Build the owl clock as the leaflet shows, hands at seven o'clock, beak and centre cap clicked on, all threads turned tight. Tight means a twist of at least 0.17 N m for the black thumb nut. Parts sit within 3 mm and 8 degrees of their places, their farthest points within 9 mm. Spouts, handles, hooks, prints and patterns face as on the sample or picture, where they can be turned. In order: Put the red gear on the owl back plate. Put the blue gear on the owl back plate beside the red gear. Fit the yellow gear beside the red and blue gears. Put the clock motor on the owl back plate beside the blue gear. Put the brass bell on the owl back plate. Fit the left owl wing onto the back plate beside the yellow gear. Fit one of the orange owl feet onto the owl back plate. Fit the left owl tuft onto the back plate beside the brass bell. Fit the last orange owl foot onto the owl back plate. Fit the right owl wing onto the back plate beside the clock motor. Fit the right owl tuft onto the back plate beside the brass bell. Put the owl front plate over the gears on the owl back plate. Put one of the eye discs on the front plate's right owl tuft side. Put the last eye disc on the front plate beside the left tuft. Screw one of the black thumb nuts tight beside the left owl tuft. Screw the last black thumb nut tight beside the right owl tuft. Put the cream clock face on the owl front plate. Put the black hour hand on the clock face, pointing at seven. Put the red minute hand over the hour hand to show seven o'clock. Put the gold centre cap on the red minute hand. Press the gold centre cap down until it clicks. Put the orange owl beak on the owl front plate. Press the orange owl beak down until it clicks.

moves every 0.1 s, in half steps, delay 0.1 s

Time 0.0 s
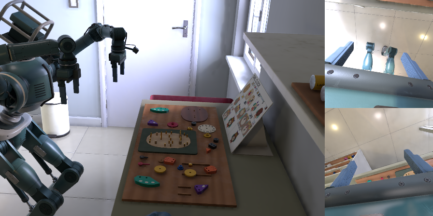C524 R417642584499600500518501598110e347597559 L456650677500600500482500402110e420608743

hold
R500498500 L500498500
R500490500e500490500 L500490500e500490500
R500478500e500478500 L500478500e500478500
R500468500e500468500 L500468500e500468500
R500462500e500462500 L500462500e500462500
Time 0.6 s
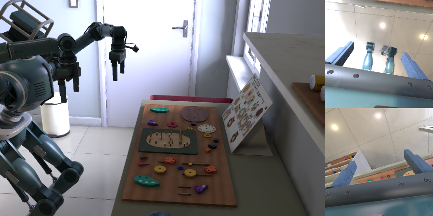C524 R417639584499600500518500598110e347595559 L456648677500600500482500402110e420606742

R500454500e502456501 L500454500e498456499
R500448500e500454503 L500448500e498454499
R500450500e500454503 L500450500e498456499
R500456500e500456500 L500456500e500458500
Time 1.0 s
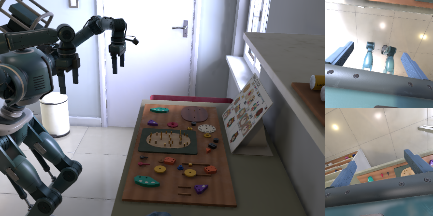C524 R417630584499600500518500598110e347586559 L456638677501600500482500402110e420597742

R500458500e500458500 L500458500e500458500
R500460500e501460498 L500460500e500460500
R500460500e500458500 L500458500e500458500
R500458500e500458500 L500458500e500458500
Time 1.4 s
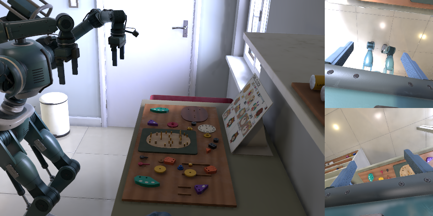C524 R417621584500600500518501598110e347577559 L456629677500600500482500402110e420588742

R500458500e500458500 L500458500e500458500
R500460500e500460500 L500460500e500458500
R500460500e500458500 L500458500e500458500
R500460500e500458500 L500460500e500458500
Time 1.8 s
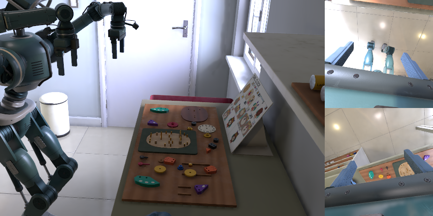C524 R417612584500600500518501598110e347568559 L456620677500600500482500402110e420579742

R500458500e500458500 L500458500e500458500
R500460500e500458500 L500460500e502460501
R500458500e500458500 L500460500e502458501
R500456500e500458500 L500458500e500458500
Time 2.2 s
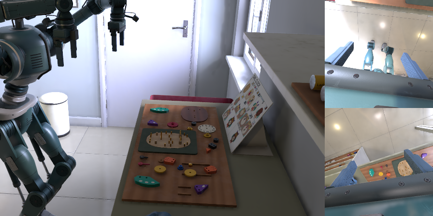C524 R417603584499600500518501598110e347559559 L456611677501600500482500402110e420570742

R500456500e500458500 L500456500e500458500
R500458500e500458500 L500456500e500456500
R500460500e500458500 L500460500e500456500
R500460500e500458500 L500460500e500458500
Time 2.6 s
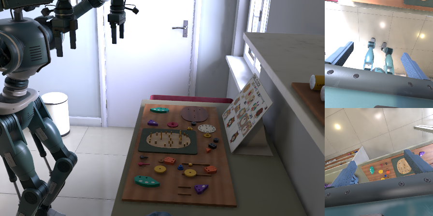C524 R417594584500600500518501598110e347550559 L456602677500600500482500402110e420561742

R500460500e500458500 L500458500e500458500
R500462500e500460497 L500462500e502460501
R500470500e501462496 L500470500e503462503
R500480500e500472497 L500482500e503472503
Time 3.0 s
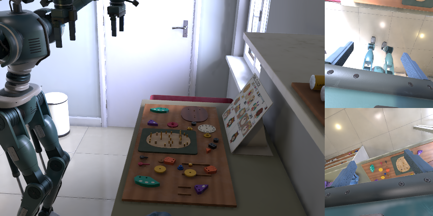C524 R417586584499600500518501598110e347542559 L456594677501600500482500402110e420552742

R500490500 L500492500
hold
R500498500 L500498500
hold
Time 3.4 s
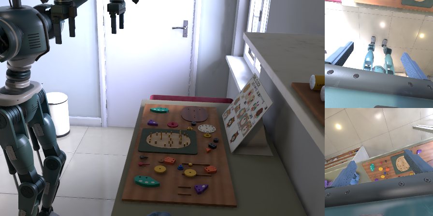C524 R417583584499600500518501598110e347538559 L456592677500600500482500402110e421549743

hold
hold
R500500497
R498500490500504500500
R496502481500508500500
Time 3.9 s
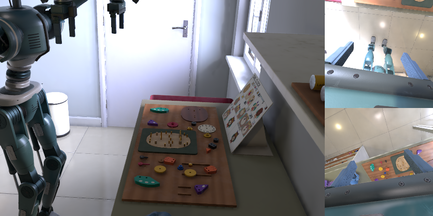C524 R417583584499600500518501598110e347538559 L456591677500600500482500402110e420549743

R492506469500512497500
R486510457500514497500e472510487
R481514448500518497500e466514484
R478520442500522497500e463520479
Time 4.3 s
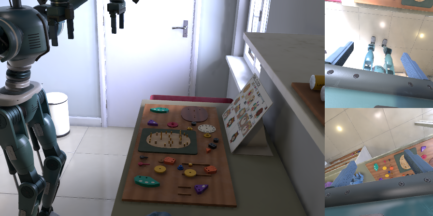C524 R415584578501600499526500597110e344540557 L456591677500600500482500402110e420549743

R473526436503524497500e458528475
R469534432503526497500e455534473
R466544432504528498500e454542471
R465552433506528500500e456548471
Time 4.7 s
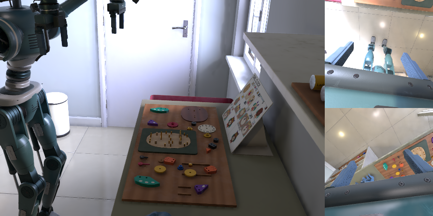C524 R410590565503600501542498591110e335546551 L456591677500600500482500402110e420549743

R464562441507528501500e456554471
R466574450509526502500e462562471
R468584463510522503500e468570470
R474592475510518503500e475578471
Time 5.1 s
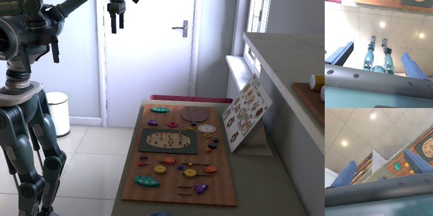C524 R402603553504600506559493580110e326557545 L456591677500600500482500402110e420549743

R481598492512516505500e482578475
R489602509513512506500e494584476
R498602527513506506500e507584480
R508600543510502506500e521590481
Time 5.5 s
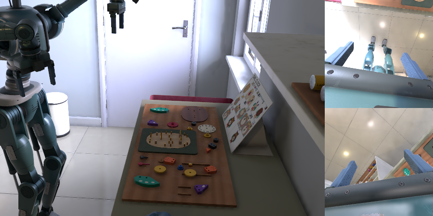C524 R398623551502599514568488572110e322574540 L456591677501600500482500402110e420549743

R515594557509496505500e531582485
R522586571507490504500e540580490
R525578582506488502500e550572493
R526570590503484503500e561562499
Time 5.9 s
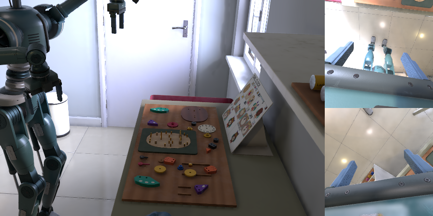C524 R401643562498598522567485573110e328592537 L456591677501600500482500402110e420549743

R529556593500480500500e570552504
R525548594498478499500e572544508
R522540592496476499500e573530509
R519532586494476498500e575520514
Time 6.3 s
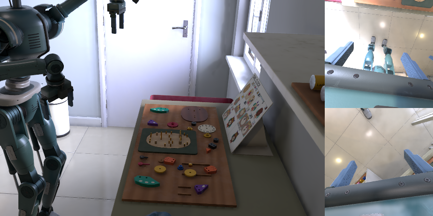C524 R406655581495597522557485581110e342604537 L456591677501600500482500402110e420549743

R515524578491476495500e571512515
R510520572491476495500e567508517
R508516565490478494500e565498519
R506514555490478494500e560492519
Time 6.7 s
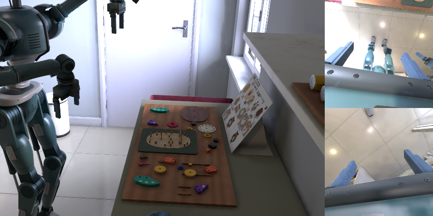C524 R410661598494599515541489591110e357607540 L456591677501600500482500402110e420549743

R504510545490480494500e553490518
R502508538490482494500e547486516
R501506530490486494500e540486515
R499504523491488495500e531488513
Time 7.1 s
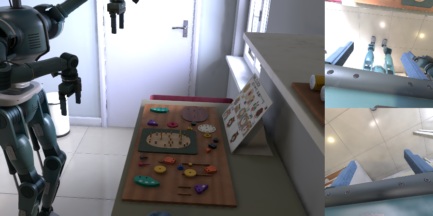C524 R411664608497600506527495596110e369605544 L456591677500600500482500402110e420549743

R499504517494490495500e522492511
R501504511495492496500e518494510
R502502507e510492503
Re504494501
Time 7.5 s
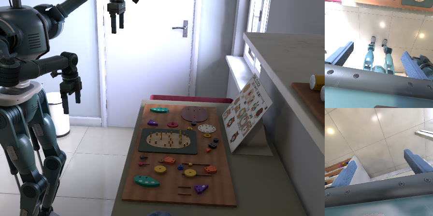C524 R411665612500600500519500598110e375603546 L456591677501600500482500402110e420549743

hold
hold
hold
B505498501
B512494502
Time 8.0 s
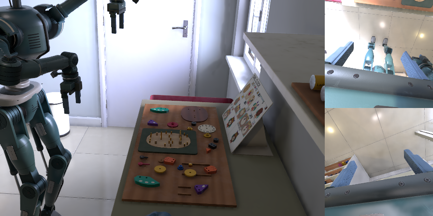C524 R411665612500600500519500598110e375602547 L456591677501600500482500402110e420549743

B521489504
B529485506
B536481507
B543478508
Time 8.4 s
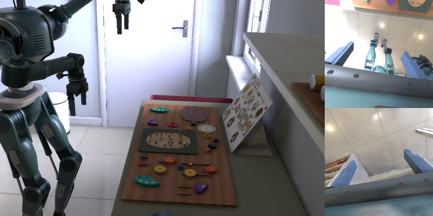C524 R420665607500600500517500598110e383602542 L464591672501600500483500401110e427549738

B549475509
B554473510
B558471511
B561469512
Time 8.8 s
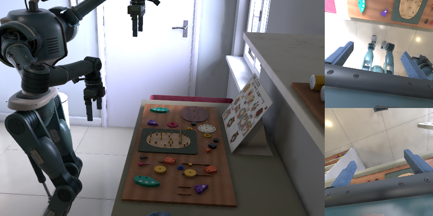C524 R441665595500600500515500599110e405602530 L483591662501600500486500401110e443549727

B564468512
B564468512
B564468512
B562468513
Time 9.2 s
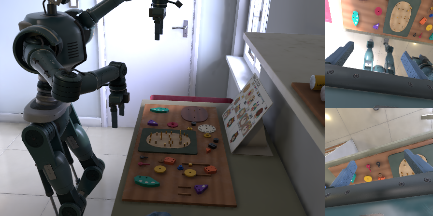C524 R468665581500600500511500599110e433602514 L508591649501600500490500401110e464549713

B560470512
B557472511
B553473510
B547476509
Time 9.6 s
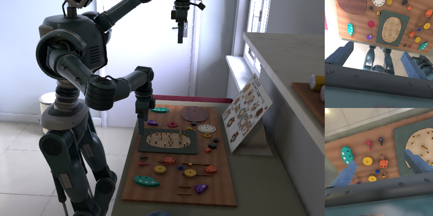C524 R493665568500600500508500600110e462602501 L531591638500600500493500400110e486549700

B541479508
B534483506
B526486505
B519490504
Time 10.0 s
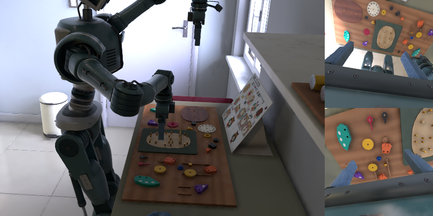C524 R510665561500600500506500600110e482602492 L547591631500600500495500400110e501549692

B510495502
hold
hold
hold
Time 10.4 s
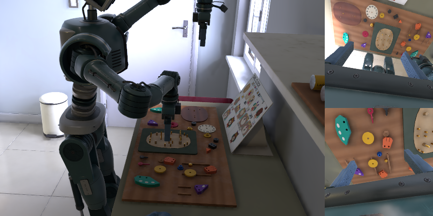C524 R514665559500600500505500600110e488602489 L550591630500600500496500400110e506549689

hold
hold
hold
hold
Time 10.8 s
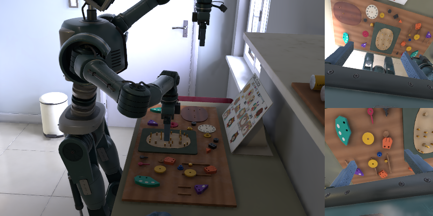C524 R514665559500600500505500600110e487602489 L550591630500600500496500400110e505549689

R507510498500504500460 L495514503500502500460
R518524494500510500460 L491534508500506500460
R532542493500518500460 L484558516500508500460
R542556491500522500460 L479576522500512500460
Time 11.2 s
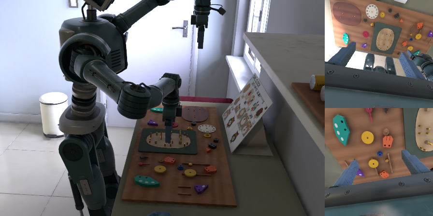C524 R516668558500600500510500600095e488603489 L548596631501600500493500400097e506550691

R547570490500528500460 L474592525500514500460e498532543
R549578489500530500460 L472600526499514502460e498536543
R537578490500530500460 L472602526499516502460e498538540
R524572494500526500464 L471602528500516500462
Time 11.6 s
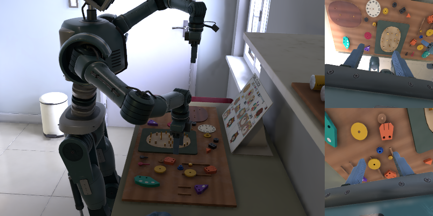C524 R526683556500600500530500596059e490609492 L543615636501600500483500401061e505557700

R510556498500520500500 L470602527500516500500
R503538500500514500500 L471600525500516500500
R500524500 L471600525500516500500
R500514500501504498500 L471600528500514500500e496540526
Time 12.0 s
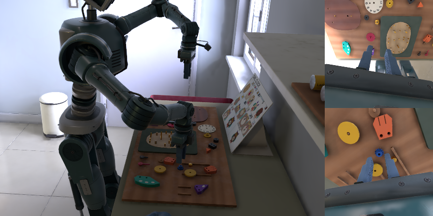C524 R528694556499600500542500591028e490615495 L537637641501600500471500404027e505567708

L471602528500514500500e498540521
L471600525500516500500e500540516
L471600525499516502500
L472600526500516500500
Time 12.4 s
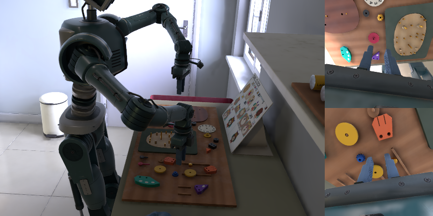C524 R528695556500600501543499590028e490616495 L531659647501600500461500408027e505575712

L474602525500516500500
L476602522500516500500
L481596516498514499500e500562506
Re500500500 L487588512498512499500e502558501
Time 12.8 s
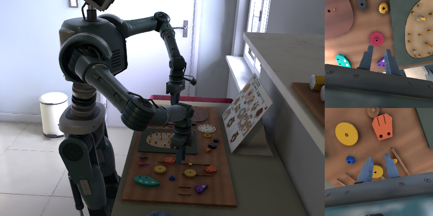C524 R528695556500600501543499590028e490616495 L526680652500600500450500413027e505586714

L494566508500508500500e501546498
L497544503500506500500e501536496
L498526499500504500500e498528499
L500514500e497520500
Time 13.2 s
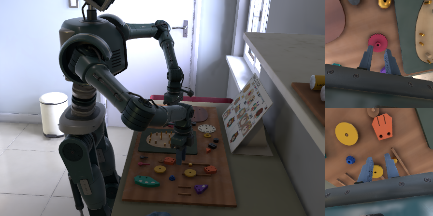C524 R528695556500600501543499590028e490616495 L524693653500600500445500416027e506597714

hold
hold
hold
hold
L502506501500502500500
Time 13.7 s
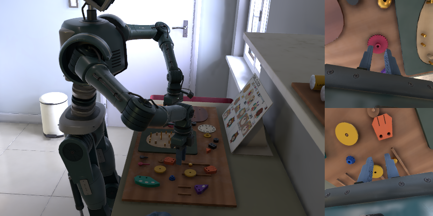C524 R528695556500600501543499590028e490616495 L524694653500600500445500417027e505599714

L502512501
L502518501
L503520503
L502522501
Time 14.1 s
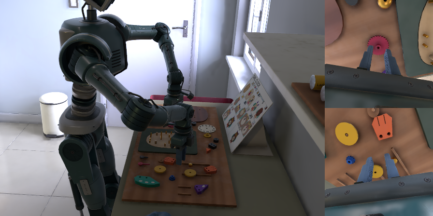C524 R528695556500600501543499590028e490616495 L525696654500600500444500417027e505600714

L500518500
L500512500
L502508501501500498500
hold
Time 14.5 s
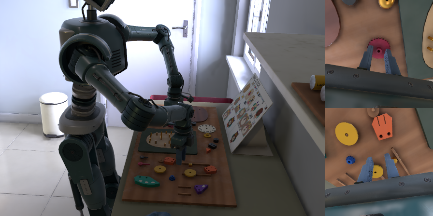C524 R528695556500600501543499590028e490616495 L525700654500600500444500417027e506602713

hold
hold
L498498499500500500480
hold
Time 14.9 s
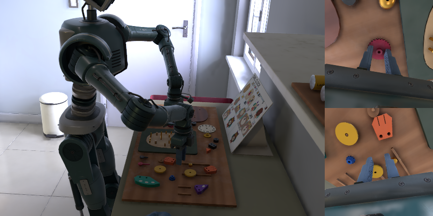C524 R528695556500600501543499590028e490616495 L525701654501600500444501417027e506603713

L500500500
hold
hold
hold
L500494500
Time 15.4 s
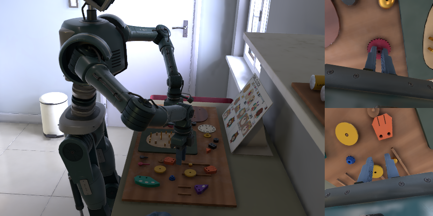C524 R528695556500600501543499590028e490616495 L525700654501600500444501417012e506603713

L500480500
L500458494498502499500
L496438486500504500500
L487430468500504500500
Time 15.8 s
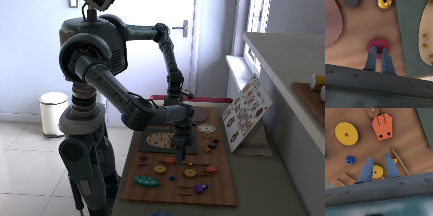C524 R528695556500600501543499590028e490616495 L525694653502600500443501418012e505601714

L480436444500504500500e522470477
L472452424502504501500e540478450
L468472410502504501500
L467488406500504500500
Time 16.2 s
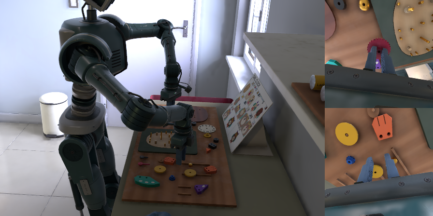C524 R528695556500600501543499590028e490616495 L520682641501600500441501419012e509595709

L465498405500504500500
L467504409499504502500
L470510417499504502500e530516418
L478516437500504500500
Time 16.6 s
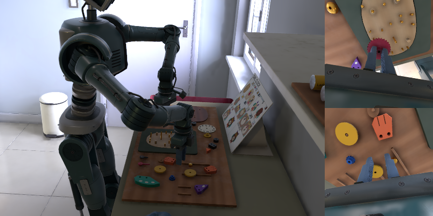C524 R528695556500600501543499590028e490616495 L513682621501600500439500421012e518598692

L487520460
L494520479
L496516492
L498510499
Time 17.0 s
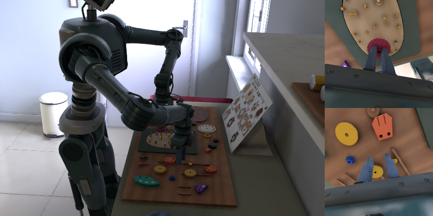C524 R528695556500600501543499590028e490616495 L510686613501600500438501422012e521601681

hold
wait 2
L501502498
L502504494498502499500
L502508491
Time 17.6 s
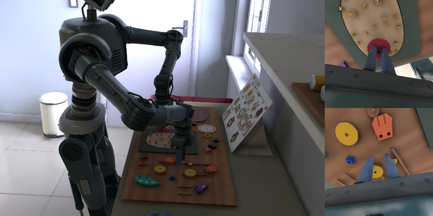C524 R528695556500600501543499590028e490616495 L510687613501600500438501422012e521602681

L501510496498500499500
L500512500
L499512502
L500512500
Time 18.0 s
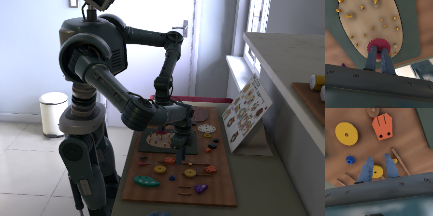C524 R528695556500600501543499590028e490616495 L511689612502600499437500422012e521604680

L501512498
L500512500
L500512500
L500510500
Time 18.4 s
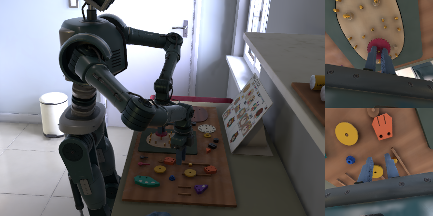C524 R528695556500600501543499590028e490616495 L511691612502600499437500422012e521605680

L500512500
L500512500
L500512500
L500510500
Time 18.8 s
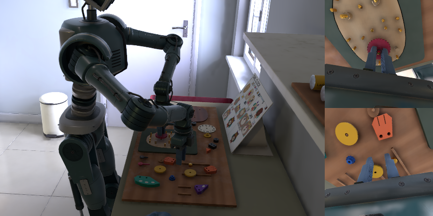C524 R528695556500600501543499590028e490616495 L511694612502600499437500422012e521607680

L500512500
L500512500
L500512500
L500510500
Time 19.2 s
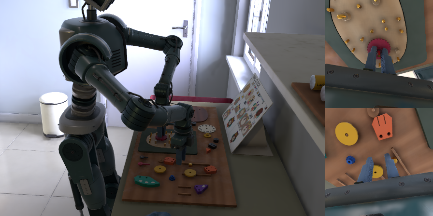C524 R528695556500600501543499590028e490616495 L511696612502600499437500422012e520609679

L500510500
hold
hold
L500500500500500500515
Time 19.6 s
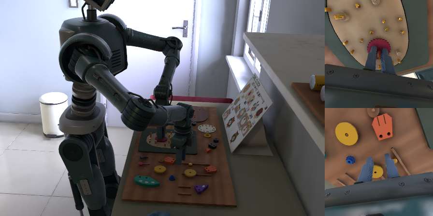C524 R528695556500600501543499590028e490616495 L511698612502600499437500422012e520610679

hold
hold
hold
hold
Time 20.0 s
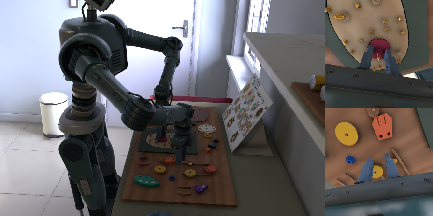C524 R528695556500600501543499590028e490616495 L511698612502600499437500422027e520610679

R496500492 L501492498
R490500478500504500500 L503476500
R481502460499508502500 L513458506500498500500
R476502445499510502500 L528442513500496500500e503454524
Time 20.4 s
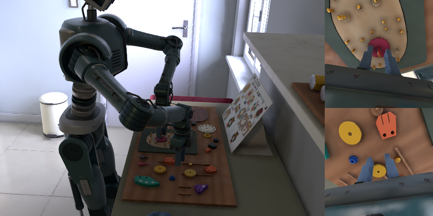C524 R527695553500600501545499589028e489615494 L511695612502600499438500422027e520609679

R472504440500510500500 L550444524500496500500
R471506439500510500500 L574454534500496500500
R476516451500508500500 L589472541502494501500
R485526469500506500500 L594488543
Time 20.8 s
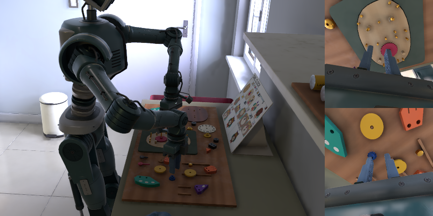C524 R521696540500600501551500586028e480613486 L523684618502600499440500420027e520600686

R493528484500506500500 L599496544500496500500e492490525
R498520493 L596500544500494500500e494496516
R500510500 L596500544500494500500e495500512
L596500544500496500500e498502506
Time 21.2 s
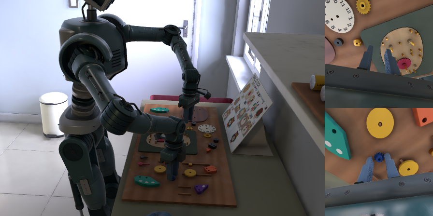C524 R519701537500600501554499584028e476613485 L543683627501600500443500418027e519598691

Re504498501 L593502542498496499500e500506494
L582508536500496497500e502512491
L563516527501496498500e504514483
R500502500 L541522519
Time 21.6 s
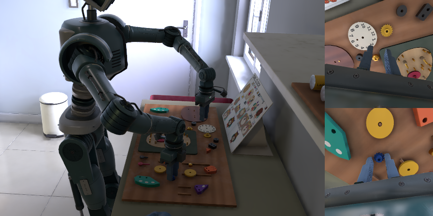C524 R519701538500600501554500584028e477613485 L562685636501600500446500416027e519599691

L522518508
L509514505
L503508500
hold
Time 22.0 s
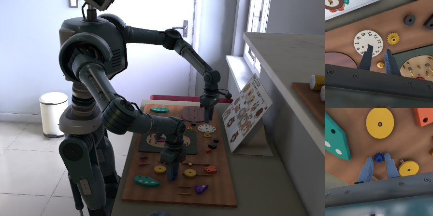C524 R519701538500600501554500584028e477613485 L566688638501600500446500416027e519602688

hold
R500500500500500500479
hold
hold
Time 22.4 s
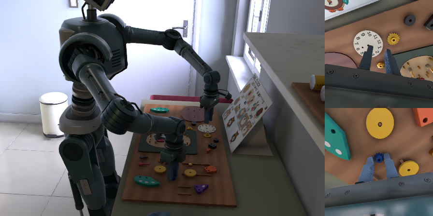C524 R519701538500600501554500584021e477613485 L566688637501600500446501416027e519603688

hold
hold
R500490500
R500472503500498500500
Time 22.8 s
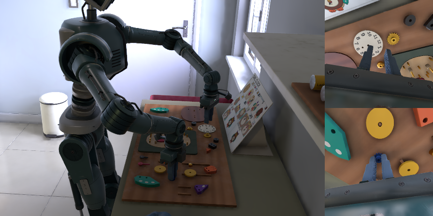C524 R519701538500600501554500584013e477613485 L566688637501600500446501416027e519603688

R501450514
R500432534500496500500
R501430561500494500500
R500442587499494502500
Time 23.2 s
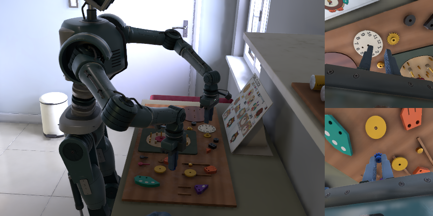C524 R519689542500600501552499585013e477610484 L566688637501600500446501416027e519603688

R500462605499494502500
R500480612500494500500
R498492617
R498498617501496498500
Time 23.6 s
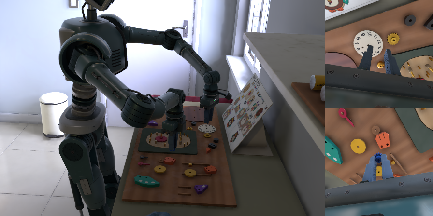C524 R520682564500600500548500588013e490612494 L566688637501600500446501416027e519603688

R500500618500494500500
R500500615502494501500e559516594
R500502618502494501500
R498506614500494500500
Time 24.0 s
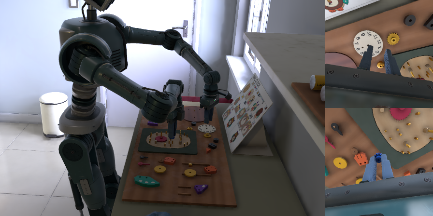C524 R520682588499600500545500589013e504617513 L566689637501600500446501416027e519603688

R499518604501494498500
R499536591501494498500
R500546562
R500546528
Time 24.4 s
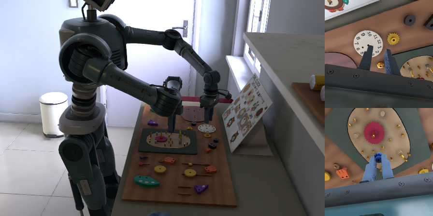C524 R520688609499600500541501591013e511621534 L566688637501600500446501416027e519603688

R500536506
R500524500502498501500 L500500500
R500510500
R500504500500500500500
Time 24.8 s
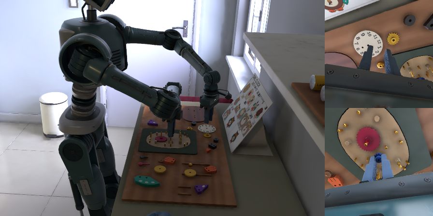C524 R520694611499600500540500592013e510625538 L566688637501600500446501416027e519603688

hold
hold
R501500498500502500500
R501500498500508500500
R500502497500516500500
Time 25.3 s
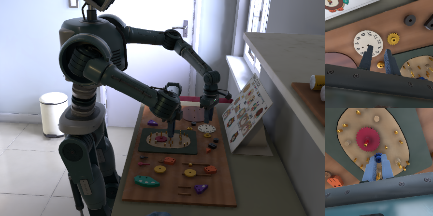C524 R520694611500600500541500591013e510625538 L566688637501600500446501416027e519603688

R498502499500520500500
R498502499500522500500
R501500498498522499500
R501502498498518499500
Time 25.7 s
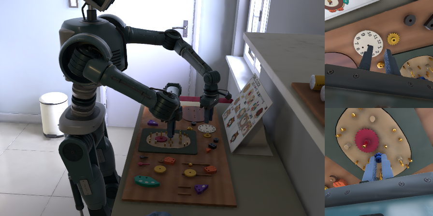C524 R520695611499600500553500585013e509626538 L566688637501600500446501416027e519603688

R500506500501510498500
R500510500
R500512500
R500512500
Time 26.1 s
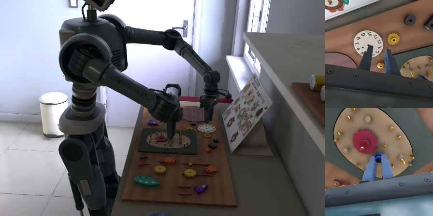C524 R520696610500600500560499580013e509627537 L566688637501600500446501416027e519603688

R500512500
R500512500
R500510500
hold
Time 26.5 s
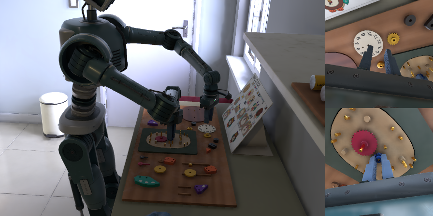C524 R520698610500600500560499580013e508628538 L566688637501600500446501416027e519603688

hold
R500500500500500500510
hold
hold
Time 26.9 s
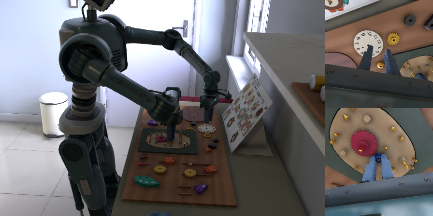C524 R520699610500600500560499580016e508629538 L566688637501600500446501416027e519603688

hold
hold
R500488500500506500500
R501474498500512500500
R512454492500530500500
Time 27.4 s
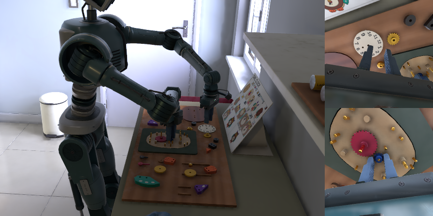C524 R520698610500600500561500579023e508629538 L566688637501600500446501416027e519603688

R524440481499550502500
R544442464499566502500
R562456448500574500500
R574476440500578500500
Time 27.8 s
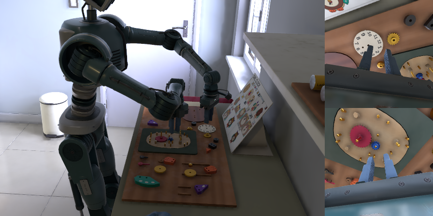C524 R525687607500600500583500556023e509625534 L566688637501600500446501416027e519603688

R580488437500580500500
R580496437500578500500
R578500435500578500500
R580502434500578500500 L500490497
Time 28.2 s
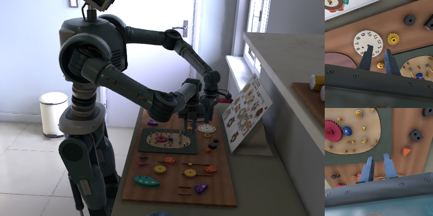C524 R541684594500600500600500502023e508623526 L566688637501600500446501416027e519603688

R580502437500576500500 L500478494
R573504441500572500500 L498476475
R565510448500566500500 L497484451500498500500
R549518460500552500500 L497510445
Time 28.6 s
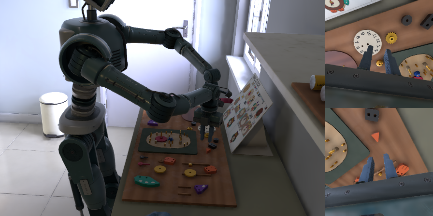C524 R557684580500600500586500448023e508622525 L566685635501600500446501416027e519601688

R531522476500536500500 L498540459
R513518490498522499500 L500550479e503524469
R505512497498512499500 L499540492
R501506498 L500524497
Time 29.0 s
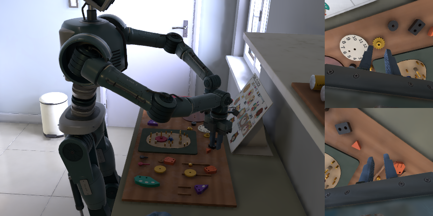C524 R565688574500600501567501426023e508623526 L565691626501600500447500415027e521605679

L498514499
L500506500
hold
hold
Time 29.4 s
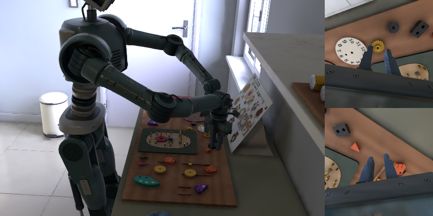C524 R565689574500600500565500424023e508623527 L565694626501600500447500415027e521607678

hold
L500506500
L499512502
L497518503
L499520504
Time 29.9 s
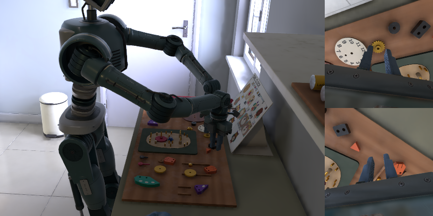C524 R565689574500600500566500424023e508623527 L565696626501600500447500415027e521608678

L500520503
L500516500
L500512500
L500508500
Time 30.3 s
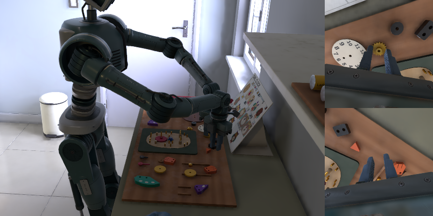C524 R565689574500600500566500424023e508623527 L565700627501600500447500415027e520610677

hold
hold
hold
L500500500500500500479
hold
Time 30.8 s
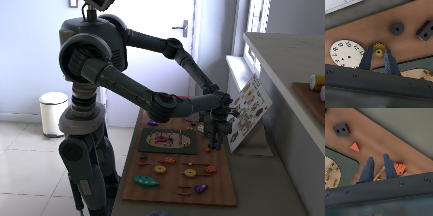C524 R565689574500600500566500424023e508623527 L565701627501600500447500415027e520611677

hold
hold
hold
hold
L500492500
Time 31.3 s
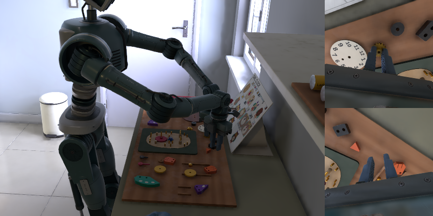C524 R565689574500600500566500424023e508623527 L565701627501600500447500415013e520611677

L500476500
L493454499
L477432496500502500500e504452527
Re496506502 L454426493
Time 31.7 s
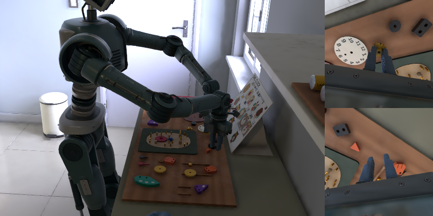C524 R565689574500600500566500424023e508623527 L564694627501600500447501415013e521608679

L427436488500504500500
L405460482500504503500
R500500500 L396478480
L392494479500502503500e497488513
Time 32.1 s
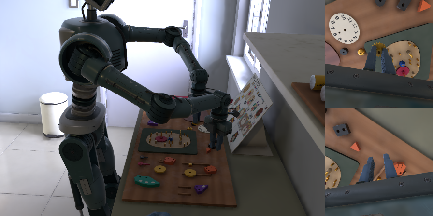C524 R565689574500600500566500424023e507624527 L548682623501600500445501417013e520598687

L391506481502504501500e500490503
L398518482
L410536482500504500500
L438546487
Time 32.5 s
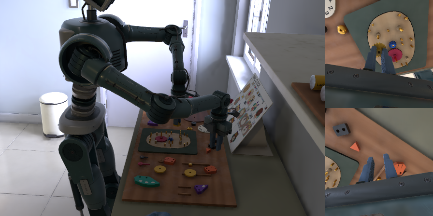C524 R565689574500600500566500424023e507625527 L526684619502600500443501418013e520597688

L468546494
L491536498
L500524500
L502512501
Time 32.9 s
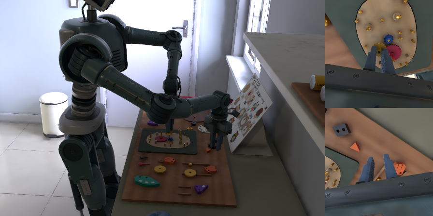C524 R565689574500600500566500424023e507624527 L520693618501600500442501418013e520603685

hold
L500500500
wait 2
L501500498500502500500
L503504497
L503508497500502500500
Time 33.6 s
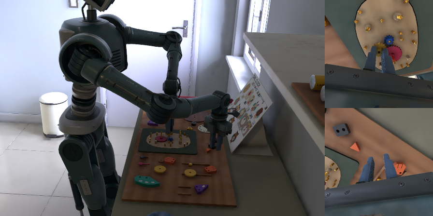C524 R565689574500600500566500424023e507624527 L520694618502600500442501419013e520604685

L500510500
L500512500
L500512500
L500512500
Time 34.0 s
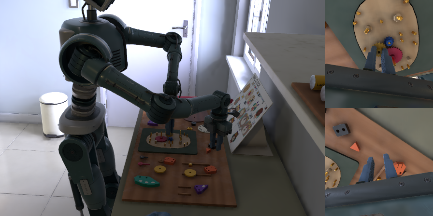C524 R565689574500600500566500424023e507624527 L520696618501600500441501419013e520606684

L500512500
L500512500
hold
hold
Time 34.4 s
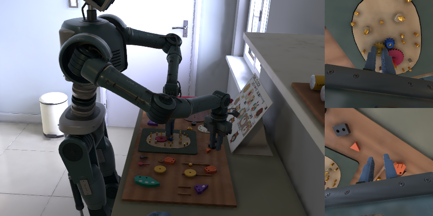C524 R565689574500600500566500424023e507624527 L520698618501600500441501419013e520607684

L500500500
hold
R500500500500500500524 L500500500500500500521
hold
hold
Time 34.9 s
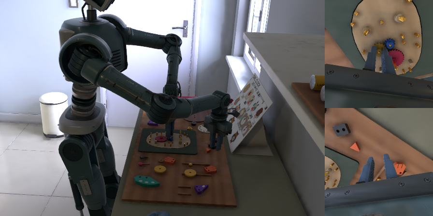C524 R565689574500600500566500424025e507624527 L520699618502600500441501419017e520608684

hold
hold
hold
hold
R500492503 L500490500
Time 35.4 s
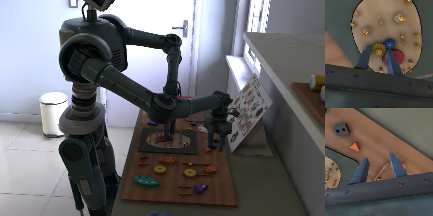C524 R565689574500600500566500424047e507624527 L520699618502600500441501419034e520608684

R501480511 L500476500e503480503
R501474533 L503454503500510500500e504464508
R503478558 L507436511500526500500e501452517
R503490581 L523438532499544502500e493450539
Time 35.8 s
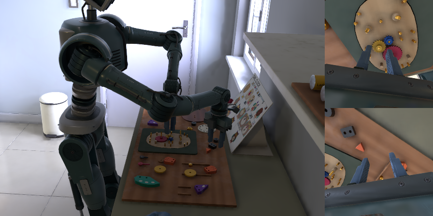C524 R565685579500600500566500424047e508623528 L521692618502600500437501422034e520604685

R502502593 L540456558499556502500e485452555
R503520586 L553476576500562500500
R503540568 L558490580500564500500
R501548540 L559500582500564500500
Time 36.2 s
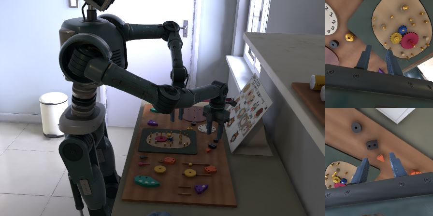C524 R566687596500600500565500424047e512623543 L529683631501600499411501454034e517594695

R500542518 L561502583500564500500
R500528506 L558504577501560498500
R500516500 L550510568501554498500
R500508500 L536518551501544498500e490502515
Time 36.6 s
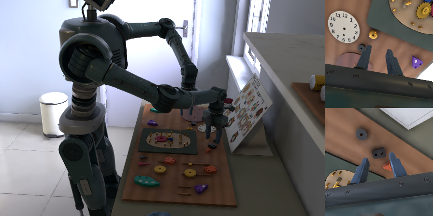C524 R566694600500600500565500424047e511625551 L542684647501600499400501495034e512592706

L523522532500532500500e497506503
R500500500 L513518516500520500500
L506512505500512500500
L502508501
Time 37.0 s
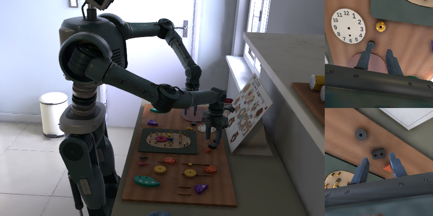C524 R566695600500600500566500424047e511625552 L546688654500600499401500516034e510594708

hold
hold
hold
R502504501
R502510501
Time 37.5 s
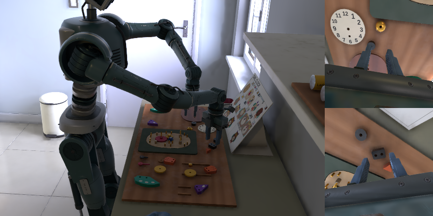C524 R566695600500600500566500424047e511625552 L546689654500600500402500518034e511594708

R502516501
R503518500
R502518501
R500518500
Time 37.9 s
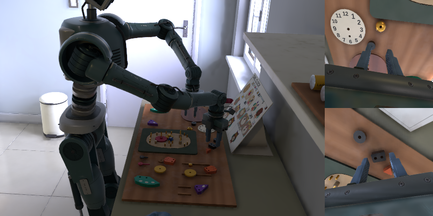C524 R567698600500600500565500424047e510626554 L546689654500600500402500518034e511594708

R500514500
R500508500
hold
hold
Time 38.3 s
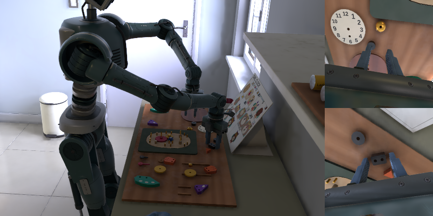C524 R567701601500600500566500425047e510627555 L546689654500600500402500518034e511594708

hold
R500500500500500500475
hold
hold
hold
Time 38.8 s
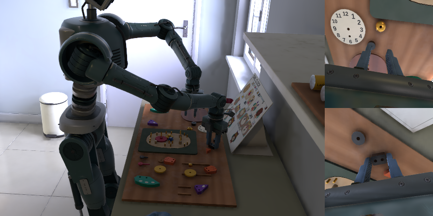C524 R567701601500600500566500425032e510627555 L546689654500600500402500518034e511594708

hold
hold
R500492500500498500500
R500478500500494500500
R496458499500488500500
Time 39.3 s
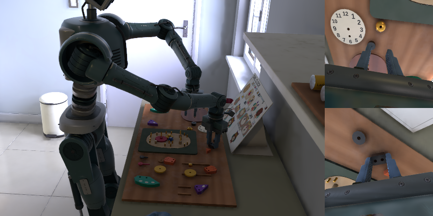C524 R567700601501600500566500425032e510627555 L546689654500600500402500518034e511594708

R486438501500478500500
R467432501500470500500
R445438503500466500500
R424454504500466500500
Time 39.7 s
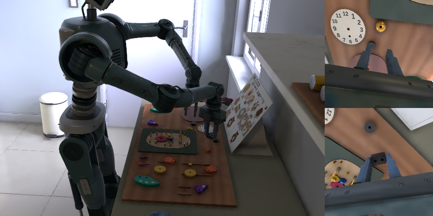C524 R562687601501600500578499438032e511623547 L546689654500600500402500518034e511594708

R411472506499464502500
R405488507500464503500e488516458
R405496507500464503500
R405504507500466500500
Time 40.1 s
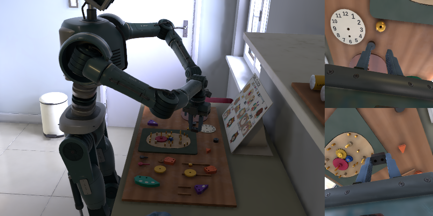C524 R543682602501600501592500460032e510624536 L546689654500600500402500518034e510594708

R405510507500464500500
R414524506499466502500
R431540504499468502500
R452548504500474503500
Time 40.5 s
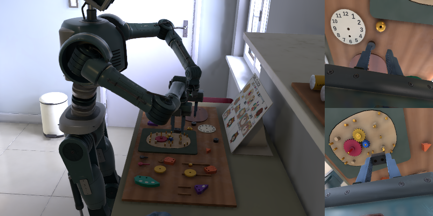C524 R525685603501600500599499484032e507627531 L546688654500600500402500518034e510594708

R477544502502482501500
R496532502500490500500
R500518500
R502508501
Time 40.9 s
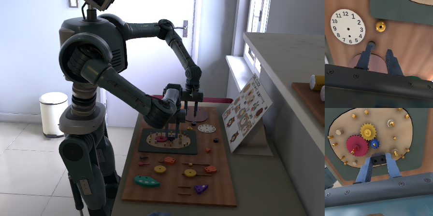C524 R520693604500600500600500496032e505631530 L546689654500600500402500518034e510594708

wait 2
R500500500
hold
R498502499
R497504497498500499500
R496508499497498500500
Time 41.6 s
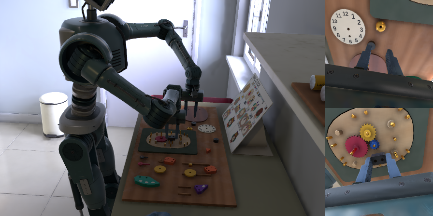C524 R520694604500600500600500496032e505631531 L546689654500600500402500518034e510594708

R497510500
R500512500500500500500
R500512500
R500500500500500500500
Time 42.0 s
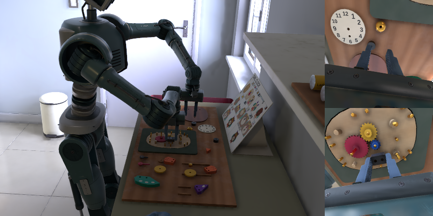C524 R520696604500600499600500496032e505632531 L546689654500600500402500518034e510594708

hold
hold
hold
hold
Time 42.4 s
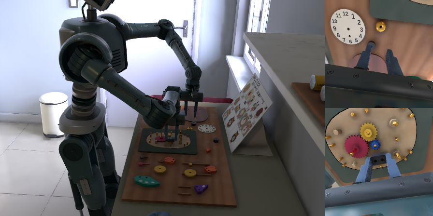C524 R520696604500600499600500496032e505632531 L546689654500600500402500518034e510594708

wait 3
R500498497
R500500497
R501504498
R500510500
R500514500
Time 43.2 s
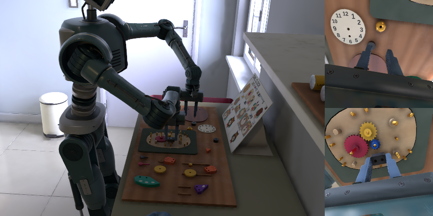C524 R520696603500600499600500496032e504632531 L546689654500600500402500518034e510594708

R500514500
R500512500
R500510500
R500506500
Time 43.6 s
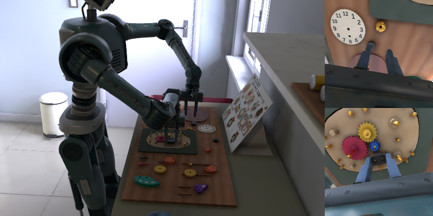C524 R520699603500600499600500496032e504633531 L546689654500600500402500518034e510594708

hold
hold
R500502500498500499510 L500500500500500500506
R500502500498500499505
hold
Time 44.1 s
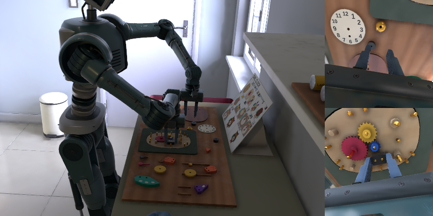C524 R520699603500600498600500496038e504633532 L546689654500600500402500518040e510594708

hold
R500492500 L500494497
R500476500 L501482496
R498456496500494500500 L498476480
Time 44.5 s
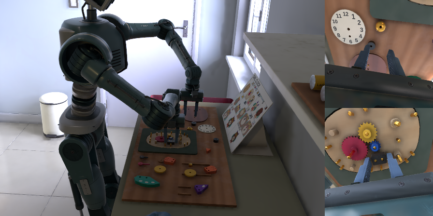C524 R520698603500600498600500496037e504633532 L546688654500600500402500518040e510594708

R496434489502480501500 L498480456
R490434465500466500500 L497502445
R480450434500456500500 L499532455
R472474409500450500500 L498548472
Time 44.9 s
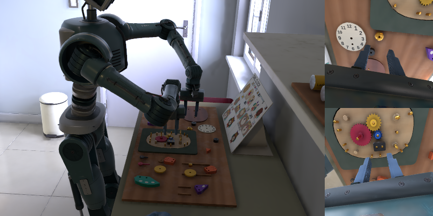C524 R518686598501600499599499513037e506627527 L546686645500600500402500518040e513594704

R470488399500448500500 L498544487
R467498399500450500500 L500530497e506512487
R467500399500450500500 L500518500
R467502396499448502500 L501508498
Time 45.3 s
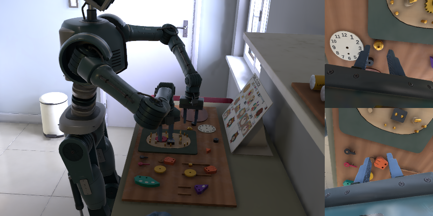C524 R511684578501600500587499548037e499620507 L545694643500600500402500518040e515599699

R469502398499448502500
R469502398499448502500
R469500398499448502500
R469504398500450500500
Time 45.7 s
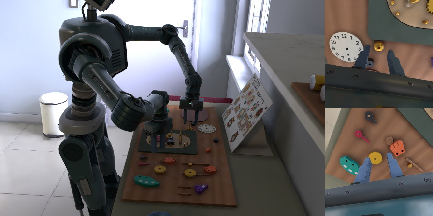C524 R504684556501600500564499577037e483612489 L545695642500600500402500518040e516599698

R469510398500448500500
R471522407499450502500
R473536420499454502500
R482542440499464502500
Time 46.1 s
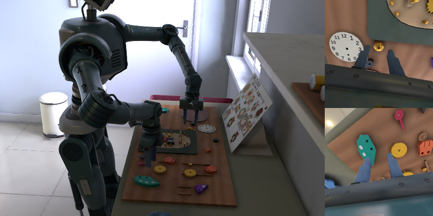C524 R498687536500600501532499595037e463604477 L545695642500600500402500518040e516599698

R492538467499474502500
R498530487499482502500
R500518497500490500500
R500508500500496500500
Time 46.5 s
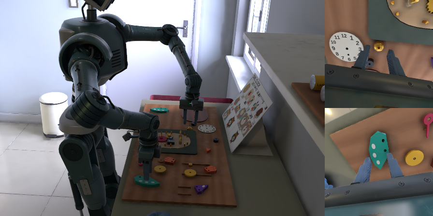C524 R496694530500600501515499599037e458604475 L545695642500600500402500518040e516599698

hold
hold
hold
L499506502
L499512502
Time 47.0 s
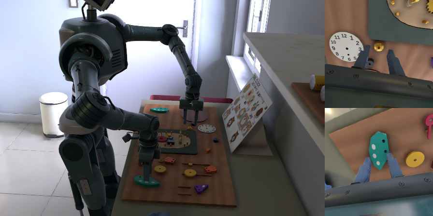C524 R496695530500600501514499599037e458604476 L545695642500600500402500518040e516599698

L499518502
L502520501
L500524500
L500524500
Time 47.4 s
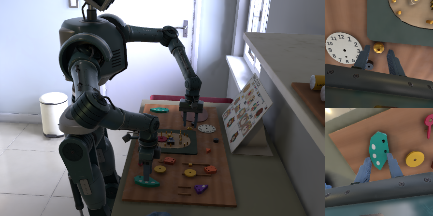C524 R496695530500600501514499599037e458604476 L545699643500600500402500518040e516601698

L501518498
L500512500
hold
hold
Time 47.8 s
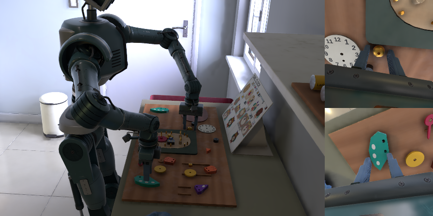C524 R496695530500600501514499599037e458604476 L545702643500600500402500518040e516603697

hold
L501500498500500500477
hold
L500500500
hold
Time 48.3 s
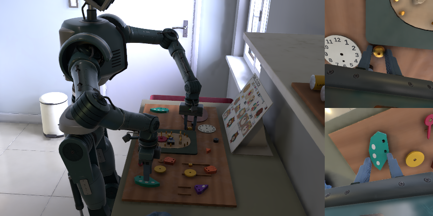C524 R496695530500600501514499599037e458604476 L545702643500600500402500518027e516604696

hold
hold
L500490500
L500474500500498500500
L498452493
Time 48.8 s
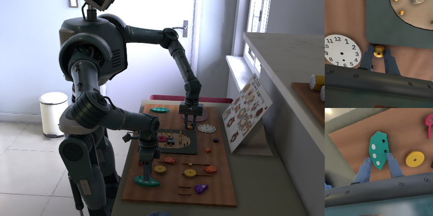C524 R496695530500600501514499599037e458604476 L545701643500600500402500518026e516603697

L493428484501496498500e501454508
L485422461501494498500e509452489
L475436434501492498500
R500502500 L467462412502492501500
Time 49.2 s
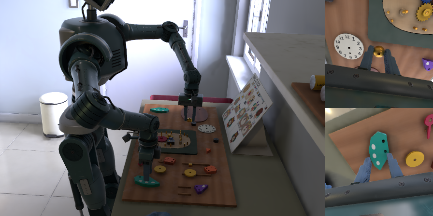C524 R496695530500600501514499599037e458604476 L543687637502600500401502514026e516595698

L463486401503492500500
L462510402501492498500
L467534412500494497500e519526422
L479546441498494499500e512528437
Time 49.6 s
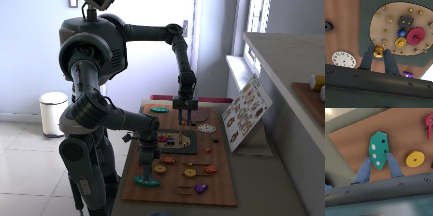C524 R496695530500600501514499599037e458604476 L536685617502600501400502508026e521595684

L489548470e504530464
L496538492500498500500
L500524500
L500512500
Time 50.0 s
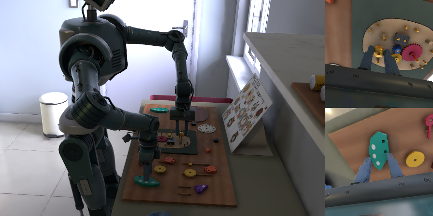C524 R496695530500600501514499599037e458604476 L533694611503600501400502506026e522601675

hold
hold
hold
R500502500500500500527 L502500501
R500504500 L502504501498498499500
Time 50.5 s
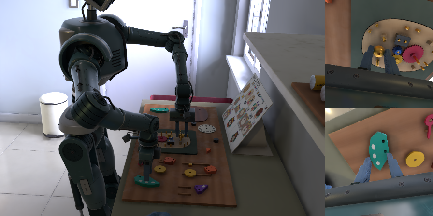C524 R496695530500600501514499599037e458604476 L533695611503600501400502506026e522602674

R499506502 L500508500
R499508502 L500510500
R502508501 L500512500
R502508501 L500512500
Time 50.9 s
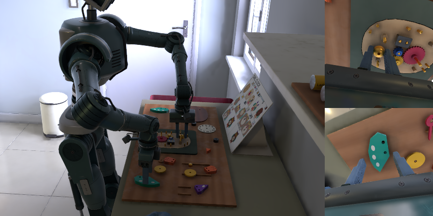C524 R496696530500600501514499599064e459605476 L534697611503600501400503505026e522603675

R500500500 L500500500
hold
hold
hold
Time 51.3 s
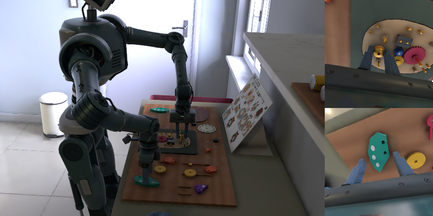C524 R496697530500600501514499599064e459605476 L534697611503600501400503505026e522603675

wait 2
L498500499
L498498499502502501500
L497498497503504503500
L498502499
L498506499
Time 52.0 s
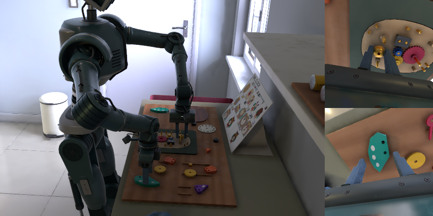C524 R496696530500600501514499599064e459605476 L533697611502600502400502507026e522603674

L500510500
L500510500
L500512500
L500512500
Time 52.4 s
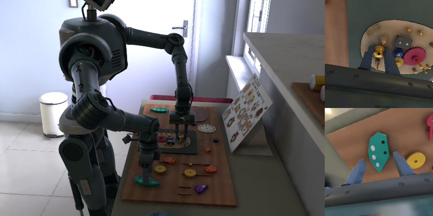C524 R496696530500600501514499599064e459605476 L533699611502600502400502507026e522604673

L500510500
L500506500
hold
hold
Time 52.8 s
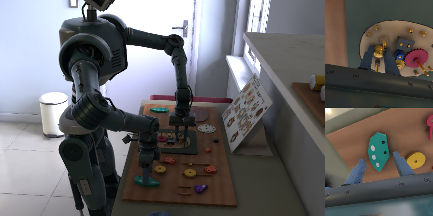C524 R496696530500600501514499599064e459605476 L533700611502600502400502507026e522606673

L500500500500500500510
L500500500500500500505
L500498500
R500502500 L500484500
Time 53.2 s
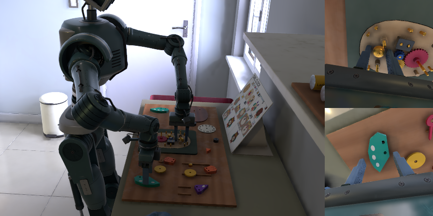C524 R496696530500600501514499599064e459605476 L533700611502600502400502507031e522606673

R500506500 L499464504500498500500
R500512500 L493440518500490500500
R500514500 L483428535500484500500e498446546
R499514502 L468438562500480500500
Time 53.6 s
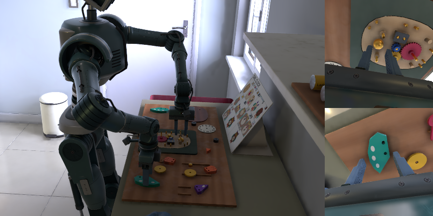C524 R496698530500600501514499599064e459606476 L532691613502600502400502502031e522602676

R499514502 L456458586500478503500
R500512500 L450480599500476503500
R500508500 L449492604499476502500
L449498604499476502500
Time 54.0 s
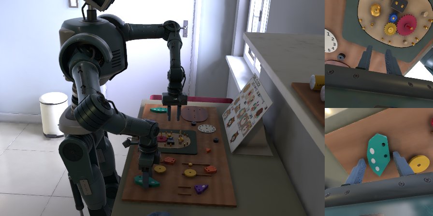C524 R496701530500600501514499599064e460607477 L523683631501600502401502486031e518593694

R500500500 L449500604500476500500e437488596
L449502601500478500500e423502600
L450500599499478502500e405514603
L450500599499476502500e386524600
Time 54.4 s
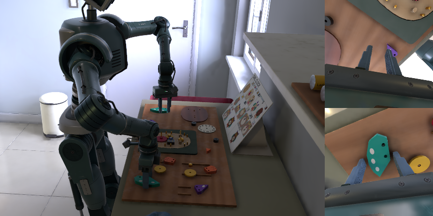C524 R496701530500600501514499599064e461607477 L513683653501600501405502470031e505592715

L450502602499476502500e373516592
L453506596500478500500e370516573
L458510587500480500500e377510556
L469516565500484500500
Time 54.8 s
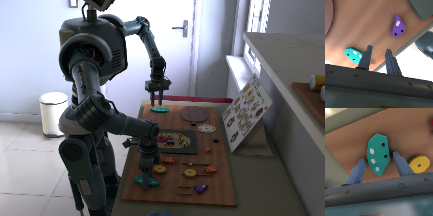C524 R496701530500600501514499599064e461607477 L503684674501600500411501454031e479596735

L481522541500490500500
L492520519500494500500
L496514507
hold
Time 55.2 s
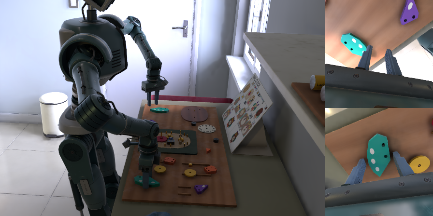C524 R496701530500600501514499599064e461607477 L499688682501600500415501448031e466597739

hold
hold
R500500500500500500476
hold
hold
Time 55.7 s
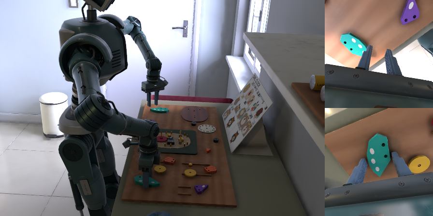C524 R496701530500600501514499599054e461607477 L499688682501600500415501448031e466597739

hold
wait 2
R500492500500504500500
R500478500500512500500
R502456510500530500500
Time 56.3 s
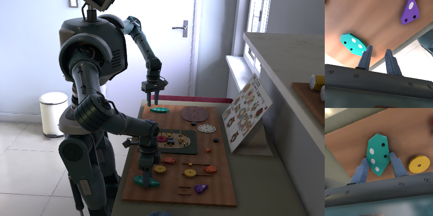C524 R496700530500600501515499599049e460607476 L499688682501600500415501448031e466597739

R505436528501550498500
R509430552501566498500
R512440576500576500500
R517458595500582500500
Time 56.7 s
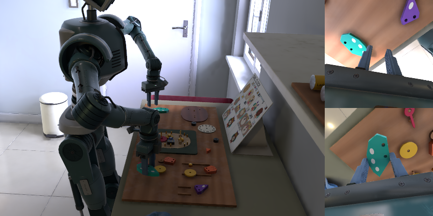C524 R497689536501600501546499589049e460605476 L499688682501600500415501448031e466597739

R519474605502584501500e594540550
R518486609503584500500e596544563
R519494610501584498500
R518500609500584500500
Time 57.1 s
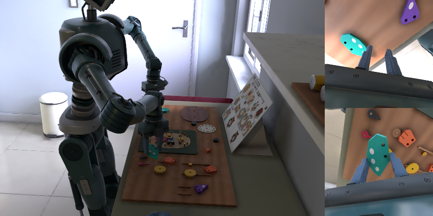C524 R501682556500600501588499548049e479613486 L499688682501600500415501448031e466597739

R516500608502582501500
R518500609503584500500
R518500609501584498500
R518500609501584498500
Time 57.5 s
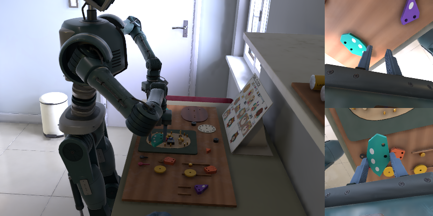C524 R505682579500600500600500491049e494625505 L499688682501600500415501448031e466597739

R516498608500582500500
R516498608502582501500
R518500609500584500500
R517504606501584498500
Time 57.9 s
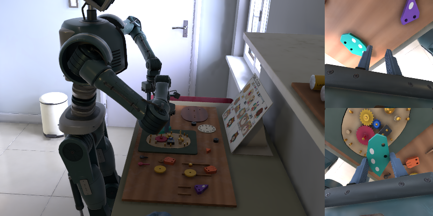C524 R509682602500600500577500436049e502634527 L499688682501600500415501448031e466597739

R516508605501582498500
R515520597500580500500
R512538578500572500500
R509548552501558498500
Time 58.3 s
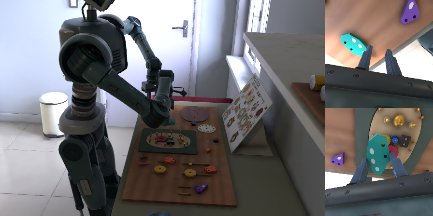C524 R512684624500600499528499404049e502640550 L499688682501600500415501448031e466597739

R505544522501540498500
R502534504501522498500
R500522500
R500510500500502500500
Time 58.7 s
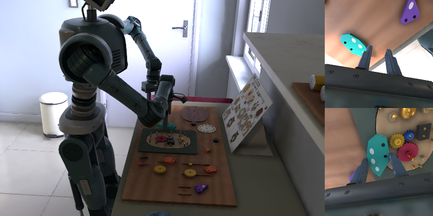C524 R514693631501600500497500400049e498644557 L499688682501600500415501448031e466597739

hold
hold
hold
R500504500
R498508499499498502500
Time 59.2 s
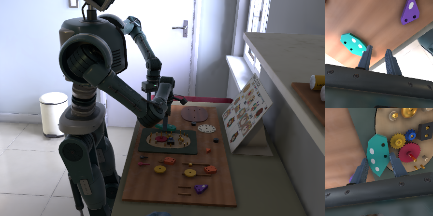C524 R514694631501600500496500400049e498644557 L499688682501600500415501448031e466597739

R498510499
R499510502
R499512502
R500512500
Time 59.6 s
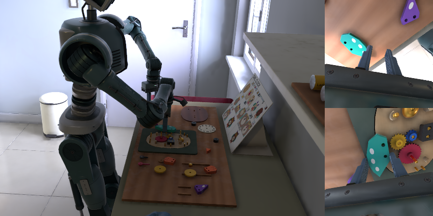C524 R514696631500600499497499400049e498644558 L499688682501600500415501448031e466597739

R501512498
R501512498
R500510500
hold
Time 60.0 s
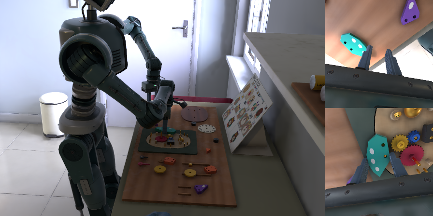C524 R514699630500600499497499400049e497645558 L499688682501600500415501448031e466597739

hold
R500502500500500500510
hold
hold
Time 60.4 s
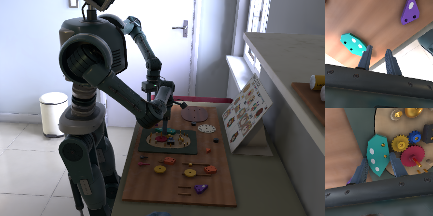C524 R514699630500600499497499400053e497645558 L499688682501600500415501448031e466597739

hold
hold
R500486500502502501500
R501470498502506501500
R510448485500516500500
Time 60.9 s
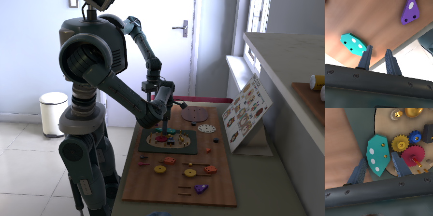C524 R513698630500600499496499400059e497645558 L499688682501600500415501448031e466597739

R521434463498526499500e523476467
R536438439500532500500e526472444
R550458416500534500500
R556480403500536500500
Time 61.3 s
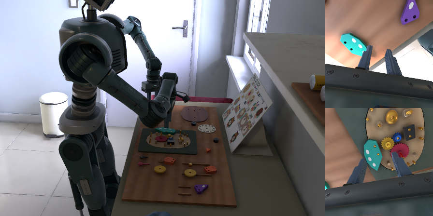C524 R518686623500600500480500402059e501641551 L499688682501600500415501448031e466597739

R558492397500538500500
R558498400499536502500
R558500400499536502500
R560500398498536499500
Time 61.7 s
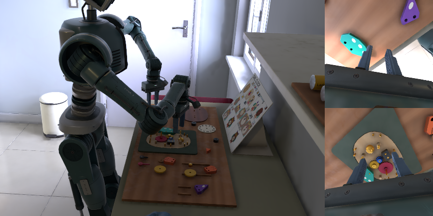C524 R529684603500600500455500411059e500639534 L499688682501600500415501448031e466597739

R558502397498536499500
R557502399500536500500
R557500402500536500500
R558502400500536500500
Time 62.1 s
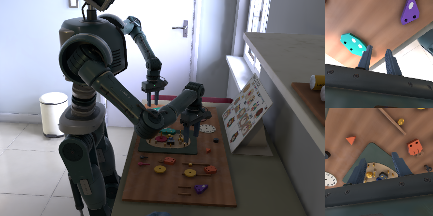C524 R542684581500600500433500426059e497637521 L499688682501600500415501448031e466597739

R557508402500536500500
R553520406500536500500
R548534418498534499500
R535542440498526499500
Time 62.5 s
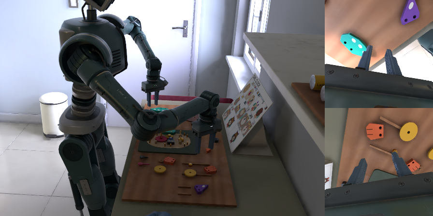C524 R553685561499600501416500446059e495634514 L499688682501600500415501448031e466597739

R517542467498518499500
R507534485500512500500
R503520497500506500500
R502508501
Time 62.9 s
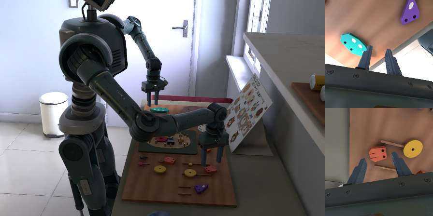C524 R558694552500600500409500460059e494635514 L499688682501600500415501448031e466597739

hold
hold
R500506500
R502512501
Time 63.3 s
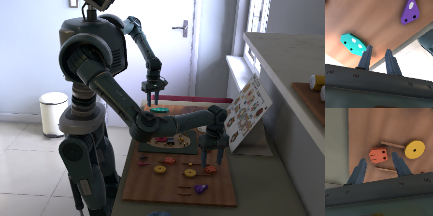C524 R559695552500600500408500460059e494636514 L499688682501600500415501448031e466597739

R500516503
R500518503
R499522502
R499522502
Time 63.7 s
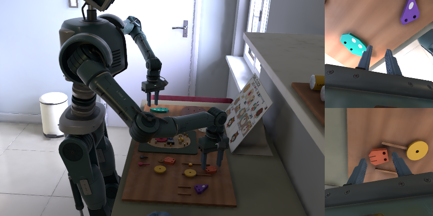C524 R559698552500600500408500460059e494636515 L499688682501600500415501448031e466597739

R500518500
R500510500
R500504500
hold
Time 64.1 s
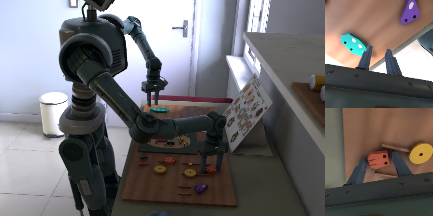C524 R559701553500600500408500460059e494637516 L499688682501600500415501448031e466597739

hold
hold
R500500500500498500476
hold
hold
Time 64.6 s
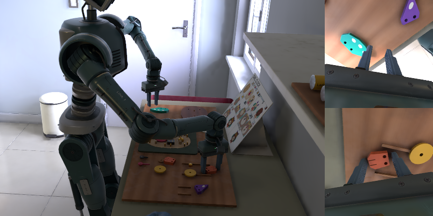C524 R559702553500600500408500460052e494638516 L499688682501600500415501448031e466597739

hold
hold
hold
R500490500500496500500
R499474502500486500500
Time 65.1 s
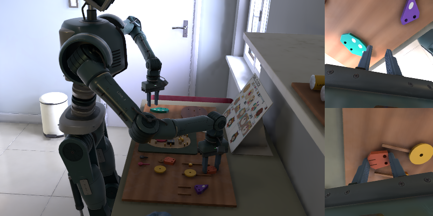C524 R559701553500600500409500459043e494638516 L499688682501600500415501448031e466597739

R491452508500466500500
R476432519500442500500
R456428536500424500500
R436442554500418500500
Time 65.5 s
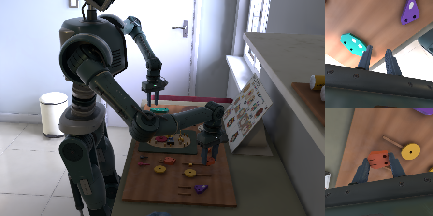C524 R555690555500600500426500433043e494634513 L499688682501600500415501448031e466597739

R423462563500414500500
R416478568500412500500
R412490570499412502500
R412498573499414502500
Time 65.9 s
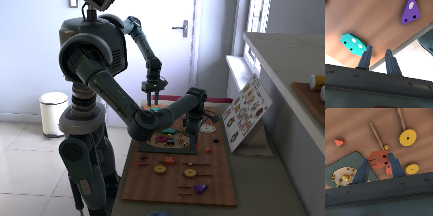C524 R539683569501600500479500402043e493632509 L499688682501600500415501448031e466597739

R412500573502412501500
R414500571502414501500
R412500573500412500500
R412500573500414500500
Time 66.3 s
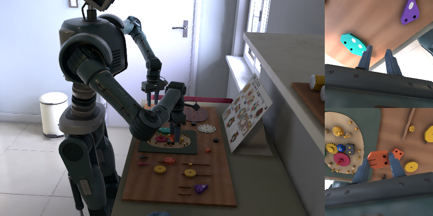C524 R520683584501600500542499409043e495633512 L499688682501600500415501448031e466597739

R412502573502414501500
R412504573502412501500
R419516568500414500500
R426534560500418500500
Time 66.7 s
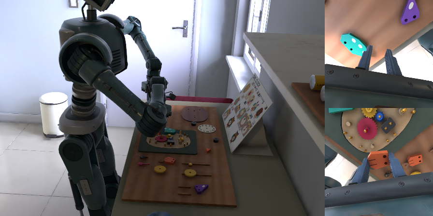C524 R502684599501600500588499452043e499635522 L499688682501600500415501448031e466597739

R448546543500434500500
R473548522502452501500
R492538506502472501500
R500524500500488500500
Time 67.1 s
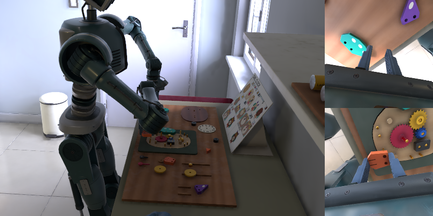C524 R493693606500600500600500494043e501637532 L499688682501600500415501448031e466597739

R501512498
hold
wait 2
R500500500500502500500
R501502498499504502500
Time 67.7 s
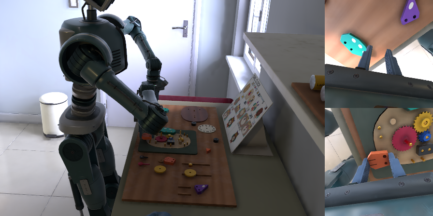C524 R493695606501600500600499497043e501638532 L499688682501600500415501448031e466597739

R500506497497504500500
R500510497497502500500
R500512500
R500512500
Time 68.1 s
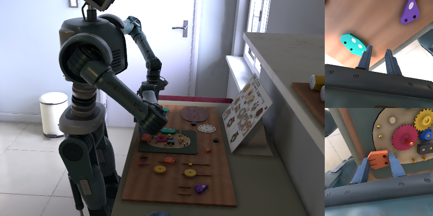C524 R493696606500600499600500495043e501638532 L499688682501600500415501448031e466597739

R500512500
R500512500
R500512500
hold
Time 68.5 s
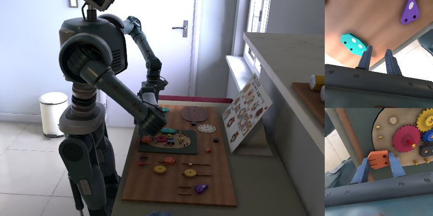C524 R493699606500600499600500495043e500639532 L499688682501600500415501448031e466597739

R500502500
R500500500
hold
R500500500500500500510 L500500500500500500521
R500500500500500500504
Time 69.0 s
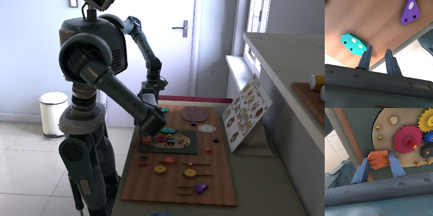C524 R493700606500600499600500495043e500639532 L499688682501600500415501448031e466597739

hold
hold
hold
R500490500 L501492496
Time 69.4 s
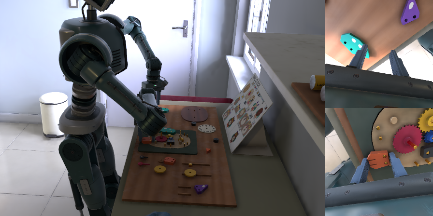C524 R493700606500600499600500495047e500639532 L499688682501600500415501448052e466597739

R500474500500502500500 L501480490
R506452490500506500500 L499476467
R514436478502510501500 L497480442
R530438455502514501500 L496490421502500501500
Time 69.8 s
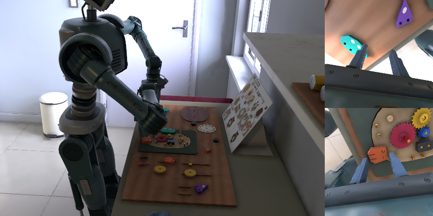C524 R494693605500600499600500492047e501638531 L499685677501600500415501448052e468597739

R542452431500516500500 L495500410
R551472415500518500500 L496520415
R554488412500518500500 L496540434
R555496410500518500500 L498546459
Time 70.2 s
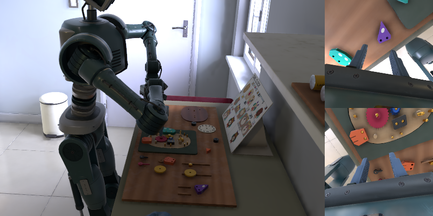C524 R502684590500600500598500480047e500630518 L498687659501600500415501448052e487601730

R556498409501518498500 L498540480e528522474
R552504413501516498500 L500528494
R547510422500514500500 L501516498
R536516442500512500500 L500508500
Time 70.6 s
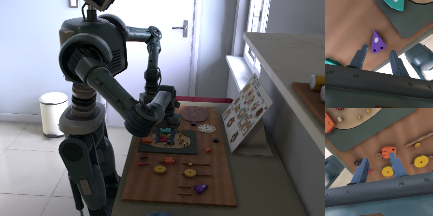C524 R513684572500600501595500468047e492624501 L498694655501600500415501448052e495607723

R524522463500510500500
R511520481
R504514493498502499500
hold
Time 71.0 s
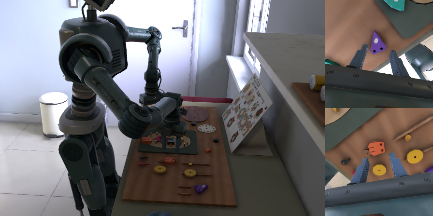C524 R518688565500600501593500463047e488623496 L498695655501600500415501448052e495607723

R500504500
hold
hold
L500506500
L499512502
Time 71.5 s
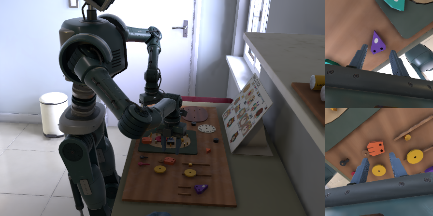C524 R518689564501600500593500462047e488623496 L498695655501600500415501448052e495607723

L499516502
L499518502500498500500
L499522502
L499522502
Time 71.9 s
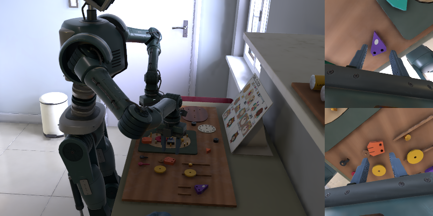C524 R518689564501600500593500462047e488623496 L498698656501600500415501447052e495609723

L500516500
L500510500
hold
hold
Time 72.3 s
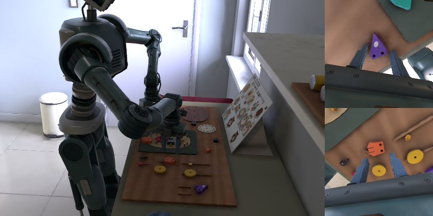C524 R518689564501600500593500463047e488623496 L498701656501600500415501447052e495611722

hold
L500500500500500500476
hold
hold
hold
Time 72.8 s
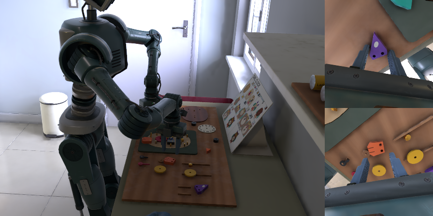C524 R518689564501600500593500463047e488623496 L498701656501600500415501447039e495611722

hold
hold
L501492498500498500500
L501476498500494500500
L507456495500484500500
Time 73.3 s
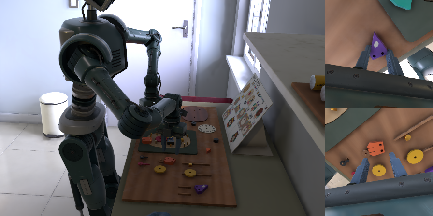C524 R518689564501600500593500463047e488623496 L498700656501600500416501446036e495610722

L515440489502474501500
L529436478502466501500e519474490
R500500500 L545442465500464500500
L557456454500464500500
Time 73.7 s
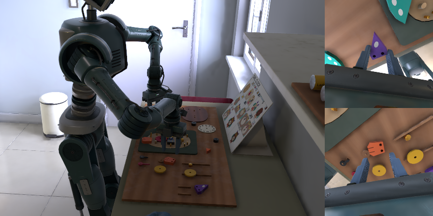C524 R518689564501600500593500462047e488623496 L502688652501600500428501430036e496606723

L564472449500462500500
L569484446500462500500
L569494446500462500500
L571498444500462500500e543502442
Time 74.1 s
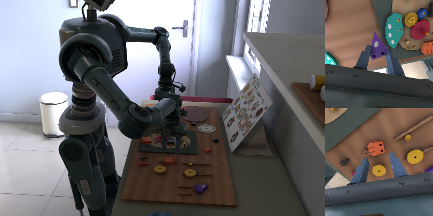C524 R518689565501600500593500462047e488623496 L516683641500600500450500414036e504605714

L571502444500464500500
L572504443500464497500
L568508445500464497500
L563520451498464499500
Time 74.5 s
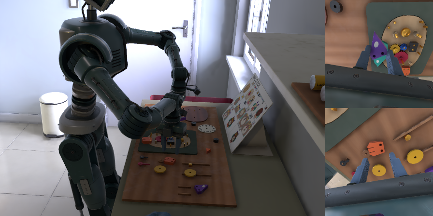C524 R518689564501600500593500463047e488623497 L530683630500600500475500403036e513607701

L557536457498464499500
L540546468500470500500
L521544484501478498500
L505534497500486497500
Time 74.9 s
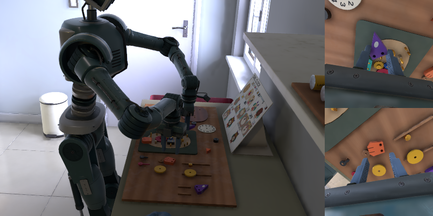C524 R518689564501600500593500463047e488623497 L540691621500600500498500400036e517612690

L499522502
L500510500
L500504500
hold
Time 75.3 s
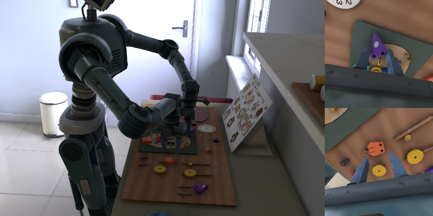C524 R518689565501600500593500463047e488623497 L541695621501600500503500400036e516615688

hold
L500502500
L502504501
L500508503
L499510502
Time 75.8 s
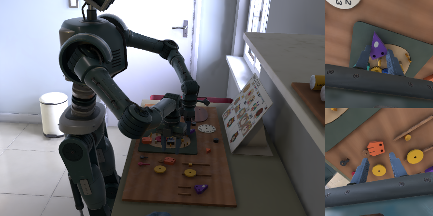C524 R518689564501600500593500462047e488623496 L541695622501600500502500400036e516615688

L500512500
L501512498
L500512500
L500510500498500499500
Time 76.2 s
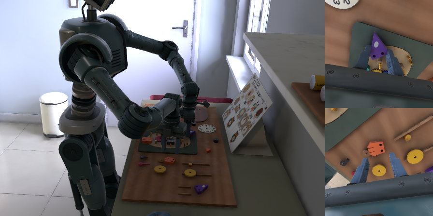C524 R518689564501600500593500462047e488623496 L541698622501600500503500400036e516617688

L500510500e501498498
L500508500
hold
hold
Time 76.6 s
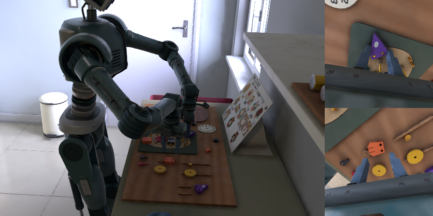C524 R518689565501600500593500462047e488623496 L540699622502600500503500400036e516617688

R500500500500500500503 L500502500500500500528
hold
hold
hold
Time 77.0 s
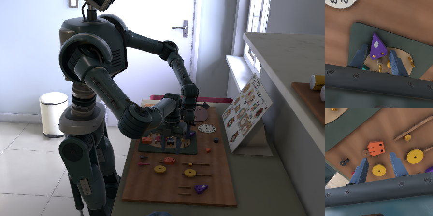C524 R518689565501600500593500463050e488623496 L540700622501600500503500400055e516617688

hold
hold
R500496500 L500494500
R500482503 L500482500500502500500
R501478508 L499464504
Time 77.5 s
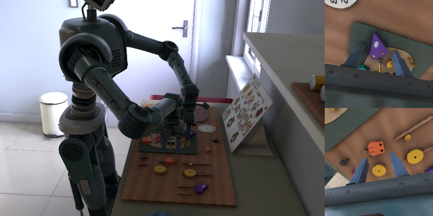C524 R518688564501600500593500463050e488623496 L540699622501600500503500400064e516617688

R500502518 L492444519500504500500
R501530524 L482434540500506500500
R500544516 L471444565502508501500
R499540504 L463462584502510501500
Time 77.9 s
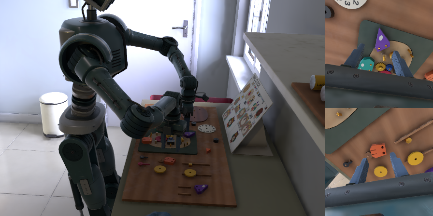C524 R518689568501600500593500463050e489624499 L539689626502600499500499400064e515611694

R500526500 L457482594499510502500e452472588
R500514500 L454492598499508502500
L456498599500508500500
L456500596502510501500
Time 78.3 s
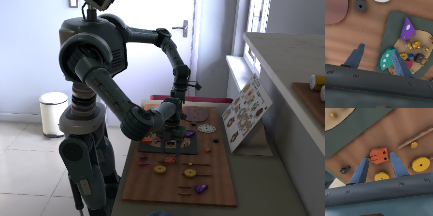C524 R518695568501600500593500463050e489626500 L531683645502600499493499400064e506605712

L456502596502510501500
L456502599502508501500
L457502597499508502500
L458502596499510502500
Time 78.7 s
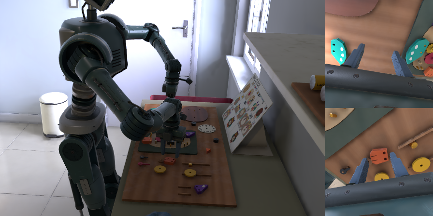C524 R518695568501600500593500463050e489626500 L521684666501600500486500401064e489602728

L457508597500510500500
L458516593500508500500
L464530580502508501500
L474540562502506501500
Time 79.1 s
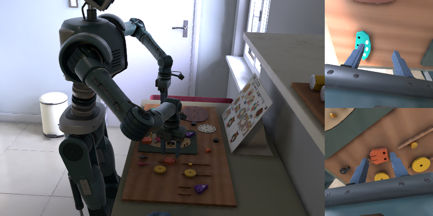C524 R518695568501600500593500463050e489626500 L512685686501600499479499402064e468599739

L485542537500504500500
L493534518501502498500
L498522506
L499512502500502500500
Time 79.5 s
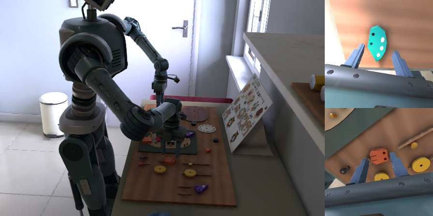C524 R518695568501600500593500463050e489626500 L508693695501600500476500403064e463598740

hold
hold
hold
R500506500
R500512500
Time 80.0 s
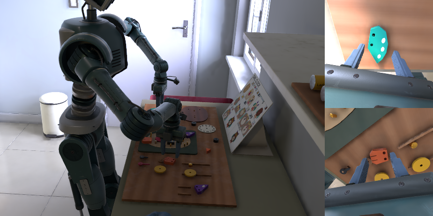C524 R518695568501600500593500463050e489626500 L508695695501600500475500403064e463599740

R500516500
R500518500
R500516500
R500514500
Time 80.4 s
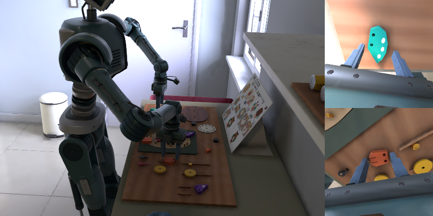C524 R518698568501600500593500463050e489628501 L508695695501600500475500403064e463599740

R500510500
R500508500
hold
hold
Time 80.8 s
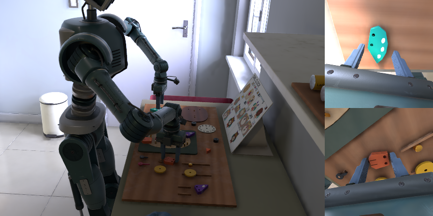C524 R518700568501600500593500463050e488629501 L508695695501600500475500403064e463599740

hold
R500500500500500500484
hold
hold
hold
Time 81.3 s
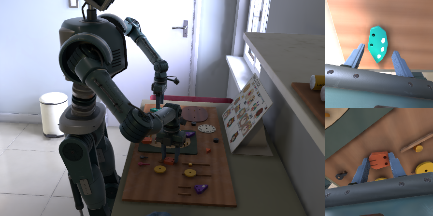C524 R518700568501600500593500463044e488629501 L508695695501600500475500403064e463599740

R500490500
R500474500
R496454507500496500500
R490432521502490501500
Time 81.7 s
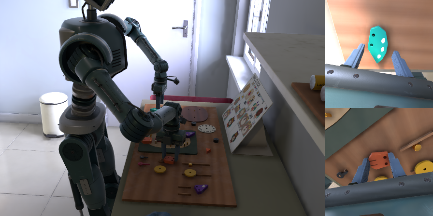C524 R518698568501600500593500463043e489628501 L508695695501600500475500403064e463599740

R478428544502488501500
R466438571499486502500
R458460590499484502500
R454476598500484500500
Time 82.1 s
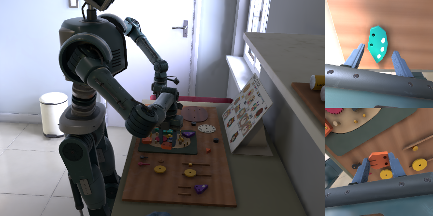C524 R514685577500600501595500470043e494625504 L508695695501600500475500403064e463599740

R452490601500486500500
R450496602500486500500
R452502603500484500500
R453506602500484500500
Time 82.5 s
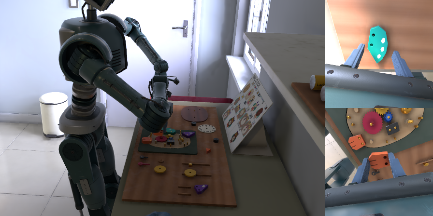C524 R504681598500600500598500481043e503630523 L508695695501600500475500403064e463599740

R455518593502486501500
R461536580503486500500
R472546555501488498500
R487546528500492500500
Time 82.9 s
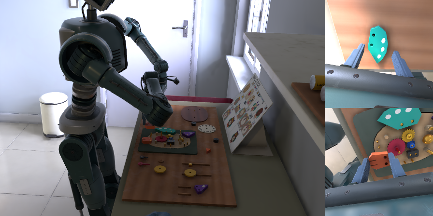C524 R495685617500600500600500492043e505635543 L508695695501600500475500403064e463599740

R496536507
R500522500
R501510498
R501504498
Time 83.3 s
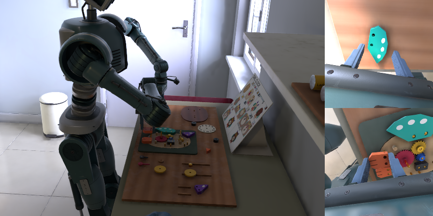C524 R493693621500600500600500495043e503638546 L508695695501600500475500403064e463599740

hold
hold
hold
R500500500 L500502500
R500504500498498499500 L499506502
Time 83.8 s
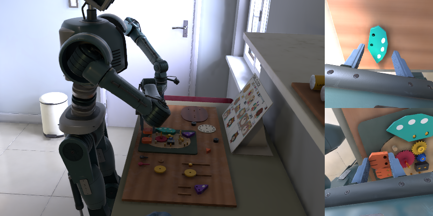C524 R494693620500600500600500495043e503638546 L508695695501600500475500403064e463599740

R500506500 L499510502
R500508500 L499512502
R500510500 L500512503500498500500
R500512500 L500512503
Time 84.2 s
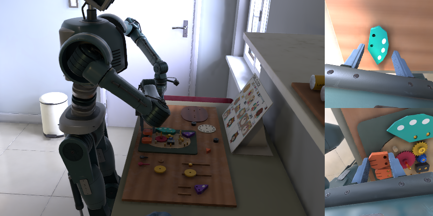C524 R494695620501600499600499496043e503638546 L508697696501600500475500403064e464599740

R500512500 L499512502
R500510500 L498512499
R500508500 L500512500
R500506500 L500510500
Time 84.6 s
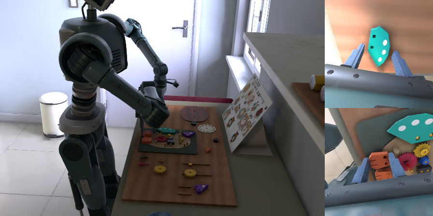C524 R494697620501600500600499496043e503639546 L508699696501600500476500403064e465600739

R500508500 L500510500
L500508500
hold
L500502500
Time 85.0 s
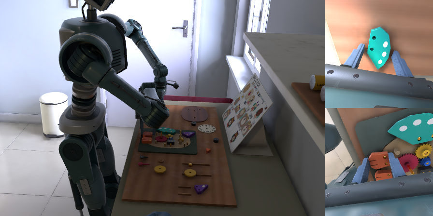C524 R494698620500600499600499496043e502639546 L508701696501600500476500403064e466601739

hold
R500500500500500500510 L500500500500500500476
R500500500500500500504
hold
hold
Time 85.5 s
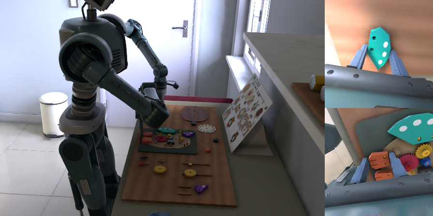C524 R494698620501600500600499496047e502639546 L508701696501600500476500403049e466601739

hold
R500490500500502500500 L500490500
R501474498500506500500 L501474498
R507454485500512500500 L500452487500498500500
R517438465500522500500 L500434472
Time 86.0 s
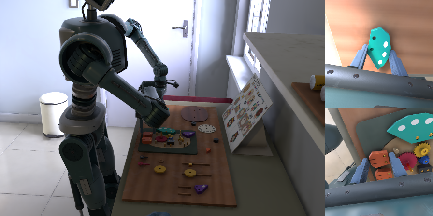C524 R494696620501600500600499494047e503638546 L508699696501600500476500403049e465600739

R530440439500528500500 L503430447502496501500
R541458417500530500500 L503442422502494501500e543500489
R549478402500532500500 L506460403e573506478
R551490396500534500500 L507474396500496500500e589514466
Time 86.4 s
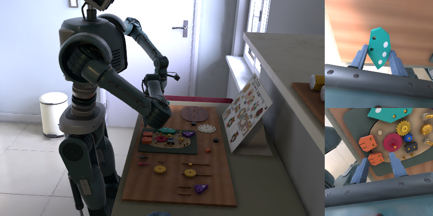C524 R499685609501600500597499477047e504634534 L508686685501600500479500402049e467599739

R549498395500532500500 L505488392500494500500e598520455
R548502397499532502500 L504498393500494500500e602524442
R551502396499532502500 L505500392500494500500
R551500396500532500500 L508500391
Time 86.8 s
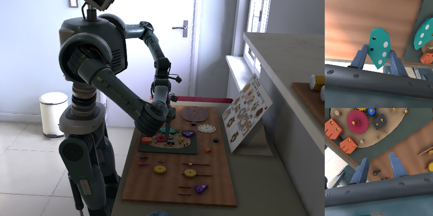C524 R509684587500600500589500454047e498630513 L510683663501600500483501402049e487602730

R550500398500532500500 L507500393500496500500
R548500399500532500500 L505500392500494500500
R550500398500532500500 L506500390500494500500e571522403
R550500398500532500500 L508500391500496500500e562518398
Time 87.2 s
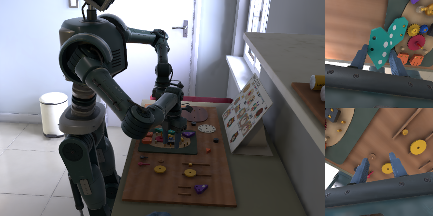C524 R520683566500600500575500434047e488624498 L511682639501600501487501401049e505609712

R548500397498534499500 L508500391498496499500e551518396
R548500397498534499500 L506500390498494499500
R550504398500532500500 L506502390
R550510398500532500500 L508508391500496500500
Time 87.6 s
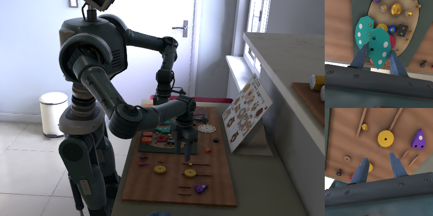C524 R530683544500600500557500418047e480619489 L512683616501600500490500400049e516613689

R545520407500530500500 L506522403498494499500
R537534419500528500500 L506538421498494499500e501524422
R528542442500524500500 L504546449e496522449
R517540467498518499500 L504544477
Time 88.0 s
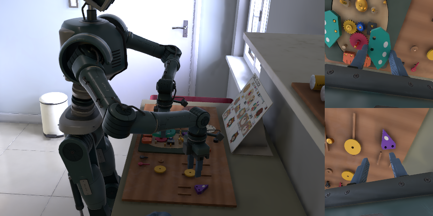C524 R539688524499600501538501407047e477617486 L513687596501600500494500400049e519618669

R508532488498510499500 L501534496
R501520498 L502518501
R500510500500502500500 L499508502500498500500
hold
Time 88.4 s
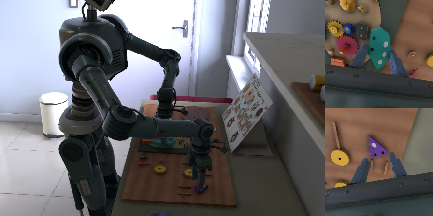C524 R542694520500600500529500404047e477619487 L514694592501600500495500400049e518622666

L502500501500500500500
L502500501
R500498500500500500503
R500502500 L500502500
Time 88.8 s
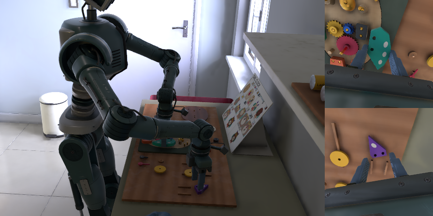C524 R542695520500600500529500404047e477620487 L514694593501600500495500400049e518622666

R500508500 L499504502498500499500
R500512500 L500508503
R500512500 L500510503
R500512497 L500510500500498500500
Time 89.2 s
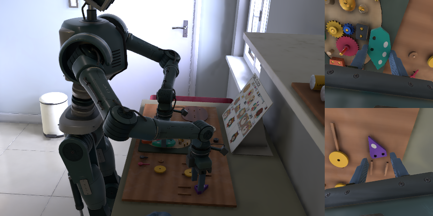C524 R542696520500600500529500404050e477620488 L514695593502600499495499400049e517623666

R500512497 L498510499
R500512500 L500512500
R500512503 L500510500
R500512500 L500508500
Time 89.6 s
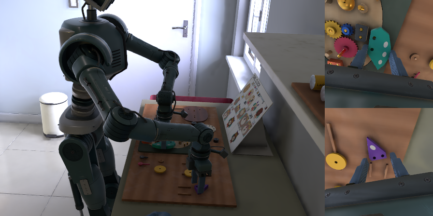C524 R542699520500600500529500404050e478621488 L514698593502600499496499400049e517624666

R500512500 L500506500
R500512500 L500506500
R500508500 L500504500
hold
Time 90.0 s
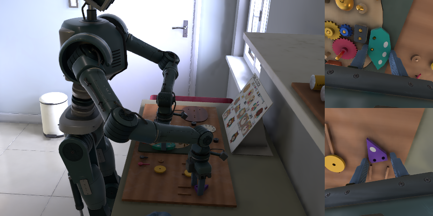C524 R542701520500600500529500404050e478622489 L514699593502600499496499400049e516625666

hold
R500500500498500499476 L500500500500500500524
hold
hold
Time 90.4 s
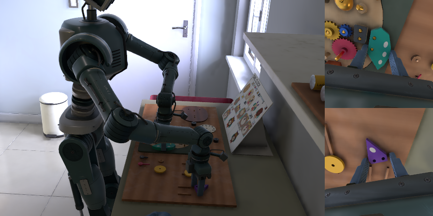C524 R542702520500600500529500404044e478622489 L514699593502600499496499400054e516625666

hold
hold
R500488500500502500500 L500490500
R499472502500506500500 L500474500
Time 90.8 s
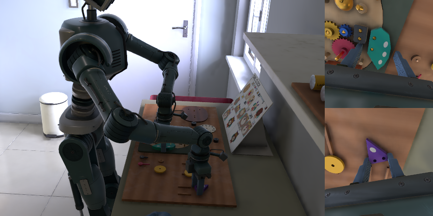C524 R542702520500600500529500404039e478622489 L514699593502600499496499400073e516625666

R500450513501516498500 L505452510
R499432533502524501500 L509434523e515460526
R496430557500530500500 L520438548
R496442583500534500500 L532454574
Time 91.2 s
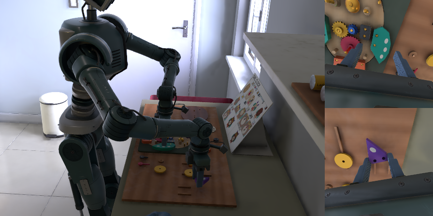C524 R541692523500600500519500402039e477619487 L514690595502600499496499400073e518620669

R494462600500536500500 L540476592
R494476610499536502500 L542488599
R491490610500534503500 L542498596
R490498612502536501500 L544500597502502501500e474476583
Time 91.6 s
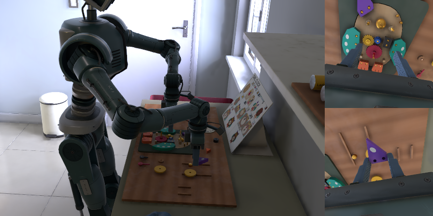C524 R540683542500600500494500400039e484621493 L522684613502600499496499400073e517614687

R491500610500536500500 L542500599e471472578
R492502611500536500500 L542500599
R492500611500536500500 L544502597
R490502612500536500500 L544502597
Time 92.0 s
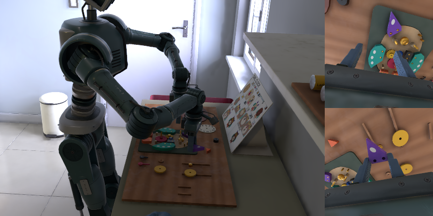C524 R539683565500600500469500405039e494627506 L531684633501600500495500400073e511609703

R491504610500536500500 L544500597
R492508609502536501500 L544500597
R493522599500534500500 L545500598e465480544
R493540583500530500500 L544500600
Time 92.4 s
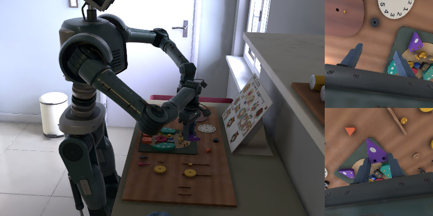C524 R537683588500600500445499416039e501633523 L540684654501600500495500400073e503606715

R494548550501524498500 L542504596500500500500
R498544521501516498500 L543512594
R499532504500510500500 L538526585
R500518500 L533538572
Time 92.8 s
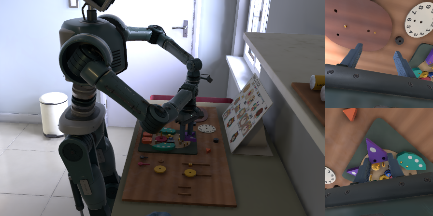C524 R536692600500600500431500427039e501638534 L550685675500600500495500400073e497604722

R501508498 L522542548
L512538526
L504526508
R500500500 L502516501
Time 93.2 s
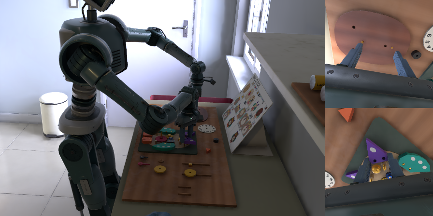C524 R536695600500600500430499429039e501639534 L554693686500600500495500400073e496607722

L500508500
hold
hold
L500500500500500500528
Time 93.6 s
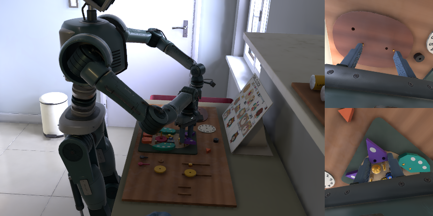C524 R536695600500600500430499429039e501639535 L555695686500600500495500400073e496608722

R502502501 L500502500
R502504501500502500500 L500506500
R500508503 L500508500
R500510503501502498500 L500506500
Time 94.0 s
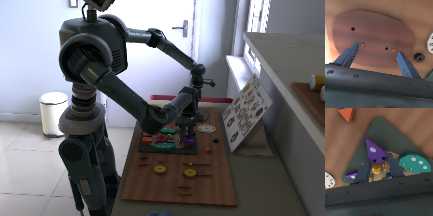C524 R536695601500600500429499429039e501639535 L555696686500600500495500400093e496609722

R500512500 L500506500
R500512500 L498506499
R500512500 L497508500e501498498
R500512500 L499508502e501496498
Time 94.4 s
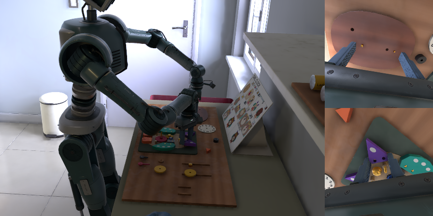C524 R537697601500600500429500430039e500640535 L554697686500600500495500400101e496609721

R500512500 L500508500
L500508500
L500510500
L500512500
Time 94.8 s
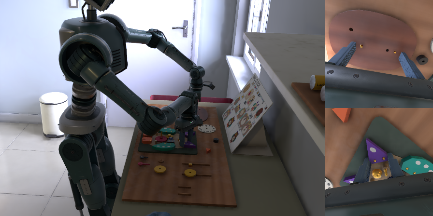C524 R537700601500600500429500430039e500640535 L554699687500600500495500400101e497609721

R500500500 L500512500
hold
L500502500
hold
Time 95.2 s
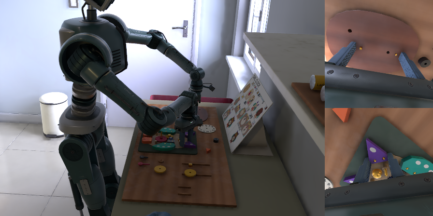C524 R537700601500600500429500430039e500640535 L554701687500600500494500400101e497610720

hold
R500500500500500500521 L500500500500498500475
hold
hold
hold
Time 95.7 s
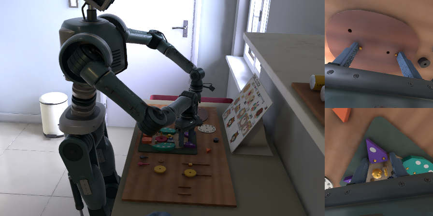C524 R537700601500600500429500430053e500640535 L554701687501600500495500400086e497610720

hold
hold
R500492500 L498492499500504500500
R500478500 L498476499500510500500
R501456493 L496454492500518500500
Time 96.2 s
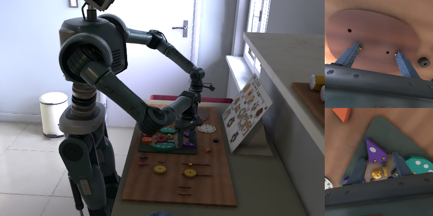C524 R536699601500600500429500430060e500640535 L554701686500600500494500400085e497610720

R500436482500498500500 L488434477500530500500
R502434457500496500500 L478430455500542500500
R501450428499496502500 L465438433500548500500
R502470405499496502500 L458456417500550500500e514478493
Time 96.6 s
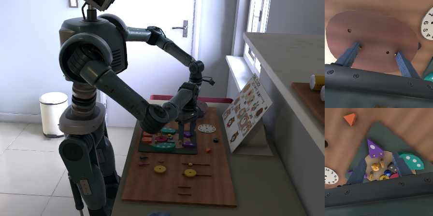C524 R537688597501600500430501429060e501636530 L552689682501600500474500403085e495605723

R502486395502496501500 L452472407500552500500
R504496393502494501500 L451486403500552500500
R504500393500494500500 L449496405502552501500
R504504393 L448500404500552500500
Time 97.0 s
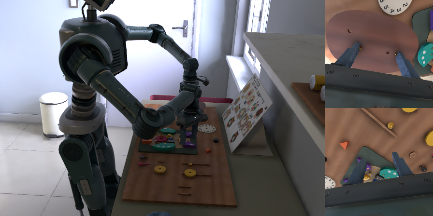C524 R537684576500600501432500426060e496632513 L542682663501600500441501420085e499603720

R502512395500496500500 L451500403499550502500
R502522402499496502500 L451500403499550502500e544506445
R503534416497496500500 L452500405500552500500
R502542439498496499500 L451500403500552500500
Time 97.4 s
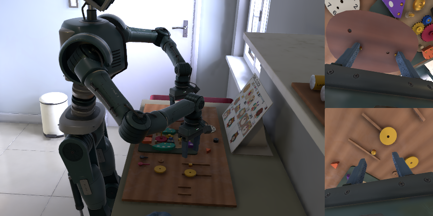C524 R537686554500600500435500424060e486629499 L532682642500600500415500447085e507605710

R500540466 L449500405500550500500
R499530486 L452502407500548500500
R500520494 L458508417500546500500
R500510500 L466516435500538500500e521510434
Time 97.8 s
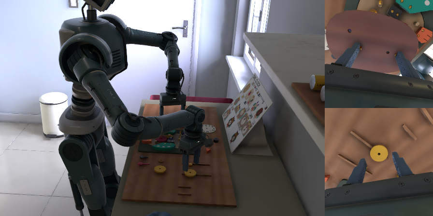C524 R537694545500600500436500423060e482629496 L521682622501600500402501482085e516608694

L478522458499526502500e512510455
L488520477497516500500
L495516490498510499500
L500508497
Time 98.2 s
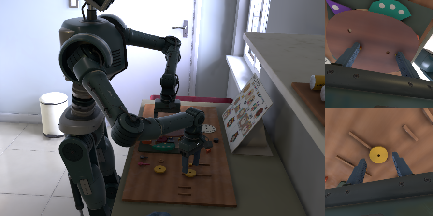C524 R537695545500600500436500423060e482629496 L516686612500600500400500503085e519610684

hold
hold
hold
R500502500 L500500500
R500508500 L502504501502500501500
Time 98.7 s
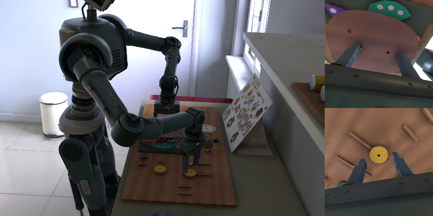C524 R537695545500600500436500423060e482629496 L516687611501600500400501505085e519611684

R500512500 L502508501
R500510500 L499510502
R500508500 L500510500
R500506500 L500510500
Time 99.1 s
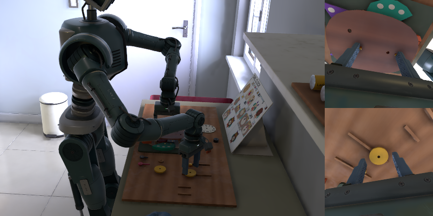C524 R537697545500600500436500423060e482630496 L516689612500600500400500505085e519611683

R500506500 L500512500
R500508500 L500512500
R500508500 L500510500
R500506500 L500510500
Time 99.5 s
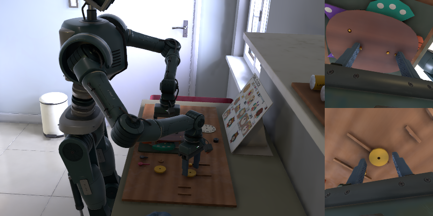C524 R538698545500600500436500423060e482631497 L516691612500600500400500505085e518613683

R500506500 L500512500
R500506500 L500512500
R500506500 L500512500
R500506500 L500510500
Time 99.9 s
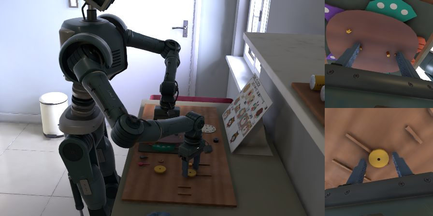C524 R538699545500600500436500423060e482631497 L516694612500600500400500505085e518614683

L500506500
hold
hold
R500500500500498500476 L500500500500500500510
L500500500500500500508
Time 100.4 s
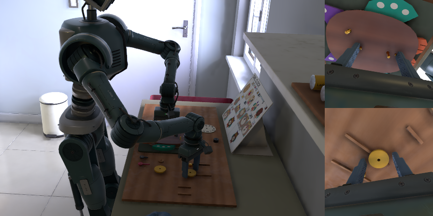C524 R538700545500600500436500423060e482631497 L516695612500600500400500505085e518615682

hold
hold
hold
hold
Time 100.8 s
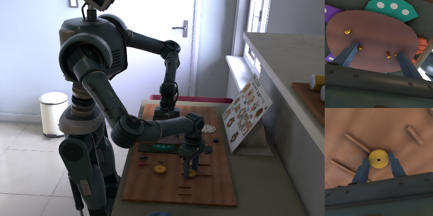C524 R538700545500600500437500423044e482631497 L516695612500600500400500505093e518615682

R500498500 L500498500
R499486502500500500490 L502486501500496500500
R500470503 L503470505500492500500
R500450516500498500500 L513454522500484500500
R497436534502496501500 L526448543500476500500
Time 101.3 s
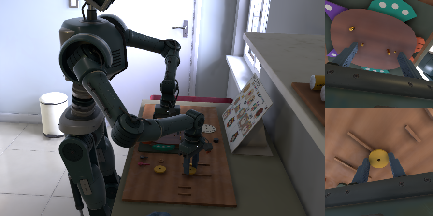C524 R537696546500600500437500423044e482630496 L517691613500600500400500501093e518614683

R492440562500494500500 L543460567500468500500
R489454585499494502500 L552478584499466502500e475472576
R488470597499494502500e545506549 L559492589500464500500e469476574
R487484602502496501500 L559498592500464500500e466484568
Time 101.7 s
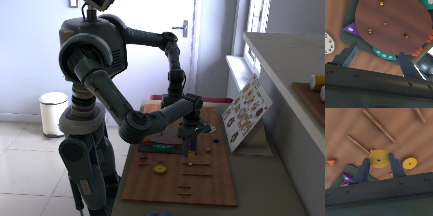C524 R536685560500600500440500420044e487629500 L526684627500600500402500478093e515608696

R488494605502496501500 L559500592500464500500e465490560
R486500606500494500500 L560500593500466500500e465492554
R486500606500494500500 L560500593500466500500e468488547
R486502603500494500500 L559502592500466500500
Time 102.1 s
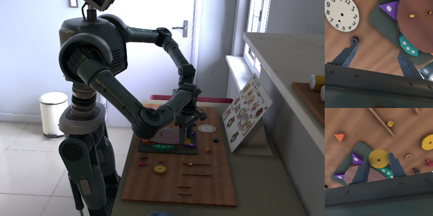C524 R533683582500600500443500418044e496632514 L539683647500600500411500454093e508605710

R488510595 L555506583501466498500
R490518583501496498500 L550510577501470498500
R492524559501496498500 L538518558500476500500
R496526533500496500500 L524522536500484500500
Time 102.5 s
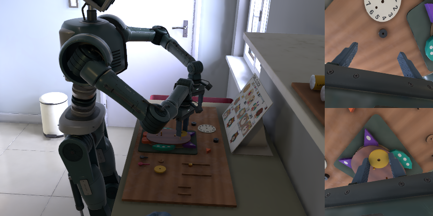C524 R531686600500600500446500416044e502636530 L550685664500600500424500435093e503604716

R497522513 L513518516501490498500
R499516504 L503512505501494498500
L500506500
hold
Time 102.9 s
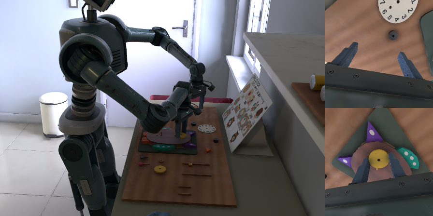C524 R531690603500600500447499415044e502637534 L552688668501600500429501430093e502606717

L500500500
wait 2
R500502500
R501506498501500498500
R501510498
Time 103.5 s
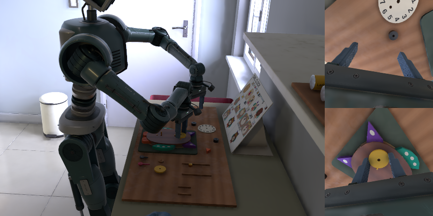C524 R531690603500600500447500415044e502637534 L552689668501600500429501430093e502606717

R498512499
R498512499
R500514500
R500512500
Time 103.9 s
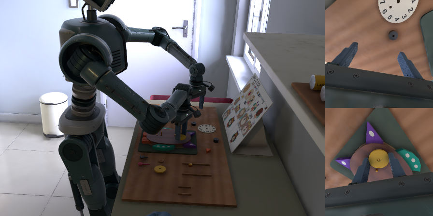C524 R531693603500600500447500415044e501638534 L552689668501600500429501430093e502606717

R500512500
R500512500
hold
hold
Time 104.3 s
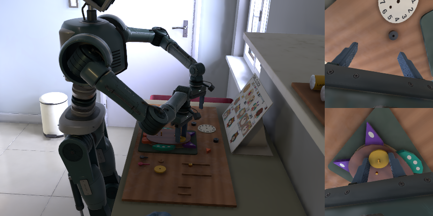C524 R531695603500600500447500415044e501639534 L552689668501600500429501430093e502606717

R500500500500500500517
hold
hold
hold
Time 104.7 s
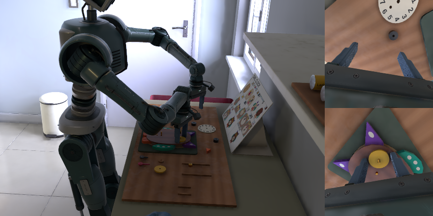C524 R531695603500600500447500415058e501639534 L552689668501600500429501430093e502606717

hold
R500492500
R498478499500498500500
R494460485
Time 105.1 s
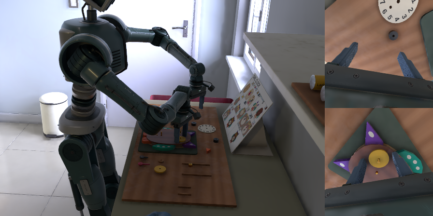C524 R531694603500600500447500415061e501639534 L552689668501600500429501430093e502606717

R486450464500496500500
R477454441500494500500
R468470420500494500500
R462486408500494500500
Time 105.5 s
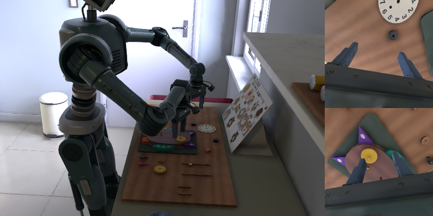C524 R527685594501600500450501414061e501636526 L552689668501600500429501430093e502606717

R459496403
R459500403499494502500
R458502404499494502500
R461506404499494502500
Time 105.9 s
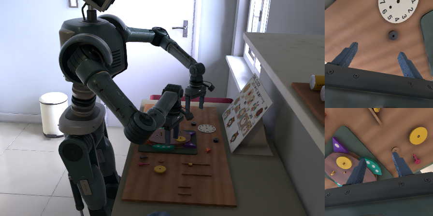C524 R518684574501600500453501412061e491633507 L552689668501600500429501430093e502606717

R461512404500494500500
R464524415500494500500
R468536429499496502500
R479542451499496502500
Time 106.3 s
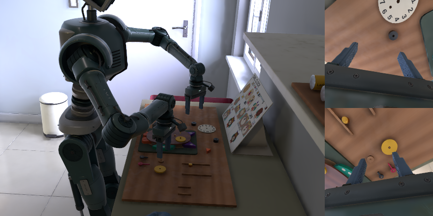C524 R510687556500600501457501410061e476627491 L552689668501600500429501430093e502606717

R489540473
R498528490
R500516497
R500508500
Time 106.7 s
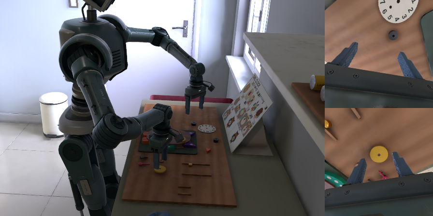C524 R508694550500600500458500409061e470626487 L552689668501600500429501430093e502606717

hold
hold
hold
R500506500
R500512500
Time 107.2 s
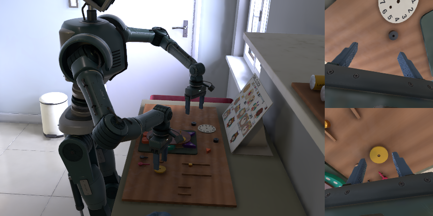C524 R508695550500600500458500409061e470627487 L552689668501600500429501430093e502606717

R500516500
R500516500
R500516500
R500514500
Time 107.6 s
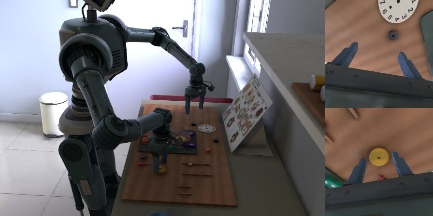C524 R508698550500600500458500409061e470628487 L552689668501600500429501430093e502606717

R500510500
R500506500
hold
hold
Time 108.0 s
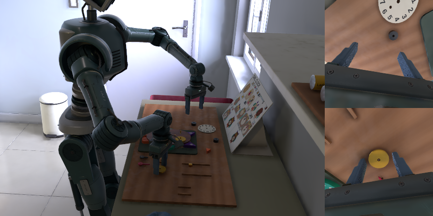C524 R508700550500600500458500409061e470629488 L552689668501600500429501430093e502606717

hold
R500500500500498500475
hold
R500500500500500500500
hold
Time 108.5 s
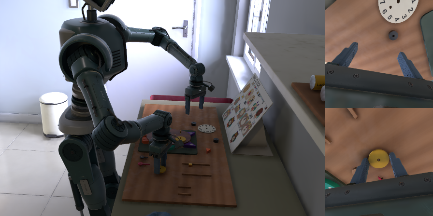C524 R508700550500600500459500409045e470629488 L552689668501600500429501430093e502606717

hold
hold
R500492500
R500478503500498500500
R504458511500494500500e514484499
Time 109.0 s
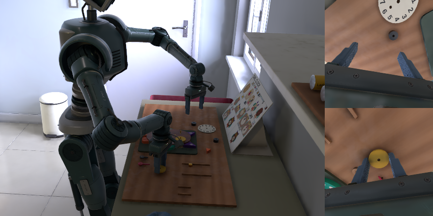C524 R508699550500600500459500409045e470629488 L552689668501600500429501430093e502606717

R509438526500490500500
R517434551500488500500
R525446576500488500500 L500502500
R532464592500486500500
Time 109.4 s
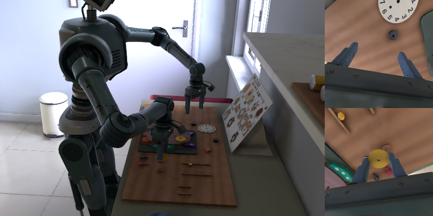C524 R510687558500600500465500406045e475627490 L552689668501600500429501430093e502606717

R535480601500486500500
R534492602500486500500
R534498602500486500500
R533500604500484500500
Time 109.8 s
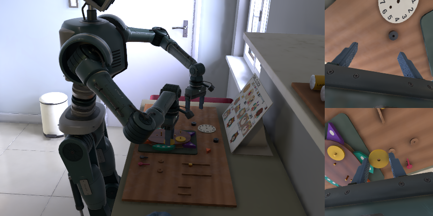C524 R518683579500600500475500403045e490632506 L552689668501600500429501430093e502606717

R534500605500484500500
R534500605501486498500
R534500602503486500500
R532504595503486500500
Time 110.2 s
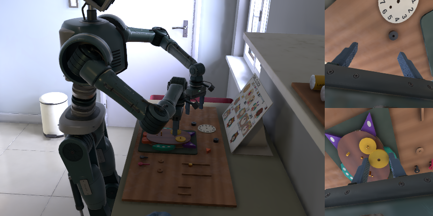C524 R525684600500600500486500401045e502634527 L552689668501600500429501430093e502606717

R529514587500488500500
R521522568501490498500
R514526543501492498500
R507526519
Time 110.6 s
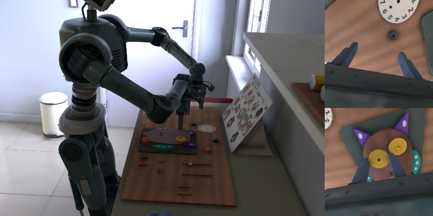C524 R531687617500600500494500400045e506633545 L552689668501600500429501430093e502606717

R502518507500498500500
R500510503
hold
R501500498
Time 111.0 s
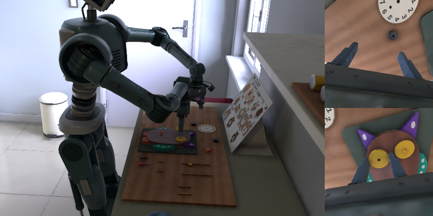C524 R531690619500600500496500400045e506634548 L552689668501600500429501430093e502606717

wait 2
R500500500
hold
R500504500
R500506500501498498500
R500510500
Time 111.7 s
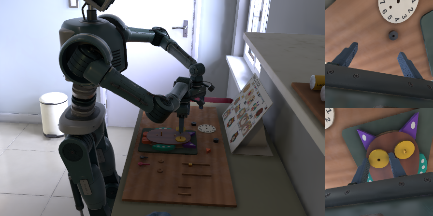C524 R532690619500600500496500400045e506634548 L552689668501600500429501430093e502606717

R500512500
R500512500
R500512500
R498512499
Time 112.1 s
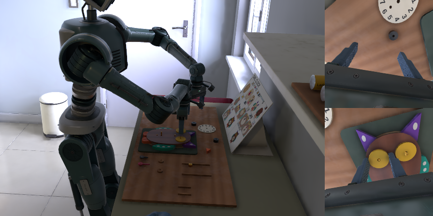C524 R532693618501600500497500400045e506635548 L552689668501600500429501430093e502606717

R498512499
R500510500
R500506500
hold
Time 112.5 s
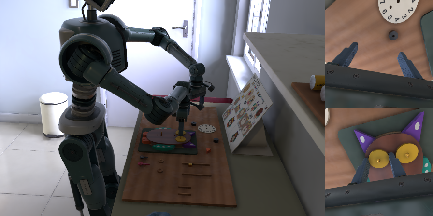C524 R532695618501600500497500400045e505636548 L552689668501600500429501430093e502606717

hold
R500500500500500500510 L500500500500500500460
R500500500500500500506 L500500500500500500460
L500500500500500500460
L500500500500500500460
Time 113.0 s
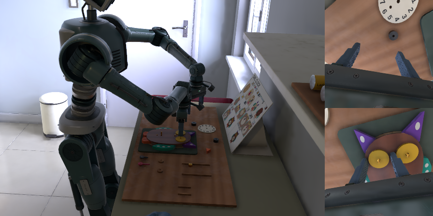C524 R531695618501600500497500400051e505636548 L552689668501600500429501430079e502606717

L500500500500500500468
hold
hold
hold
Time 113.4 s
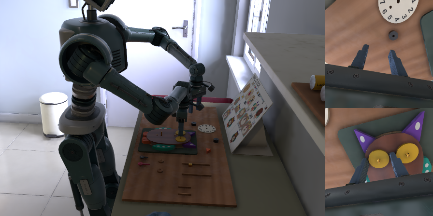C524 R531695618501600500497500400051e505636548 L552689668501600500429501430043e502606717

hold
R500488500 L500490497
R500472497 L500480494
R487456481500502500500 L499476476
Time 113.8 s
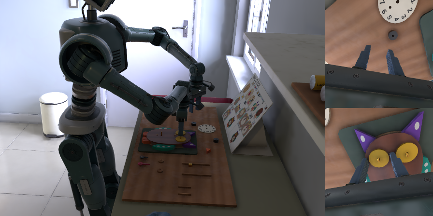C524 R531693618501600500497500400051e505636548 L552687667501600500429501430038e502605717

R468450460500504500500 L496482452
R451458437500504500500 L497506445
R440474423499504502500 L498538456e523518467
R432490413499504502500 L498552477e516518475
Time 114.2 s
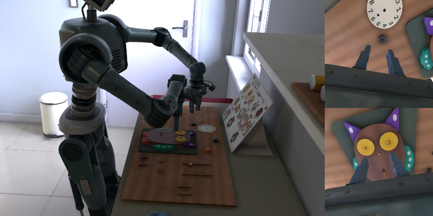C524 R524684609501600501494501400051e505634538 L551686659501600500429501430038e505605713

R430498412 L501542490e509516484
R429502411499504502500 L500528497
R429504411499504502500 L500514500
R427504410499504502500 L500508500
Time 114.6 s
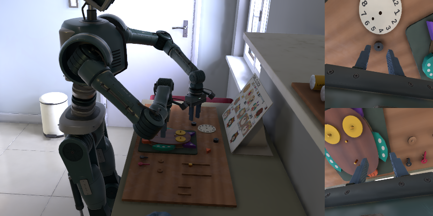C524 R509683591501600501492501400051e497635519 L551695656501600500429501430038e507609709

R429502411
R432506416499504502500
R438512421
R452518439
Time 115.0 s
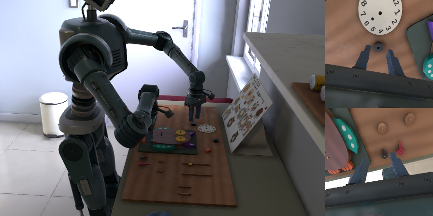C524 R494684573500600501489501401051e484633501 L551695656501600500429501430038e507609709

R470524461500502500500
R484524481
R494518492
hold
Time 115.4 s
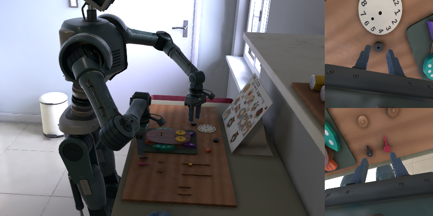C524 R488689566500600501488501401051e474631492 L551695656501600500429501430038e507609709

hold
hold
L500504500
L500510500
L500518500
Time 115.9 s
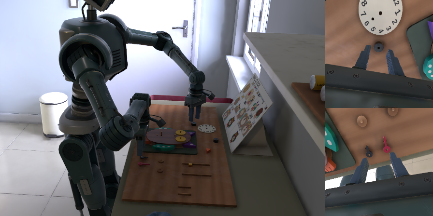C524 R488689566500600501488501401051e474631492 L551696656501600500429501430038e507609709

L500520500
L499522502
L500520500
L500516500
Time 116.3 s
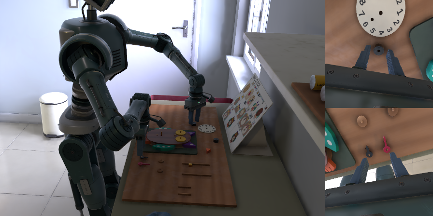C524 R488689566500600501488501401051e474631492 L551700657501600500429501430038e507612708

L500510500
L500506500
hold
hold
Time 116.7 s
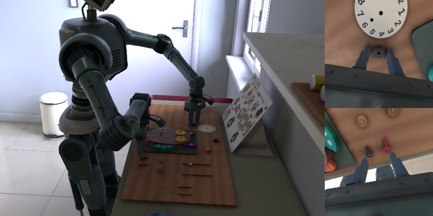C524 R488689566500600501488501401051e474631492 L551702656501600500429501430038e507613707

hold
L500500500500500500476
hold
hold
hold
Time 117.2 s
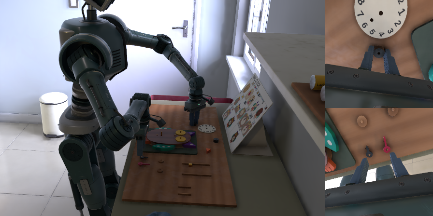C524 R488689566500600501488501401051e474631492 L551702656501600500429501430024e507613707

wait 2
L500492500500496500500
L500478500500488500500
L498458496500472500500
L493438486500452500500
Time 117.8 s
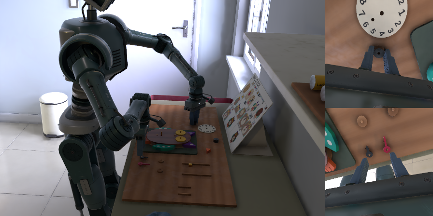C524 R488689566500600501488501401051e474631492 L551700656501600500432501427023e507612708

L485430471499436502500
L473434448500428503500e511476493
L464452431500424503500e519488477
L460472417502422501500e525498464
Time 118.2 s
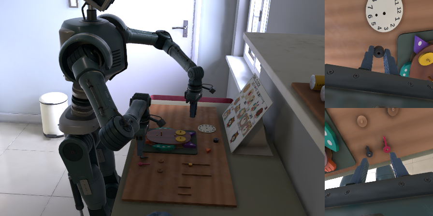C524 R488689566500600501488501401051e474631492 L548687650501600500467500405023e508608709

L456490413500420500500
R500500500 L456498413500422500500
L457506414500424500500
L461516422500430500500
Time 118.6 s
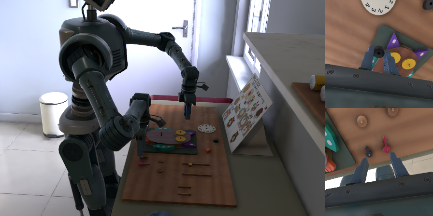C524 R488689566500600501488501401051e474631492 L539683633501600500523500403023e513609700

L469522440500440500500
L483526465500456500500
L493524481497472500500
L498518493497484500500
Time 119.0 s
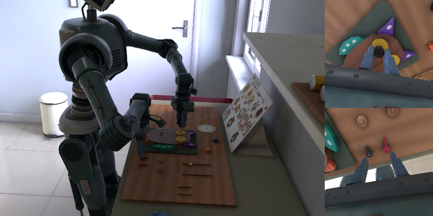C524 R488689566500600501488501401051e474631492 L533687620501600501561500421023e515616691

L498510499
hold
L500500500
hold
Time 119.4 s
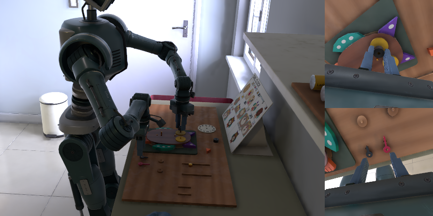C524 R488689566500600501488501401051e474631492 L533690619501600500567499425023e515618690

hold
L502502501501498498500
L502504501
L502508501502498501500
L500510500
L500512500
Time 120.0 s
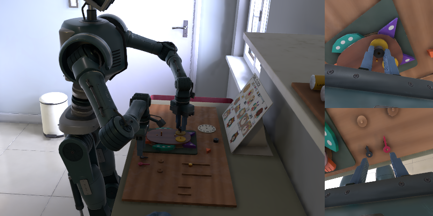C524 R488689566500600501488501401051e474631492 L533691619501600501568500426023e515618690

L500512500
L500510500
L500506500
hold
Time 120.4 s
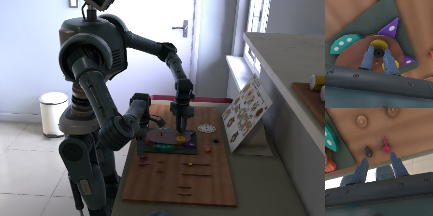C524 R488689566500600501488501401051e474631492 L533692619501600501568500426023e514619689

hold
L500506500500542500500e506486500
L500506500500586500500
L500506500500606500500
L500506500500606500500e507482498
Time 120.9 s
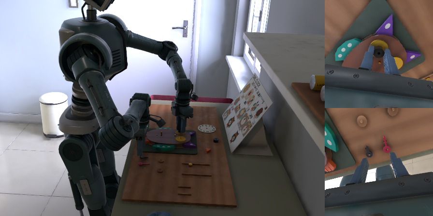C524 R488689566500600501488501401051e474631492 L533692619501600501544500410023e515617689

L500506500500608500500
L499506502500608500500
L499506502500610500500e508480494
L500506503500610500500
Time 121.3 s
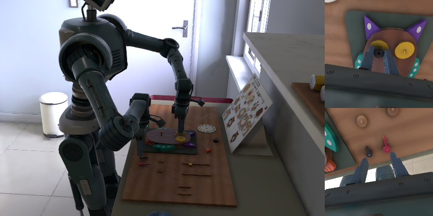C524 R488689566500600501488501401051e474631492 L533692619501600500470501405023e517613688

L500506503500608500500
L500506503500608500500
L500506503501608498500e506482492
L500506503501610498500
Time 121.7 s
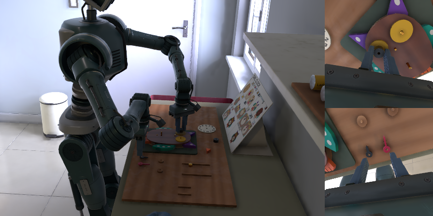C524 R488689566500600501488501401051e474631492 L533692619501600500412501453023e518610687

L500506503502608501500
L500506503502608501500e505488491
L500506503501608498500
L500506503501608498500
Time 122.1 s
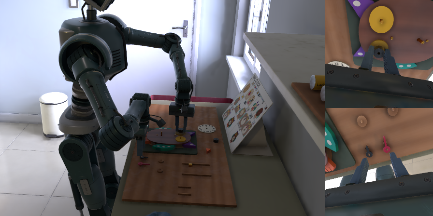C524 R488689566500600501488501401051e474631492 L533692619501600500404501528023e519606686

L500506503503608500500e505486491
L500506503502610501500
L502506504500610500500e505484491
L502506504500608500500
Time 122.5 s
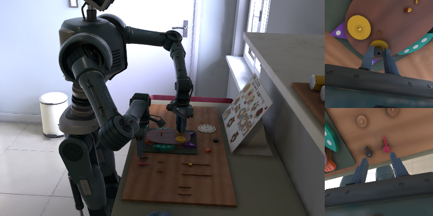C524 R488689566500600501488501401051e474631492 L533692618501600500451500587023e520603684

L502506504503608500500
L502506504501610498500
L502506504500608500500e502490494
L502504504502608501500
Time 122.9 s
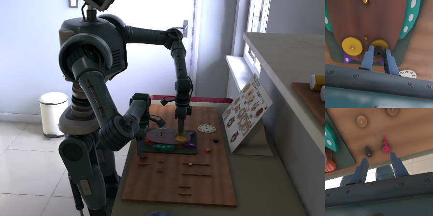C524 R488689566500600501488501401051e474631492 L533692618501600500527500596023e521601683

L502504504503608500500
L502504504500600500500e503490490
L502504504500564500500
L500504503501526498500
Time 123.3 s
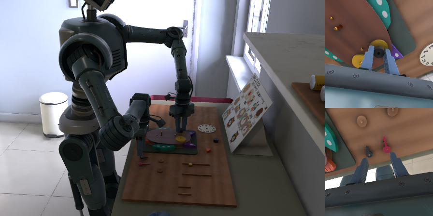C524 R488689565500600501488501401051e474631492 L533692618501600500585499552023e521598682

hold
hold
L500500500500500500500
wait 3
L500500500500500500510
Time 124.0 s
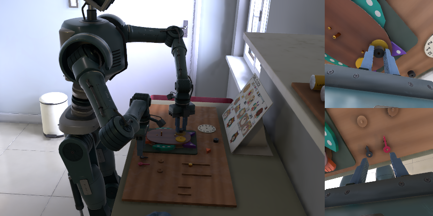C524 R488689566500600501488501401051e474631492 L533692618501600500591499542023e521597682

L500500500500500500509
hold
hold
L500500500500498500500
L502502501500462500500
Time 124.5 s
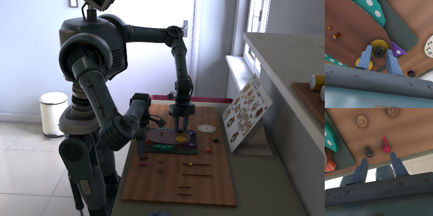C524 R488689566500600501488501401051e474631492 L533692618501600500591499542032e521597682

L500504503500416500500
L500504503500386500500
L499502502500380500500e499510502
L500500500500380500500
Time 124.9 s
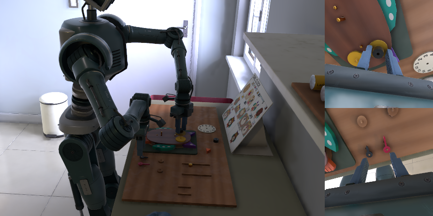C524 R488689566500600501488501401051e474631492 L533693619501600500559499581032e521600683

L501498498500380500500
L500500500500378500500
L500500500500380500500e497512503
L498500499500380500500
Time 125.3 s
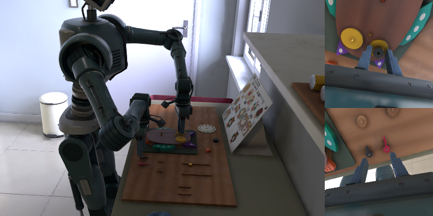C524 R488689566500600501488501401051e474631492 L533693619501600500476500597032e520602684

L500500497500380500500
L500502500500378500500e496516505
L502500501500378500500
L500500500500380500500
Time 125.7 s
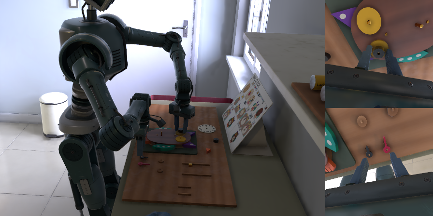C524 R488689566500600501488501401051e474631492 L533693619501600500410501544032e520605685

L498500499500380500500e496514505
L498500499500380500500
L498498499500378500500
L500500500500380500500
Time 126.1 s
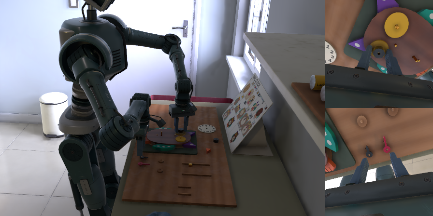C524 R488689566500600501488501401051e474631492 L533693619501600500409501460032e519608686

L500500500500380500500e493518505
L501500498500380500500
L501500498500380500500
L500500500498380499500e492520506
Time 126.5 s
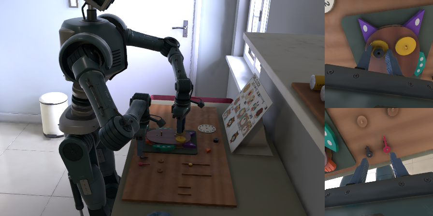C524 R488689566500600501488501401051e474631492 L533693619501600501472501404032e517613688

L500500500498380499500
L498500499500380500500
L498500499500382500500e493518502
L500500500500418500500
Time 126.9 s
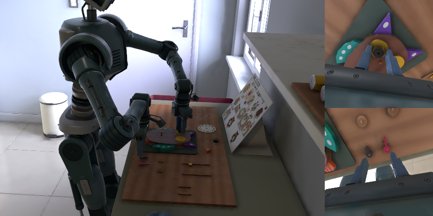C524 R488689566500600501488501401051e474631492 L533693619501600500555500417032e515618689

L500500500500464500500
hold
L500500500
L500500500500502500482
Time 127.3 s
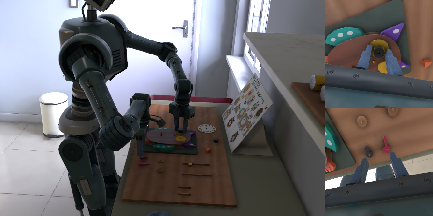C524 R488689566500600501488501401051e474631492 L533693619501600500582499443032e515619689

hold
hold
hold
L501500498500502500500
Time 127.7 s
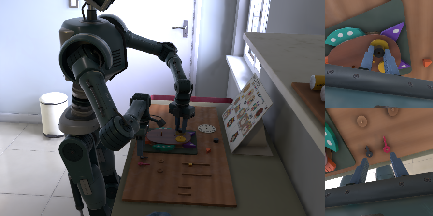C524 R488689566500600501488501401051e474631492 L533693619501600500582499442023e515619689

L500500500500536500500
L500500500500580500500
L500500500500604500500
L500500500500610500500e510476495
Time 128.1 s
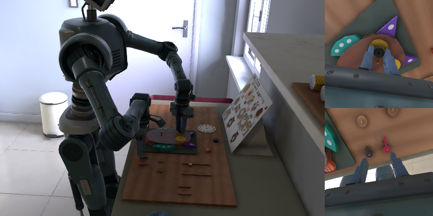C524 R488689566500600501488501401051e474631492 L533693619501600500555500416023e515618689

L501500498500610500500
L501500498500614500500
L501500498500612500500e508478496
L501500498500612500500
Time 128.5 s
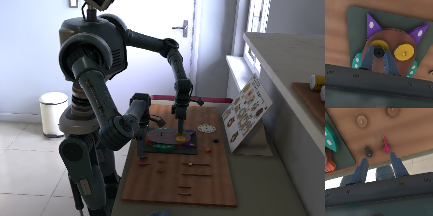C524 R488689566500600501488501401051e474631492 L533693619501600500478500402023e517614688

L501500498500612500500
L501500498500612500500e508480491
L501500498500612500500
L501500498500612500500
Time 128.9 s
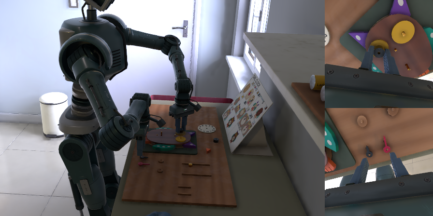C524 R488689566500600501488501401051e474631492 L533693619501600500414501448023e518609687

L501500498500612500500
L500500497500612500500e508480488
L500500497500612500500
L498500499500612500500
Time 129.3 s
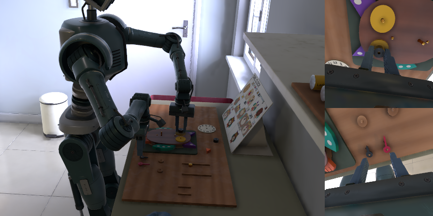C524 R488689566500600501488501401051e474631492 L533693619501600500404501526023e519606686

L498500499500612500500
L498500499500612500500e505484491
L500500500500612500500
L499500502501612498500
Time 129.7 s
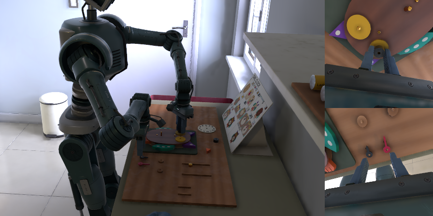C524 R488689566500600501488501401051e474631492 L533693618501600500452500588023e520603684

L499500502501612498500e504486493
L499500502500610500500
L500500500502610501500
L502500501502612501500e504484493
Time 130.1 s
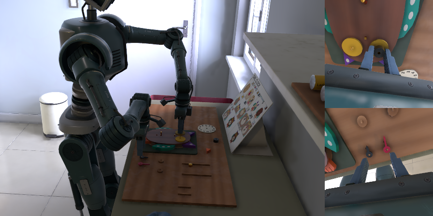C524 R488689566500600501488501401051e474631492 L533693618501600500530500595023e521600683

L502500501500614500500
L502500501500610500500
L500500500500576500500
L502498501500532500500
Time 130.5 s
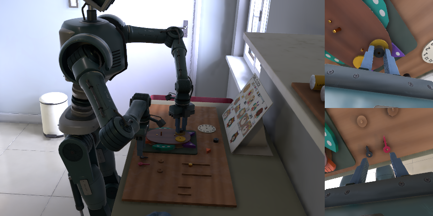C524 R488689566500600501488501401051e474631492 L533693618501600500589499546023e521598682

hold
hold
L500498500500498500510
L500498500500498500509
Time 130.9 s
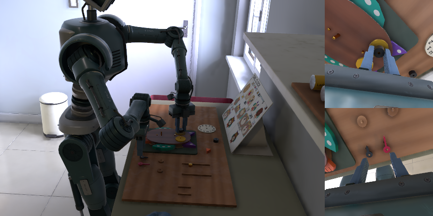C524 R488689566500600501488501401051e474631492 L533693619501600500592499540023e521598682

L500500500500500500500
hold
L500500500500498500500
L500500500500460500500e500498500
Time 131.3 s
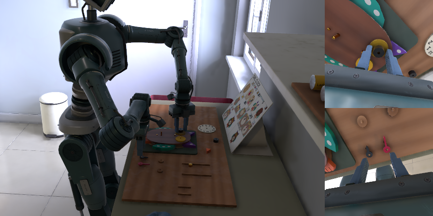C524 R488689566500600501488501401051e474631492 L533693619501600500591499540032e521598682

L500500500500414500500
L500500500500388500500
L500500500500382500500e498510506
L498500499500378500500
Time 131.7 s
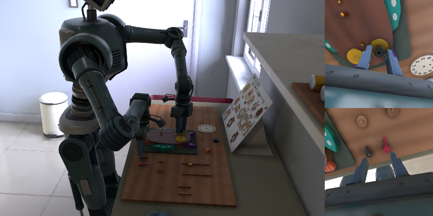C524 R488689566500600501488501401051e474631492 L533693619501600500551499586032e521599682

L498500499500378500500
L499500502500378500500
L500500500500380500500e498508506
L500500500500380500500
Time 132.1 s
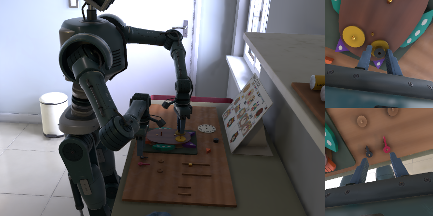C524 R488689566500600501488501401051e474631492 L533693619501600500467500594032e520602684

L501500498500380500500
L500500500500380500500
L500502500501378498500e496514505
L498500499500380500500
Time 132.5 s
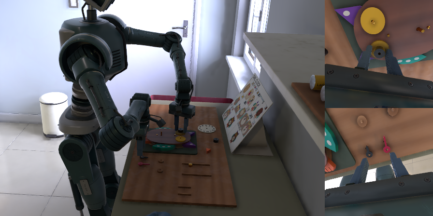C524 R488689566500600501488501401051e474631492 L533693619501600500407501536032e520605685

L498500499500380500500
L500500500500380500500e495516506
L500500500500380500500
L501500498500378500500
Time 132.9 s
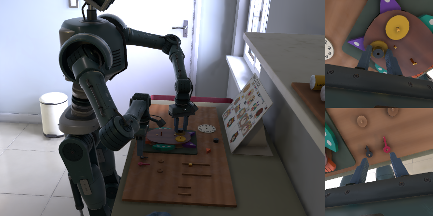C524 R488689566500600501488501401051e474631492 L533693619501600500412501452032e519608686

L500500500500378500500e495518503
L500500500500380500500
L500500500498380499500
L500500500498378499500
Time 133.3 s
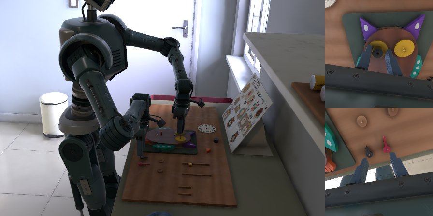C524 R488689566500600501488501401051e474631492 L533693619501600501481501402032e517612687

L500500500500380500500e492518506
L500500500500380500500
L500500497500382500500
L500500500500418500500
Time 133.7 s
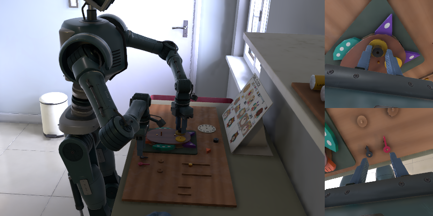C524 R488689566500600501488501401051e474631492 L533693619501600500563500422032e516617689

L500500500500464500500
hold
hold
L500500500500502500482
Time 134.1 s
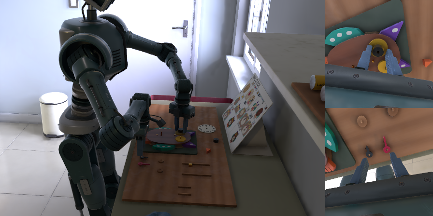C524 R488689566500600501488501401051e474631492 L533693619501600500581499442032e514619689

hold
hold
hold
L503500500500504500500
L503500500500536500500e506486500
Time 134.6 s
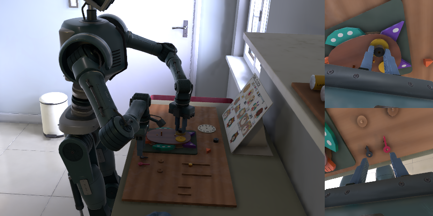C524 R488689566500600501488501401051e474631492 L533693619501600501581500441023e514619689

L503500500500578500500
L503500500500604500500
L503500500500612500500e510476495
L503500500500614500500
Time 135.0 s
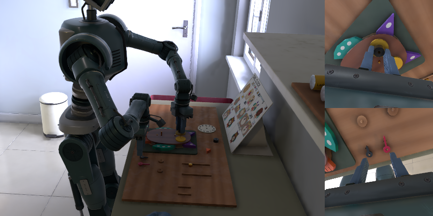C524 R488689566500600501488501401051e474631492 L532693619501600501546500411023e516617689

L504500498500612500500
L504500498500614500500e509478492
L504500498500612500500
L503500497498612499500
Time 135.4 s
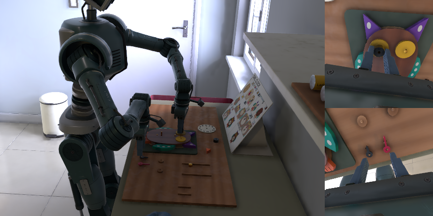C524 R488689566500600501488501401051e474631492 L532693619501600501468501405023e517612688

L503500497498612499500e508480491
L503500497500614500500
L501500496500614500500
L501500496500612500500
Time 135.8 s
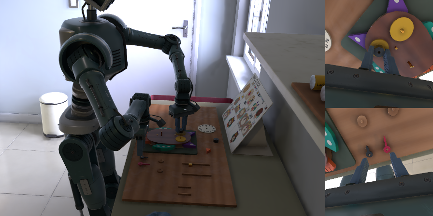C524 R488689566500600501488501401051e474631492 L533693619501600501409501458023e519608686

L501500496500614500500e505484494
L500500497499612502500
L498500496499614502500e505480494
L497500497500612500500
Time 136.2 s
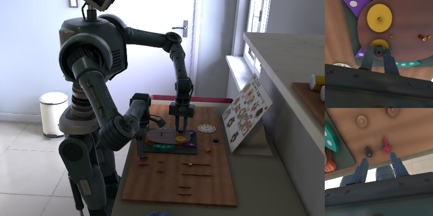C524 R488689566500600501488501401051e474631492 L533693619501600501407501536023e520605685

L497500497500612500500
L498500499500612500500e505482491
L497500500502612501500
L499500502502612501500
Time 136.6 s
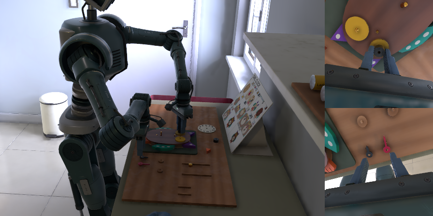C524 R488689566500600501488501401051e474631492 L533693618501600500462500592023e521602684

L499500502502612501500
L499500502502612501500e502490494
L499500502502610501500
L499500502502610501500e504482493
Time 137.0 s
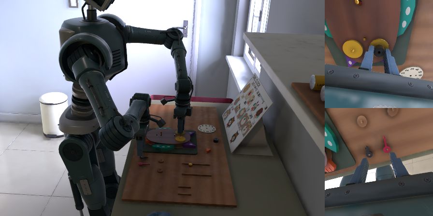C524 R488689566500600501488501401051e474631492 L533693618501600500540499592023e521600682

L500500503500608500500
L500500503500576500500
L500500503500532500500
hold
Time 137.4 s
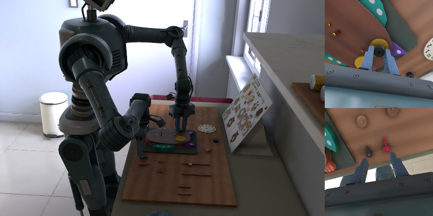C524 R488689565500600501488501401051e474631492 L533693618501600500590499543023e522598681

hold
L502500501500500500510
L502500501500500500509
hold
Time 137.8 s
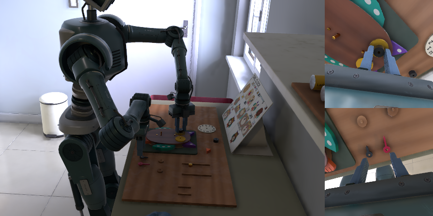C524 R488689566500600501488501401051e474631492 L533693619501600500592499540029e522598681

hold
L500500500500480500500
L500500500500436500500
L500500500500398500500e499508502
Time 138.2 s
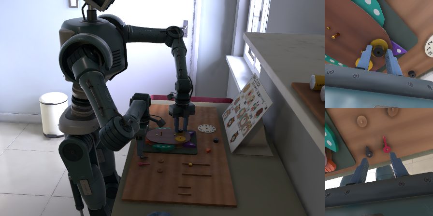C524 R488689566500600501488501401051e474631492 L533693619501600500589499545032e521598682

L500500500500384500500
L500500500500380500500
L500502500500378500500e498510506
L500500500501380498500
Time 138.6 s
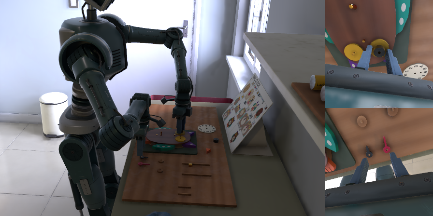C524 R488689565500600501488501401051e474631492 L533693619501600500531500595032e521600683

L498500499500380500500
L498500499500380500500
L500500500500380500500e496512507
L501500498500378500500
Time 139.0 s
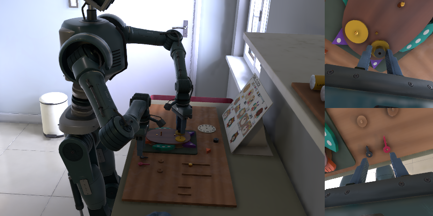C524 R488689566500600501488501401051e474631492 L533693619501600500448500585032e520603684

L500500500500380500500
L500500500500380500500e495514509
L500500500500378500500
L501500498500378500500
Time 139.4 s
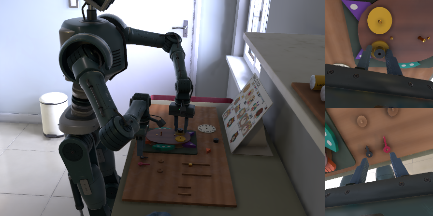C524 R488689566500600501488501401051e474631492 L533693619501600500401501515032e519606685

L500502500500378500500e495516506
L500500500500380500500
L500500500500380500500
L498500499500378500500
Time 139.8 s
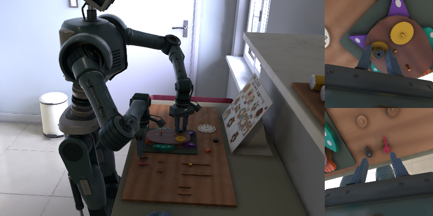C524 R488689566500600501488501401051e474631492 L533693619501600500425501434032e518609687

L500500500500378500500e493518505
L500500500500378500500
L500500500500380500500
L498502499500380500500e492520504
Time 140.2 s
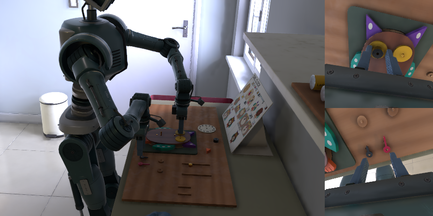C524 R488689566500600501488501401051e474631492 L533693619501600500503500400032e517614688

L500500497501380498500
L501500498501396498500
L500500500498442499500
hold
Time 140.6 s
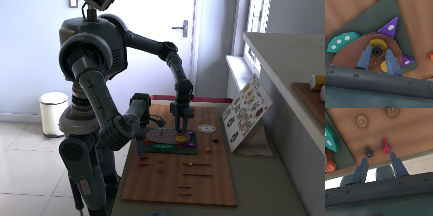C524 R488689565500600501488501401051e474631492 L533693618501600501576500435032e515618688

hold
hold
L500500500500500500482
hold
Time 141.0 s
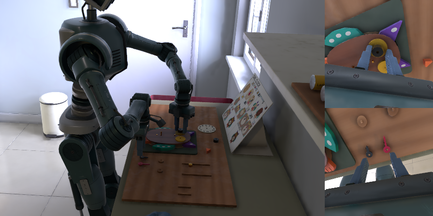C524 R488689566500600501488501401051e474631492 L533693619501600500581499441032e514619689

hold
hold
L500500500500516500500
L500500500500558500500e508484496
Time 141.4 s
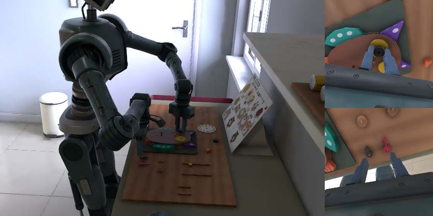C524 R488689566500600501488501401051e474631492 L533693619501600500580499440023e514619689

L500500500500594500500
L500500500500610500500
L501500498500610500500e509478492
L501502498501612498500
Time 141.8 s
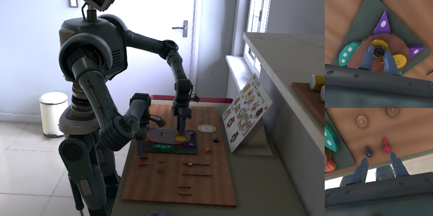C524 R488689566500600501488501401051e474631492 L533693619501600500527500404023e516616689

L501502498501612498500
L501502498500612500500
L501500498502612501500e509480489
L501500498502610501500
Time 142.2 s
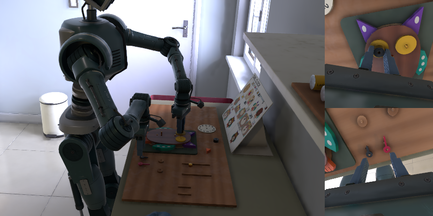C524 R488689566500600501488501401051e474631492 L533693619501600500449501414023e517612688

L501502498500612500500e508480491
L500500497500612500500
L500500497500612500500
L500500497500612500500e506484490
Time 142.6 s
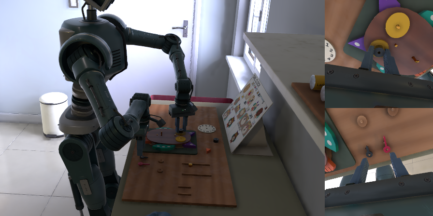C524 R488689566500600501488501401051e474631492 L533693619501600501403501477023e519608686

L500500497500612500500
L498500499500612500500
L498500499500612500500e504484495
L498500499500612500500
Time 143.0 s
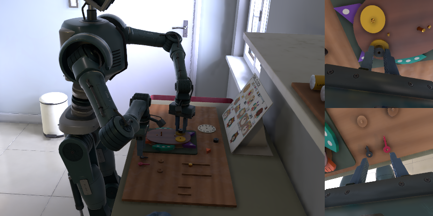C524 R488689566500600501488501401051e474631492 L533693619501600500416501554023e520605685

L498500499500610500500
L499500502500612500500e504486493
L499500502502612501500
L499500502502612501500
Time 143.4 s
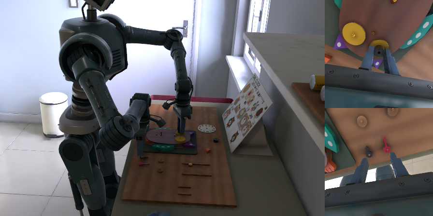C524 R488689566500600501488501401051e474631492 L533693619501600500481500598023e521602683

L499500502502612501500e504486493
L499500502502610501500
L499500502502612501500
L500500503500612500500e502488494
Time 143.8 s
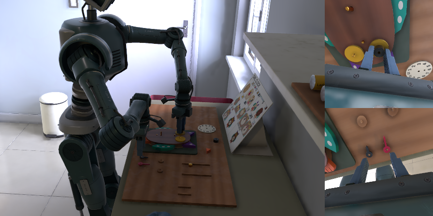C524 R488689566500600501488501401051e474631492 L533693618501600500557499582023e521599682

L500500503500594500500
L502500501500554500500
hold
hold
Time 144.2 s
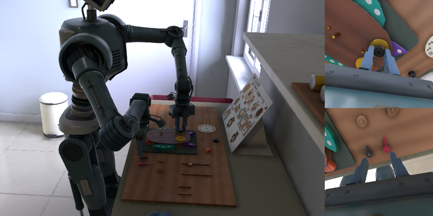C524 R488689566500600501488501401051e474631492 L533693618501600500591499541023e522598681

L502500501500500500510
L502500501500500500509
hold
hold
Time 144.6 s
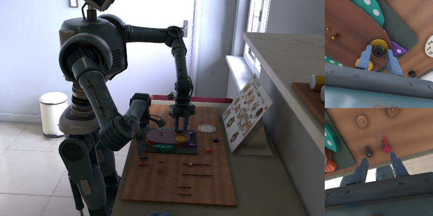C524 R488689566500600501488501401051e474631492 L533693619501600500591499540032e522598681

L498500499500496500500
L500500500500460500500
L500500500500414500500
L501500498500386500500e499510502
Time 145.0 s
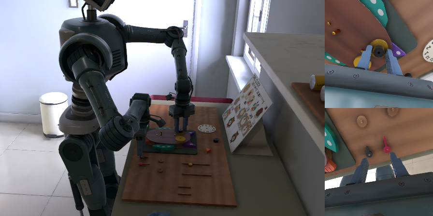C524 R488689566500600501488501401051e474631492 L533693619501600500582499557032e521598682

L500500500500380500500
L498500499500380500500
L500502500500380500500e498510506
L500500500500380500500
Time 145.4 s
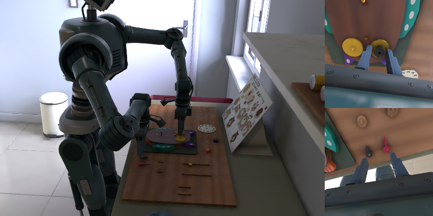C524 R488689566500600501488501401051e474631492 L533693619501600500510500599032e521601683

L500500500500380500500
L498500499500380500500
L500500500501378498500e497512503
L500500500501378498500
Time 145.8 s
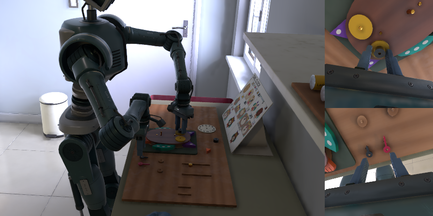C524 R488689566500600501488501401051e474631492 L533693619501600500430501572032e520603684

L500500500500380500500
L500502500500378500500e495518506
L500502500500380500500
L500500497498380499500e495514506
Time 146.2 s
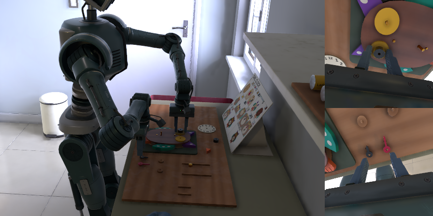C524 R488689566500600501488501401051e474631492 L533693619501600501400501493032e519607685

L500500500498378499500
L500500500500378500500
L500500500500380500500e494518508
L500500500500380500500
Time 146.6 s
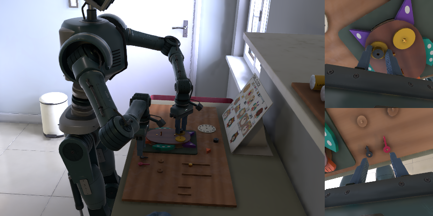C524 R488689566500600501488501401051e474631492 L533693619501600501441501419032e518611687

L500500500498378499500e495516503
L500500500500380500500
L500500497500380500500
L500502500500378500500
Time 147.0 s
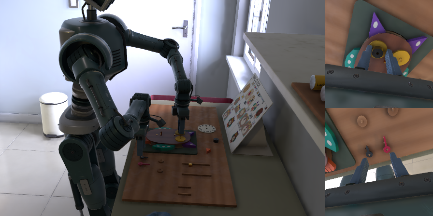C524 R488689566500600501488501401051e474631492 L533693619501600501524500403032e517614688

L500500500498382499500e490520505
L500500500498418499500
hold
L500500500500492500500
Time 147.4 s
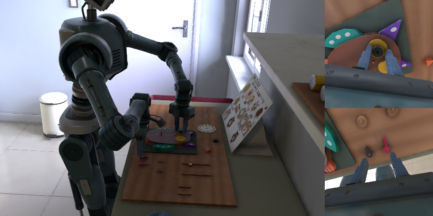C524 R488689566500600501488501401051e474631492 L533693619501600500581499441032e515618689

L500500500500500500500
L500500500500500500482
hold
hold
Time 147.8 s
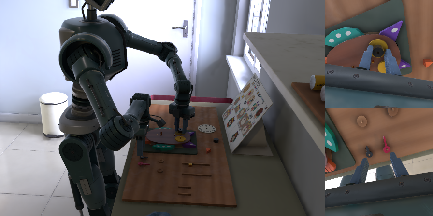C524 R488689566500600501488501401051e474631492 L533693619501600500581499442024e515619689

hold
L500500500500504500500
L500500500500538500500
L500500500500580500500
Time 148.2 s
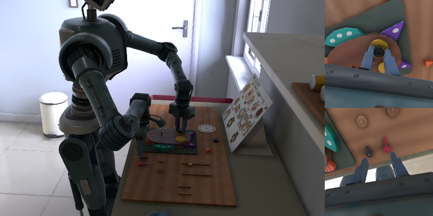C524 R488689566500600501488501401051e474631492 L533693619501600500579499439023e515619689

L500500500500604500500e511478493
L500500500500610500500
L501500498500610500500
L501500498500612500500e509478492
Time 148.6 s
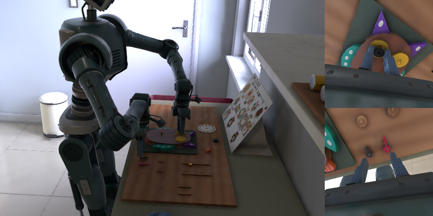C524 R488689566500600501488501401051e474631492 L533693619501600500518500402023e516615688

L501500498500612500500
L501500498501612498500
L501500498500612500500e508480491
L501500498500612500500
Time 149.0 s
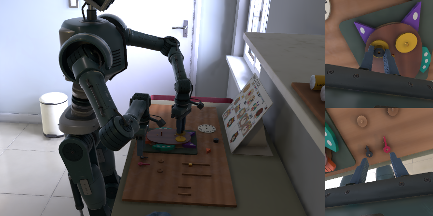C524 R488689566500600501488501401051e474631492 L533693619501600500441501419023e518611687

L501500498500612500500
L500500497500612500500
L500500497500612500500e509478486
L500500497500612500500
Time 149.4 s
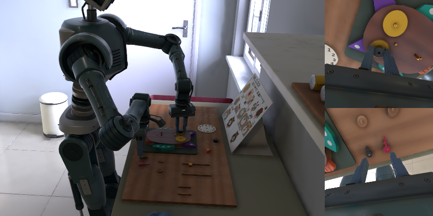C524 R488689566500600501488501401051e474631492 L533693619501600500401501487023e519608686

L500500497501610498500
L498500499500610500500
L498500499500610500500
L498500499500612500500e505484491
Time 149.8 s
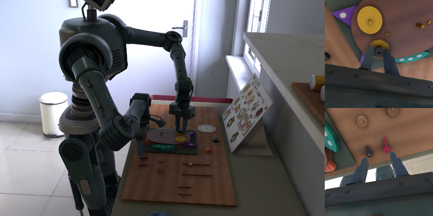C524 R488689566500600501488501401051e474631492 L533693619501600500422501562023e520604685

L497500500500612500500
L499500502500614500500
L499500502500612500500e504484493
L500500500502610501500
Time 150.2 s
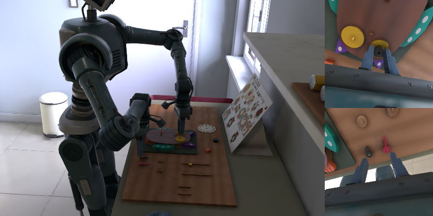C524 R488689566500600501488501401051e474631492 L533693619501600500491500600023e521602683

L500500500502610501500
L499500502500610500500
L500500503500612500500e502488494
L499500502500610500500
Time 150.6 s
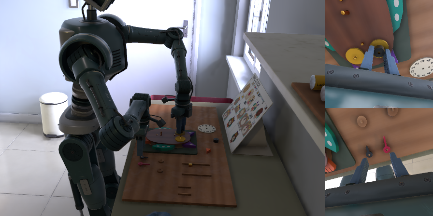C524 R488689565500600501488501401051e474631492 L533693619501600500565499576023e521599682

L500500500500576500500
hold
L502500501500506500500
hold
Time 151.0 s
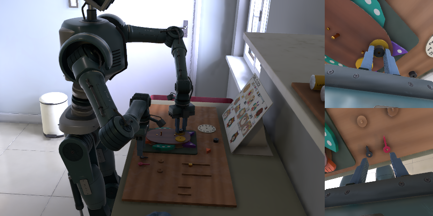C524 R488689566500600501488501401051e474631492 L533693618501600500591499541023e522598681

L502500501500500500510
L502500501500500500509
hold
hold
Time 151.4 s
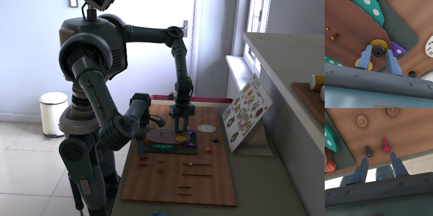C524 R488689566500600501488501401051e474631492 L533693619501600500591499541032e522598681

L498500499500496500500
L498500499500460500500
L500500500500416500500e500502500
L500500500500388500500
L500500500500380500500
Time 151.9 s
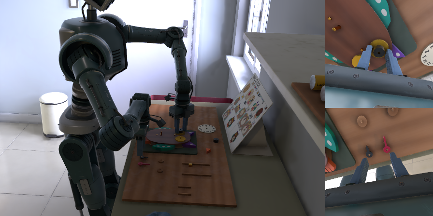C524 R488689566500600501488501401051e474631492 L533693619501600500576499565032e521598681

L500500500500378500500
L500500500500380500500e498508506
L500500500501378498500
L500500500501378498500
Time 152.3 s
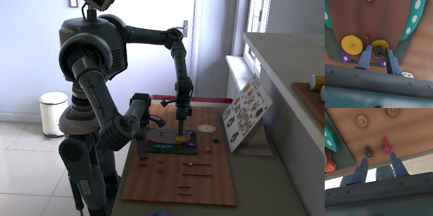C524 R488689566500600501488501401051e474631492 L533693619501600500500500600032e521601683

L498500499500380500500
L500500500500378500500e496512507
L500500500498380499500
L500500500498380499500
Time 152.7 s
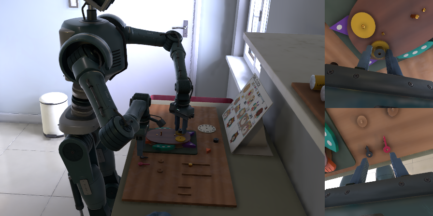C524 R488689566500600501488501401051e474631492 L533693619501600501423500564032e520604684

L500500500500380500500
L501500498500378500500e497514500
L501500498500378500500
L498500499500378500500
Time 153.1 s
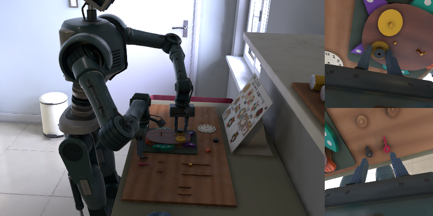C524 R488689566500600501488501401051e474631492 L533693619501600501402501482032e519607686

L499500502500380500500
L500500500498380499500e494516508
L500500500498380499500
L500500497500380500500
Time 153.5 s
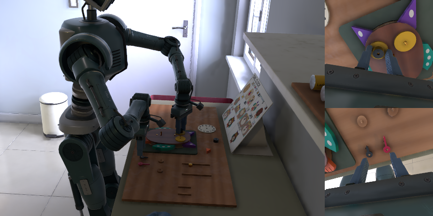C524 R488689566500600501488501401051e474631492 L533693619501600501451501413032e518611687

L498500499500380500500e493518505
L500500500498378499500
L500500500498380499500
L500500500499384502500e492520504
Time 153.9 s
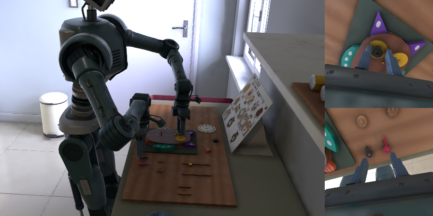C524 R488689566500600501488501401051e474631492 L533693619502600501535500406032e516615688

L503500500500418500500
hold
L498500499500492500500
hold
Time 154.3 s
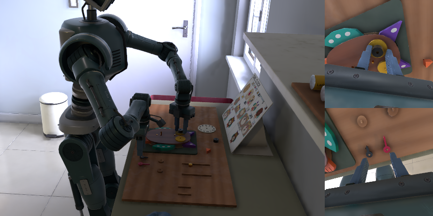C524 R488689566500600501488501401051e474631492 L533693619501600501581499441032e515618689

hold
L500500500500502500482
hold
hold
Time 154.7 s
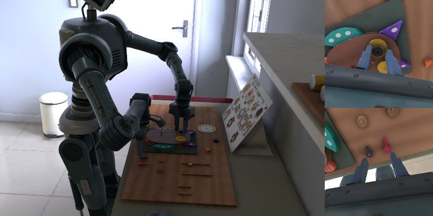C524 R488689566500600501488501401051e474631492 L533693619501600500581499441031e515618689

hold
L502500501500502500500
L502500501500536500500
L502500501500578500500
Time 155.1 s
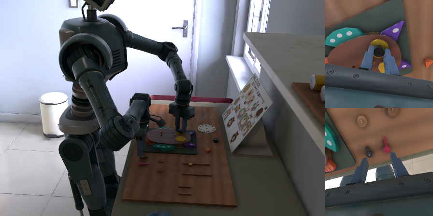C524 R488689566500600501488501401051e474631492 L533693619501600500579500439023e515618689

L502500501500604500500e510478495
L502500501500612500500
L503500500500612500500
L503500500500614500500e509478492
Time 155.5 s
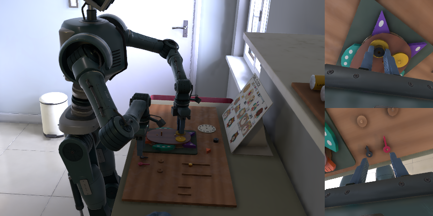C524 R488689566500600501488501401051e474631492 L533693619501600500518500402023e516615688

L503500500500614500500
L501500498500612500500
L501500498500612500500e508480491
L503500497500614500500
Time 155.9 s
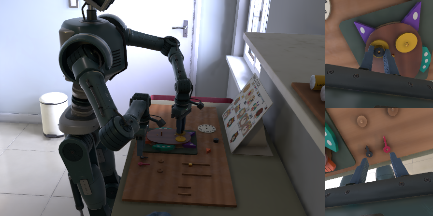C524 R488689566500600501488501401051e474631492 L533693619501600500442501419023e518611687

L501500498500614500500
L500500497500612500500e506482492
L500500497500612500500
L500500497500612500500
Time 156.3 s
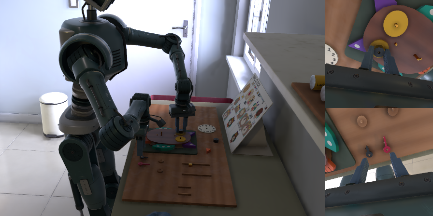C524 R488689566500600501488501401051e474631492 L533693619501600501401501486023e519607686

R500500500 L500500500500478500500e499504502
hold
hold
hold
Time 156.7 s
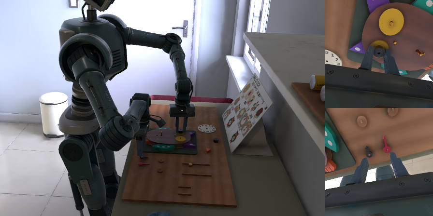C524 R488689566500600501488501401051e474631492 L533693619501600501401501487023e519607685

hold
L501500498500498500515
hold
L500500500
hold
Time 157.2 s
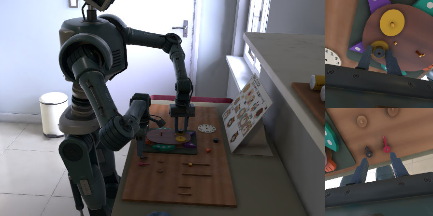C524 R488689566500600501488501401051e474631492 L533693619501600501401501486036e519607685

L499496502
L500482500500496500500
L508466499500490500500
L537456497500480500500
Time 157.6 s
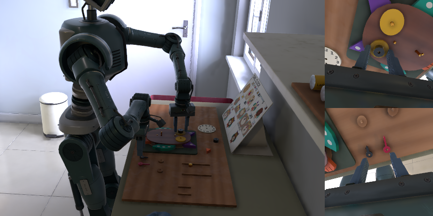C524 R488689566500600501488501401051e474631492 L533692619501600501401501485038e519606686

L566458493500470500500
L590474490498464499500e509488474
L601490489497462500500
L606500490498460499500
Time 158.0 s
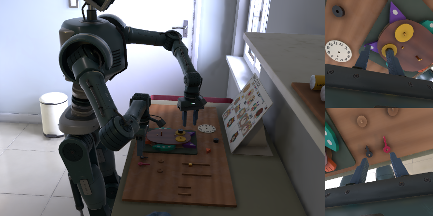C524 R488689566500600501488501401051e474631492 L545684617501600501406501466038e520603684

L603508490500460500500
L597524490498462499500
L583540492498464499500
L555546494500472497500
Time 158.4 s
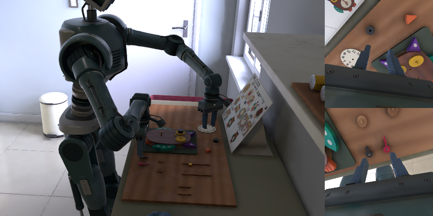C524 R488689566500600501488501401051e474631492 L566686616500600500419500441038e522607672

L527542496500480497500
L511530499500488497500
L504518498
L501506498500498500500
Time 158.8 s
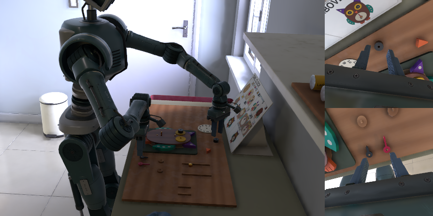C524 R488689566500600501488501401051e474631492 L573694615501600499430500428038e521613663

L500502500
hold
hold
L499506502
L499512502
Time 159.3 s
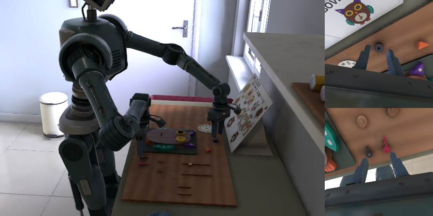C524 R488689566500600501488501401051e474631492 L573695615501600499431500428038e520614662

L497518500500502500500
L497520500
L497522500
L500522500
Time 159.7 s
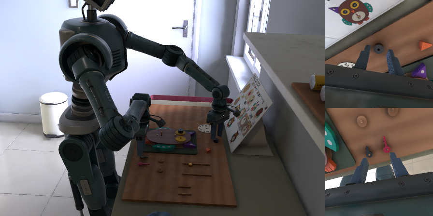C524 R488689566500600501488501401051e474631492 L573698615500600499430500428038e520616661

L500518500e499502489
L502510501e501498493
Le500500497
L498502499
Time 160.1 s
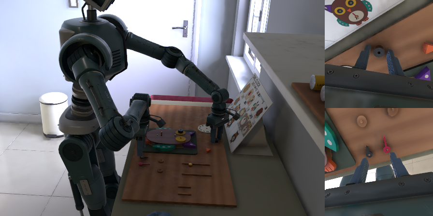C524 R488689566500600501488501401051e474631492 L573702615501600499430500428038e519617659

hold
hold
L500500500501500498475
hold
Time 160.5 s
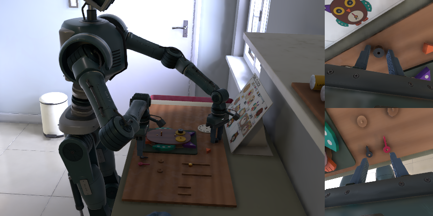C524 R488689566500600501488501401051e474631492 L573702615501600499430500428038e519617659

L502498501500500500500
hold
L500498500
L498486499500492500500
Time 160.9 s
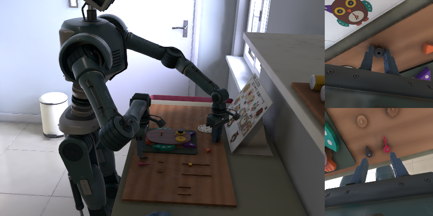C524 R488689566500600501488501401051e474631492 L573702615501600500430500428023e519617659

L497470500500480500500
L488448498500462500500
L478432495499444502500
L455430488499432502500e511452546
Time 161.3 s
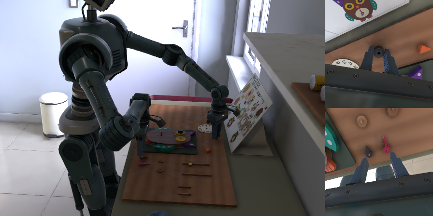C524 R488689566500600501488501401051e474631492 L572696615501600500441501419023e521613663

L430440483500426503500e508456543
L413464479500422503500e503470537
L406484475500420503500e498486530
L400496473500420503500e499494517
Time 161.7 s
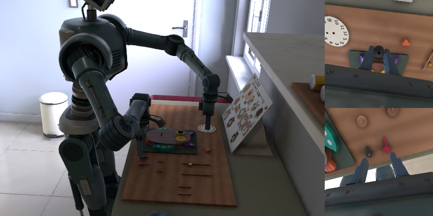C524 R488689566500600501488501401051e474631492 L560683611502600500489500401023e522605673

L403502473500422500500
L411512475500426500500
L423522480499434502500
L446526486499450502500
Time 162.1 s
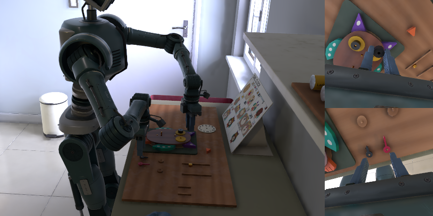C524 R488689566500600501488501401051e474631492 L540684606502600500543499410023e522605675

L470526493500464500500
L488520495500478500500
L497514497500488500500
hold
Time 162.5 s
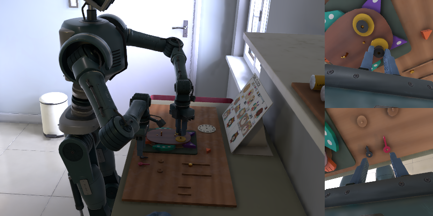C524 R488689566500600501488501401051e474631492 L532689604502600500566499425023e521609674

hold
hold
L500502500
L500504500
L500508500
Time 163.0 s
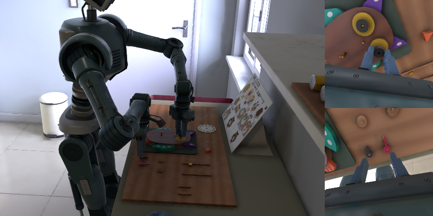C524 R488689566500600501488501401051e474631492 L532690603502600500568499427023e521610674

L500510500
L500512500
L501512498e501500493
L501510498
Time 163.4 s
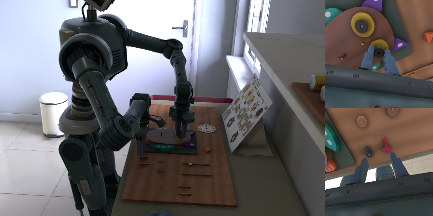C524 R488689566500600501488501401051e474631492 L532692603502600500568499427023e521611673

hold
L500500500
hold
hold
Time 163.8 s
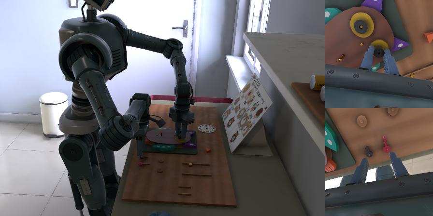C524 R488689566500600501488501401051e474631492 L532692603502600500568499427023e521611673

hold
hold
hold
L501500498500508500500
L501500498500544500500
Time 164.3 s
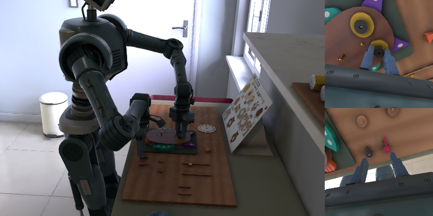C524 R488689566500600501488501401051e474631492 L532692603502600500568499427023e521611673

L501500498500584500500
L500500500500604500500e505484491
L500500500502608501500
L500500500502610501500
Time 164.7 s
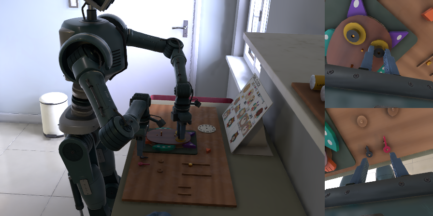C524 R488689566500600501488501401051e474631492 L532692603502600500524499403023e521609672

R500500500 L500500500500610500500e503488497
L500500500500610500500
L500500500503610500500
L500500500503610500500e503486490
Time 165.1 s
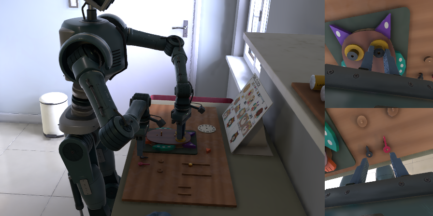C524 R488689566500600501488501401051e474631492 L532692603501600500448500414023e522606671

L500500500501610498500
L500500500500608500500
L500500500500610500500e502488494
L502500501501610498500
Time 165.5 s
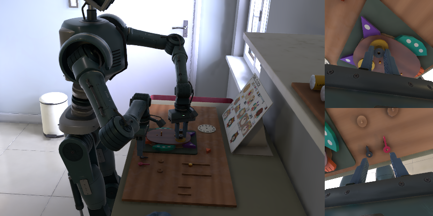C524 R488689566500600501488501401051e474631492 L532692603501600500403501477023e522604670

L502500501501610498500
L502500501501610498500e502490491
L502500501501610498500
L500500500501608498500
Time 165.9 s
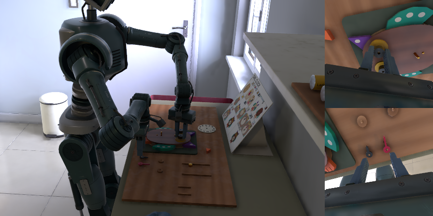C524 R488689566500600501488501401051e474631492 L532692603501600500415501553023e523602669

L500500500503610500500e501490496
L499500502503610500500
L499500502502608501500e501490496
L500500503502610501500
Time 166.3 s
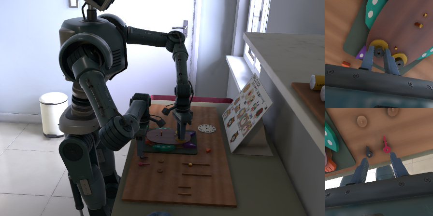C524 R488689566500600501488501401051e474631492 L532692603502600500478500597023e523600668

L502500501502610501500
L502500501502610501500e501492496
L502500501503608500500
L502500501501610498500
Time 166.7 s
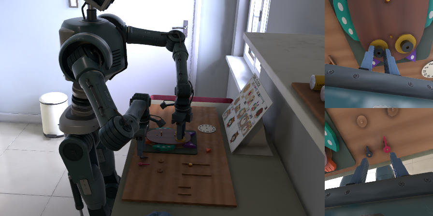C524 R488689566500600501488501401051e474631492 L532692603501600500554499584023e523599668

L500500500500604500500e500492500
L500500500500566500500
hold
hold
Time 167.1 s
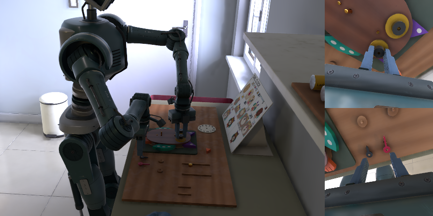C524 R488689566500600501488501401051e474630492 L532692603501600500595499533023e523598667

L500500500500500500500
hold
L500500500500500500510
L500500500500500500509
hold
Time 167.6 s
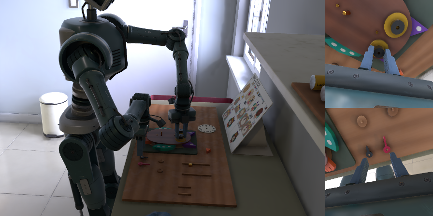C524 R488689566500600501488501401051e474630492 L532692603501600500595499531028e523598667

hold
L500500500500492500500
L500500500500452500500
L500500500500406500500e500504500
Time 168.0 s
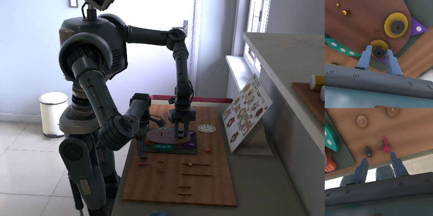C524 R488689566500600501488501401051e474630492 L532692603501600500595499533032e523598667

L500500500500382500500
L500500500500378500500
L500500500500378500500e499506504
L500500500498378499500
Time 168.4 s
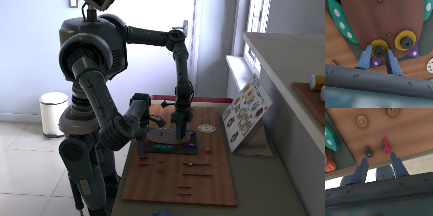C524 R488689566500600501488501401051e474631492 L532692603501600500546499589032e523600668

L500500500498378499500e500504500
L499502502500376500500
L500500500500376500500
L500500500500376500500e499508504
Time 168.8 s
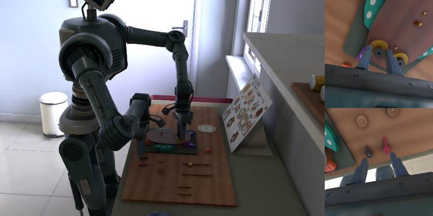C524 R488689566500600501488501401051e474631492 L532692603501600500461501592032e523601668

L498500499500378500500
L498500499500378500500
L500500500500376500500e499508502
L501500498500378500500
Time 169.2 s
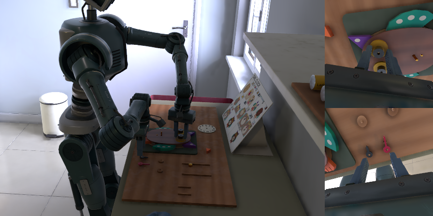C524 R488689566500600501488501401051e474631492 L532692603501600500404501528032e523603670

L500500500500378500500
L500502500500376500500e498512506
L500500500498376499500
L500500500498376499500
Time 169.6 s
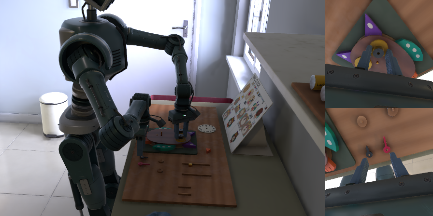C524 R488689566500600501488501401051e474631492 L532692603501600500418501443032e522605670

L500500500500376500500e496514507
L500500500500376500500
L498500499500378500500e497510503
L498502499498378499500
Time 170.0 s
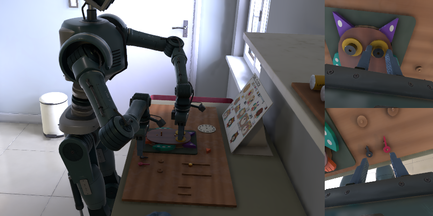C524 R488689566500600501488501401051e474631492 L532692603501600500492500400032e522608672

L501500498498378499500
L500500500500378500500e495518506
L500500500499376502500
L500500500500384500500e496512505
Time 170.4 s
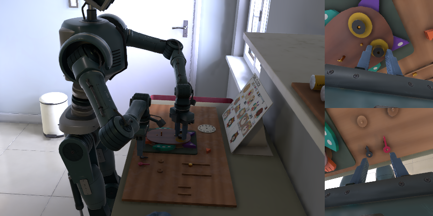C524 R488689566500600501488501401051e474631492 L532693603501600500572499431032e521611673

L500502500500428500500
L501500498498474499500
hold
L500498500500500500500
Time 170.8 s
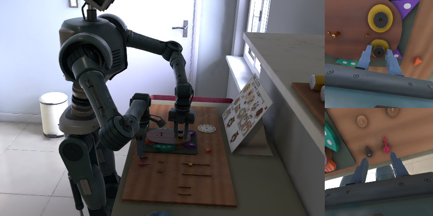C524 R488689566500600501488501401051e474631492 L532693603501600500598499479032e520613673

hold
L500500500500500500482
hold
hold
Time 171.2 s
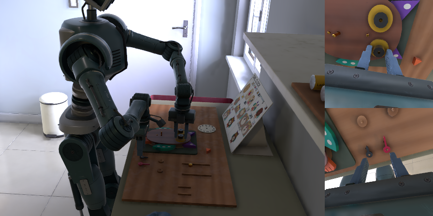C524 R488689566500600501488501401051e474631492 L532692603501600500598499479029e520613673

hold
L500500500500508500500
L500500500500546500500
L500500500500586500500
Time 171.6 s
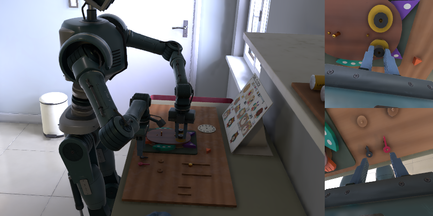C524 R488689566500600501488501401051e474631492 L532693603501600500597499477023e520613674

L500500500500608500500e506480492
L500500500501612498500
L500500500501612498500
L502500501500614500500e505484491
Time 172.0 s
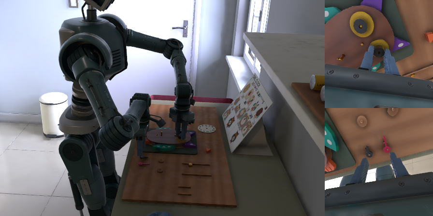C524 R488689566500600501488501401051e474631492 L532693603501600500560499420023e521610673

L503500500500614500500
L503500500501612498500
L503500500501614498500e504486493
L501500498500614500500
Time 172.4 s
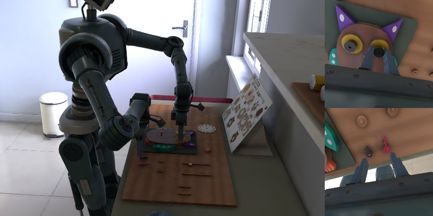C524 R488689566500600501488501401051e474631492 L532693603501600500483500402023e522608672

L501500498501612498500
L501500498501614498500e503486490
L503500497500616500500
L500500497500614500500
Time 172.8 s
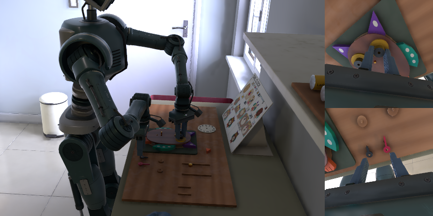C524 R488689566500600501488501401051e474631492 L532693604501600500416501445023e522605671

L500500497501612498500e502488491
L500500497500614500500
L500500497500616500500
L500500497500614500500e502492491
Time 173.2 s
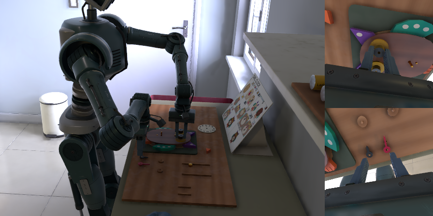C524 R488689566500600501488501401051e474630492 L532693604501600500403501524023e523603670

L497500497500614500500
L497500497500614500500e502488491
L497500497500614500500
L498500499500614500500
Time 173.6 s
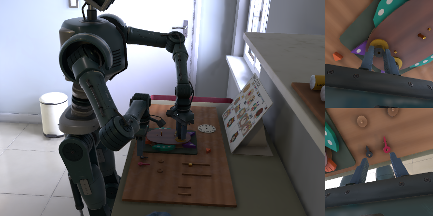C524 R488689566500600501488501401051e474631492 L532693603501600500452501588023e523601668

L499500502500612500500e501492496
L499500502500612500500
L499500502502614501500
L499500502502614501500e501496496
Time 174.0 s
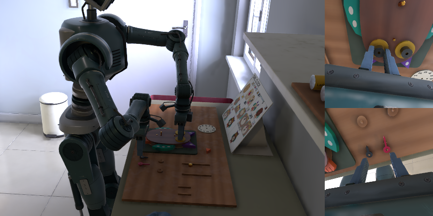C524 R488689565500600501488501401051e474630492 L532693603501600500531500595023e523599668

L500500503500614500500
L502500501500606500500e501490496
L502500501501568498500
L502500501501526498500
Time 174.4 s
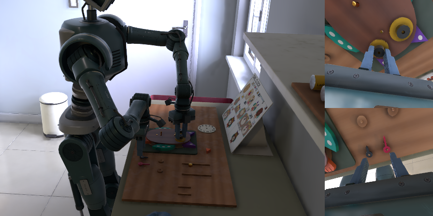C524 R488689566500600501488501401051e474631492 L532693603501600500590499544023e523598667

hold
L502500501500500500500
hold
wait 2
L502500501500500500510
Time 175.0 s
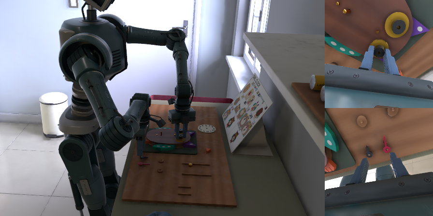C524 R488689565500600501488501401051e474631492 L532693603501600500594499533023e523598667

L502500501500500500509
hold
hold
L498500499500492500500
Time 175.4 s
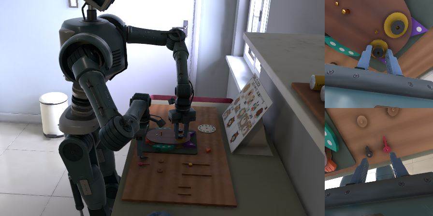C524 R488689566500600501488501401051e474631492 L532693603501600500594499533032e523598667

L498500499500450500500
L498500499500406500500
L500500500500384500500e500502500
L500500500500378500500
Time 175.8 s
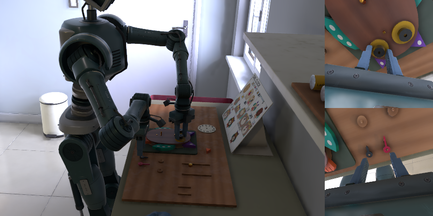C524 R488689566500600501488501401051e474631492 L532693603501600500571499570032e523599667

L500500500500376500500
L500500500500378500500
L500500500500378500500e499506504
L500500500500378500500
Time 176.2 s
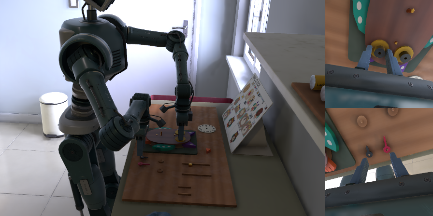C524 R488689566500600501488501401051e474631492 L532693603501600500491500600032e523600668

L500500500500376500500
L500500500500376500500e499508504
L500500500500378500500
L500500500500378500500
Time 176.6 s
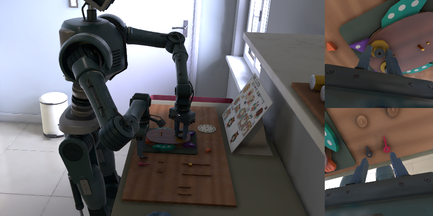C524 R488689566500600501488501401051e474631492 L532693603501600500417501556032e523602669

L500500500500376500500e499508502
L500500500500376500500
L500500500500378500500
L500500500500378500500e499510502
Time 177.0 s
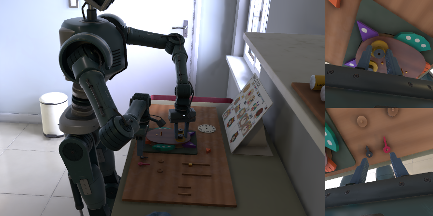C524 R488689566500600501488501401051e474631492 L532693603501600500405501470032e523604670

L500500500500378500500
L498500499500376500500
L500500500500378500500e497514503
L500500500500378500500
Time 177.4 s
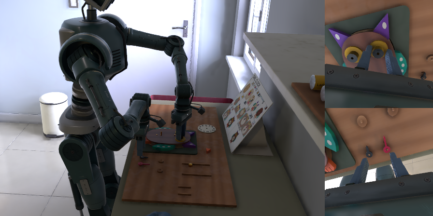C524 R488689566500600501488501401051e474631492 L532693603501600500463501407032e522606671

L500500500498378499500
L498500499498376499500e496514507
L500500500500378500500
L501500498500378500500
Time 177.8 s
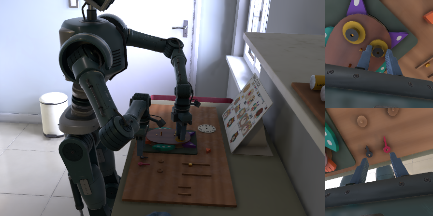C524 R488689566500600501488501401051e474631492 L532693603501600500548499412032e521609672

L500500500500378500500e495516506
L500500500500384500500
L500500500500426500500
hold
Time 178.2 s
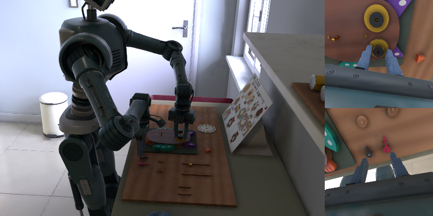C524 R488689566500600501488501401051e474631492 L532693603501600501597499476032e520613673

hold
hold
L500500500500500500482
hold
hold
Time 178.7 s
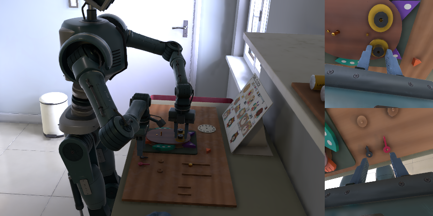C524 R488689566500600501488501401051e474631492 L532693603501600500598499481030e520614673

L500500500
L500500500500526500500
L500500500500568500500e505482497
L500500500500600500500
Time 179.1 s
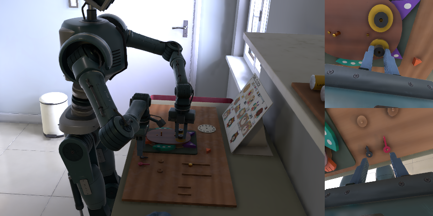C524 R488689566500600501488501401051e474631492 L532693603501600500597499475023e520614673

L500500500500612500500
L503500500500614500500e504484495
L503500500500614500500
L503500500500614500500e504484495
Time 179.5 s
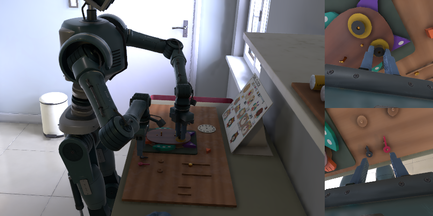C524 R488689566500600501488501401051e474631492 L532693603501600500552500415023e521610672

L503500500500612500500
L503500500500614500500e505482491
L503500497500614500500
L503500497500614500500
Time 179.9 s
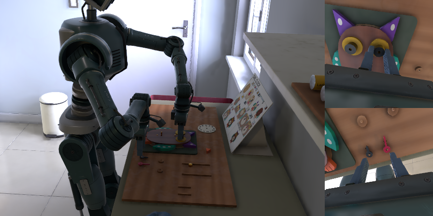C524 R488689566500600501488501401051e474631492 L532693604501600500474500404023e522607671

L503500497500612500500e502488494
L501500496500614500500
L501500496500614500500
L501500496500614500500e502488491
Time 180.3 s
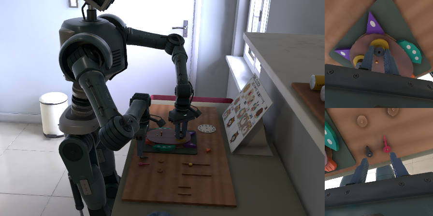C524 R488689566500600501488501401051e474631492 L532693604501600501411501454023e522604670

L500500494498616499500
L500500494500614500500
L497500495499614502500e502490491
L497500495499616502500
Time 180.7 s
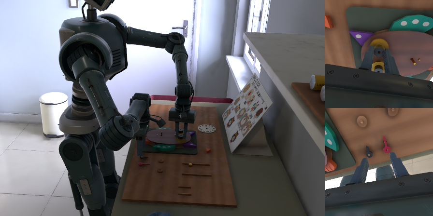C524 R488689566500600501488501401051e474631492 L532693604501600501406501533023e523602669

L497500495499614502500
L497500497500614500500e501494496
L497500500500614500500
L499500502500614500500e502490491
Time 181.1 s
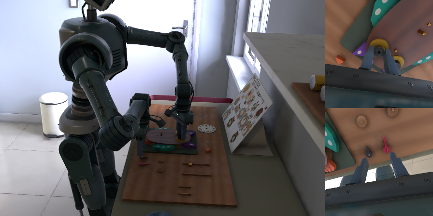C524 R488689566500600501488501401051e474631492 L532693603501600500460501592023e523601668

L499500502502614501500
L499500502502614501500
L499500502502614501500e501494493
L499500502500614500500
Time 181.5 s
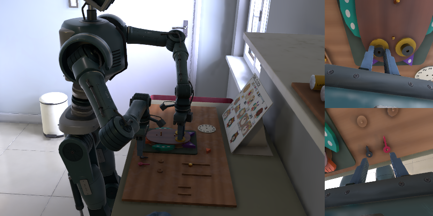C524 R488689566500600501488501401051e474631492 L532693603501600500541500591023e523599667

L499500502500614500500
L499500502500590500500
L500500503500546500500
hold
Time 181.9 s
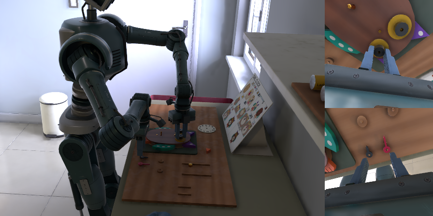C524 R488689566500600501488501401051e474631492 L532693603501600500593499538023e523599667

hold
L500500503501500498510
L502500501501500498509
L502500501500498500500e501492496
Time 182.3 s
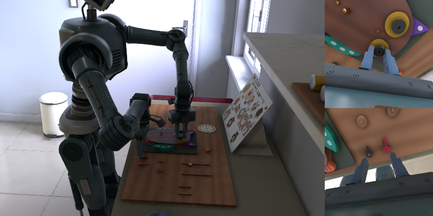C524 R488689565500600501488501401051e474631492 L532693603501600500595499532025e523599667

Le501492496
L500498500500492500500
L498498499500450500500
L500500500500406500500
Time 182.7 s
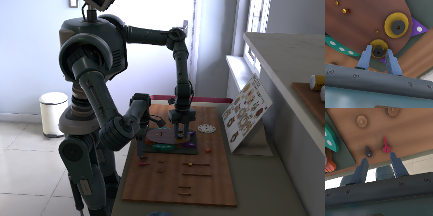C524 R488689566500600501488501401051e474631492 L532693603501600500594499534032e523598667

L500502500500382500500
L500500500500378500500e499504504
L500500500500378500500
L501500498500378500500
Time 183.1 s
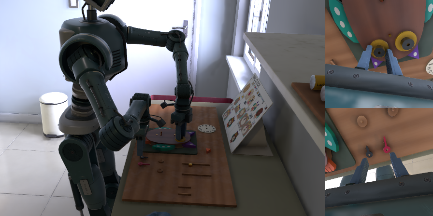C524 R488689566500600501488501401051e474631492 L532693603501600500544499590032e523599668

L500502500500378500500e499508504
L500500500500378500500
L500500500500378500500e500502500
L500500500500376500500
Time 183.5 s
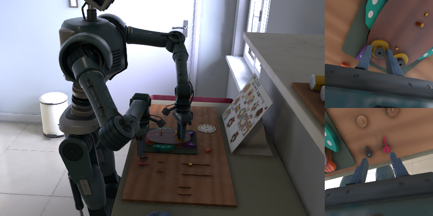C524 R488689566500600501488501401051e474631492 L532693603501600500459500591032e523601668

L500500500500378500500
L500500500500378500500
L500500500501378498500e499508502
L500500500500378500500
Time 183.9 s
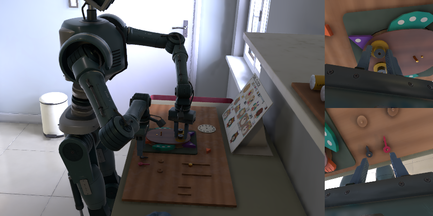C524 R488689566500600501488501401051e474631492 L532693603501600500403501525032e523603669

L498500499498376499500
L500502500500378500500e499510502
L500500500500378500500
L501500498500378500500
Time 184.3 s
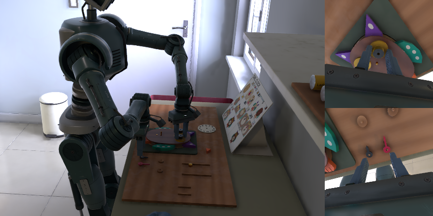C524 R488689566500600501488501401051e474631492 L532693603501600500419501441032e522605670

L500500500500376500500e498510506
L500500500500376500500
L500500500498378499500
L498500499498378499500
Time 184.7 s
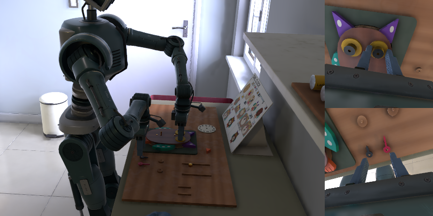C524 R488689566500600501488501401051e474631492 L532693603501600500495500400032e522607671

L500500500500378500500e496514505
L500500500500378500500
L500500500500378500500
L500502500500386500500e496514505
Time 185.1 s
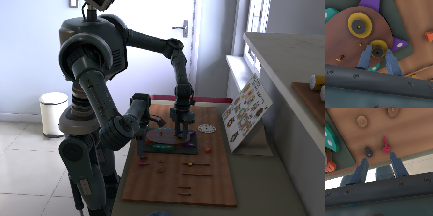C524 R488689566500600501488501401051e474631492 L532693603501600500574499433032e521611672

L500500500500426500500
hold
hold
hold
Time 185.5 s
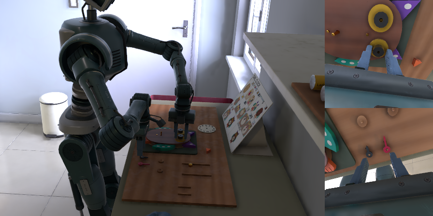C524 R488689566500600501488501401051e474631492 L532693603501600500598499481032e520613673

L500500500498500499482
hold
L500500500500500500500
hold
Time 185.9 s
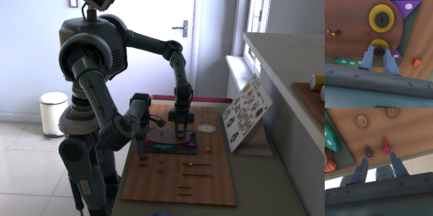C524 R488689566500600501488501401051e474631492 L532693603501600500598499481024e520613673

hold
hold
L500502500500524500500
L500502500500568500500
L500502500500602500500e505482494
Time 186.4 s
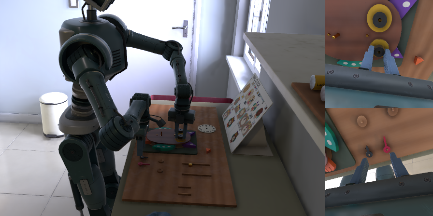C524 R488689566500600501488501401051e474631492 L532693603501600500595499469023e520613673

L503502500500614500500
L503502500500614500500
L503502500501614498500e504486493
L503502500501614498500
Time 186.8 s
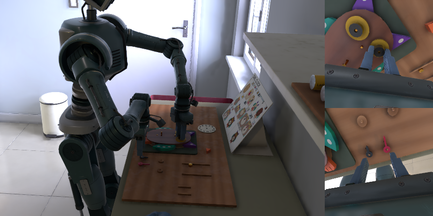C524 R488689566500600501488501401051e474631492 L532693603501600500544499410023e521610672

L503502500501614498500
L503502500500614500500e505482491
L504500498500614500500
L503500497500614500500
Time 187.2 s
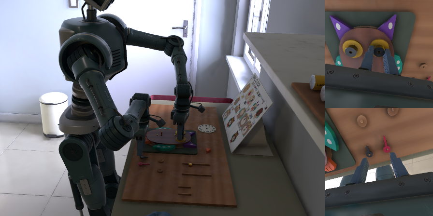C524 R488689566500600501488501401051e474631492 L532693604501600500464500407023e522607671

L503502497500614500500
L503500497500614500500e503488487
L501500496500614500500
L501500496498616499500
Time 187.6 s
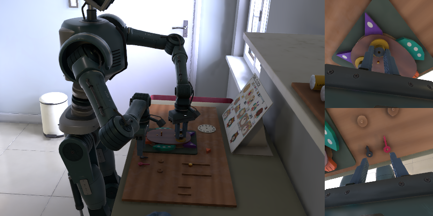C524 R488689566500600501488501401051e474631492 L532693604500600500407501463023e522604670

L500500494498616499500e502492491
L500500494500614500500
L498500496500614500500e502488491
L497500495500614500500
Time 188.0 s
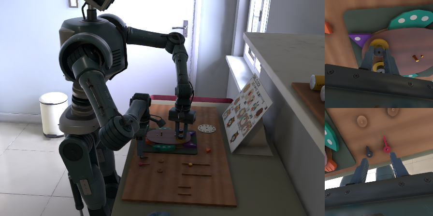C524 R488689566500600501488501401051e474631492 L532693604501600501410501543023e523602669

L497500495500614500500
L495500496499614502500e501494496
L495500496499616502500
L496500499500616500500e502490491
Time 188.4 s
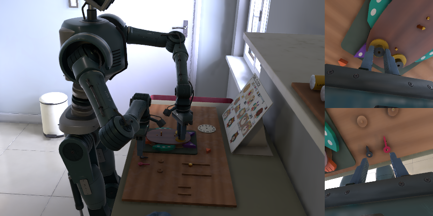C524 R488689566500600501488501401051e474631492 L532693603501600500470500595023e523601668

L497500500502614501500
L497500500502614501500
L499500502502614501500e501494493
L499500502502614501500
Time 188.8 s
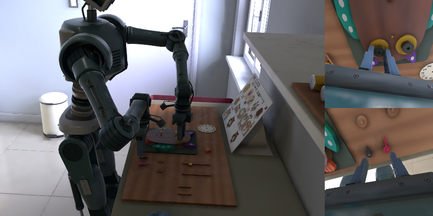C524 R488689566500600501488501401051e474631492 L532693603501600500550499587023e523599667

L499500502502614501500
L500500503500590500500e501492496
L500500503500548500500
hold
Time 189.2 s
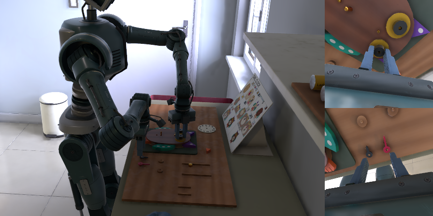C524 R488689565500600501488501401051e474631492 L532693603501600500594499534023e523598667

hold
L502500501500498500510
L502500501500498500509
hold
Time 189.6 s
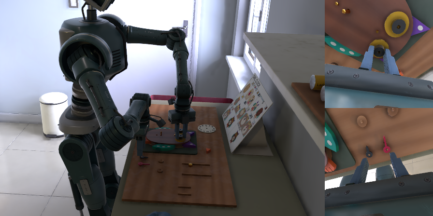C524 R488689566500600501488501401051e474631492 L532693603501600500595499532027e523597666

L500500500
L500500500500492500500
L500500500500452500500
L500500500500406500500
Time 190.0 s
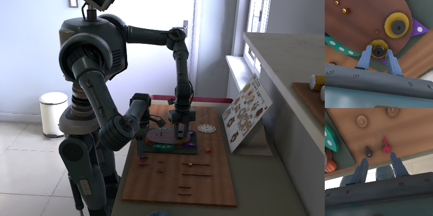C524 R488689566500600501488501401051e474631492 L532693603501600500593499538032e523598666

L500500500500382500500
L498500499500378500500e499504504
L500500500500378500500
L500500500500376500500
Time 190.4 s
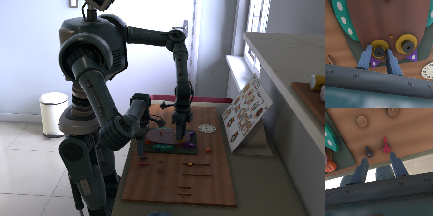C524 R488689566500600501488501401051e474631492 L532693603501600500535500594032e523599667

L500500500500376500500e500504500
L500500500500378500500
L500500500500378500500
L500500500500378500500
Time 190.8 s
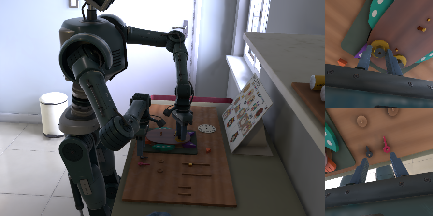C524 R488689566500600501488501401051e474631492 L532693603501600500449501586032e523600668

L500500500500378500500e499506504
L498500499500378500500
L498500499500376500500
L500500500500376500500e499508502
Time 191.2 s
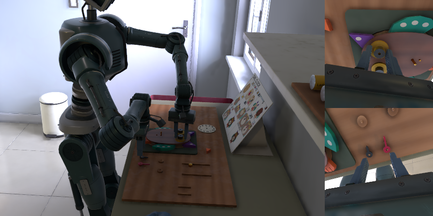C524 R488689566500600501488501401051e474631492 L532693603501600500401501515032e523602669

L500500500500378500500
L500500500500378500500
L500500500500378500500e498512506
L500500500500376500500
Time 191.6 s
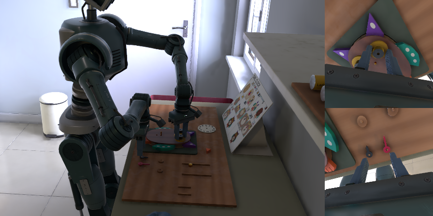C524 R488689565500600501488501401051e474631492 L532693603501600500426501433032e522605670

L500500500500376500500
L500500500500378500500e498512506
L501500498498378499500
L498500499500378500500
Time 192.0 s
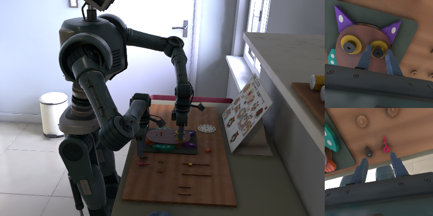C524 R488689566500600501488501401051e474631492 L532693603501600500505500400032e522608671

L500500500500378500500e496512505
L500500500500378500500
L500500500500376500500
L500500500500384500500e496516505
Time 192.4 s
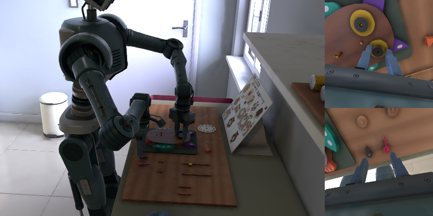C524 R488689566500600501488501401051e474631492 L532693603501600500580500441032e521610672

L501500498498426499500
L500500500
L500500500500496500500
L500500500
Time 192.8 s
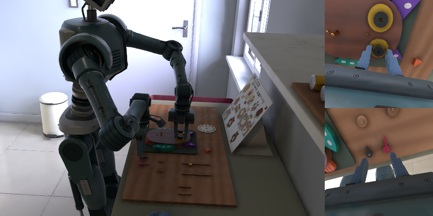C524 R488689566500600501488501401051e474631492 L532693603501600500598499481032e520613673

L500500500500500500482
hold
hold
hold
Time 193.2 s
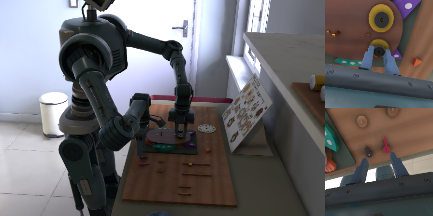C524 R488689566500600501488501401051e474631492 L532693603501600500598499481024e520613673

L500500500500508500500
L500500500500546500500
L500500500501588498500e504486495
L502500501501608498500
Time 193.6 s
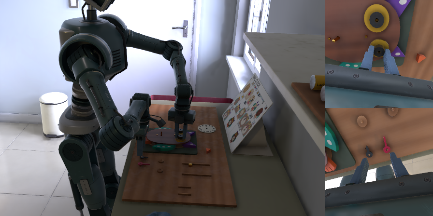C524 R488689566500600501488501401051e474631492 L532693603501600500592499460023e520612673

L503500500500614500500e505480494
L503500500500614500500
L503500500500614500500
L503500500501614498500e505482491
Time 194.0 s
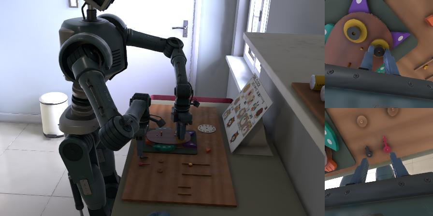C524 R488689566500600501488501401051e474631492 L532693603501600500534499406023e521609672

L504500498501614498500
L503500497500614500500
L503500497500614500500e503486490
L503500497500614500500
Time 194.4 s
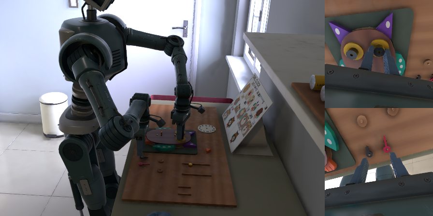C524 R488689566500600501488501401051e474631492 L532693604501600500454500411023e522606671

L503500497500614500500
L501500496500614500500e502490491
L501500496500614500500
L500500494500614500500
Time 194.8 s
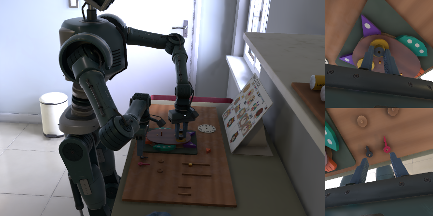C524 R488689566500600501488501401051e474631492 L532693604501600501404501473023e522604670

L500500494500614500500e502490491
L500500494499616502500
L497500495499616502500e502488491
L497500495499616502500
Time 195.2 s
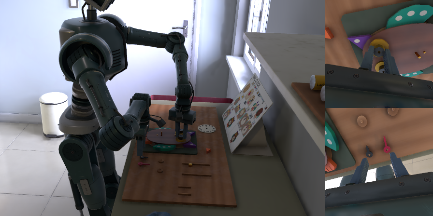C524 R488689566500600501488501401051e474631492 L533693604501600501415501552023e523602669

L495500496499614502500
L497500497500614500500e501492496
L497500500500614500500
L499500502500616500500
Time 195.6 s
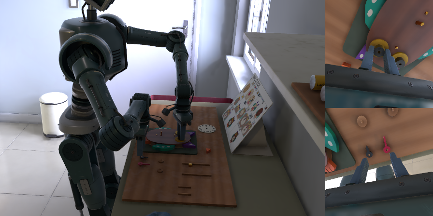C524 R488689566500600501488501401051e474631492 L532693603501600500481500598023e523600668

L499500502502616501500e501490496
L499500502502614501500
L499500502502612501500
L499500502500612500500e500494500
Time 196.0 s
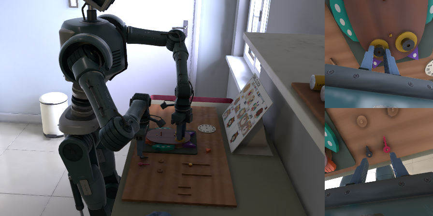C524 R488689565500600501488501401051e474631492 L532693603501600500559499581023e523599667

L499500502500606500500
L499500502502570501500
hold
hold
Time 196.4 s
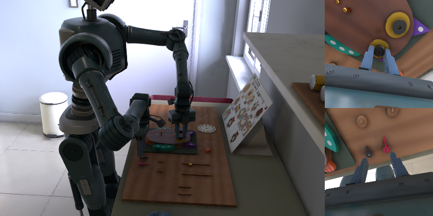C524 R488689565500600501488501401051e474631492 L532693603501600500595499533023e523598667

L500500503500500500500
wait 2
L500500503501500498510
L500500503501500498509
hold
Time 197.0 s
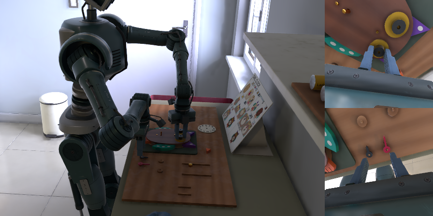C524 R488689566500600501488501401051e474631492 L532693603501600500595499532029e523598667

hold
L501500498500492500500
L501500498500450500500e500496500
L500500500500406500500
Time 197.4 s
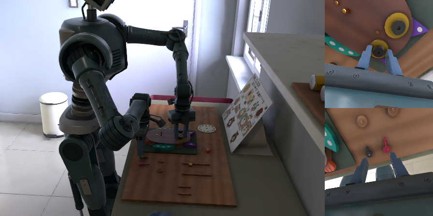C524 R488689566500600501488501401051e474631492 L532693603501600500593499537032e523598667

L500498500500384500500
L500500500500378500500e499508504
L500500500498378499500
L500500500498376499500e500504500
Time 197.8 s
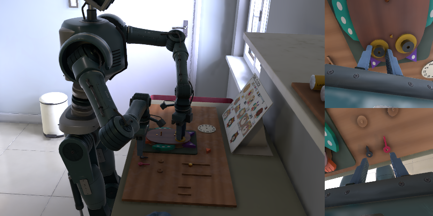C524 R488689566500600501488501401051e474631492 L532693603501600500535499594032e523599667

L500500500500376500500
L501500498500376500500
L500500500500378500500e499506504
L499500502500378500500
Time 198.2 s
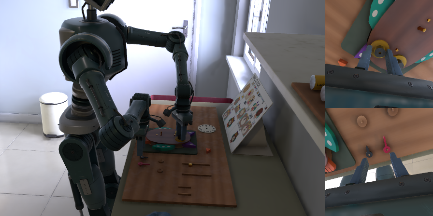C524 R488689566500600501488501401051e474631492 L532693603501600500450500586032e523601668

L500500500498376499500
L500500500498378499500e499508504
L500500500500378500500
L500500500500376500500
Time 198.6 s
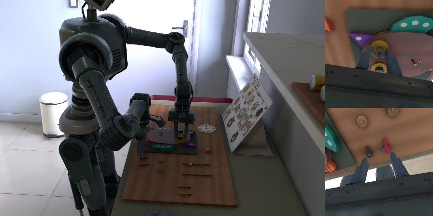C524 R488689566500600501488501401051e474631492 L532693603501600500401501515032e523602669

L500500500500378500500e499506504
L498500499500378500500
L498500499500378500500
L500500500500376500500e497512510
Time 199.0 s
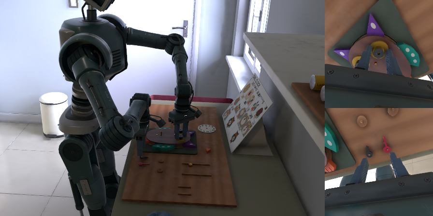C524 R488689566500600501488501401051e474631492 L532693603501600501426501433032e523604670

L500500500498378499500
L500502500498378499500e498510506
L500502500500378500500
L501498498500378500500
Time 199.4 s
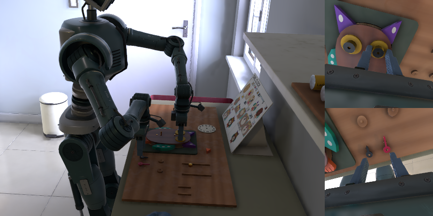C524 R488689566500600501488501401051e474631492 L532693603501600500504500400032e522607671

L500500500498376499500e496514507
L500500500498378499500
L500500500500378500500
L500500500500384500500e495516506
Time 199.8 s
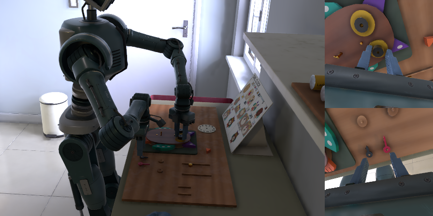C524 R488689566500600501488501401051e474631492 L532693603501600500580499440032e521610672

L500500500498426499500
hold
L498500499500496500500
hold
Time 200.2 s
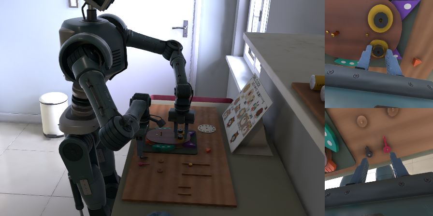C524 R488689566500600501488501401051e474631492 L532693603502600500598498480032e520612673

L500500500500500500482
hold
hold
hold
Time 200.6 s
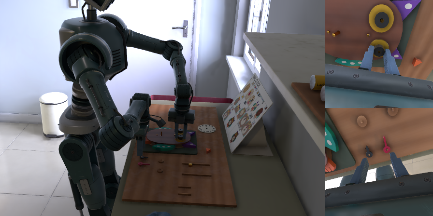C524 R488689566500600501488501401051e474631492 L532693603501600500598499481024e520612673

L500500500500508500500
L500500500500546500500
L500500500500582500500e505484494
L500500500500500500500
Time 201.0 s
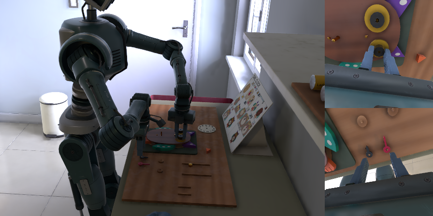C524 R488689566500600501488501401051e474631492 L532693603501600500592499461023e520612673

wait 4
L500500500500498500540
L500500500500498500540
L500500500500498500540
L500500500500498500540
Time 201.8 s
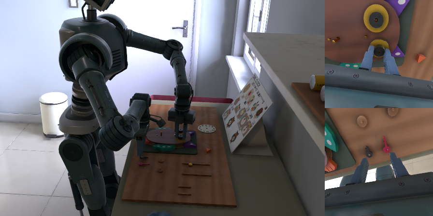C524 R488689566500600501488501401051e474631492 L532693603501600500595499468023e521612673

L500500500500498500540
L500500500500498500540
L500500500500500500540
L500500500500500500540
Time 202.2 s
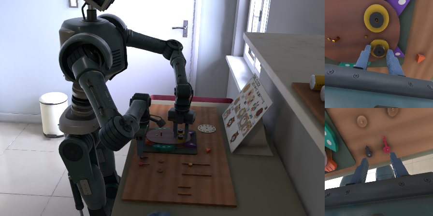C524 R488689566500600501488501401051e474631492 L532693603501600500595499469041e521612673

L500500500500500500540
L500500500500500500540
L500500500500500500534
hold
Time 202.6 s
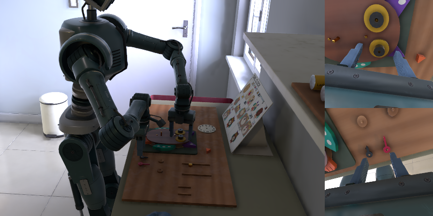C524 R488689566500600501488501401051e474631492 L532693603501600500595499468077e521612673

hold
hold
hold
L500490500500504500500
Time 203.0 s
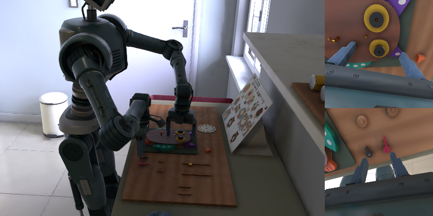C524 R488689566500600501488501401051e474631492 L532693603501600500595499469102e521612673

L502474501500512500500
L511462515500532500500
L527458536500558500500
L544468556499574502500
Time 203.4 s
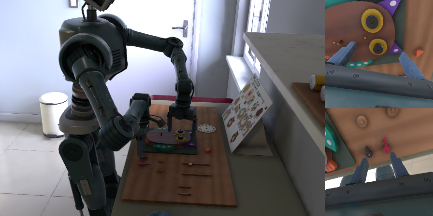C524 R488689565500600501488501401051e474631492 L533687605501600500588499453102e521609675

L554482566499582502500
L556494571500584500500e491480548
L559498573500584500500e491480542
L557502572500584500500e492484535
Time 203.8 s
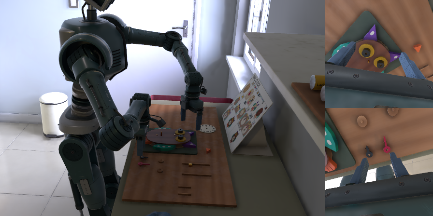C524 R488689566500600501488501401051e474631492 L545684619501600499548499412102e520604685

L559504573500584500500
L559508573501584498500
L557514572501584498500
L552528565501584498500
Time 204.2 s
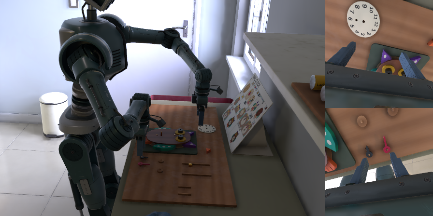C524 R488689566500600501488501401051e474631492 L557685635500600500490500401102e518602692

L546542557498582499500
L533548541498570499500e498520496
L519544524501552498500
L508534506501534498500
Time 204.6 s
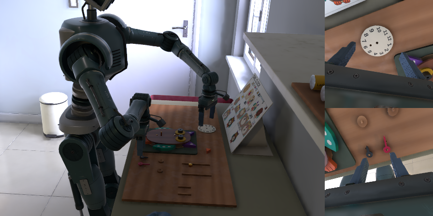C524 R488689566500600501488501401051e474631492 L565693646500600499440500420102e516606694

L502522501501520498500
hold
L500502500500504500500
hold
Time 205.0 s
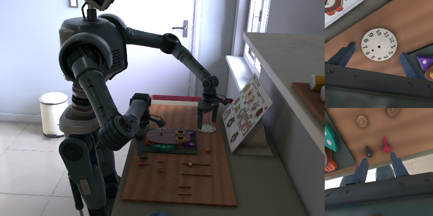C524 R488689566500600501488501401051e474631492 L566697646501600500430501428102e517609692

hold
L501506498
L501512498
L501516498
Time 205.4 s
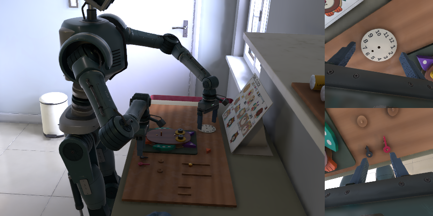C524 R488689566500600501488501401051e474631492 L566698646500600500430500429102e517609692

L501516498
L501516498
L501514498
L500510500
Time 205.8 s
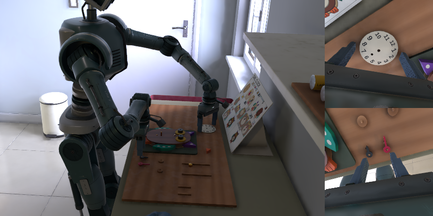C524 R488689566500600501488501401051e474631492 L566702646500600500430500429102e517611690

hold
L500502500
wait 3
L500500500500500500476
hold
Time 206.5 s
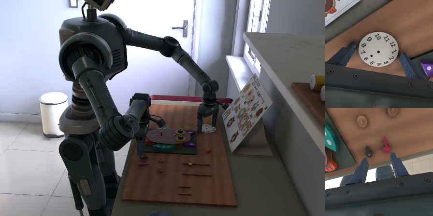C524 R488689566500600501488501401051e474631492 L566703646500600500430500429102e517612690

hold
hold
hold
hold
L500490500500496500500
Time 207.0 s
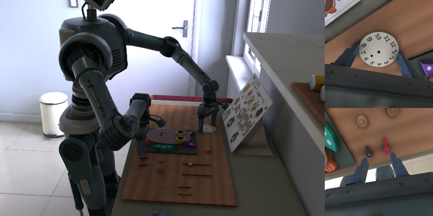C524 R488689566500600501488501401051e474631492 L566703646500600500430500429086e517612690

L500474500500490500500
L491454495500476500500
L473434485500458500500
L452428473500446500500e497452531
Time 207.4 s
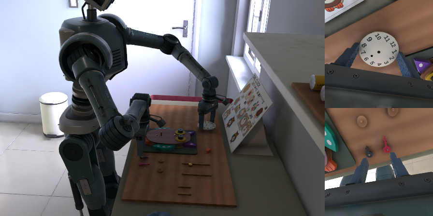C524 R488689566500600501488501401051e474631492 L565696645501600500439501420086e516609692

L430440459499440502500e499460520
L412458449500434503500
L407474443500432503500
L404490443500434503500
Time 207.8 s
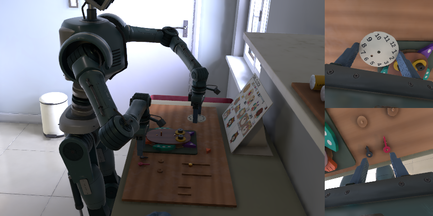C524 R488689566500600501488501401051e474630492 L550684636501600500480500402086e516601697

L403496441499434502500
L403500441500434500500e509510477
L403502441500432500500e513512466
L407504443500434500500
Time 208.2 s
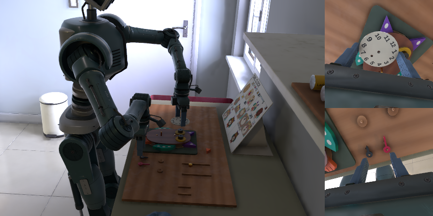C524 R488689566500600501488501401051e474630492 L530683623502600500526499404086e517603694

L412508446499438502500
L428514455499448502500
L451522472500462500500
L475522484500476500500
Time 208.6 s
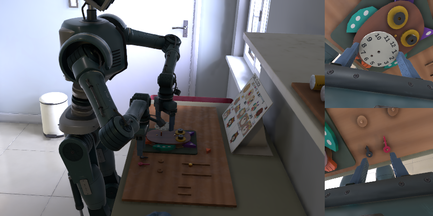C524 R488689566500600501488501401051e474631492 L513685613502600500562499422086e519608686

L490518494500486500500
L498510499
L500504500500498500500
hold
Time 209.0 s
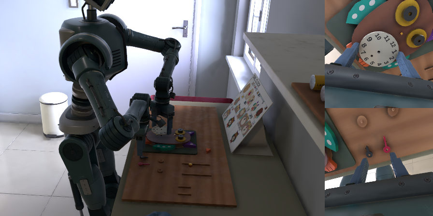C524 R488689566500600501488501401051e474631492 L511689612502600500569499428086e519612683

hold
L500502500
L500504500502502501500
L500508500
L500510500
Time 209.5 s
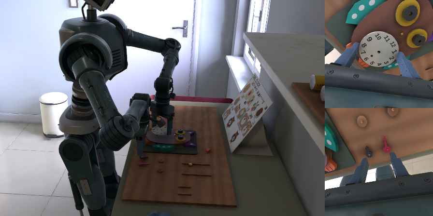C524 R488689566500600501488501401051e474631492 L511689611501600500569500427086e519612683

L500512500
L500512500
L500514500
L500496500
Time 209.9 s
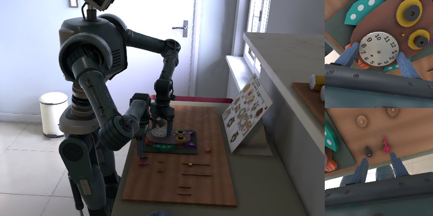C524 R488689566500600501488501401051e474631492 L511692612501600501569500427086e518614682

hold
hold
hold
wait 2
L500502500
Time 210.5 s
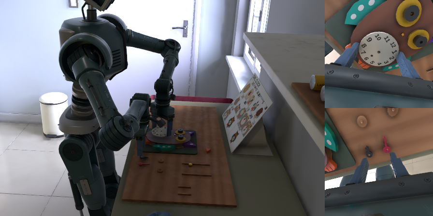C524 R488689566500600501488501401051e474631492 L511691612501600500569500427086e518614683

L500506500
L500510500
L500512500
L500512500
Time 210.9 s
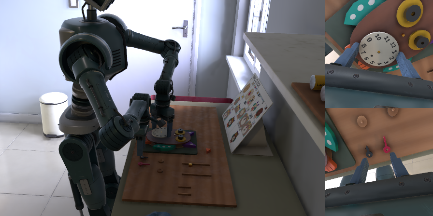C524 R488689566500600501488501401051e474631492 L511692612501600501569500427086e518614683

L501512498
L501512498
L498512499
L498510499
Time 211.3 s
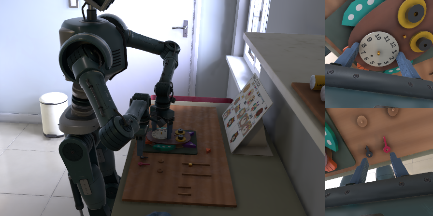C524 R488689566500600501488501401051e474631492 L511695612501600501569500427086e518616682

L498510499
hold
L498506499
L500502500
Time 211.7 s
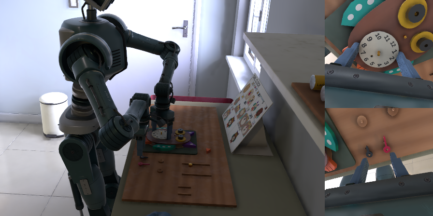C524 R488689566500600501488501401051e474631492 L511695612501600501569500427086e518616682

hold
hold
R500500500500500500483 L498502499500500500510
L498502499500500500508
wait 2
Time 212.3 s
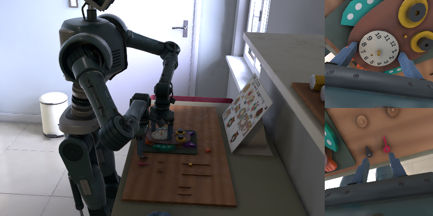C524 R488689566500600501488501401041e474631492 L511695611501600501569500427095e518616682

hold
hold
L502494501
L502480501
R500494500 L500462506
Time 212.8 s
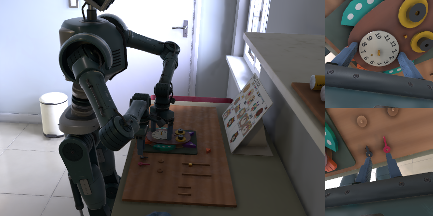C524 R488689566500600501488501401034e474631492 L511695612501600501569500427094e518616682

R502484501 L503440515e504464519
R501478511 L507428532e502450538
R501480530 L509428555e491448563
R502496541 L512438576e477454583
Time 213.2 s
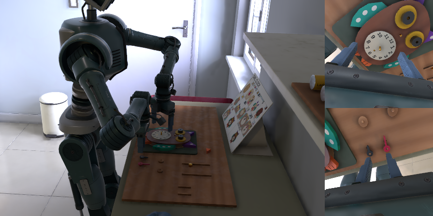C524 R488687566500600501488501401034e475630492 L511683615501600500569499427094e518609687

R503528534 L515456591e464460592
R500548518 L517472595e453466596
R499546507 L515486599e443476593
R500530503 L517494601499500502500e432482589
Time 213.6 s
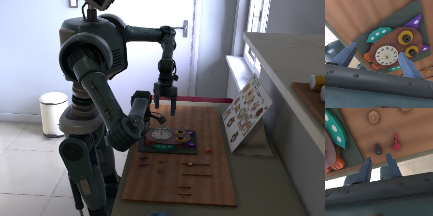C524 R489691573500600500488500401034e478635498 L515673633502600500569499427094e511600706

R500518500 L519498602e426484584
R500510500 L520500603e423486576
L519500602e424488562
L518500599
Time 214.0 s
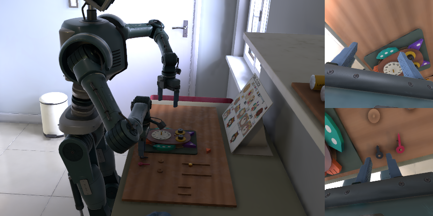C524 R489695573500600501488501401034e478637499 L518673655501600500569499427094e496597724

L516502592
L514502577
L510500556
L507500535
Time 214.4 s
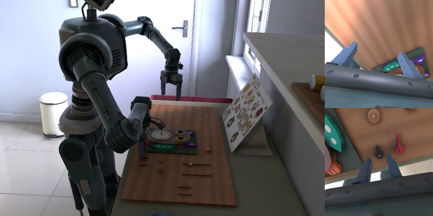C524 R489695573500600501488501401034e477637499 L522673674501600500569500427094e482595734

L505500522
L504500511
hold
L500500500
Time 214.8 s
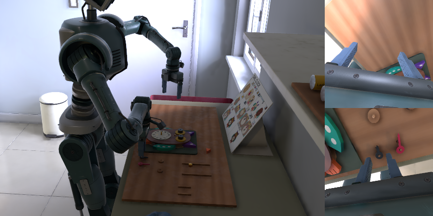C524 R489695573500600501488501401034e477637499 L523673680501600501569500427094e478595735

hold
hold
R500504500
R500510500
R500516500
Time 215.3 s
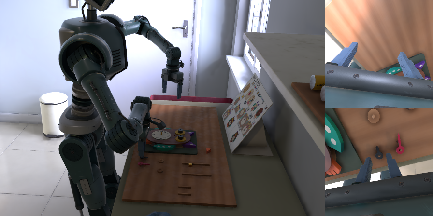C524 R489696573500600501488501401034e477637499 L523673680501600501569500427094e478595735

R500518500
R500516500
R498512499
R498508499
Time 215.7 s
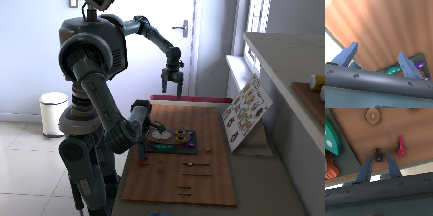C524 R489699573500600501488501401034e477638499 L523673680501600501569500427094e478595735

R500506500
hold
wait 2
R500500500500500500476
hold
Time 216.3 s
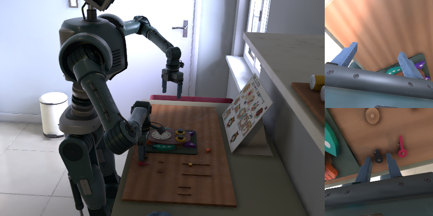C524 R489700573500600501488501401034e476638499 L523673680501600501569500427094e478595735

hold
hold
hold
hold
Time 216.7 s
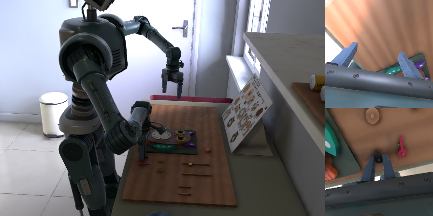C524 R489700573500600501488501401018e476638499 L523673680501600501569500427094e478595735

R500492500500492500500
R500476500500478500500
R502462504500456500500
R505454510500436500500
R510452519500424500500
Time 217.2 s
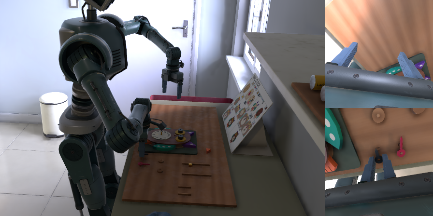C524 R489696573500600501504501400018e479636499 L523673680501600501569500427094e478595735

R514454527500420500500
R519462537500420500500
R521472544500420500500e557476541
R522480548500420500500
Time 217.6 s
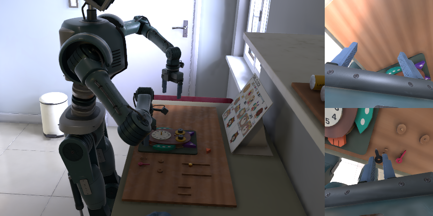C524 R492687578500600501557501418018e488631503 L523673680501600501569500427094e478595735

R524486549500420500500
R526492550500420500500
R526496550500420500500
R524498552500418500500
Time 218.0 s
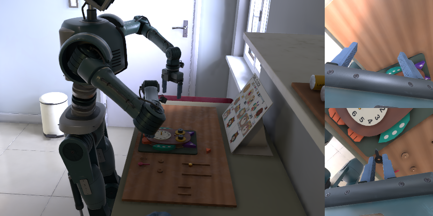C524 R497684588500600500593500463018e499627513 L523673680501600501569500427094e478595735

R526500550501420498500
R526500550501420498500
R526500550500418500500
R526502550500418500500
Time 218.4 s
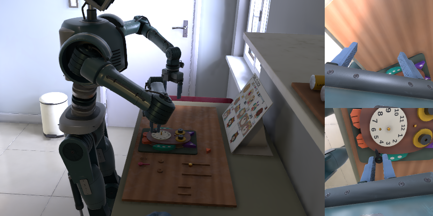C524 R502684599500600500598500521018e507623524 L523673680501600501569500427094e478595735

R524508549502420501500
R521514544503426500500
R516520534501434498500
R510520522501452498500
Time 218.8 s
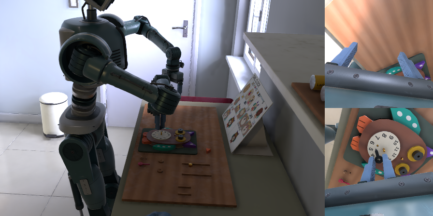C524 R507685609499600501571500570018e512619534 L523673680501600501569500427094e478595735

R505516510500470500500
R502508501500484500500
hold
R500500500
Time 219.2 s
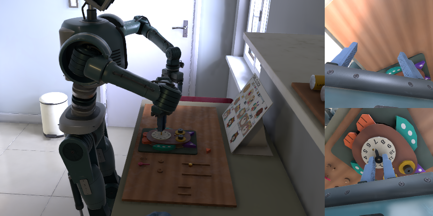C524 R509689611500600501551500586018e512619538 L523673680501600501569500427094e478595735

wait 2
R500502500500502500500
R498506499498506499500
R498510499497506500500
R500512500499504502500
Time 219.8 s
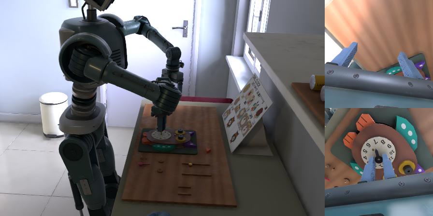C524 R509689611500600500552500585018e512619538 L523673680501600501569500427094e478595735

R500512500
R500512500
R500514500
R500500500
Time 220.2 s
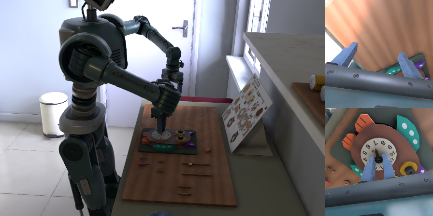C524 R509691611500600500554500584018e512620538 L523672680501600501569500427094e478595735

hold
hold
hold
hold
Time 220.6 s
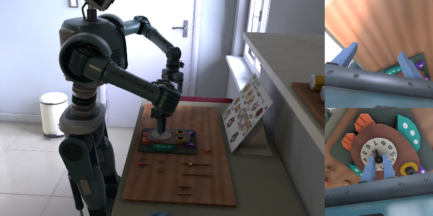C524 R509691611499600500553500584018e512620538 L523673680500600501569500427094e478595735

hold
R500502500
R500506500
R500510500
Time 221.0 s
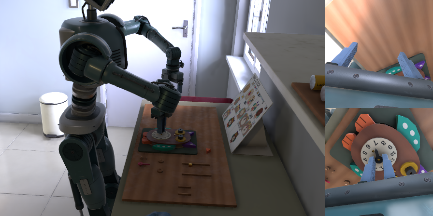C524 R509691611499600500553500584018e512620538 L523673680501600501569500427094e478595735

R500514500
R500514500
R498514499
R498514499
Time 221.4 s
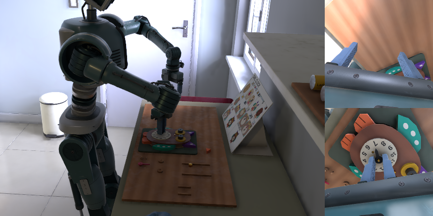C524 R509693612499600500553500584018e512621539 L523673680501600501569500427094e478595735

R500514500
R500512500
hold
R500502500
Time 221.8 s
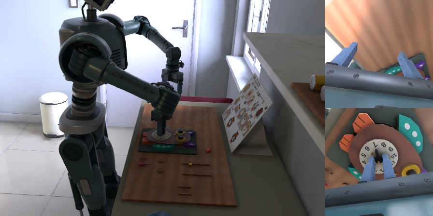C524 R509694612500600500553500585018e511622539 L523673680501600501569500427094e478595735

R500498500
R500496500
hold
hold
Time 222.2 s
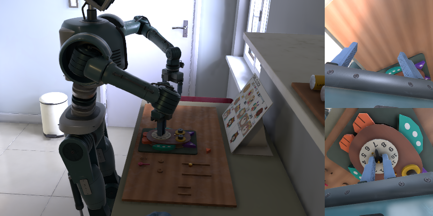C524 R509694611499600500553500585018e511622539 L523673680500600501569500427094e478595735

hold
R500498500
R500498500500500500510
R500498500500500500505
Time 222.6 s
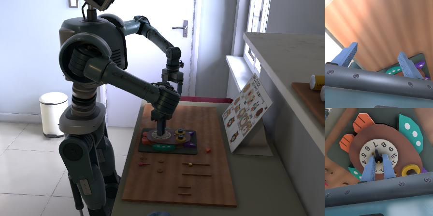C524 R509694611499600500553500585018e511622539 L523673680501600501569500427094e478595735

hold
hold
R500492497500506500500
R498476496500518500500
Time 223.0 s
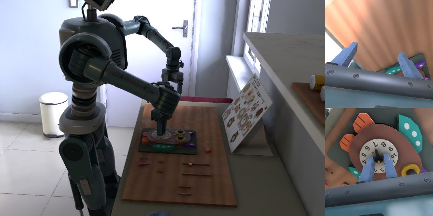C524 R509694611499600500554500584023e511622539 L523673680501600501569500427094e478595735

R493462484500540500500
R484454460500562500500
R476460438500576500500
R471474423500584500500
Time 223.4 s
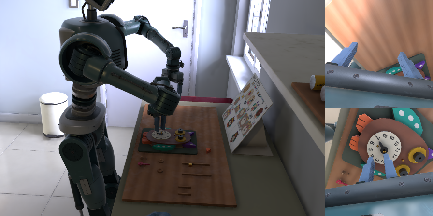C524 R507686606500600500579500562023e511620534 L523673680501600501569500427094e478595735

R467490415500586500500
R466498413500586500500
R466502413500586500500
R466502413500586500500
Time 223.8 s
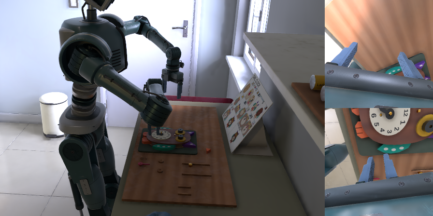C524 R499683588500600501600500505023e503622516 L523673680501600501569500427094e478595735

R467506415500584500500
R467510412499586502500
R468520418499584502500
R471534423498584499500
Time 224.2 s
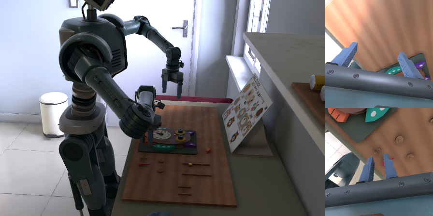C524 R492684571500600501584500446023e489623498 L523673680501600501569500427094e478595735

R477544441498572499500
R486544464500556500500
R494534485500538500500
R500522494500522500500
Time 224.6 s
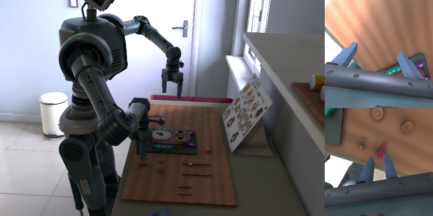C524 R488693560501600501549500413023e474624488 L523673680501600501569500427094e478595735

R501510498500510500500
R500504500
hold
hold
hold
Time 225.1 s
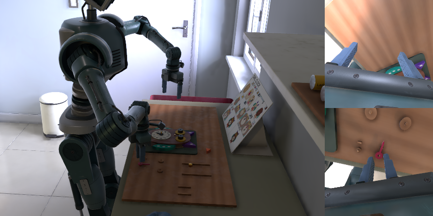C524 R488695560501600500543500410023e473625488 L523673680501600501569500427094e478595735

R500504500500500500510
R500508500
R500510500
R500510500
R498512499500502500500
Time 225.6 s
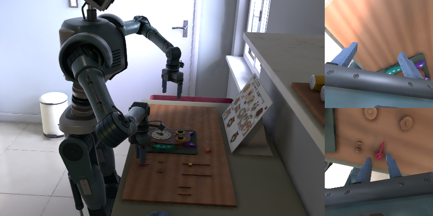C524 R488696560501600500543500410033e473626488 L523673680501600501569500427094e478595735

R498514499
R500514500
R500512500
R500508500
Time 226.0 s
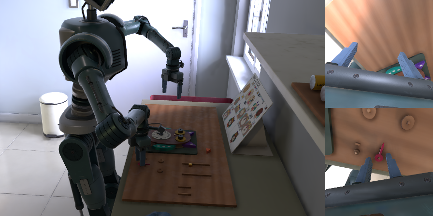C524 R488699560501600500542500409033e472627488 L523673680501600501569500427094e478595735

R500504500
hold
hold
R500500500500500500477
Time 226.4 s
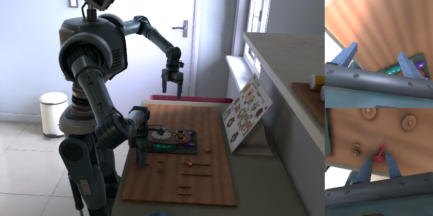C524 R488700560501600500542500409033e472627489 L523673680501600501569500427094e478595735

hold
hold
hold
R500498500
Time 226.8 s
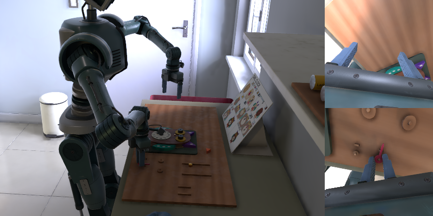C524 R488700560501600500542500409018e472627489 L523673680501600501569500427094e478595735

R502484501e508490499
R503464505500498500500
R509442523
R517432545500498500500
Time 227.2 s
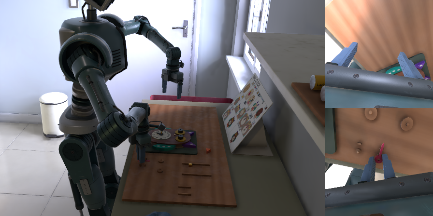C524 R488695561501600500543500410018e473626488 L523673680501600501569500427094e478595735

R527440573500498500500
R535458592499496502500
R540476604
R542488609502496501500e574522604
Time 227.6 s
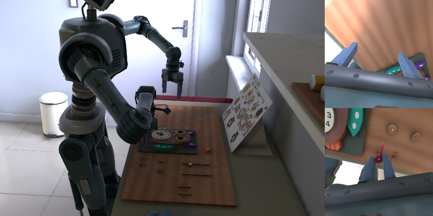C524 R494684576500600500545499411018e486629499 L523673680501600501569500427094e478595735

R542496609
R542500606501496498500
R540504602
R536510591500498500500
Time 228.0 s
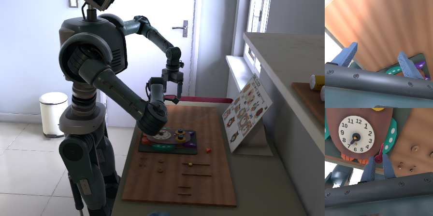C524 R504684599500600500547499412018e500633521 L523673680501600501569500427094e478595735

R526518569502498501500
R518524544
R507522519501498498500
R502514507
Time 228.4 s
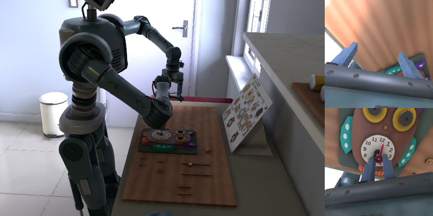C524 R509688612500600500548500412018e504634536 L523673680501600501569500427094e478595735

hold
R500502500
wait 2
R501502498500504500500
R501506498500508500500
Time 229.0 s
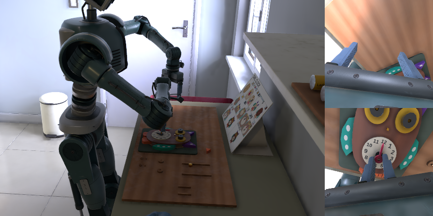C524 R509689612501600500549500413018e504635537 L523673680501600501569500427094e478595735

R501510498500508500500
R500510500
R500512500500502500500
R500512500
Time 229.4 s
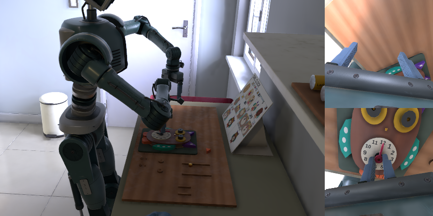C524 R509690612500600500545500411018e503636537 L523673680501600501569500427094e478595735

R500514500
R501514498
R500510500
hold
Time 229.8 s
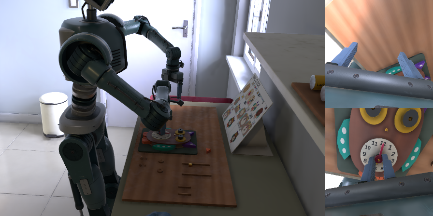C524 R509692612500600500544500410018e503637537 L523673680501600501569500427094e478595735

R500504500
hold
hold
R501506498
R501510498
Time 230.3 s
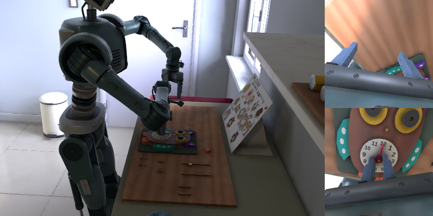C524 R509693612500600500544500410018e503637537 L523673680501600501569500427094e478595735

R500512500
hold
R500506500
R501500498
hold
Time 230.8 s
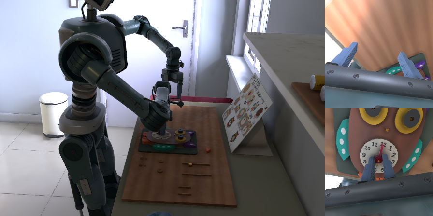C524 R509693612500600500544500410018e502637537 L523673680501600501569500427094e478595735

R500498500
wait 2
R500498500500500500510
R500498500500500500504
hold
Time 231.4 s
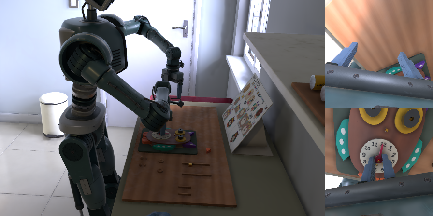C524 R509693612500600500544500410020e502637537 L523673680501600501569500427094e478595735

hold
R501494498500498500500
R501480496500492500500
R506466487500484500500
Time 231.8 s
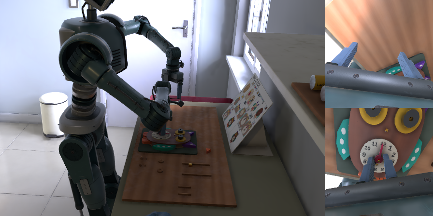C524 R509693612500600500545500411022e503637537 L523673680501600501569500427094e478595735

R519458469500474500500
R531462448500466500500
R540476434500464500500
R542490428500462500500
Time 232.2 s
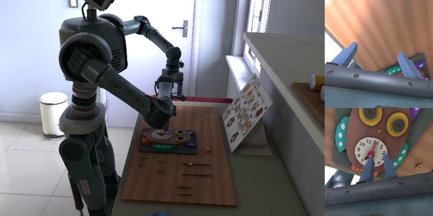C524 R513685605501600500559500420022e505631531 L523673680501600501569500427094e478595735

R542496428500462500500
R542500428500462500500
R544500427500462500500
R544500427500464500500
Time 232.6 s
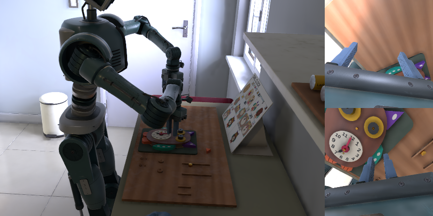C524 R521684590500600500579500439022e503624518 L523673680501600501569500427094e478595735

R544502427500464500500
R544506427500462500500
R542510428500462500500
R541520430498462499500
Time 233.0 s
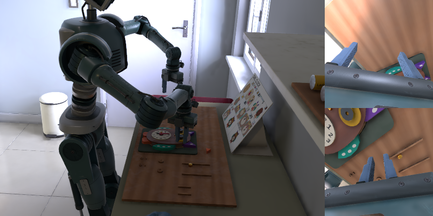C524 R530684575500600501592500462022e499619507 L523673680501600501569500427094e478595735

R534532437498462499500
R528540451500466500500
R517540470500474500500
R509534486500482500500
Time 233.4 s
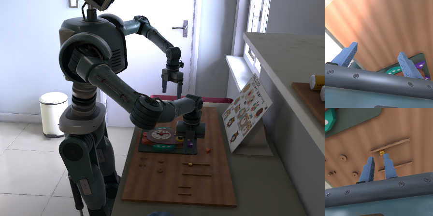C524 R538690562500600500599500487022e496618502 L523673680501600501569500427094e478595735

R501522496500490500500
R500510500500496500500
R500504500
hold
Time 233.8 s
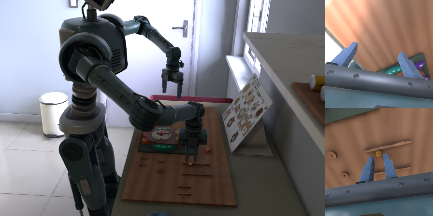C524 R539695560500600501600500496022e495619502 L523673680501600501569500427094e478595735

hold
hold
R500504500500500500507
R500510500
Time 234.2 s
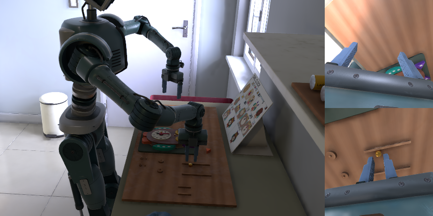C524 R539695560500600501600500496024e495620502 L523673680501600501569500427094e478595735

R500516500
R500520500
R500522500
R498522499
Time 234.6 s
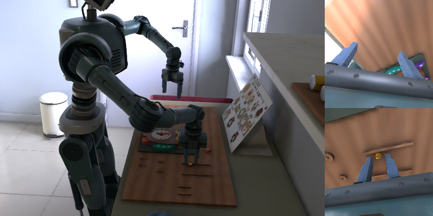C524 R539699560500600501600500496029e495621503 L523673680501600501569500427094e478595735

R500516500
R500510500
hold
hold
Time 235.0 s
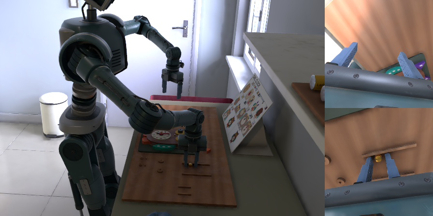C524 R539702560500600501600500496029e495622504 L523673680501600501569500427094e478595735

hold
R500500500500500500479
hold
hold
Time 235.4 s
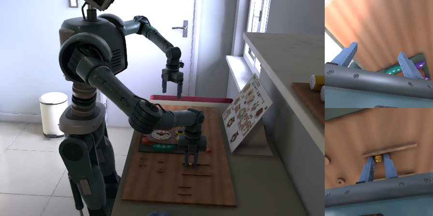C524 R539702560500600501600500496018e495622504 L523673680501600501569500427094e478595735

hold
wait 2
R499492502
R499478502
R496456507500498500500
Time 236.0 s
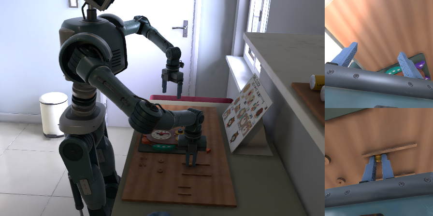C524 R539702560500600501600500496014e495622504 L523673680501600501569500427094e478595735

R490436518500496500500
R479430537500494500500
R465438560500494500500
R454456579500494500500
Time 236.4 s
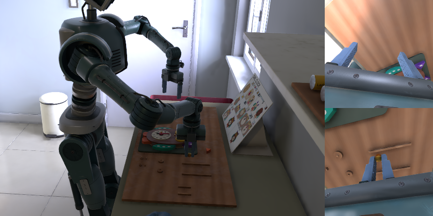C524 R536690564500600501600500499014e496618503 L523673680501600501569500427094e478595735

R448472590500494500500
R445488593500494500500
R445496593500492500500
R447500591500492500500
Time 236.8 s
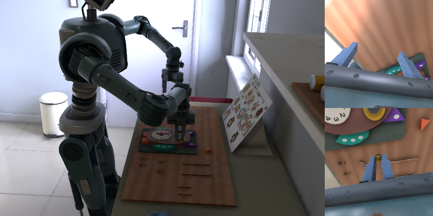C524 R526683582501600501600499503014e502619511 L523673680501600501569500427094e478595735

R444500594500494500500
R446504588500494500500
R453510581502494501500
R463516563
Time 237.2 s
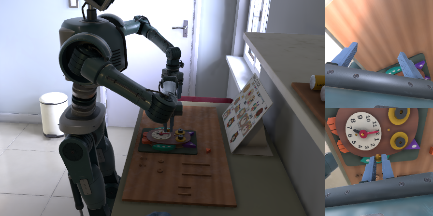C524 R515683601501600500600499508014e507624526 L523673680501600501569500427094e478595735

R475522542500496500500
R486520522
R495516509
R499510502
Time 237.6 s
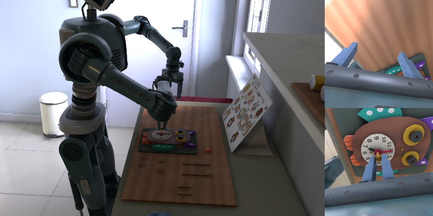C524 R509687611501600500599499511014e508627536 L523673680501600501569500427094e478595735

hold
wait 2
R501500498
R501504498
R501508498499498502500
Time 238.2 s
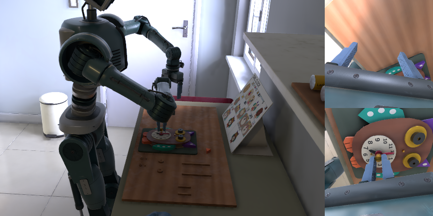C524 R509689611501600500599499511014e508628536 L523673680501600501569500427094e478595735

R501510498
R500510500500500500500
R500510500
R500510500
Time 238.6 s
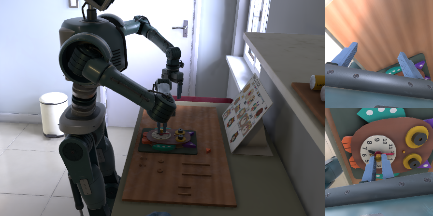C524 R509690611500600500599500512014e508628536 L523673680501600501569500427094e478595735

R500506500
hold
hold
R500502500500500500510
R500502500500500500508
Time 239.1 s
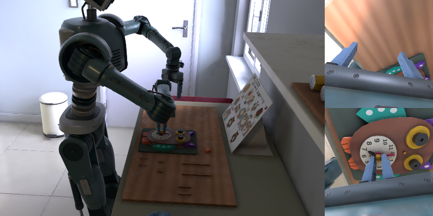C524 R509691611500600500599500512014e508629536 L523673680501600501569500427094e478595735

hold
hold
R500496500
R500492500
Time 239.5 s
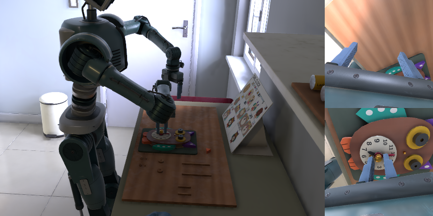C524 R509692611500600500599500512022e507629536 L523673680501600501569500427094e478595735

R500486500
R500482500
R500482503500498500500
R499486507500496500500
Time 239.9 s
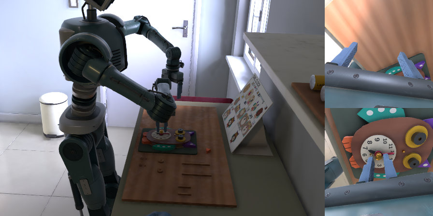C524 R509689611500600500599500512022e508628536 L523673680501600501569500427094e478595735

R499492507
hold
hold
hold
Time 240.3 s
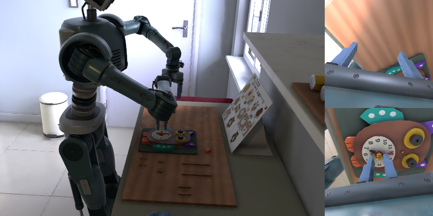C524 R509687612500600500599500513022e509627537 L523673680501600501569500427094e478595735

R500500500500500500478
hold
hold
hold
hold
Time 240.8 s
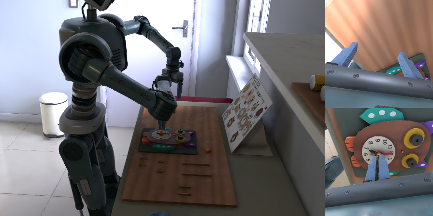C524 R509687612500600500599500513000e509627537 L523673680501600501569500427094e478595735

hold
R500502500
R498506499
R498512499
R500512500
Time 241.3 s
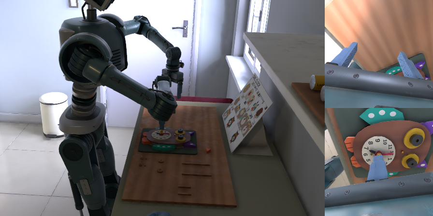C524 R509688612500600500599500513000e509627537 L523673680501600501569500427094e478595735

R500512500
R499512502
R500516500
R500522500
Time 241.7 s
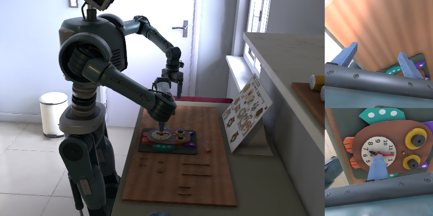C524 R509689612501600500599499513000e508628537 L523672680501600501569500427094e478595735

R500524500
R500530500
R500534500
R500538500
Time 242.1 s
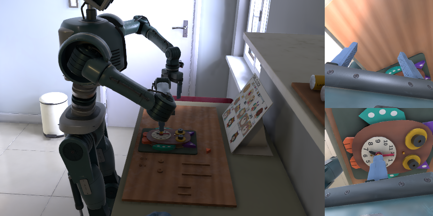C524 R509689612501600500599499513000e508628537 L522672680501600501569500427094e478595735

R502502501
hold
R502502501
hold
hold
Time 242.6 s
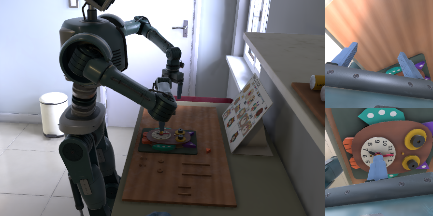C524 R509689612500600500599500513000e508628537 L523673680500600501569500427094e478595735

hold
R501486498500500500535
R510472495
R540470484500502500500
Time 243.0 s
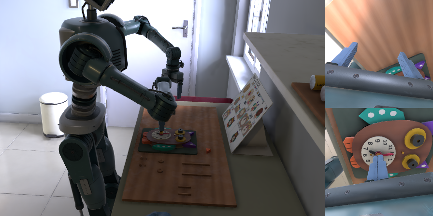C524 R509687611501600500599499513004e508628537 L523673680501600501569500427094e478595735

R570480470500504500500
R593490461502506501500
R599496458502506501500
R604500457500508500500
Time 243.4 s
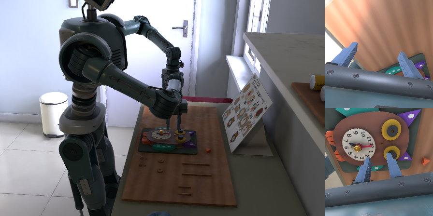C524 R524684605500600500599500510035e510623532 L523673680501600501569500427094e478595735

R603502456500508500500
R604504457500506500500
R601510457500506500500
R590526461500506500500
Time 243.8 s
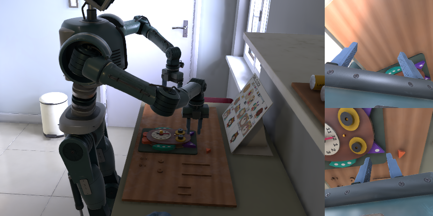C524 R546684596499600500600501505035e511619530 L523673680501600501569500427094e478595735

R578538466501506498500
R552542479
R526540491500502497500
R508530496498502499500
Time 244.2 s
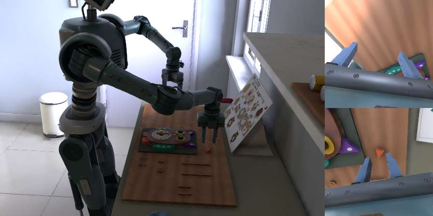C524 R561692590500600501600500502035e511620535 L523673680501600501569500427094e478595735

R503518500
hold
hold
hold
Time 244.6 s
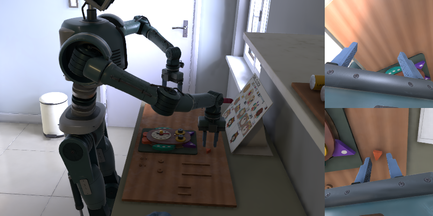C524 R561695590500600500600500501035e511622537 L523673680501600501569500427094e478595735

hold
R498506499
R498512499
R500516500500502500500
R499518502
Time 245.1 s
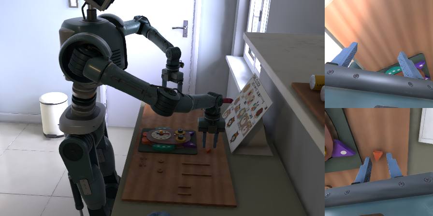C524 R561696589500600500600500501035e511622537 L523673680501600501569500427094e478595735

R499518502
R500518500
R500514500
R500510500
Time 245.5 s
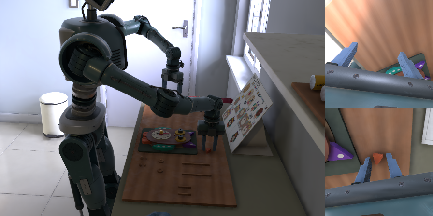C524 R561700590500600500600500500035e510624538 L523673680501600501569500427094e478595735

hold
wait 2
R500500500500500500476
hold
hold
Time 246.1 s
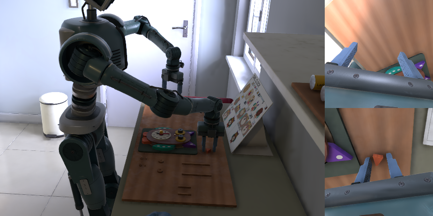C524 R561701590500600500600500500035e510624539 L523673680501600501569500427094e478595735

hold
hold
hold
R500492500500504500500
R500478500500510500500
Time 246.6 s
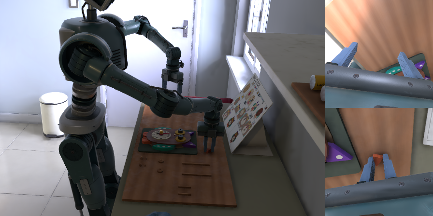C524 R561701590500600500600500500020e510624539 L523673680501600501569500427094e478595735

R495458503500522500500
R486438507500536500500
R472428518500548500500
R449434530500556500500
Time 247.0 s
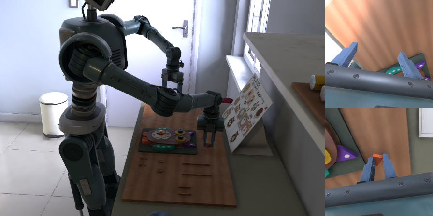C524 R560693590501600500599499485020e511621535 L523673680501600501569500427094e478595735

R430452540499562502500
R417472548499564502500
R413492550499562502500
R412502551500562500500e487536515
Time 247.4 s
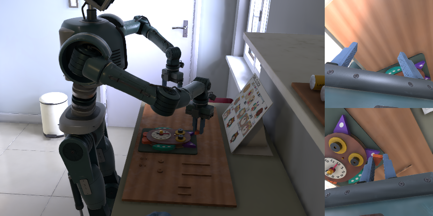C524 R546682598501600500583499445020e511620532 L523673680501600501569500427094e478595735

R416512547500562500500
R425524542500556500500
R444532532500546500500
R468532520502532501500
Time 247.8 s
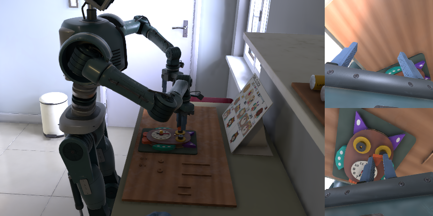C524 R529685608501600500553499415020e508628536 L523673680501600501569500427094e478595735

R485526508502522501500
R495518503500512500500
R500510500500506500500
hold
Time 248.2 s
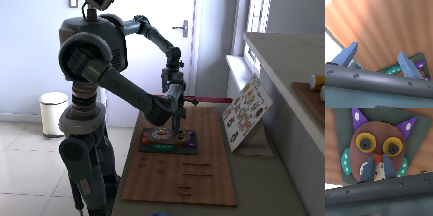C524 R524690611501600500537500407020e506632538 L523673680501600501569500427094e478595735

hold
R500500500
hold
R500502500
R500504500498500499500
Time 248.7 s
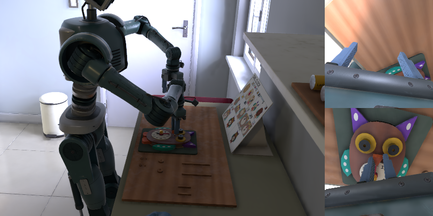C524 R524690611500600500536500407020e506633538 L523673680501600501569500427094e478595735

R500508500
R499510502
R500512500
R500510500
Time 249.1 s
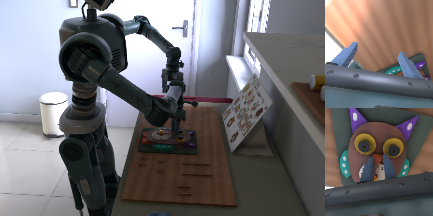C524 R524692611501600500536499407020e505633538 L523673680501600501569500427094e478595735

R500508500
hold
hold
hold
R500500500500500500510
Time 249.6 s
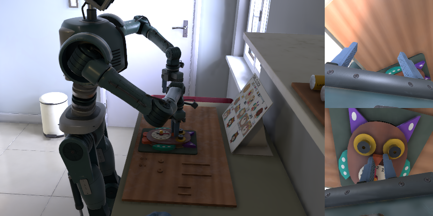C524 R524694611501600500536499407020e505634539 L523673680501600501569500427094e478595735

R500500500500500500504
hold
R501500498
R501498498
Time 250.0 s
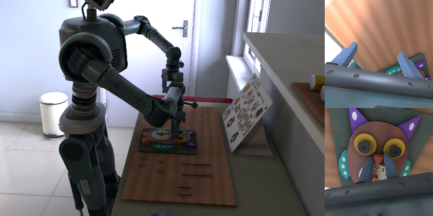C524 R524694611501600500537499407024e505634539 L523673680501600501569500427094e478595735

R500494500
R500490500
R500486500
R500486503500498500500
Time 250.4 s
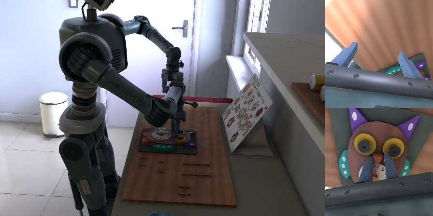C524 R524692611501600500536499407024e505633538 L523673680501600501569500427094e478595735

R500488506500496500500
R500492506
hold
hold
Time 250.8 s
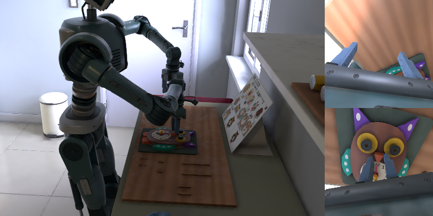C524 R525690611501600500538499408024e506632539 L523673680501600501569500427094e478595735

hold
R500500500500498500476
hold
hold
hold
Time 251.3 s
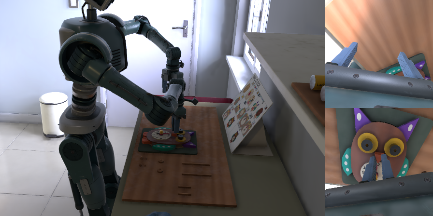C524 R525690611501600500539499408009e506632539 L523673680501600501569500427094e478595735

hold
hold
R500504500
R500508500
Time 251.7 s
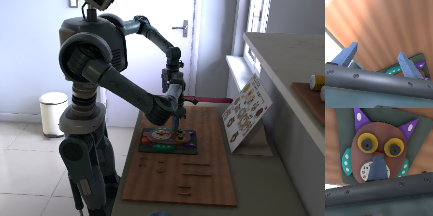C524 R525690611501600500539499408000e506632539 L523673680501600501569500427094e478595735

R500510500
R499512502
R499512502
R500512500
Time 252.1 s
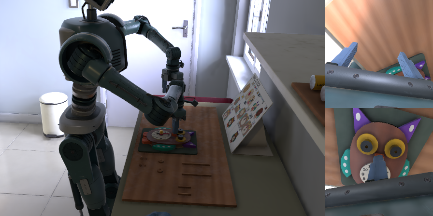C524 R525692612501600500539499408000e506633539 L523673680501600501569500427094e478595735

R500518500
R500522500
R500526500
R500530500
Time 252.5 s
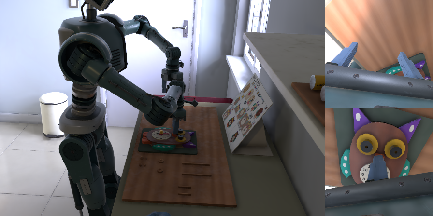C524 R525692612501600500539499408000e506633539 L523672680501600501569500427094e478595735

R498536499500502503500
R498538499
R503502500500500500500
R500502500
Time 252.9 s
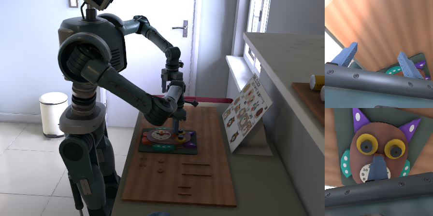C524 R525692612501600500539499408000e506633540 L522672680501600501569500427094e478595735

hold
hold
hold
hold
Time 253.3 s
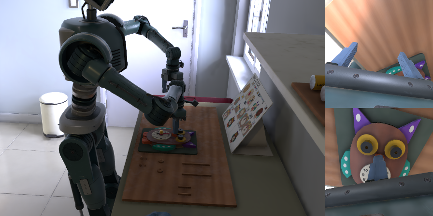C524 R525692612501600500539499408000e506633539 L523672680501600501569500427094e478595735

R497486500500500503540
R497466495500500503540
R498440480500500500540
R498426462500500500540
R496430434500500500540
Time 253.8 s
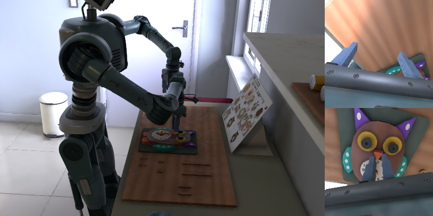C524 R524686610500600500539500408019e507630537 L523673680501600501569500427094e478595735

R492448410500500500540
R490468394500498500540
R489482389500498500534
R489494386
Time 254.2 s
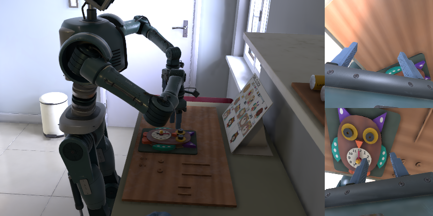C524 R523674593501600500539500408055e504625520 L523673680501600501569500427094e478595735

R491500387
R490500384
R491500387
R491502393499498502500
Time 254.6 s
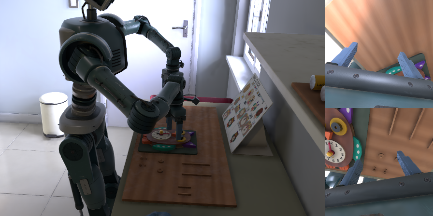C524 R520673569501600501539500408080e492620499 L523673680501600501569500427094e478595735

R490500403
R492500423
R494500445
R499500470
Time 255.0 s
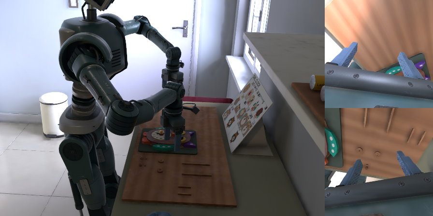C524 R518673549500600500540500408080e478614486 L523673680501600501569500427094e478595735

R500500484
hold
hold
R500500500
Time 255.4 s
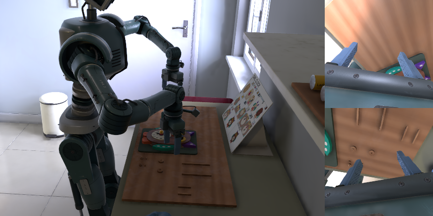C524 R518673545500600500540500408080e475613484 L523673680501600501569500427094e478595735

hold
hold
hold
hold
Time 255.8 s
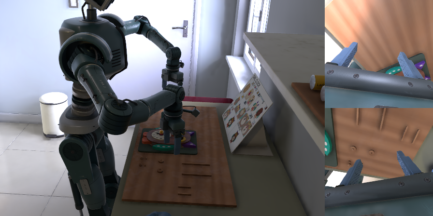C524 R518673545500600500540500408080e475613484 L523673680501600501569500427094e478595735

hold
hold
hold
hold
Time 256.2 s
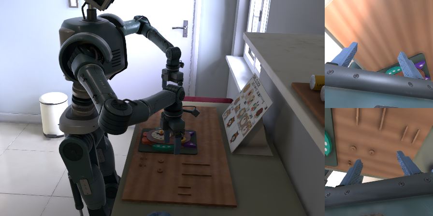C524 R518673545500600500540500408080e475613484 L523673680501600501569500427094e478595735

done
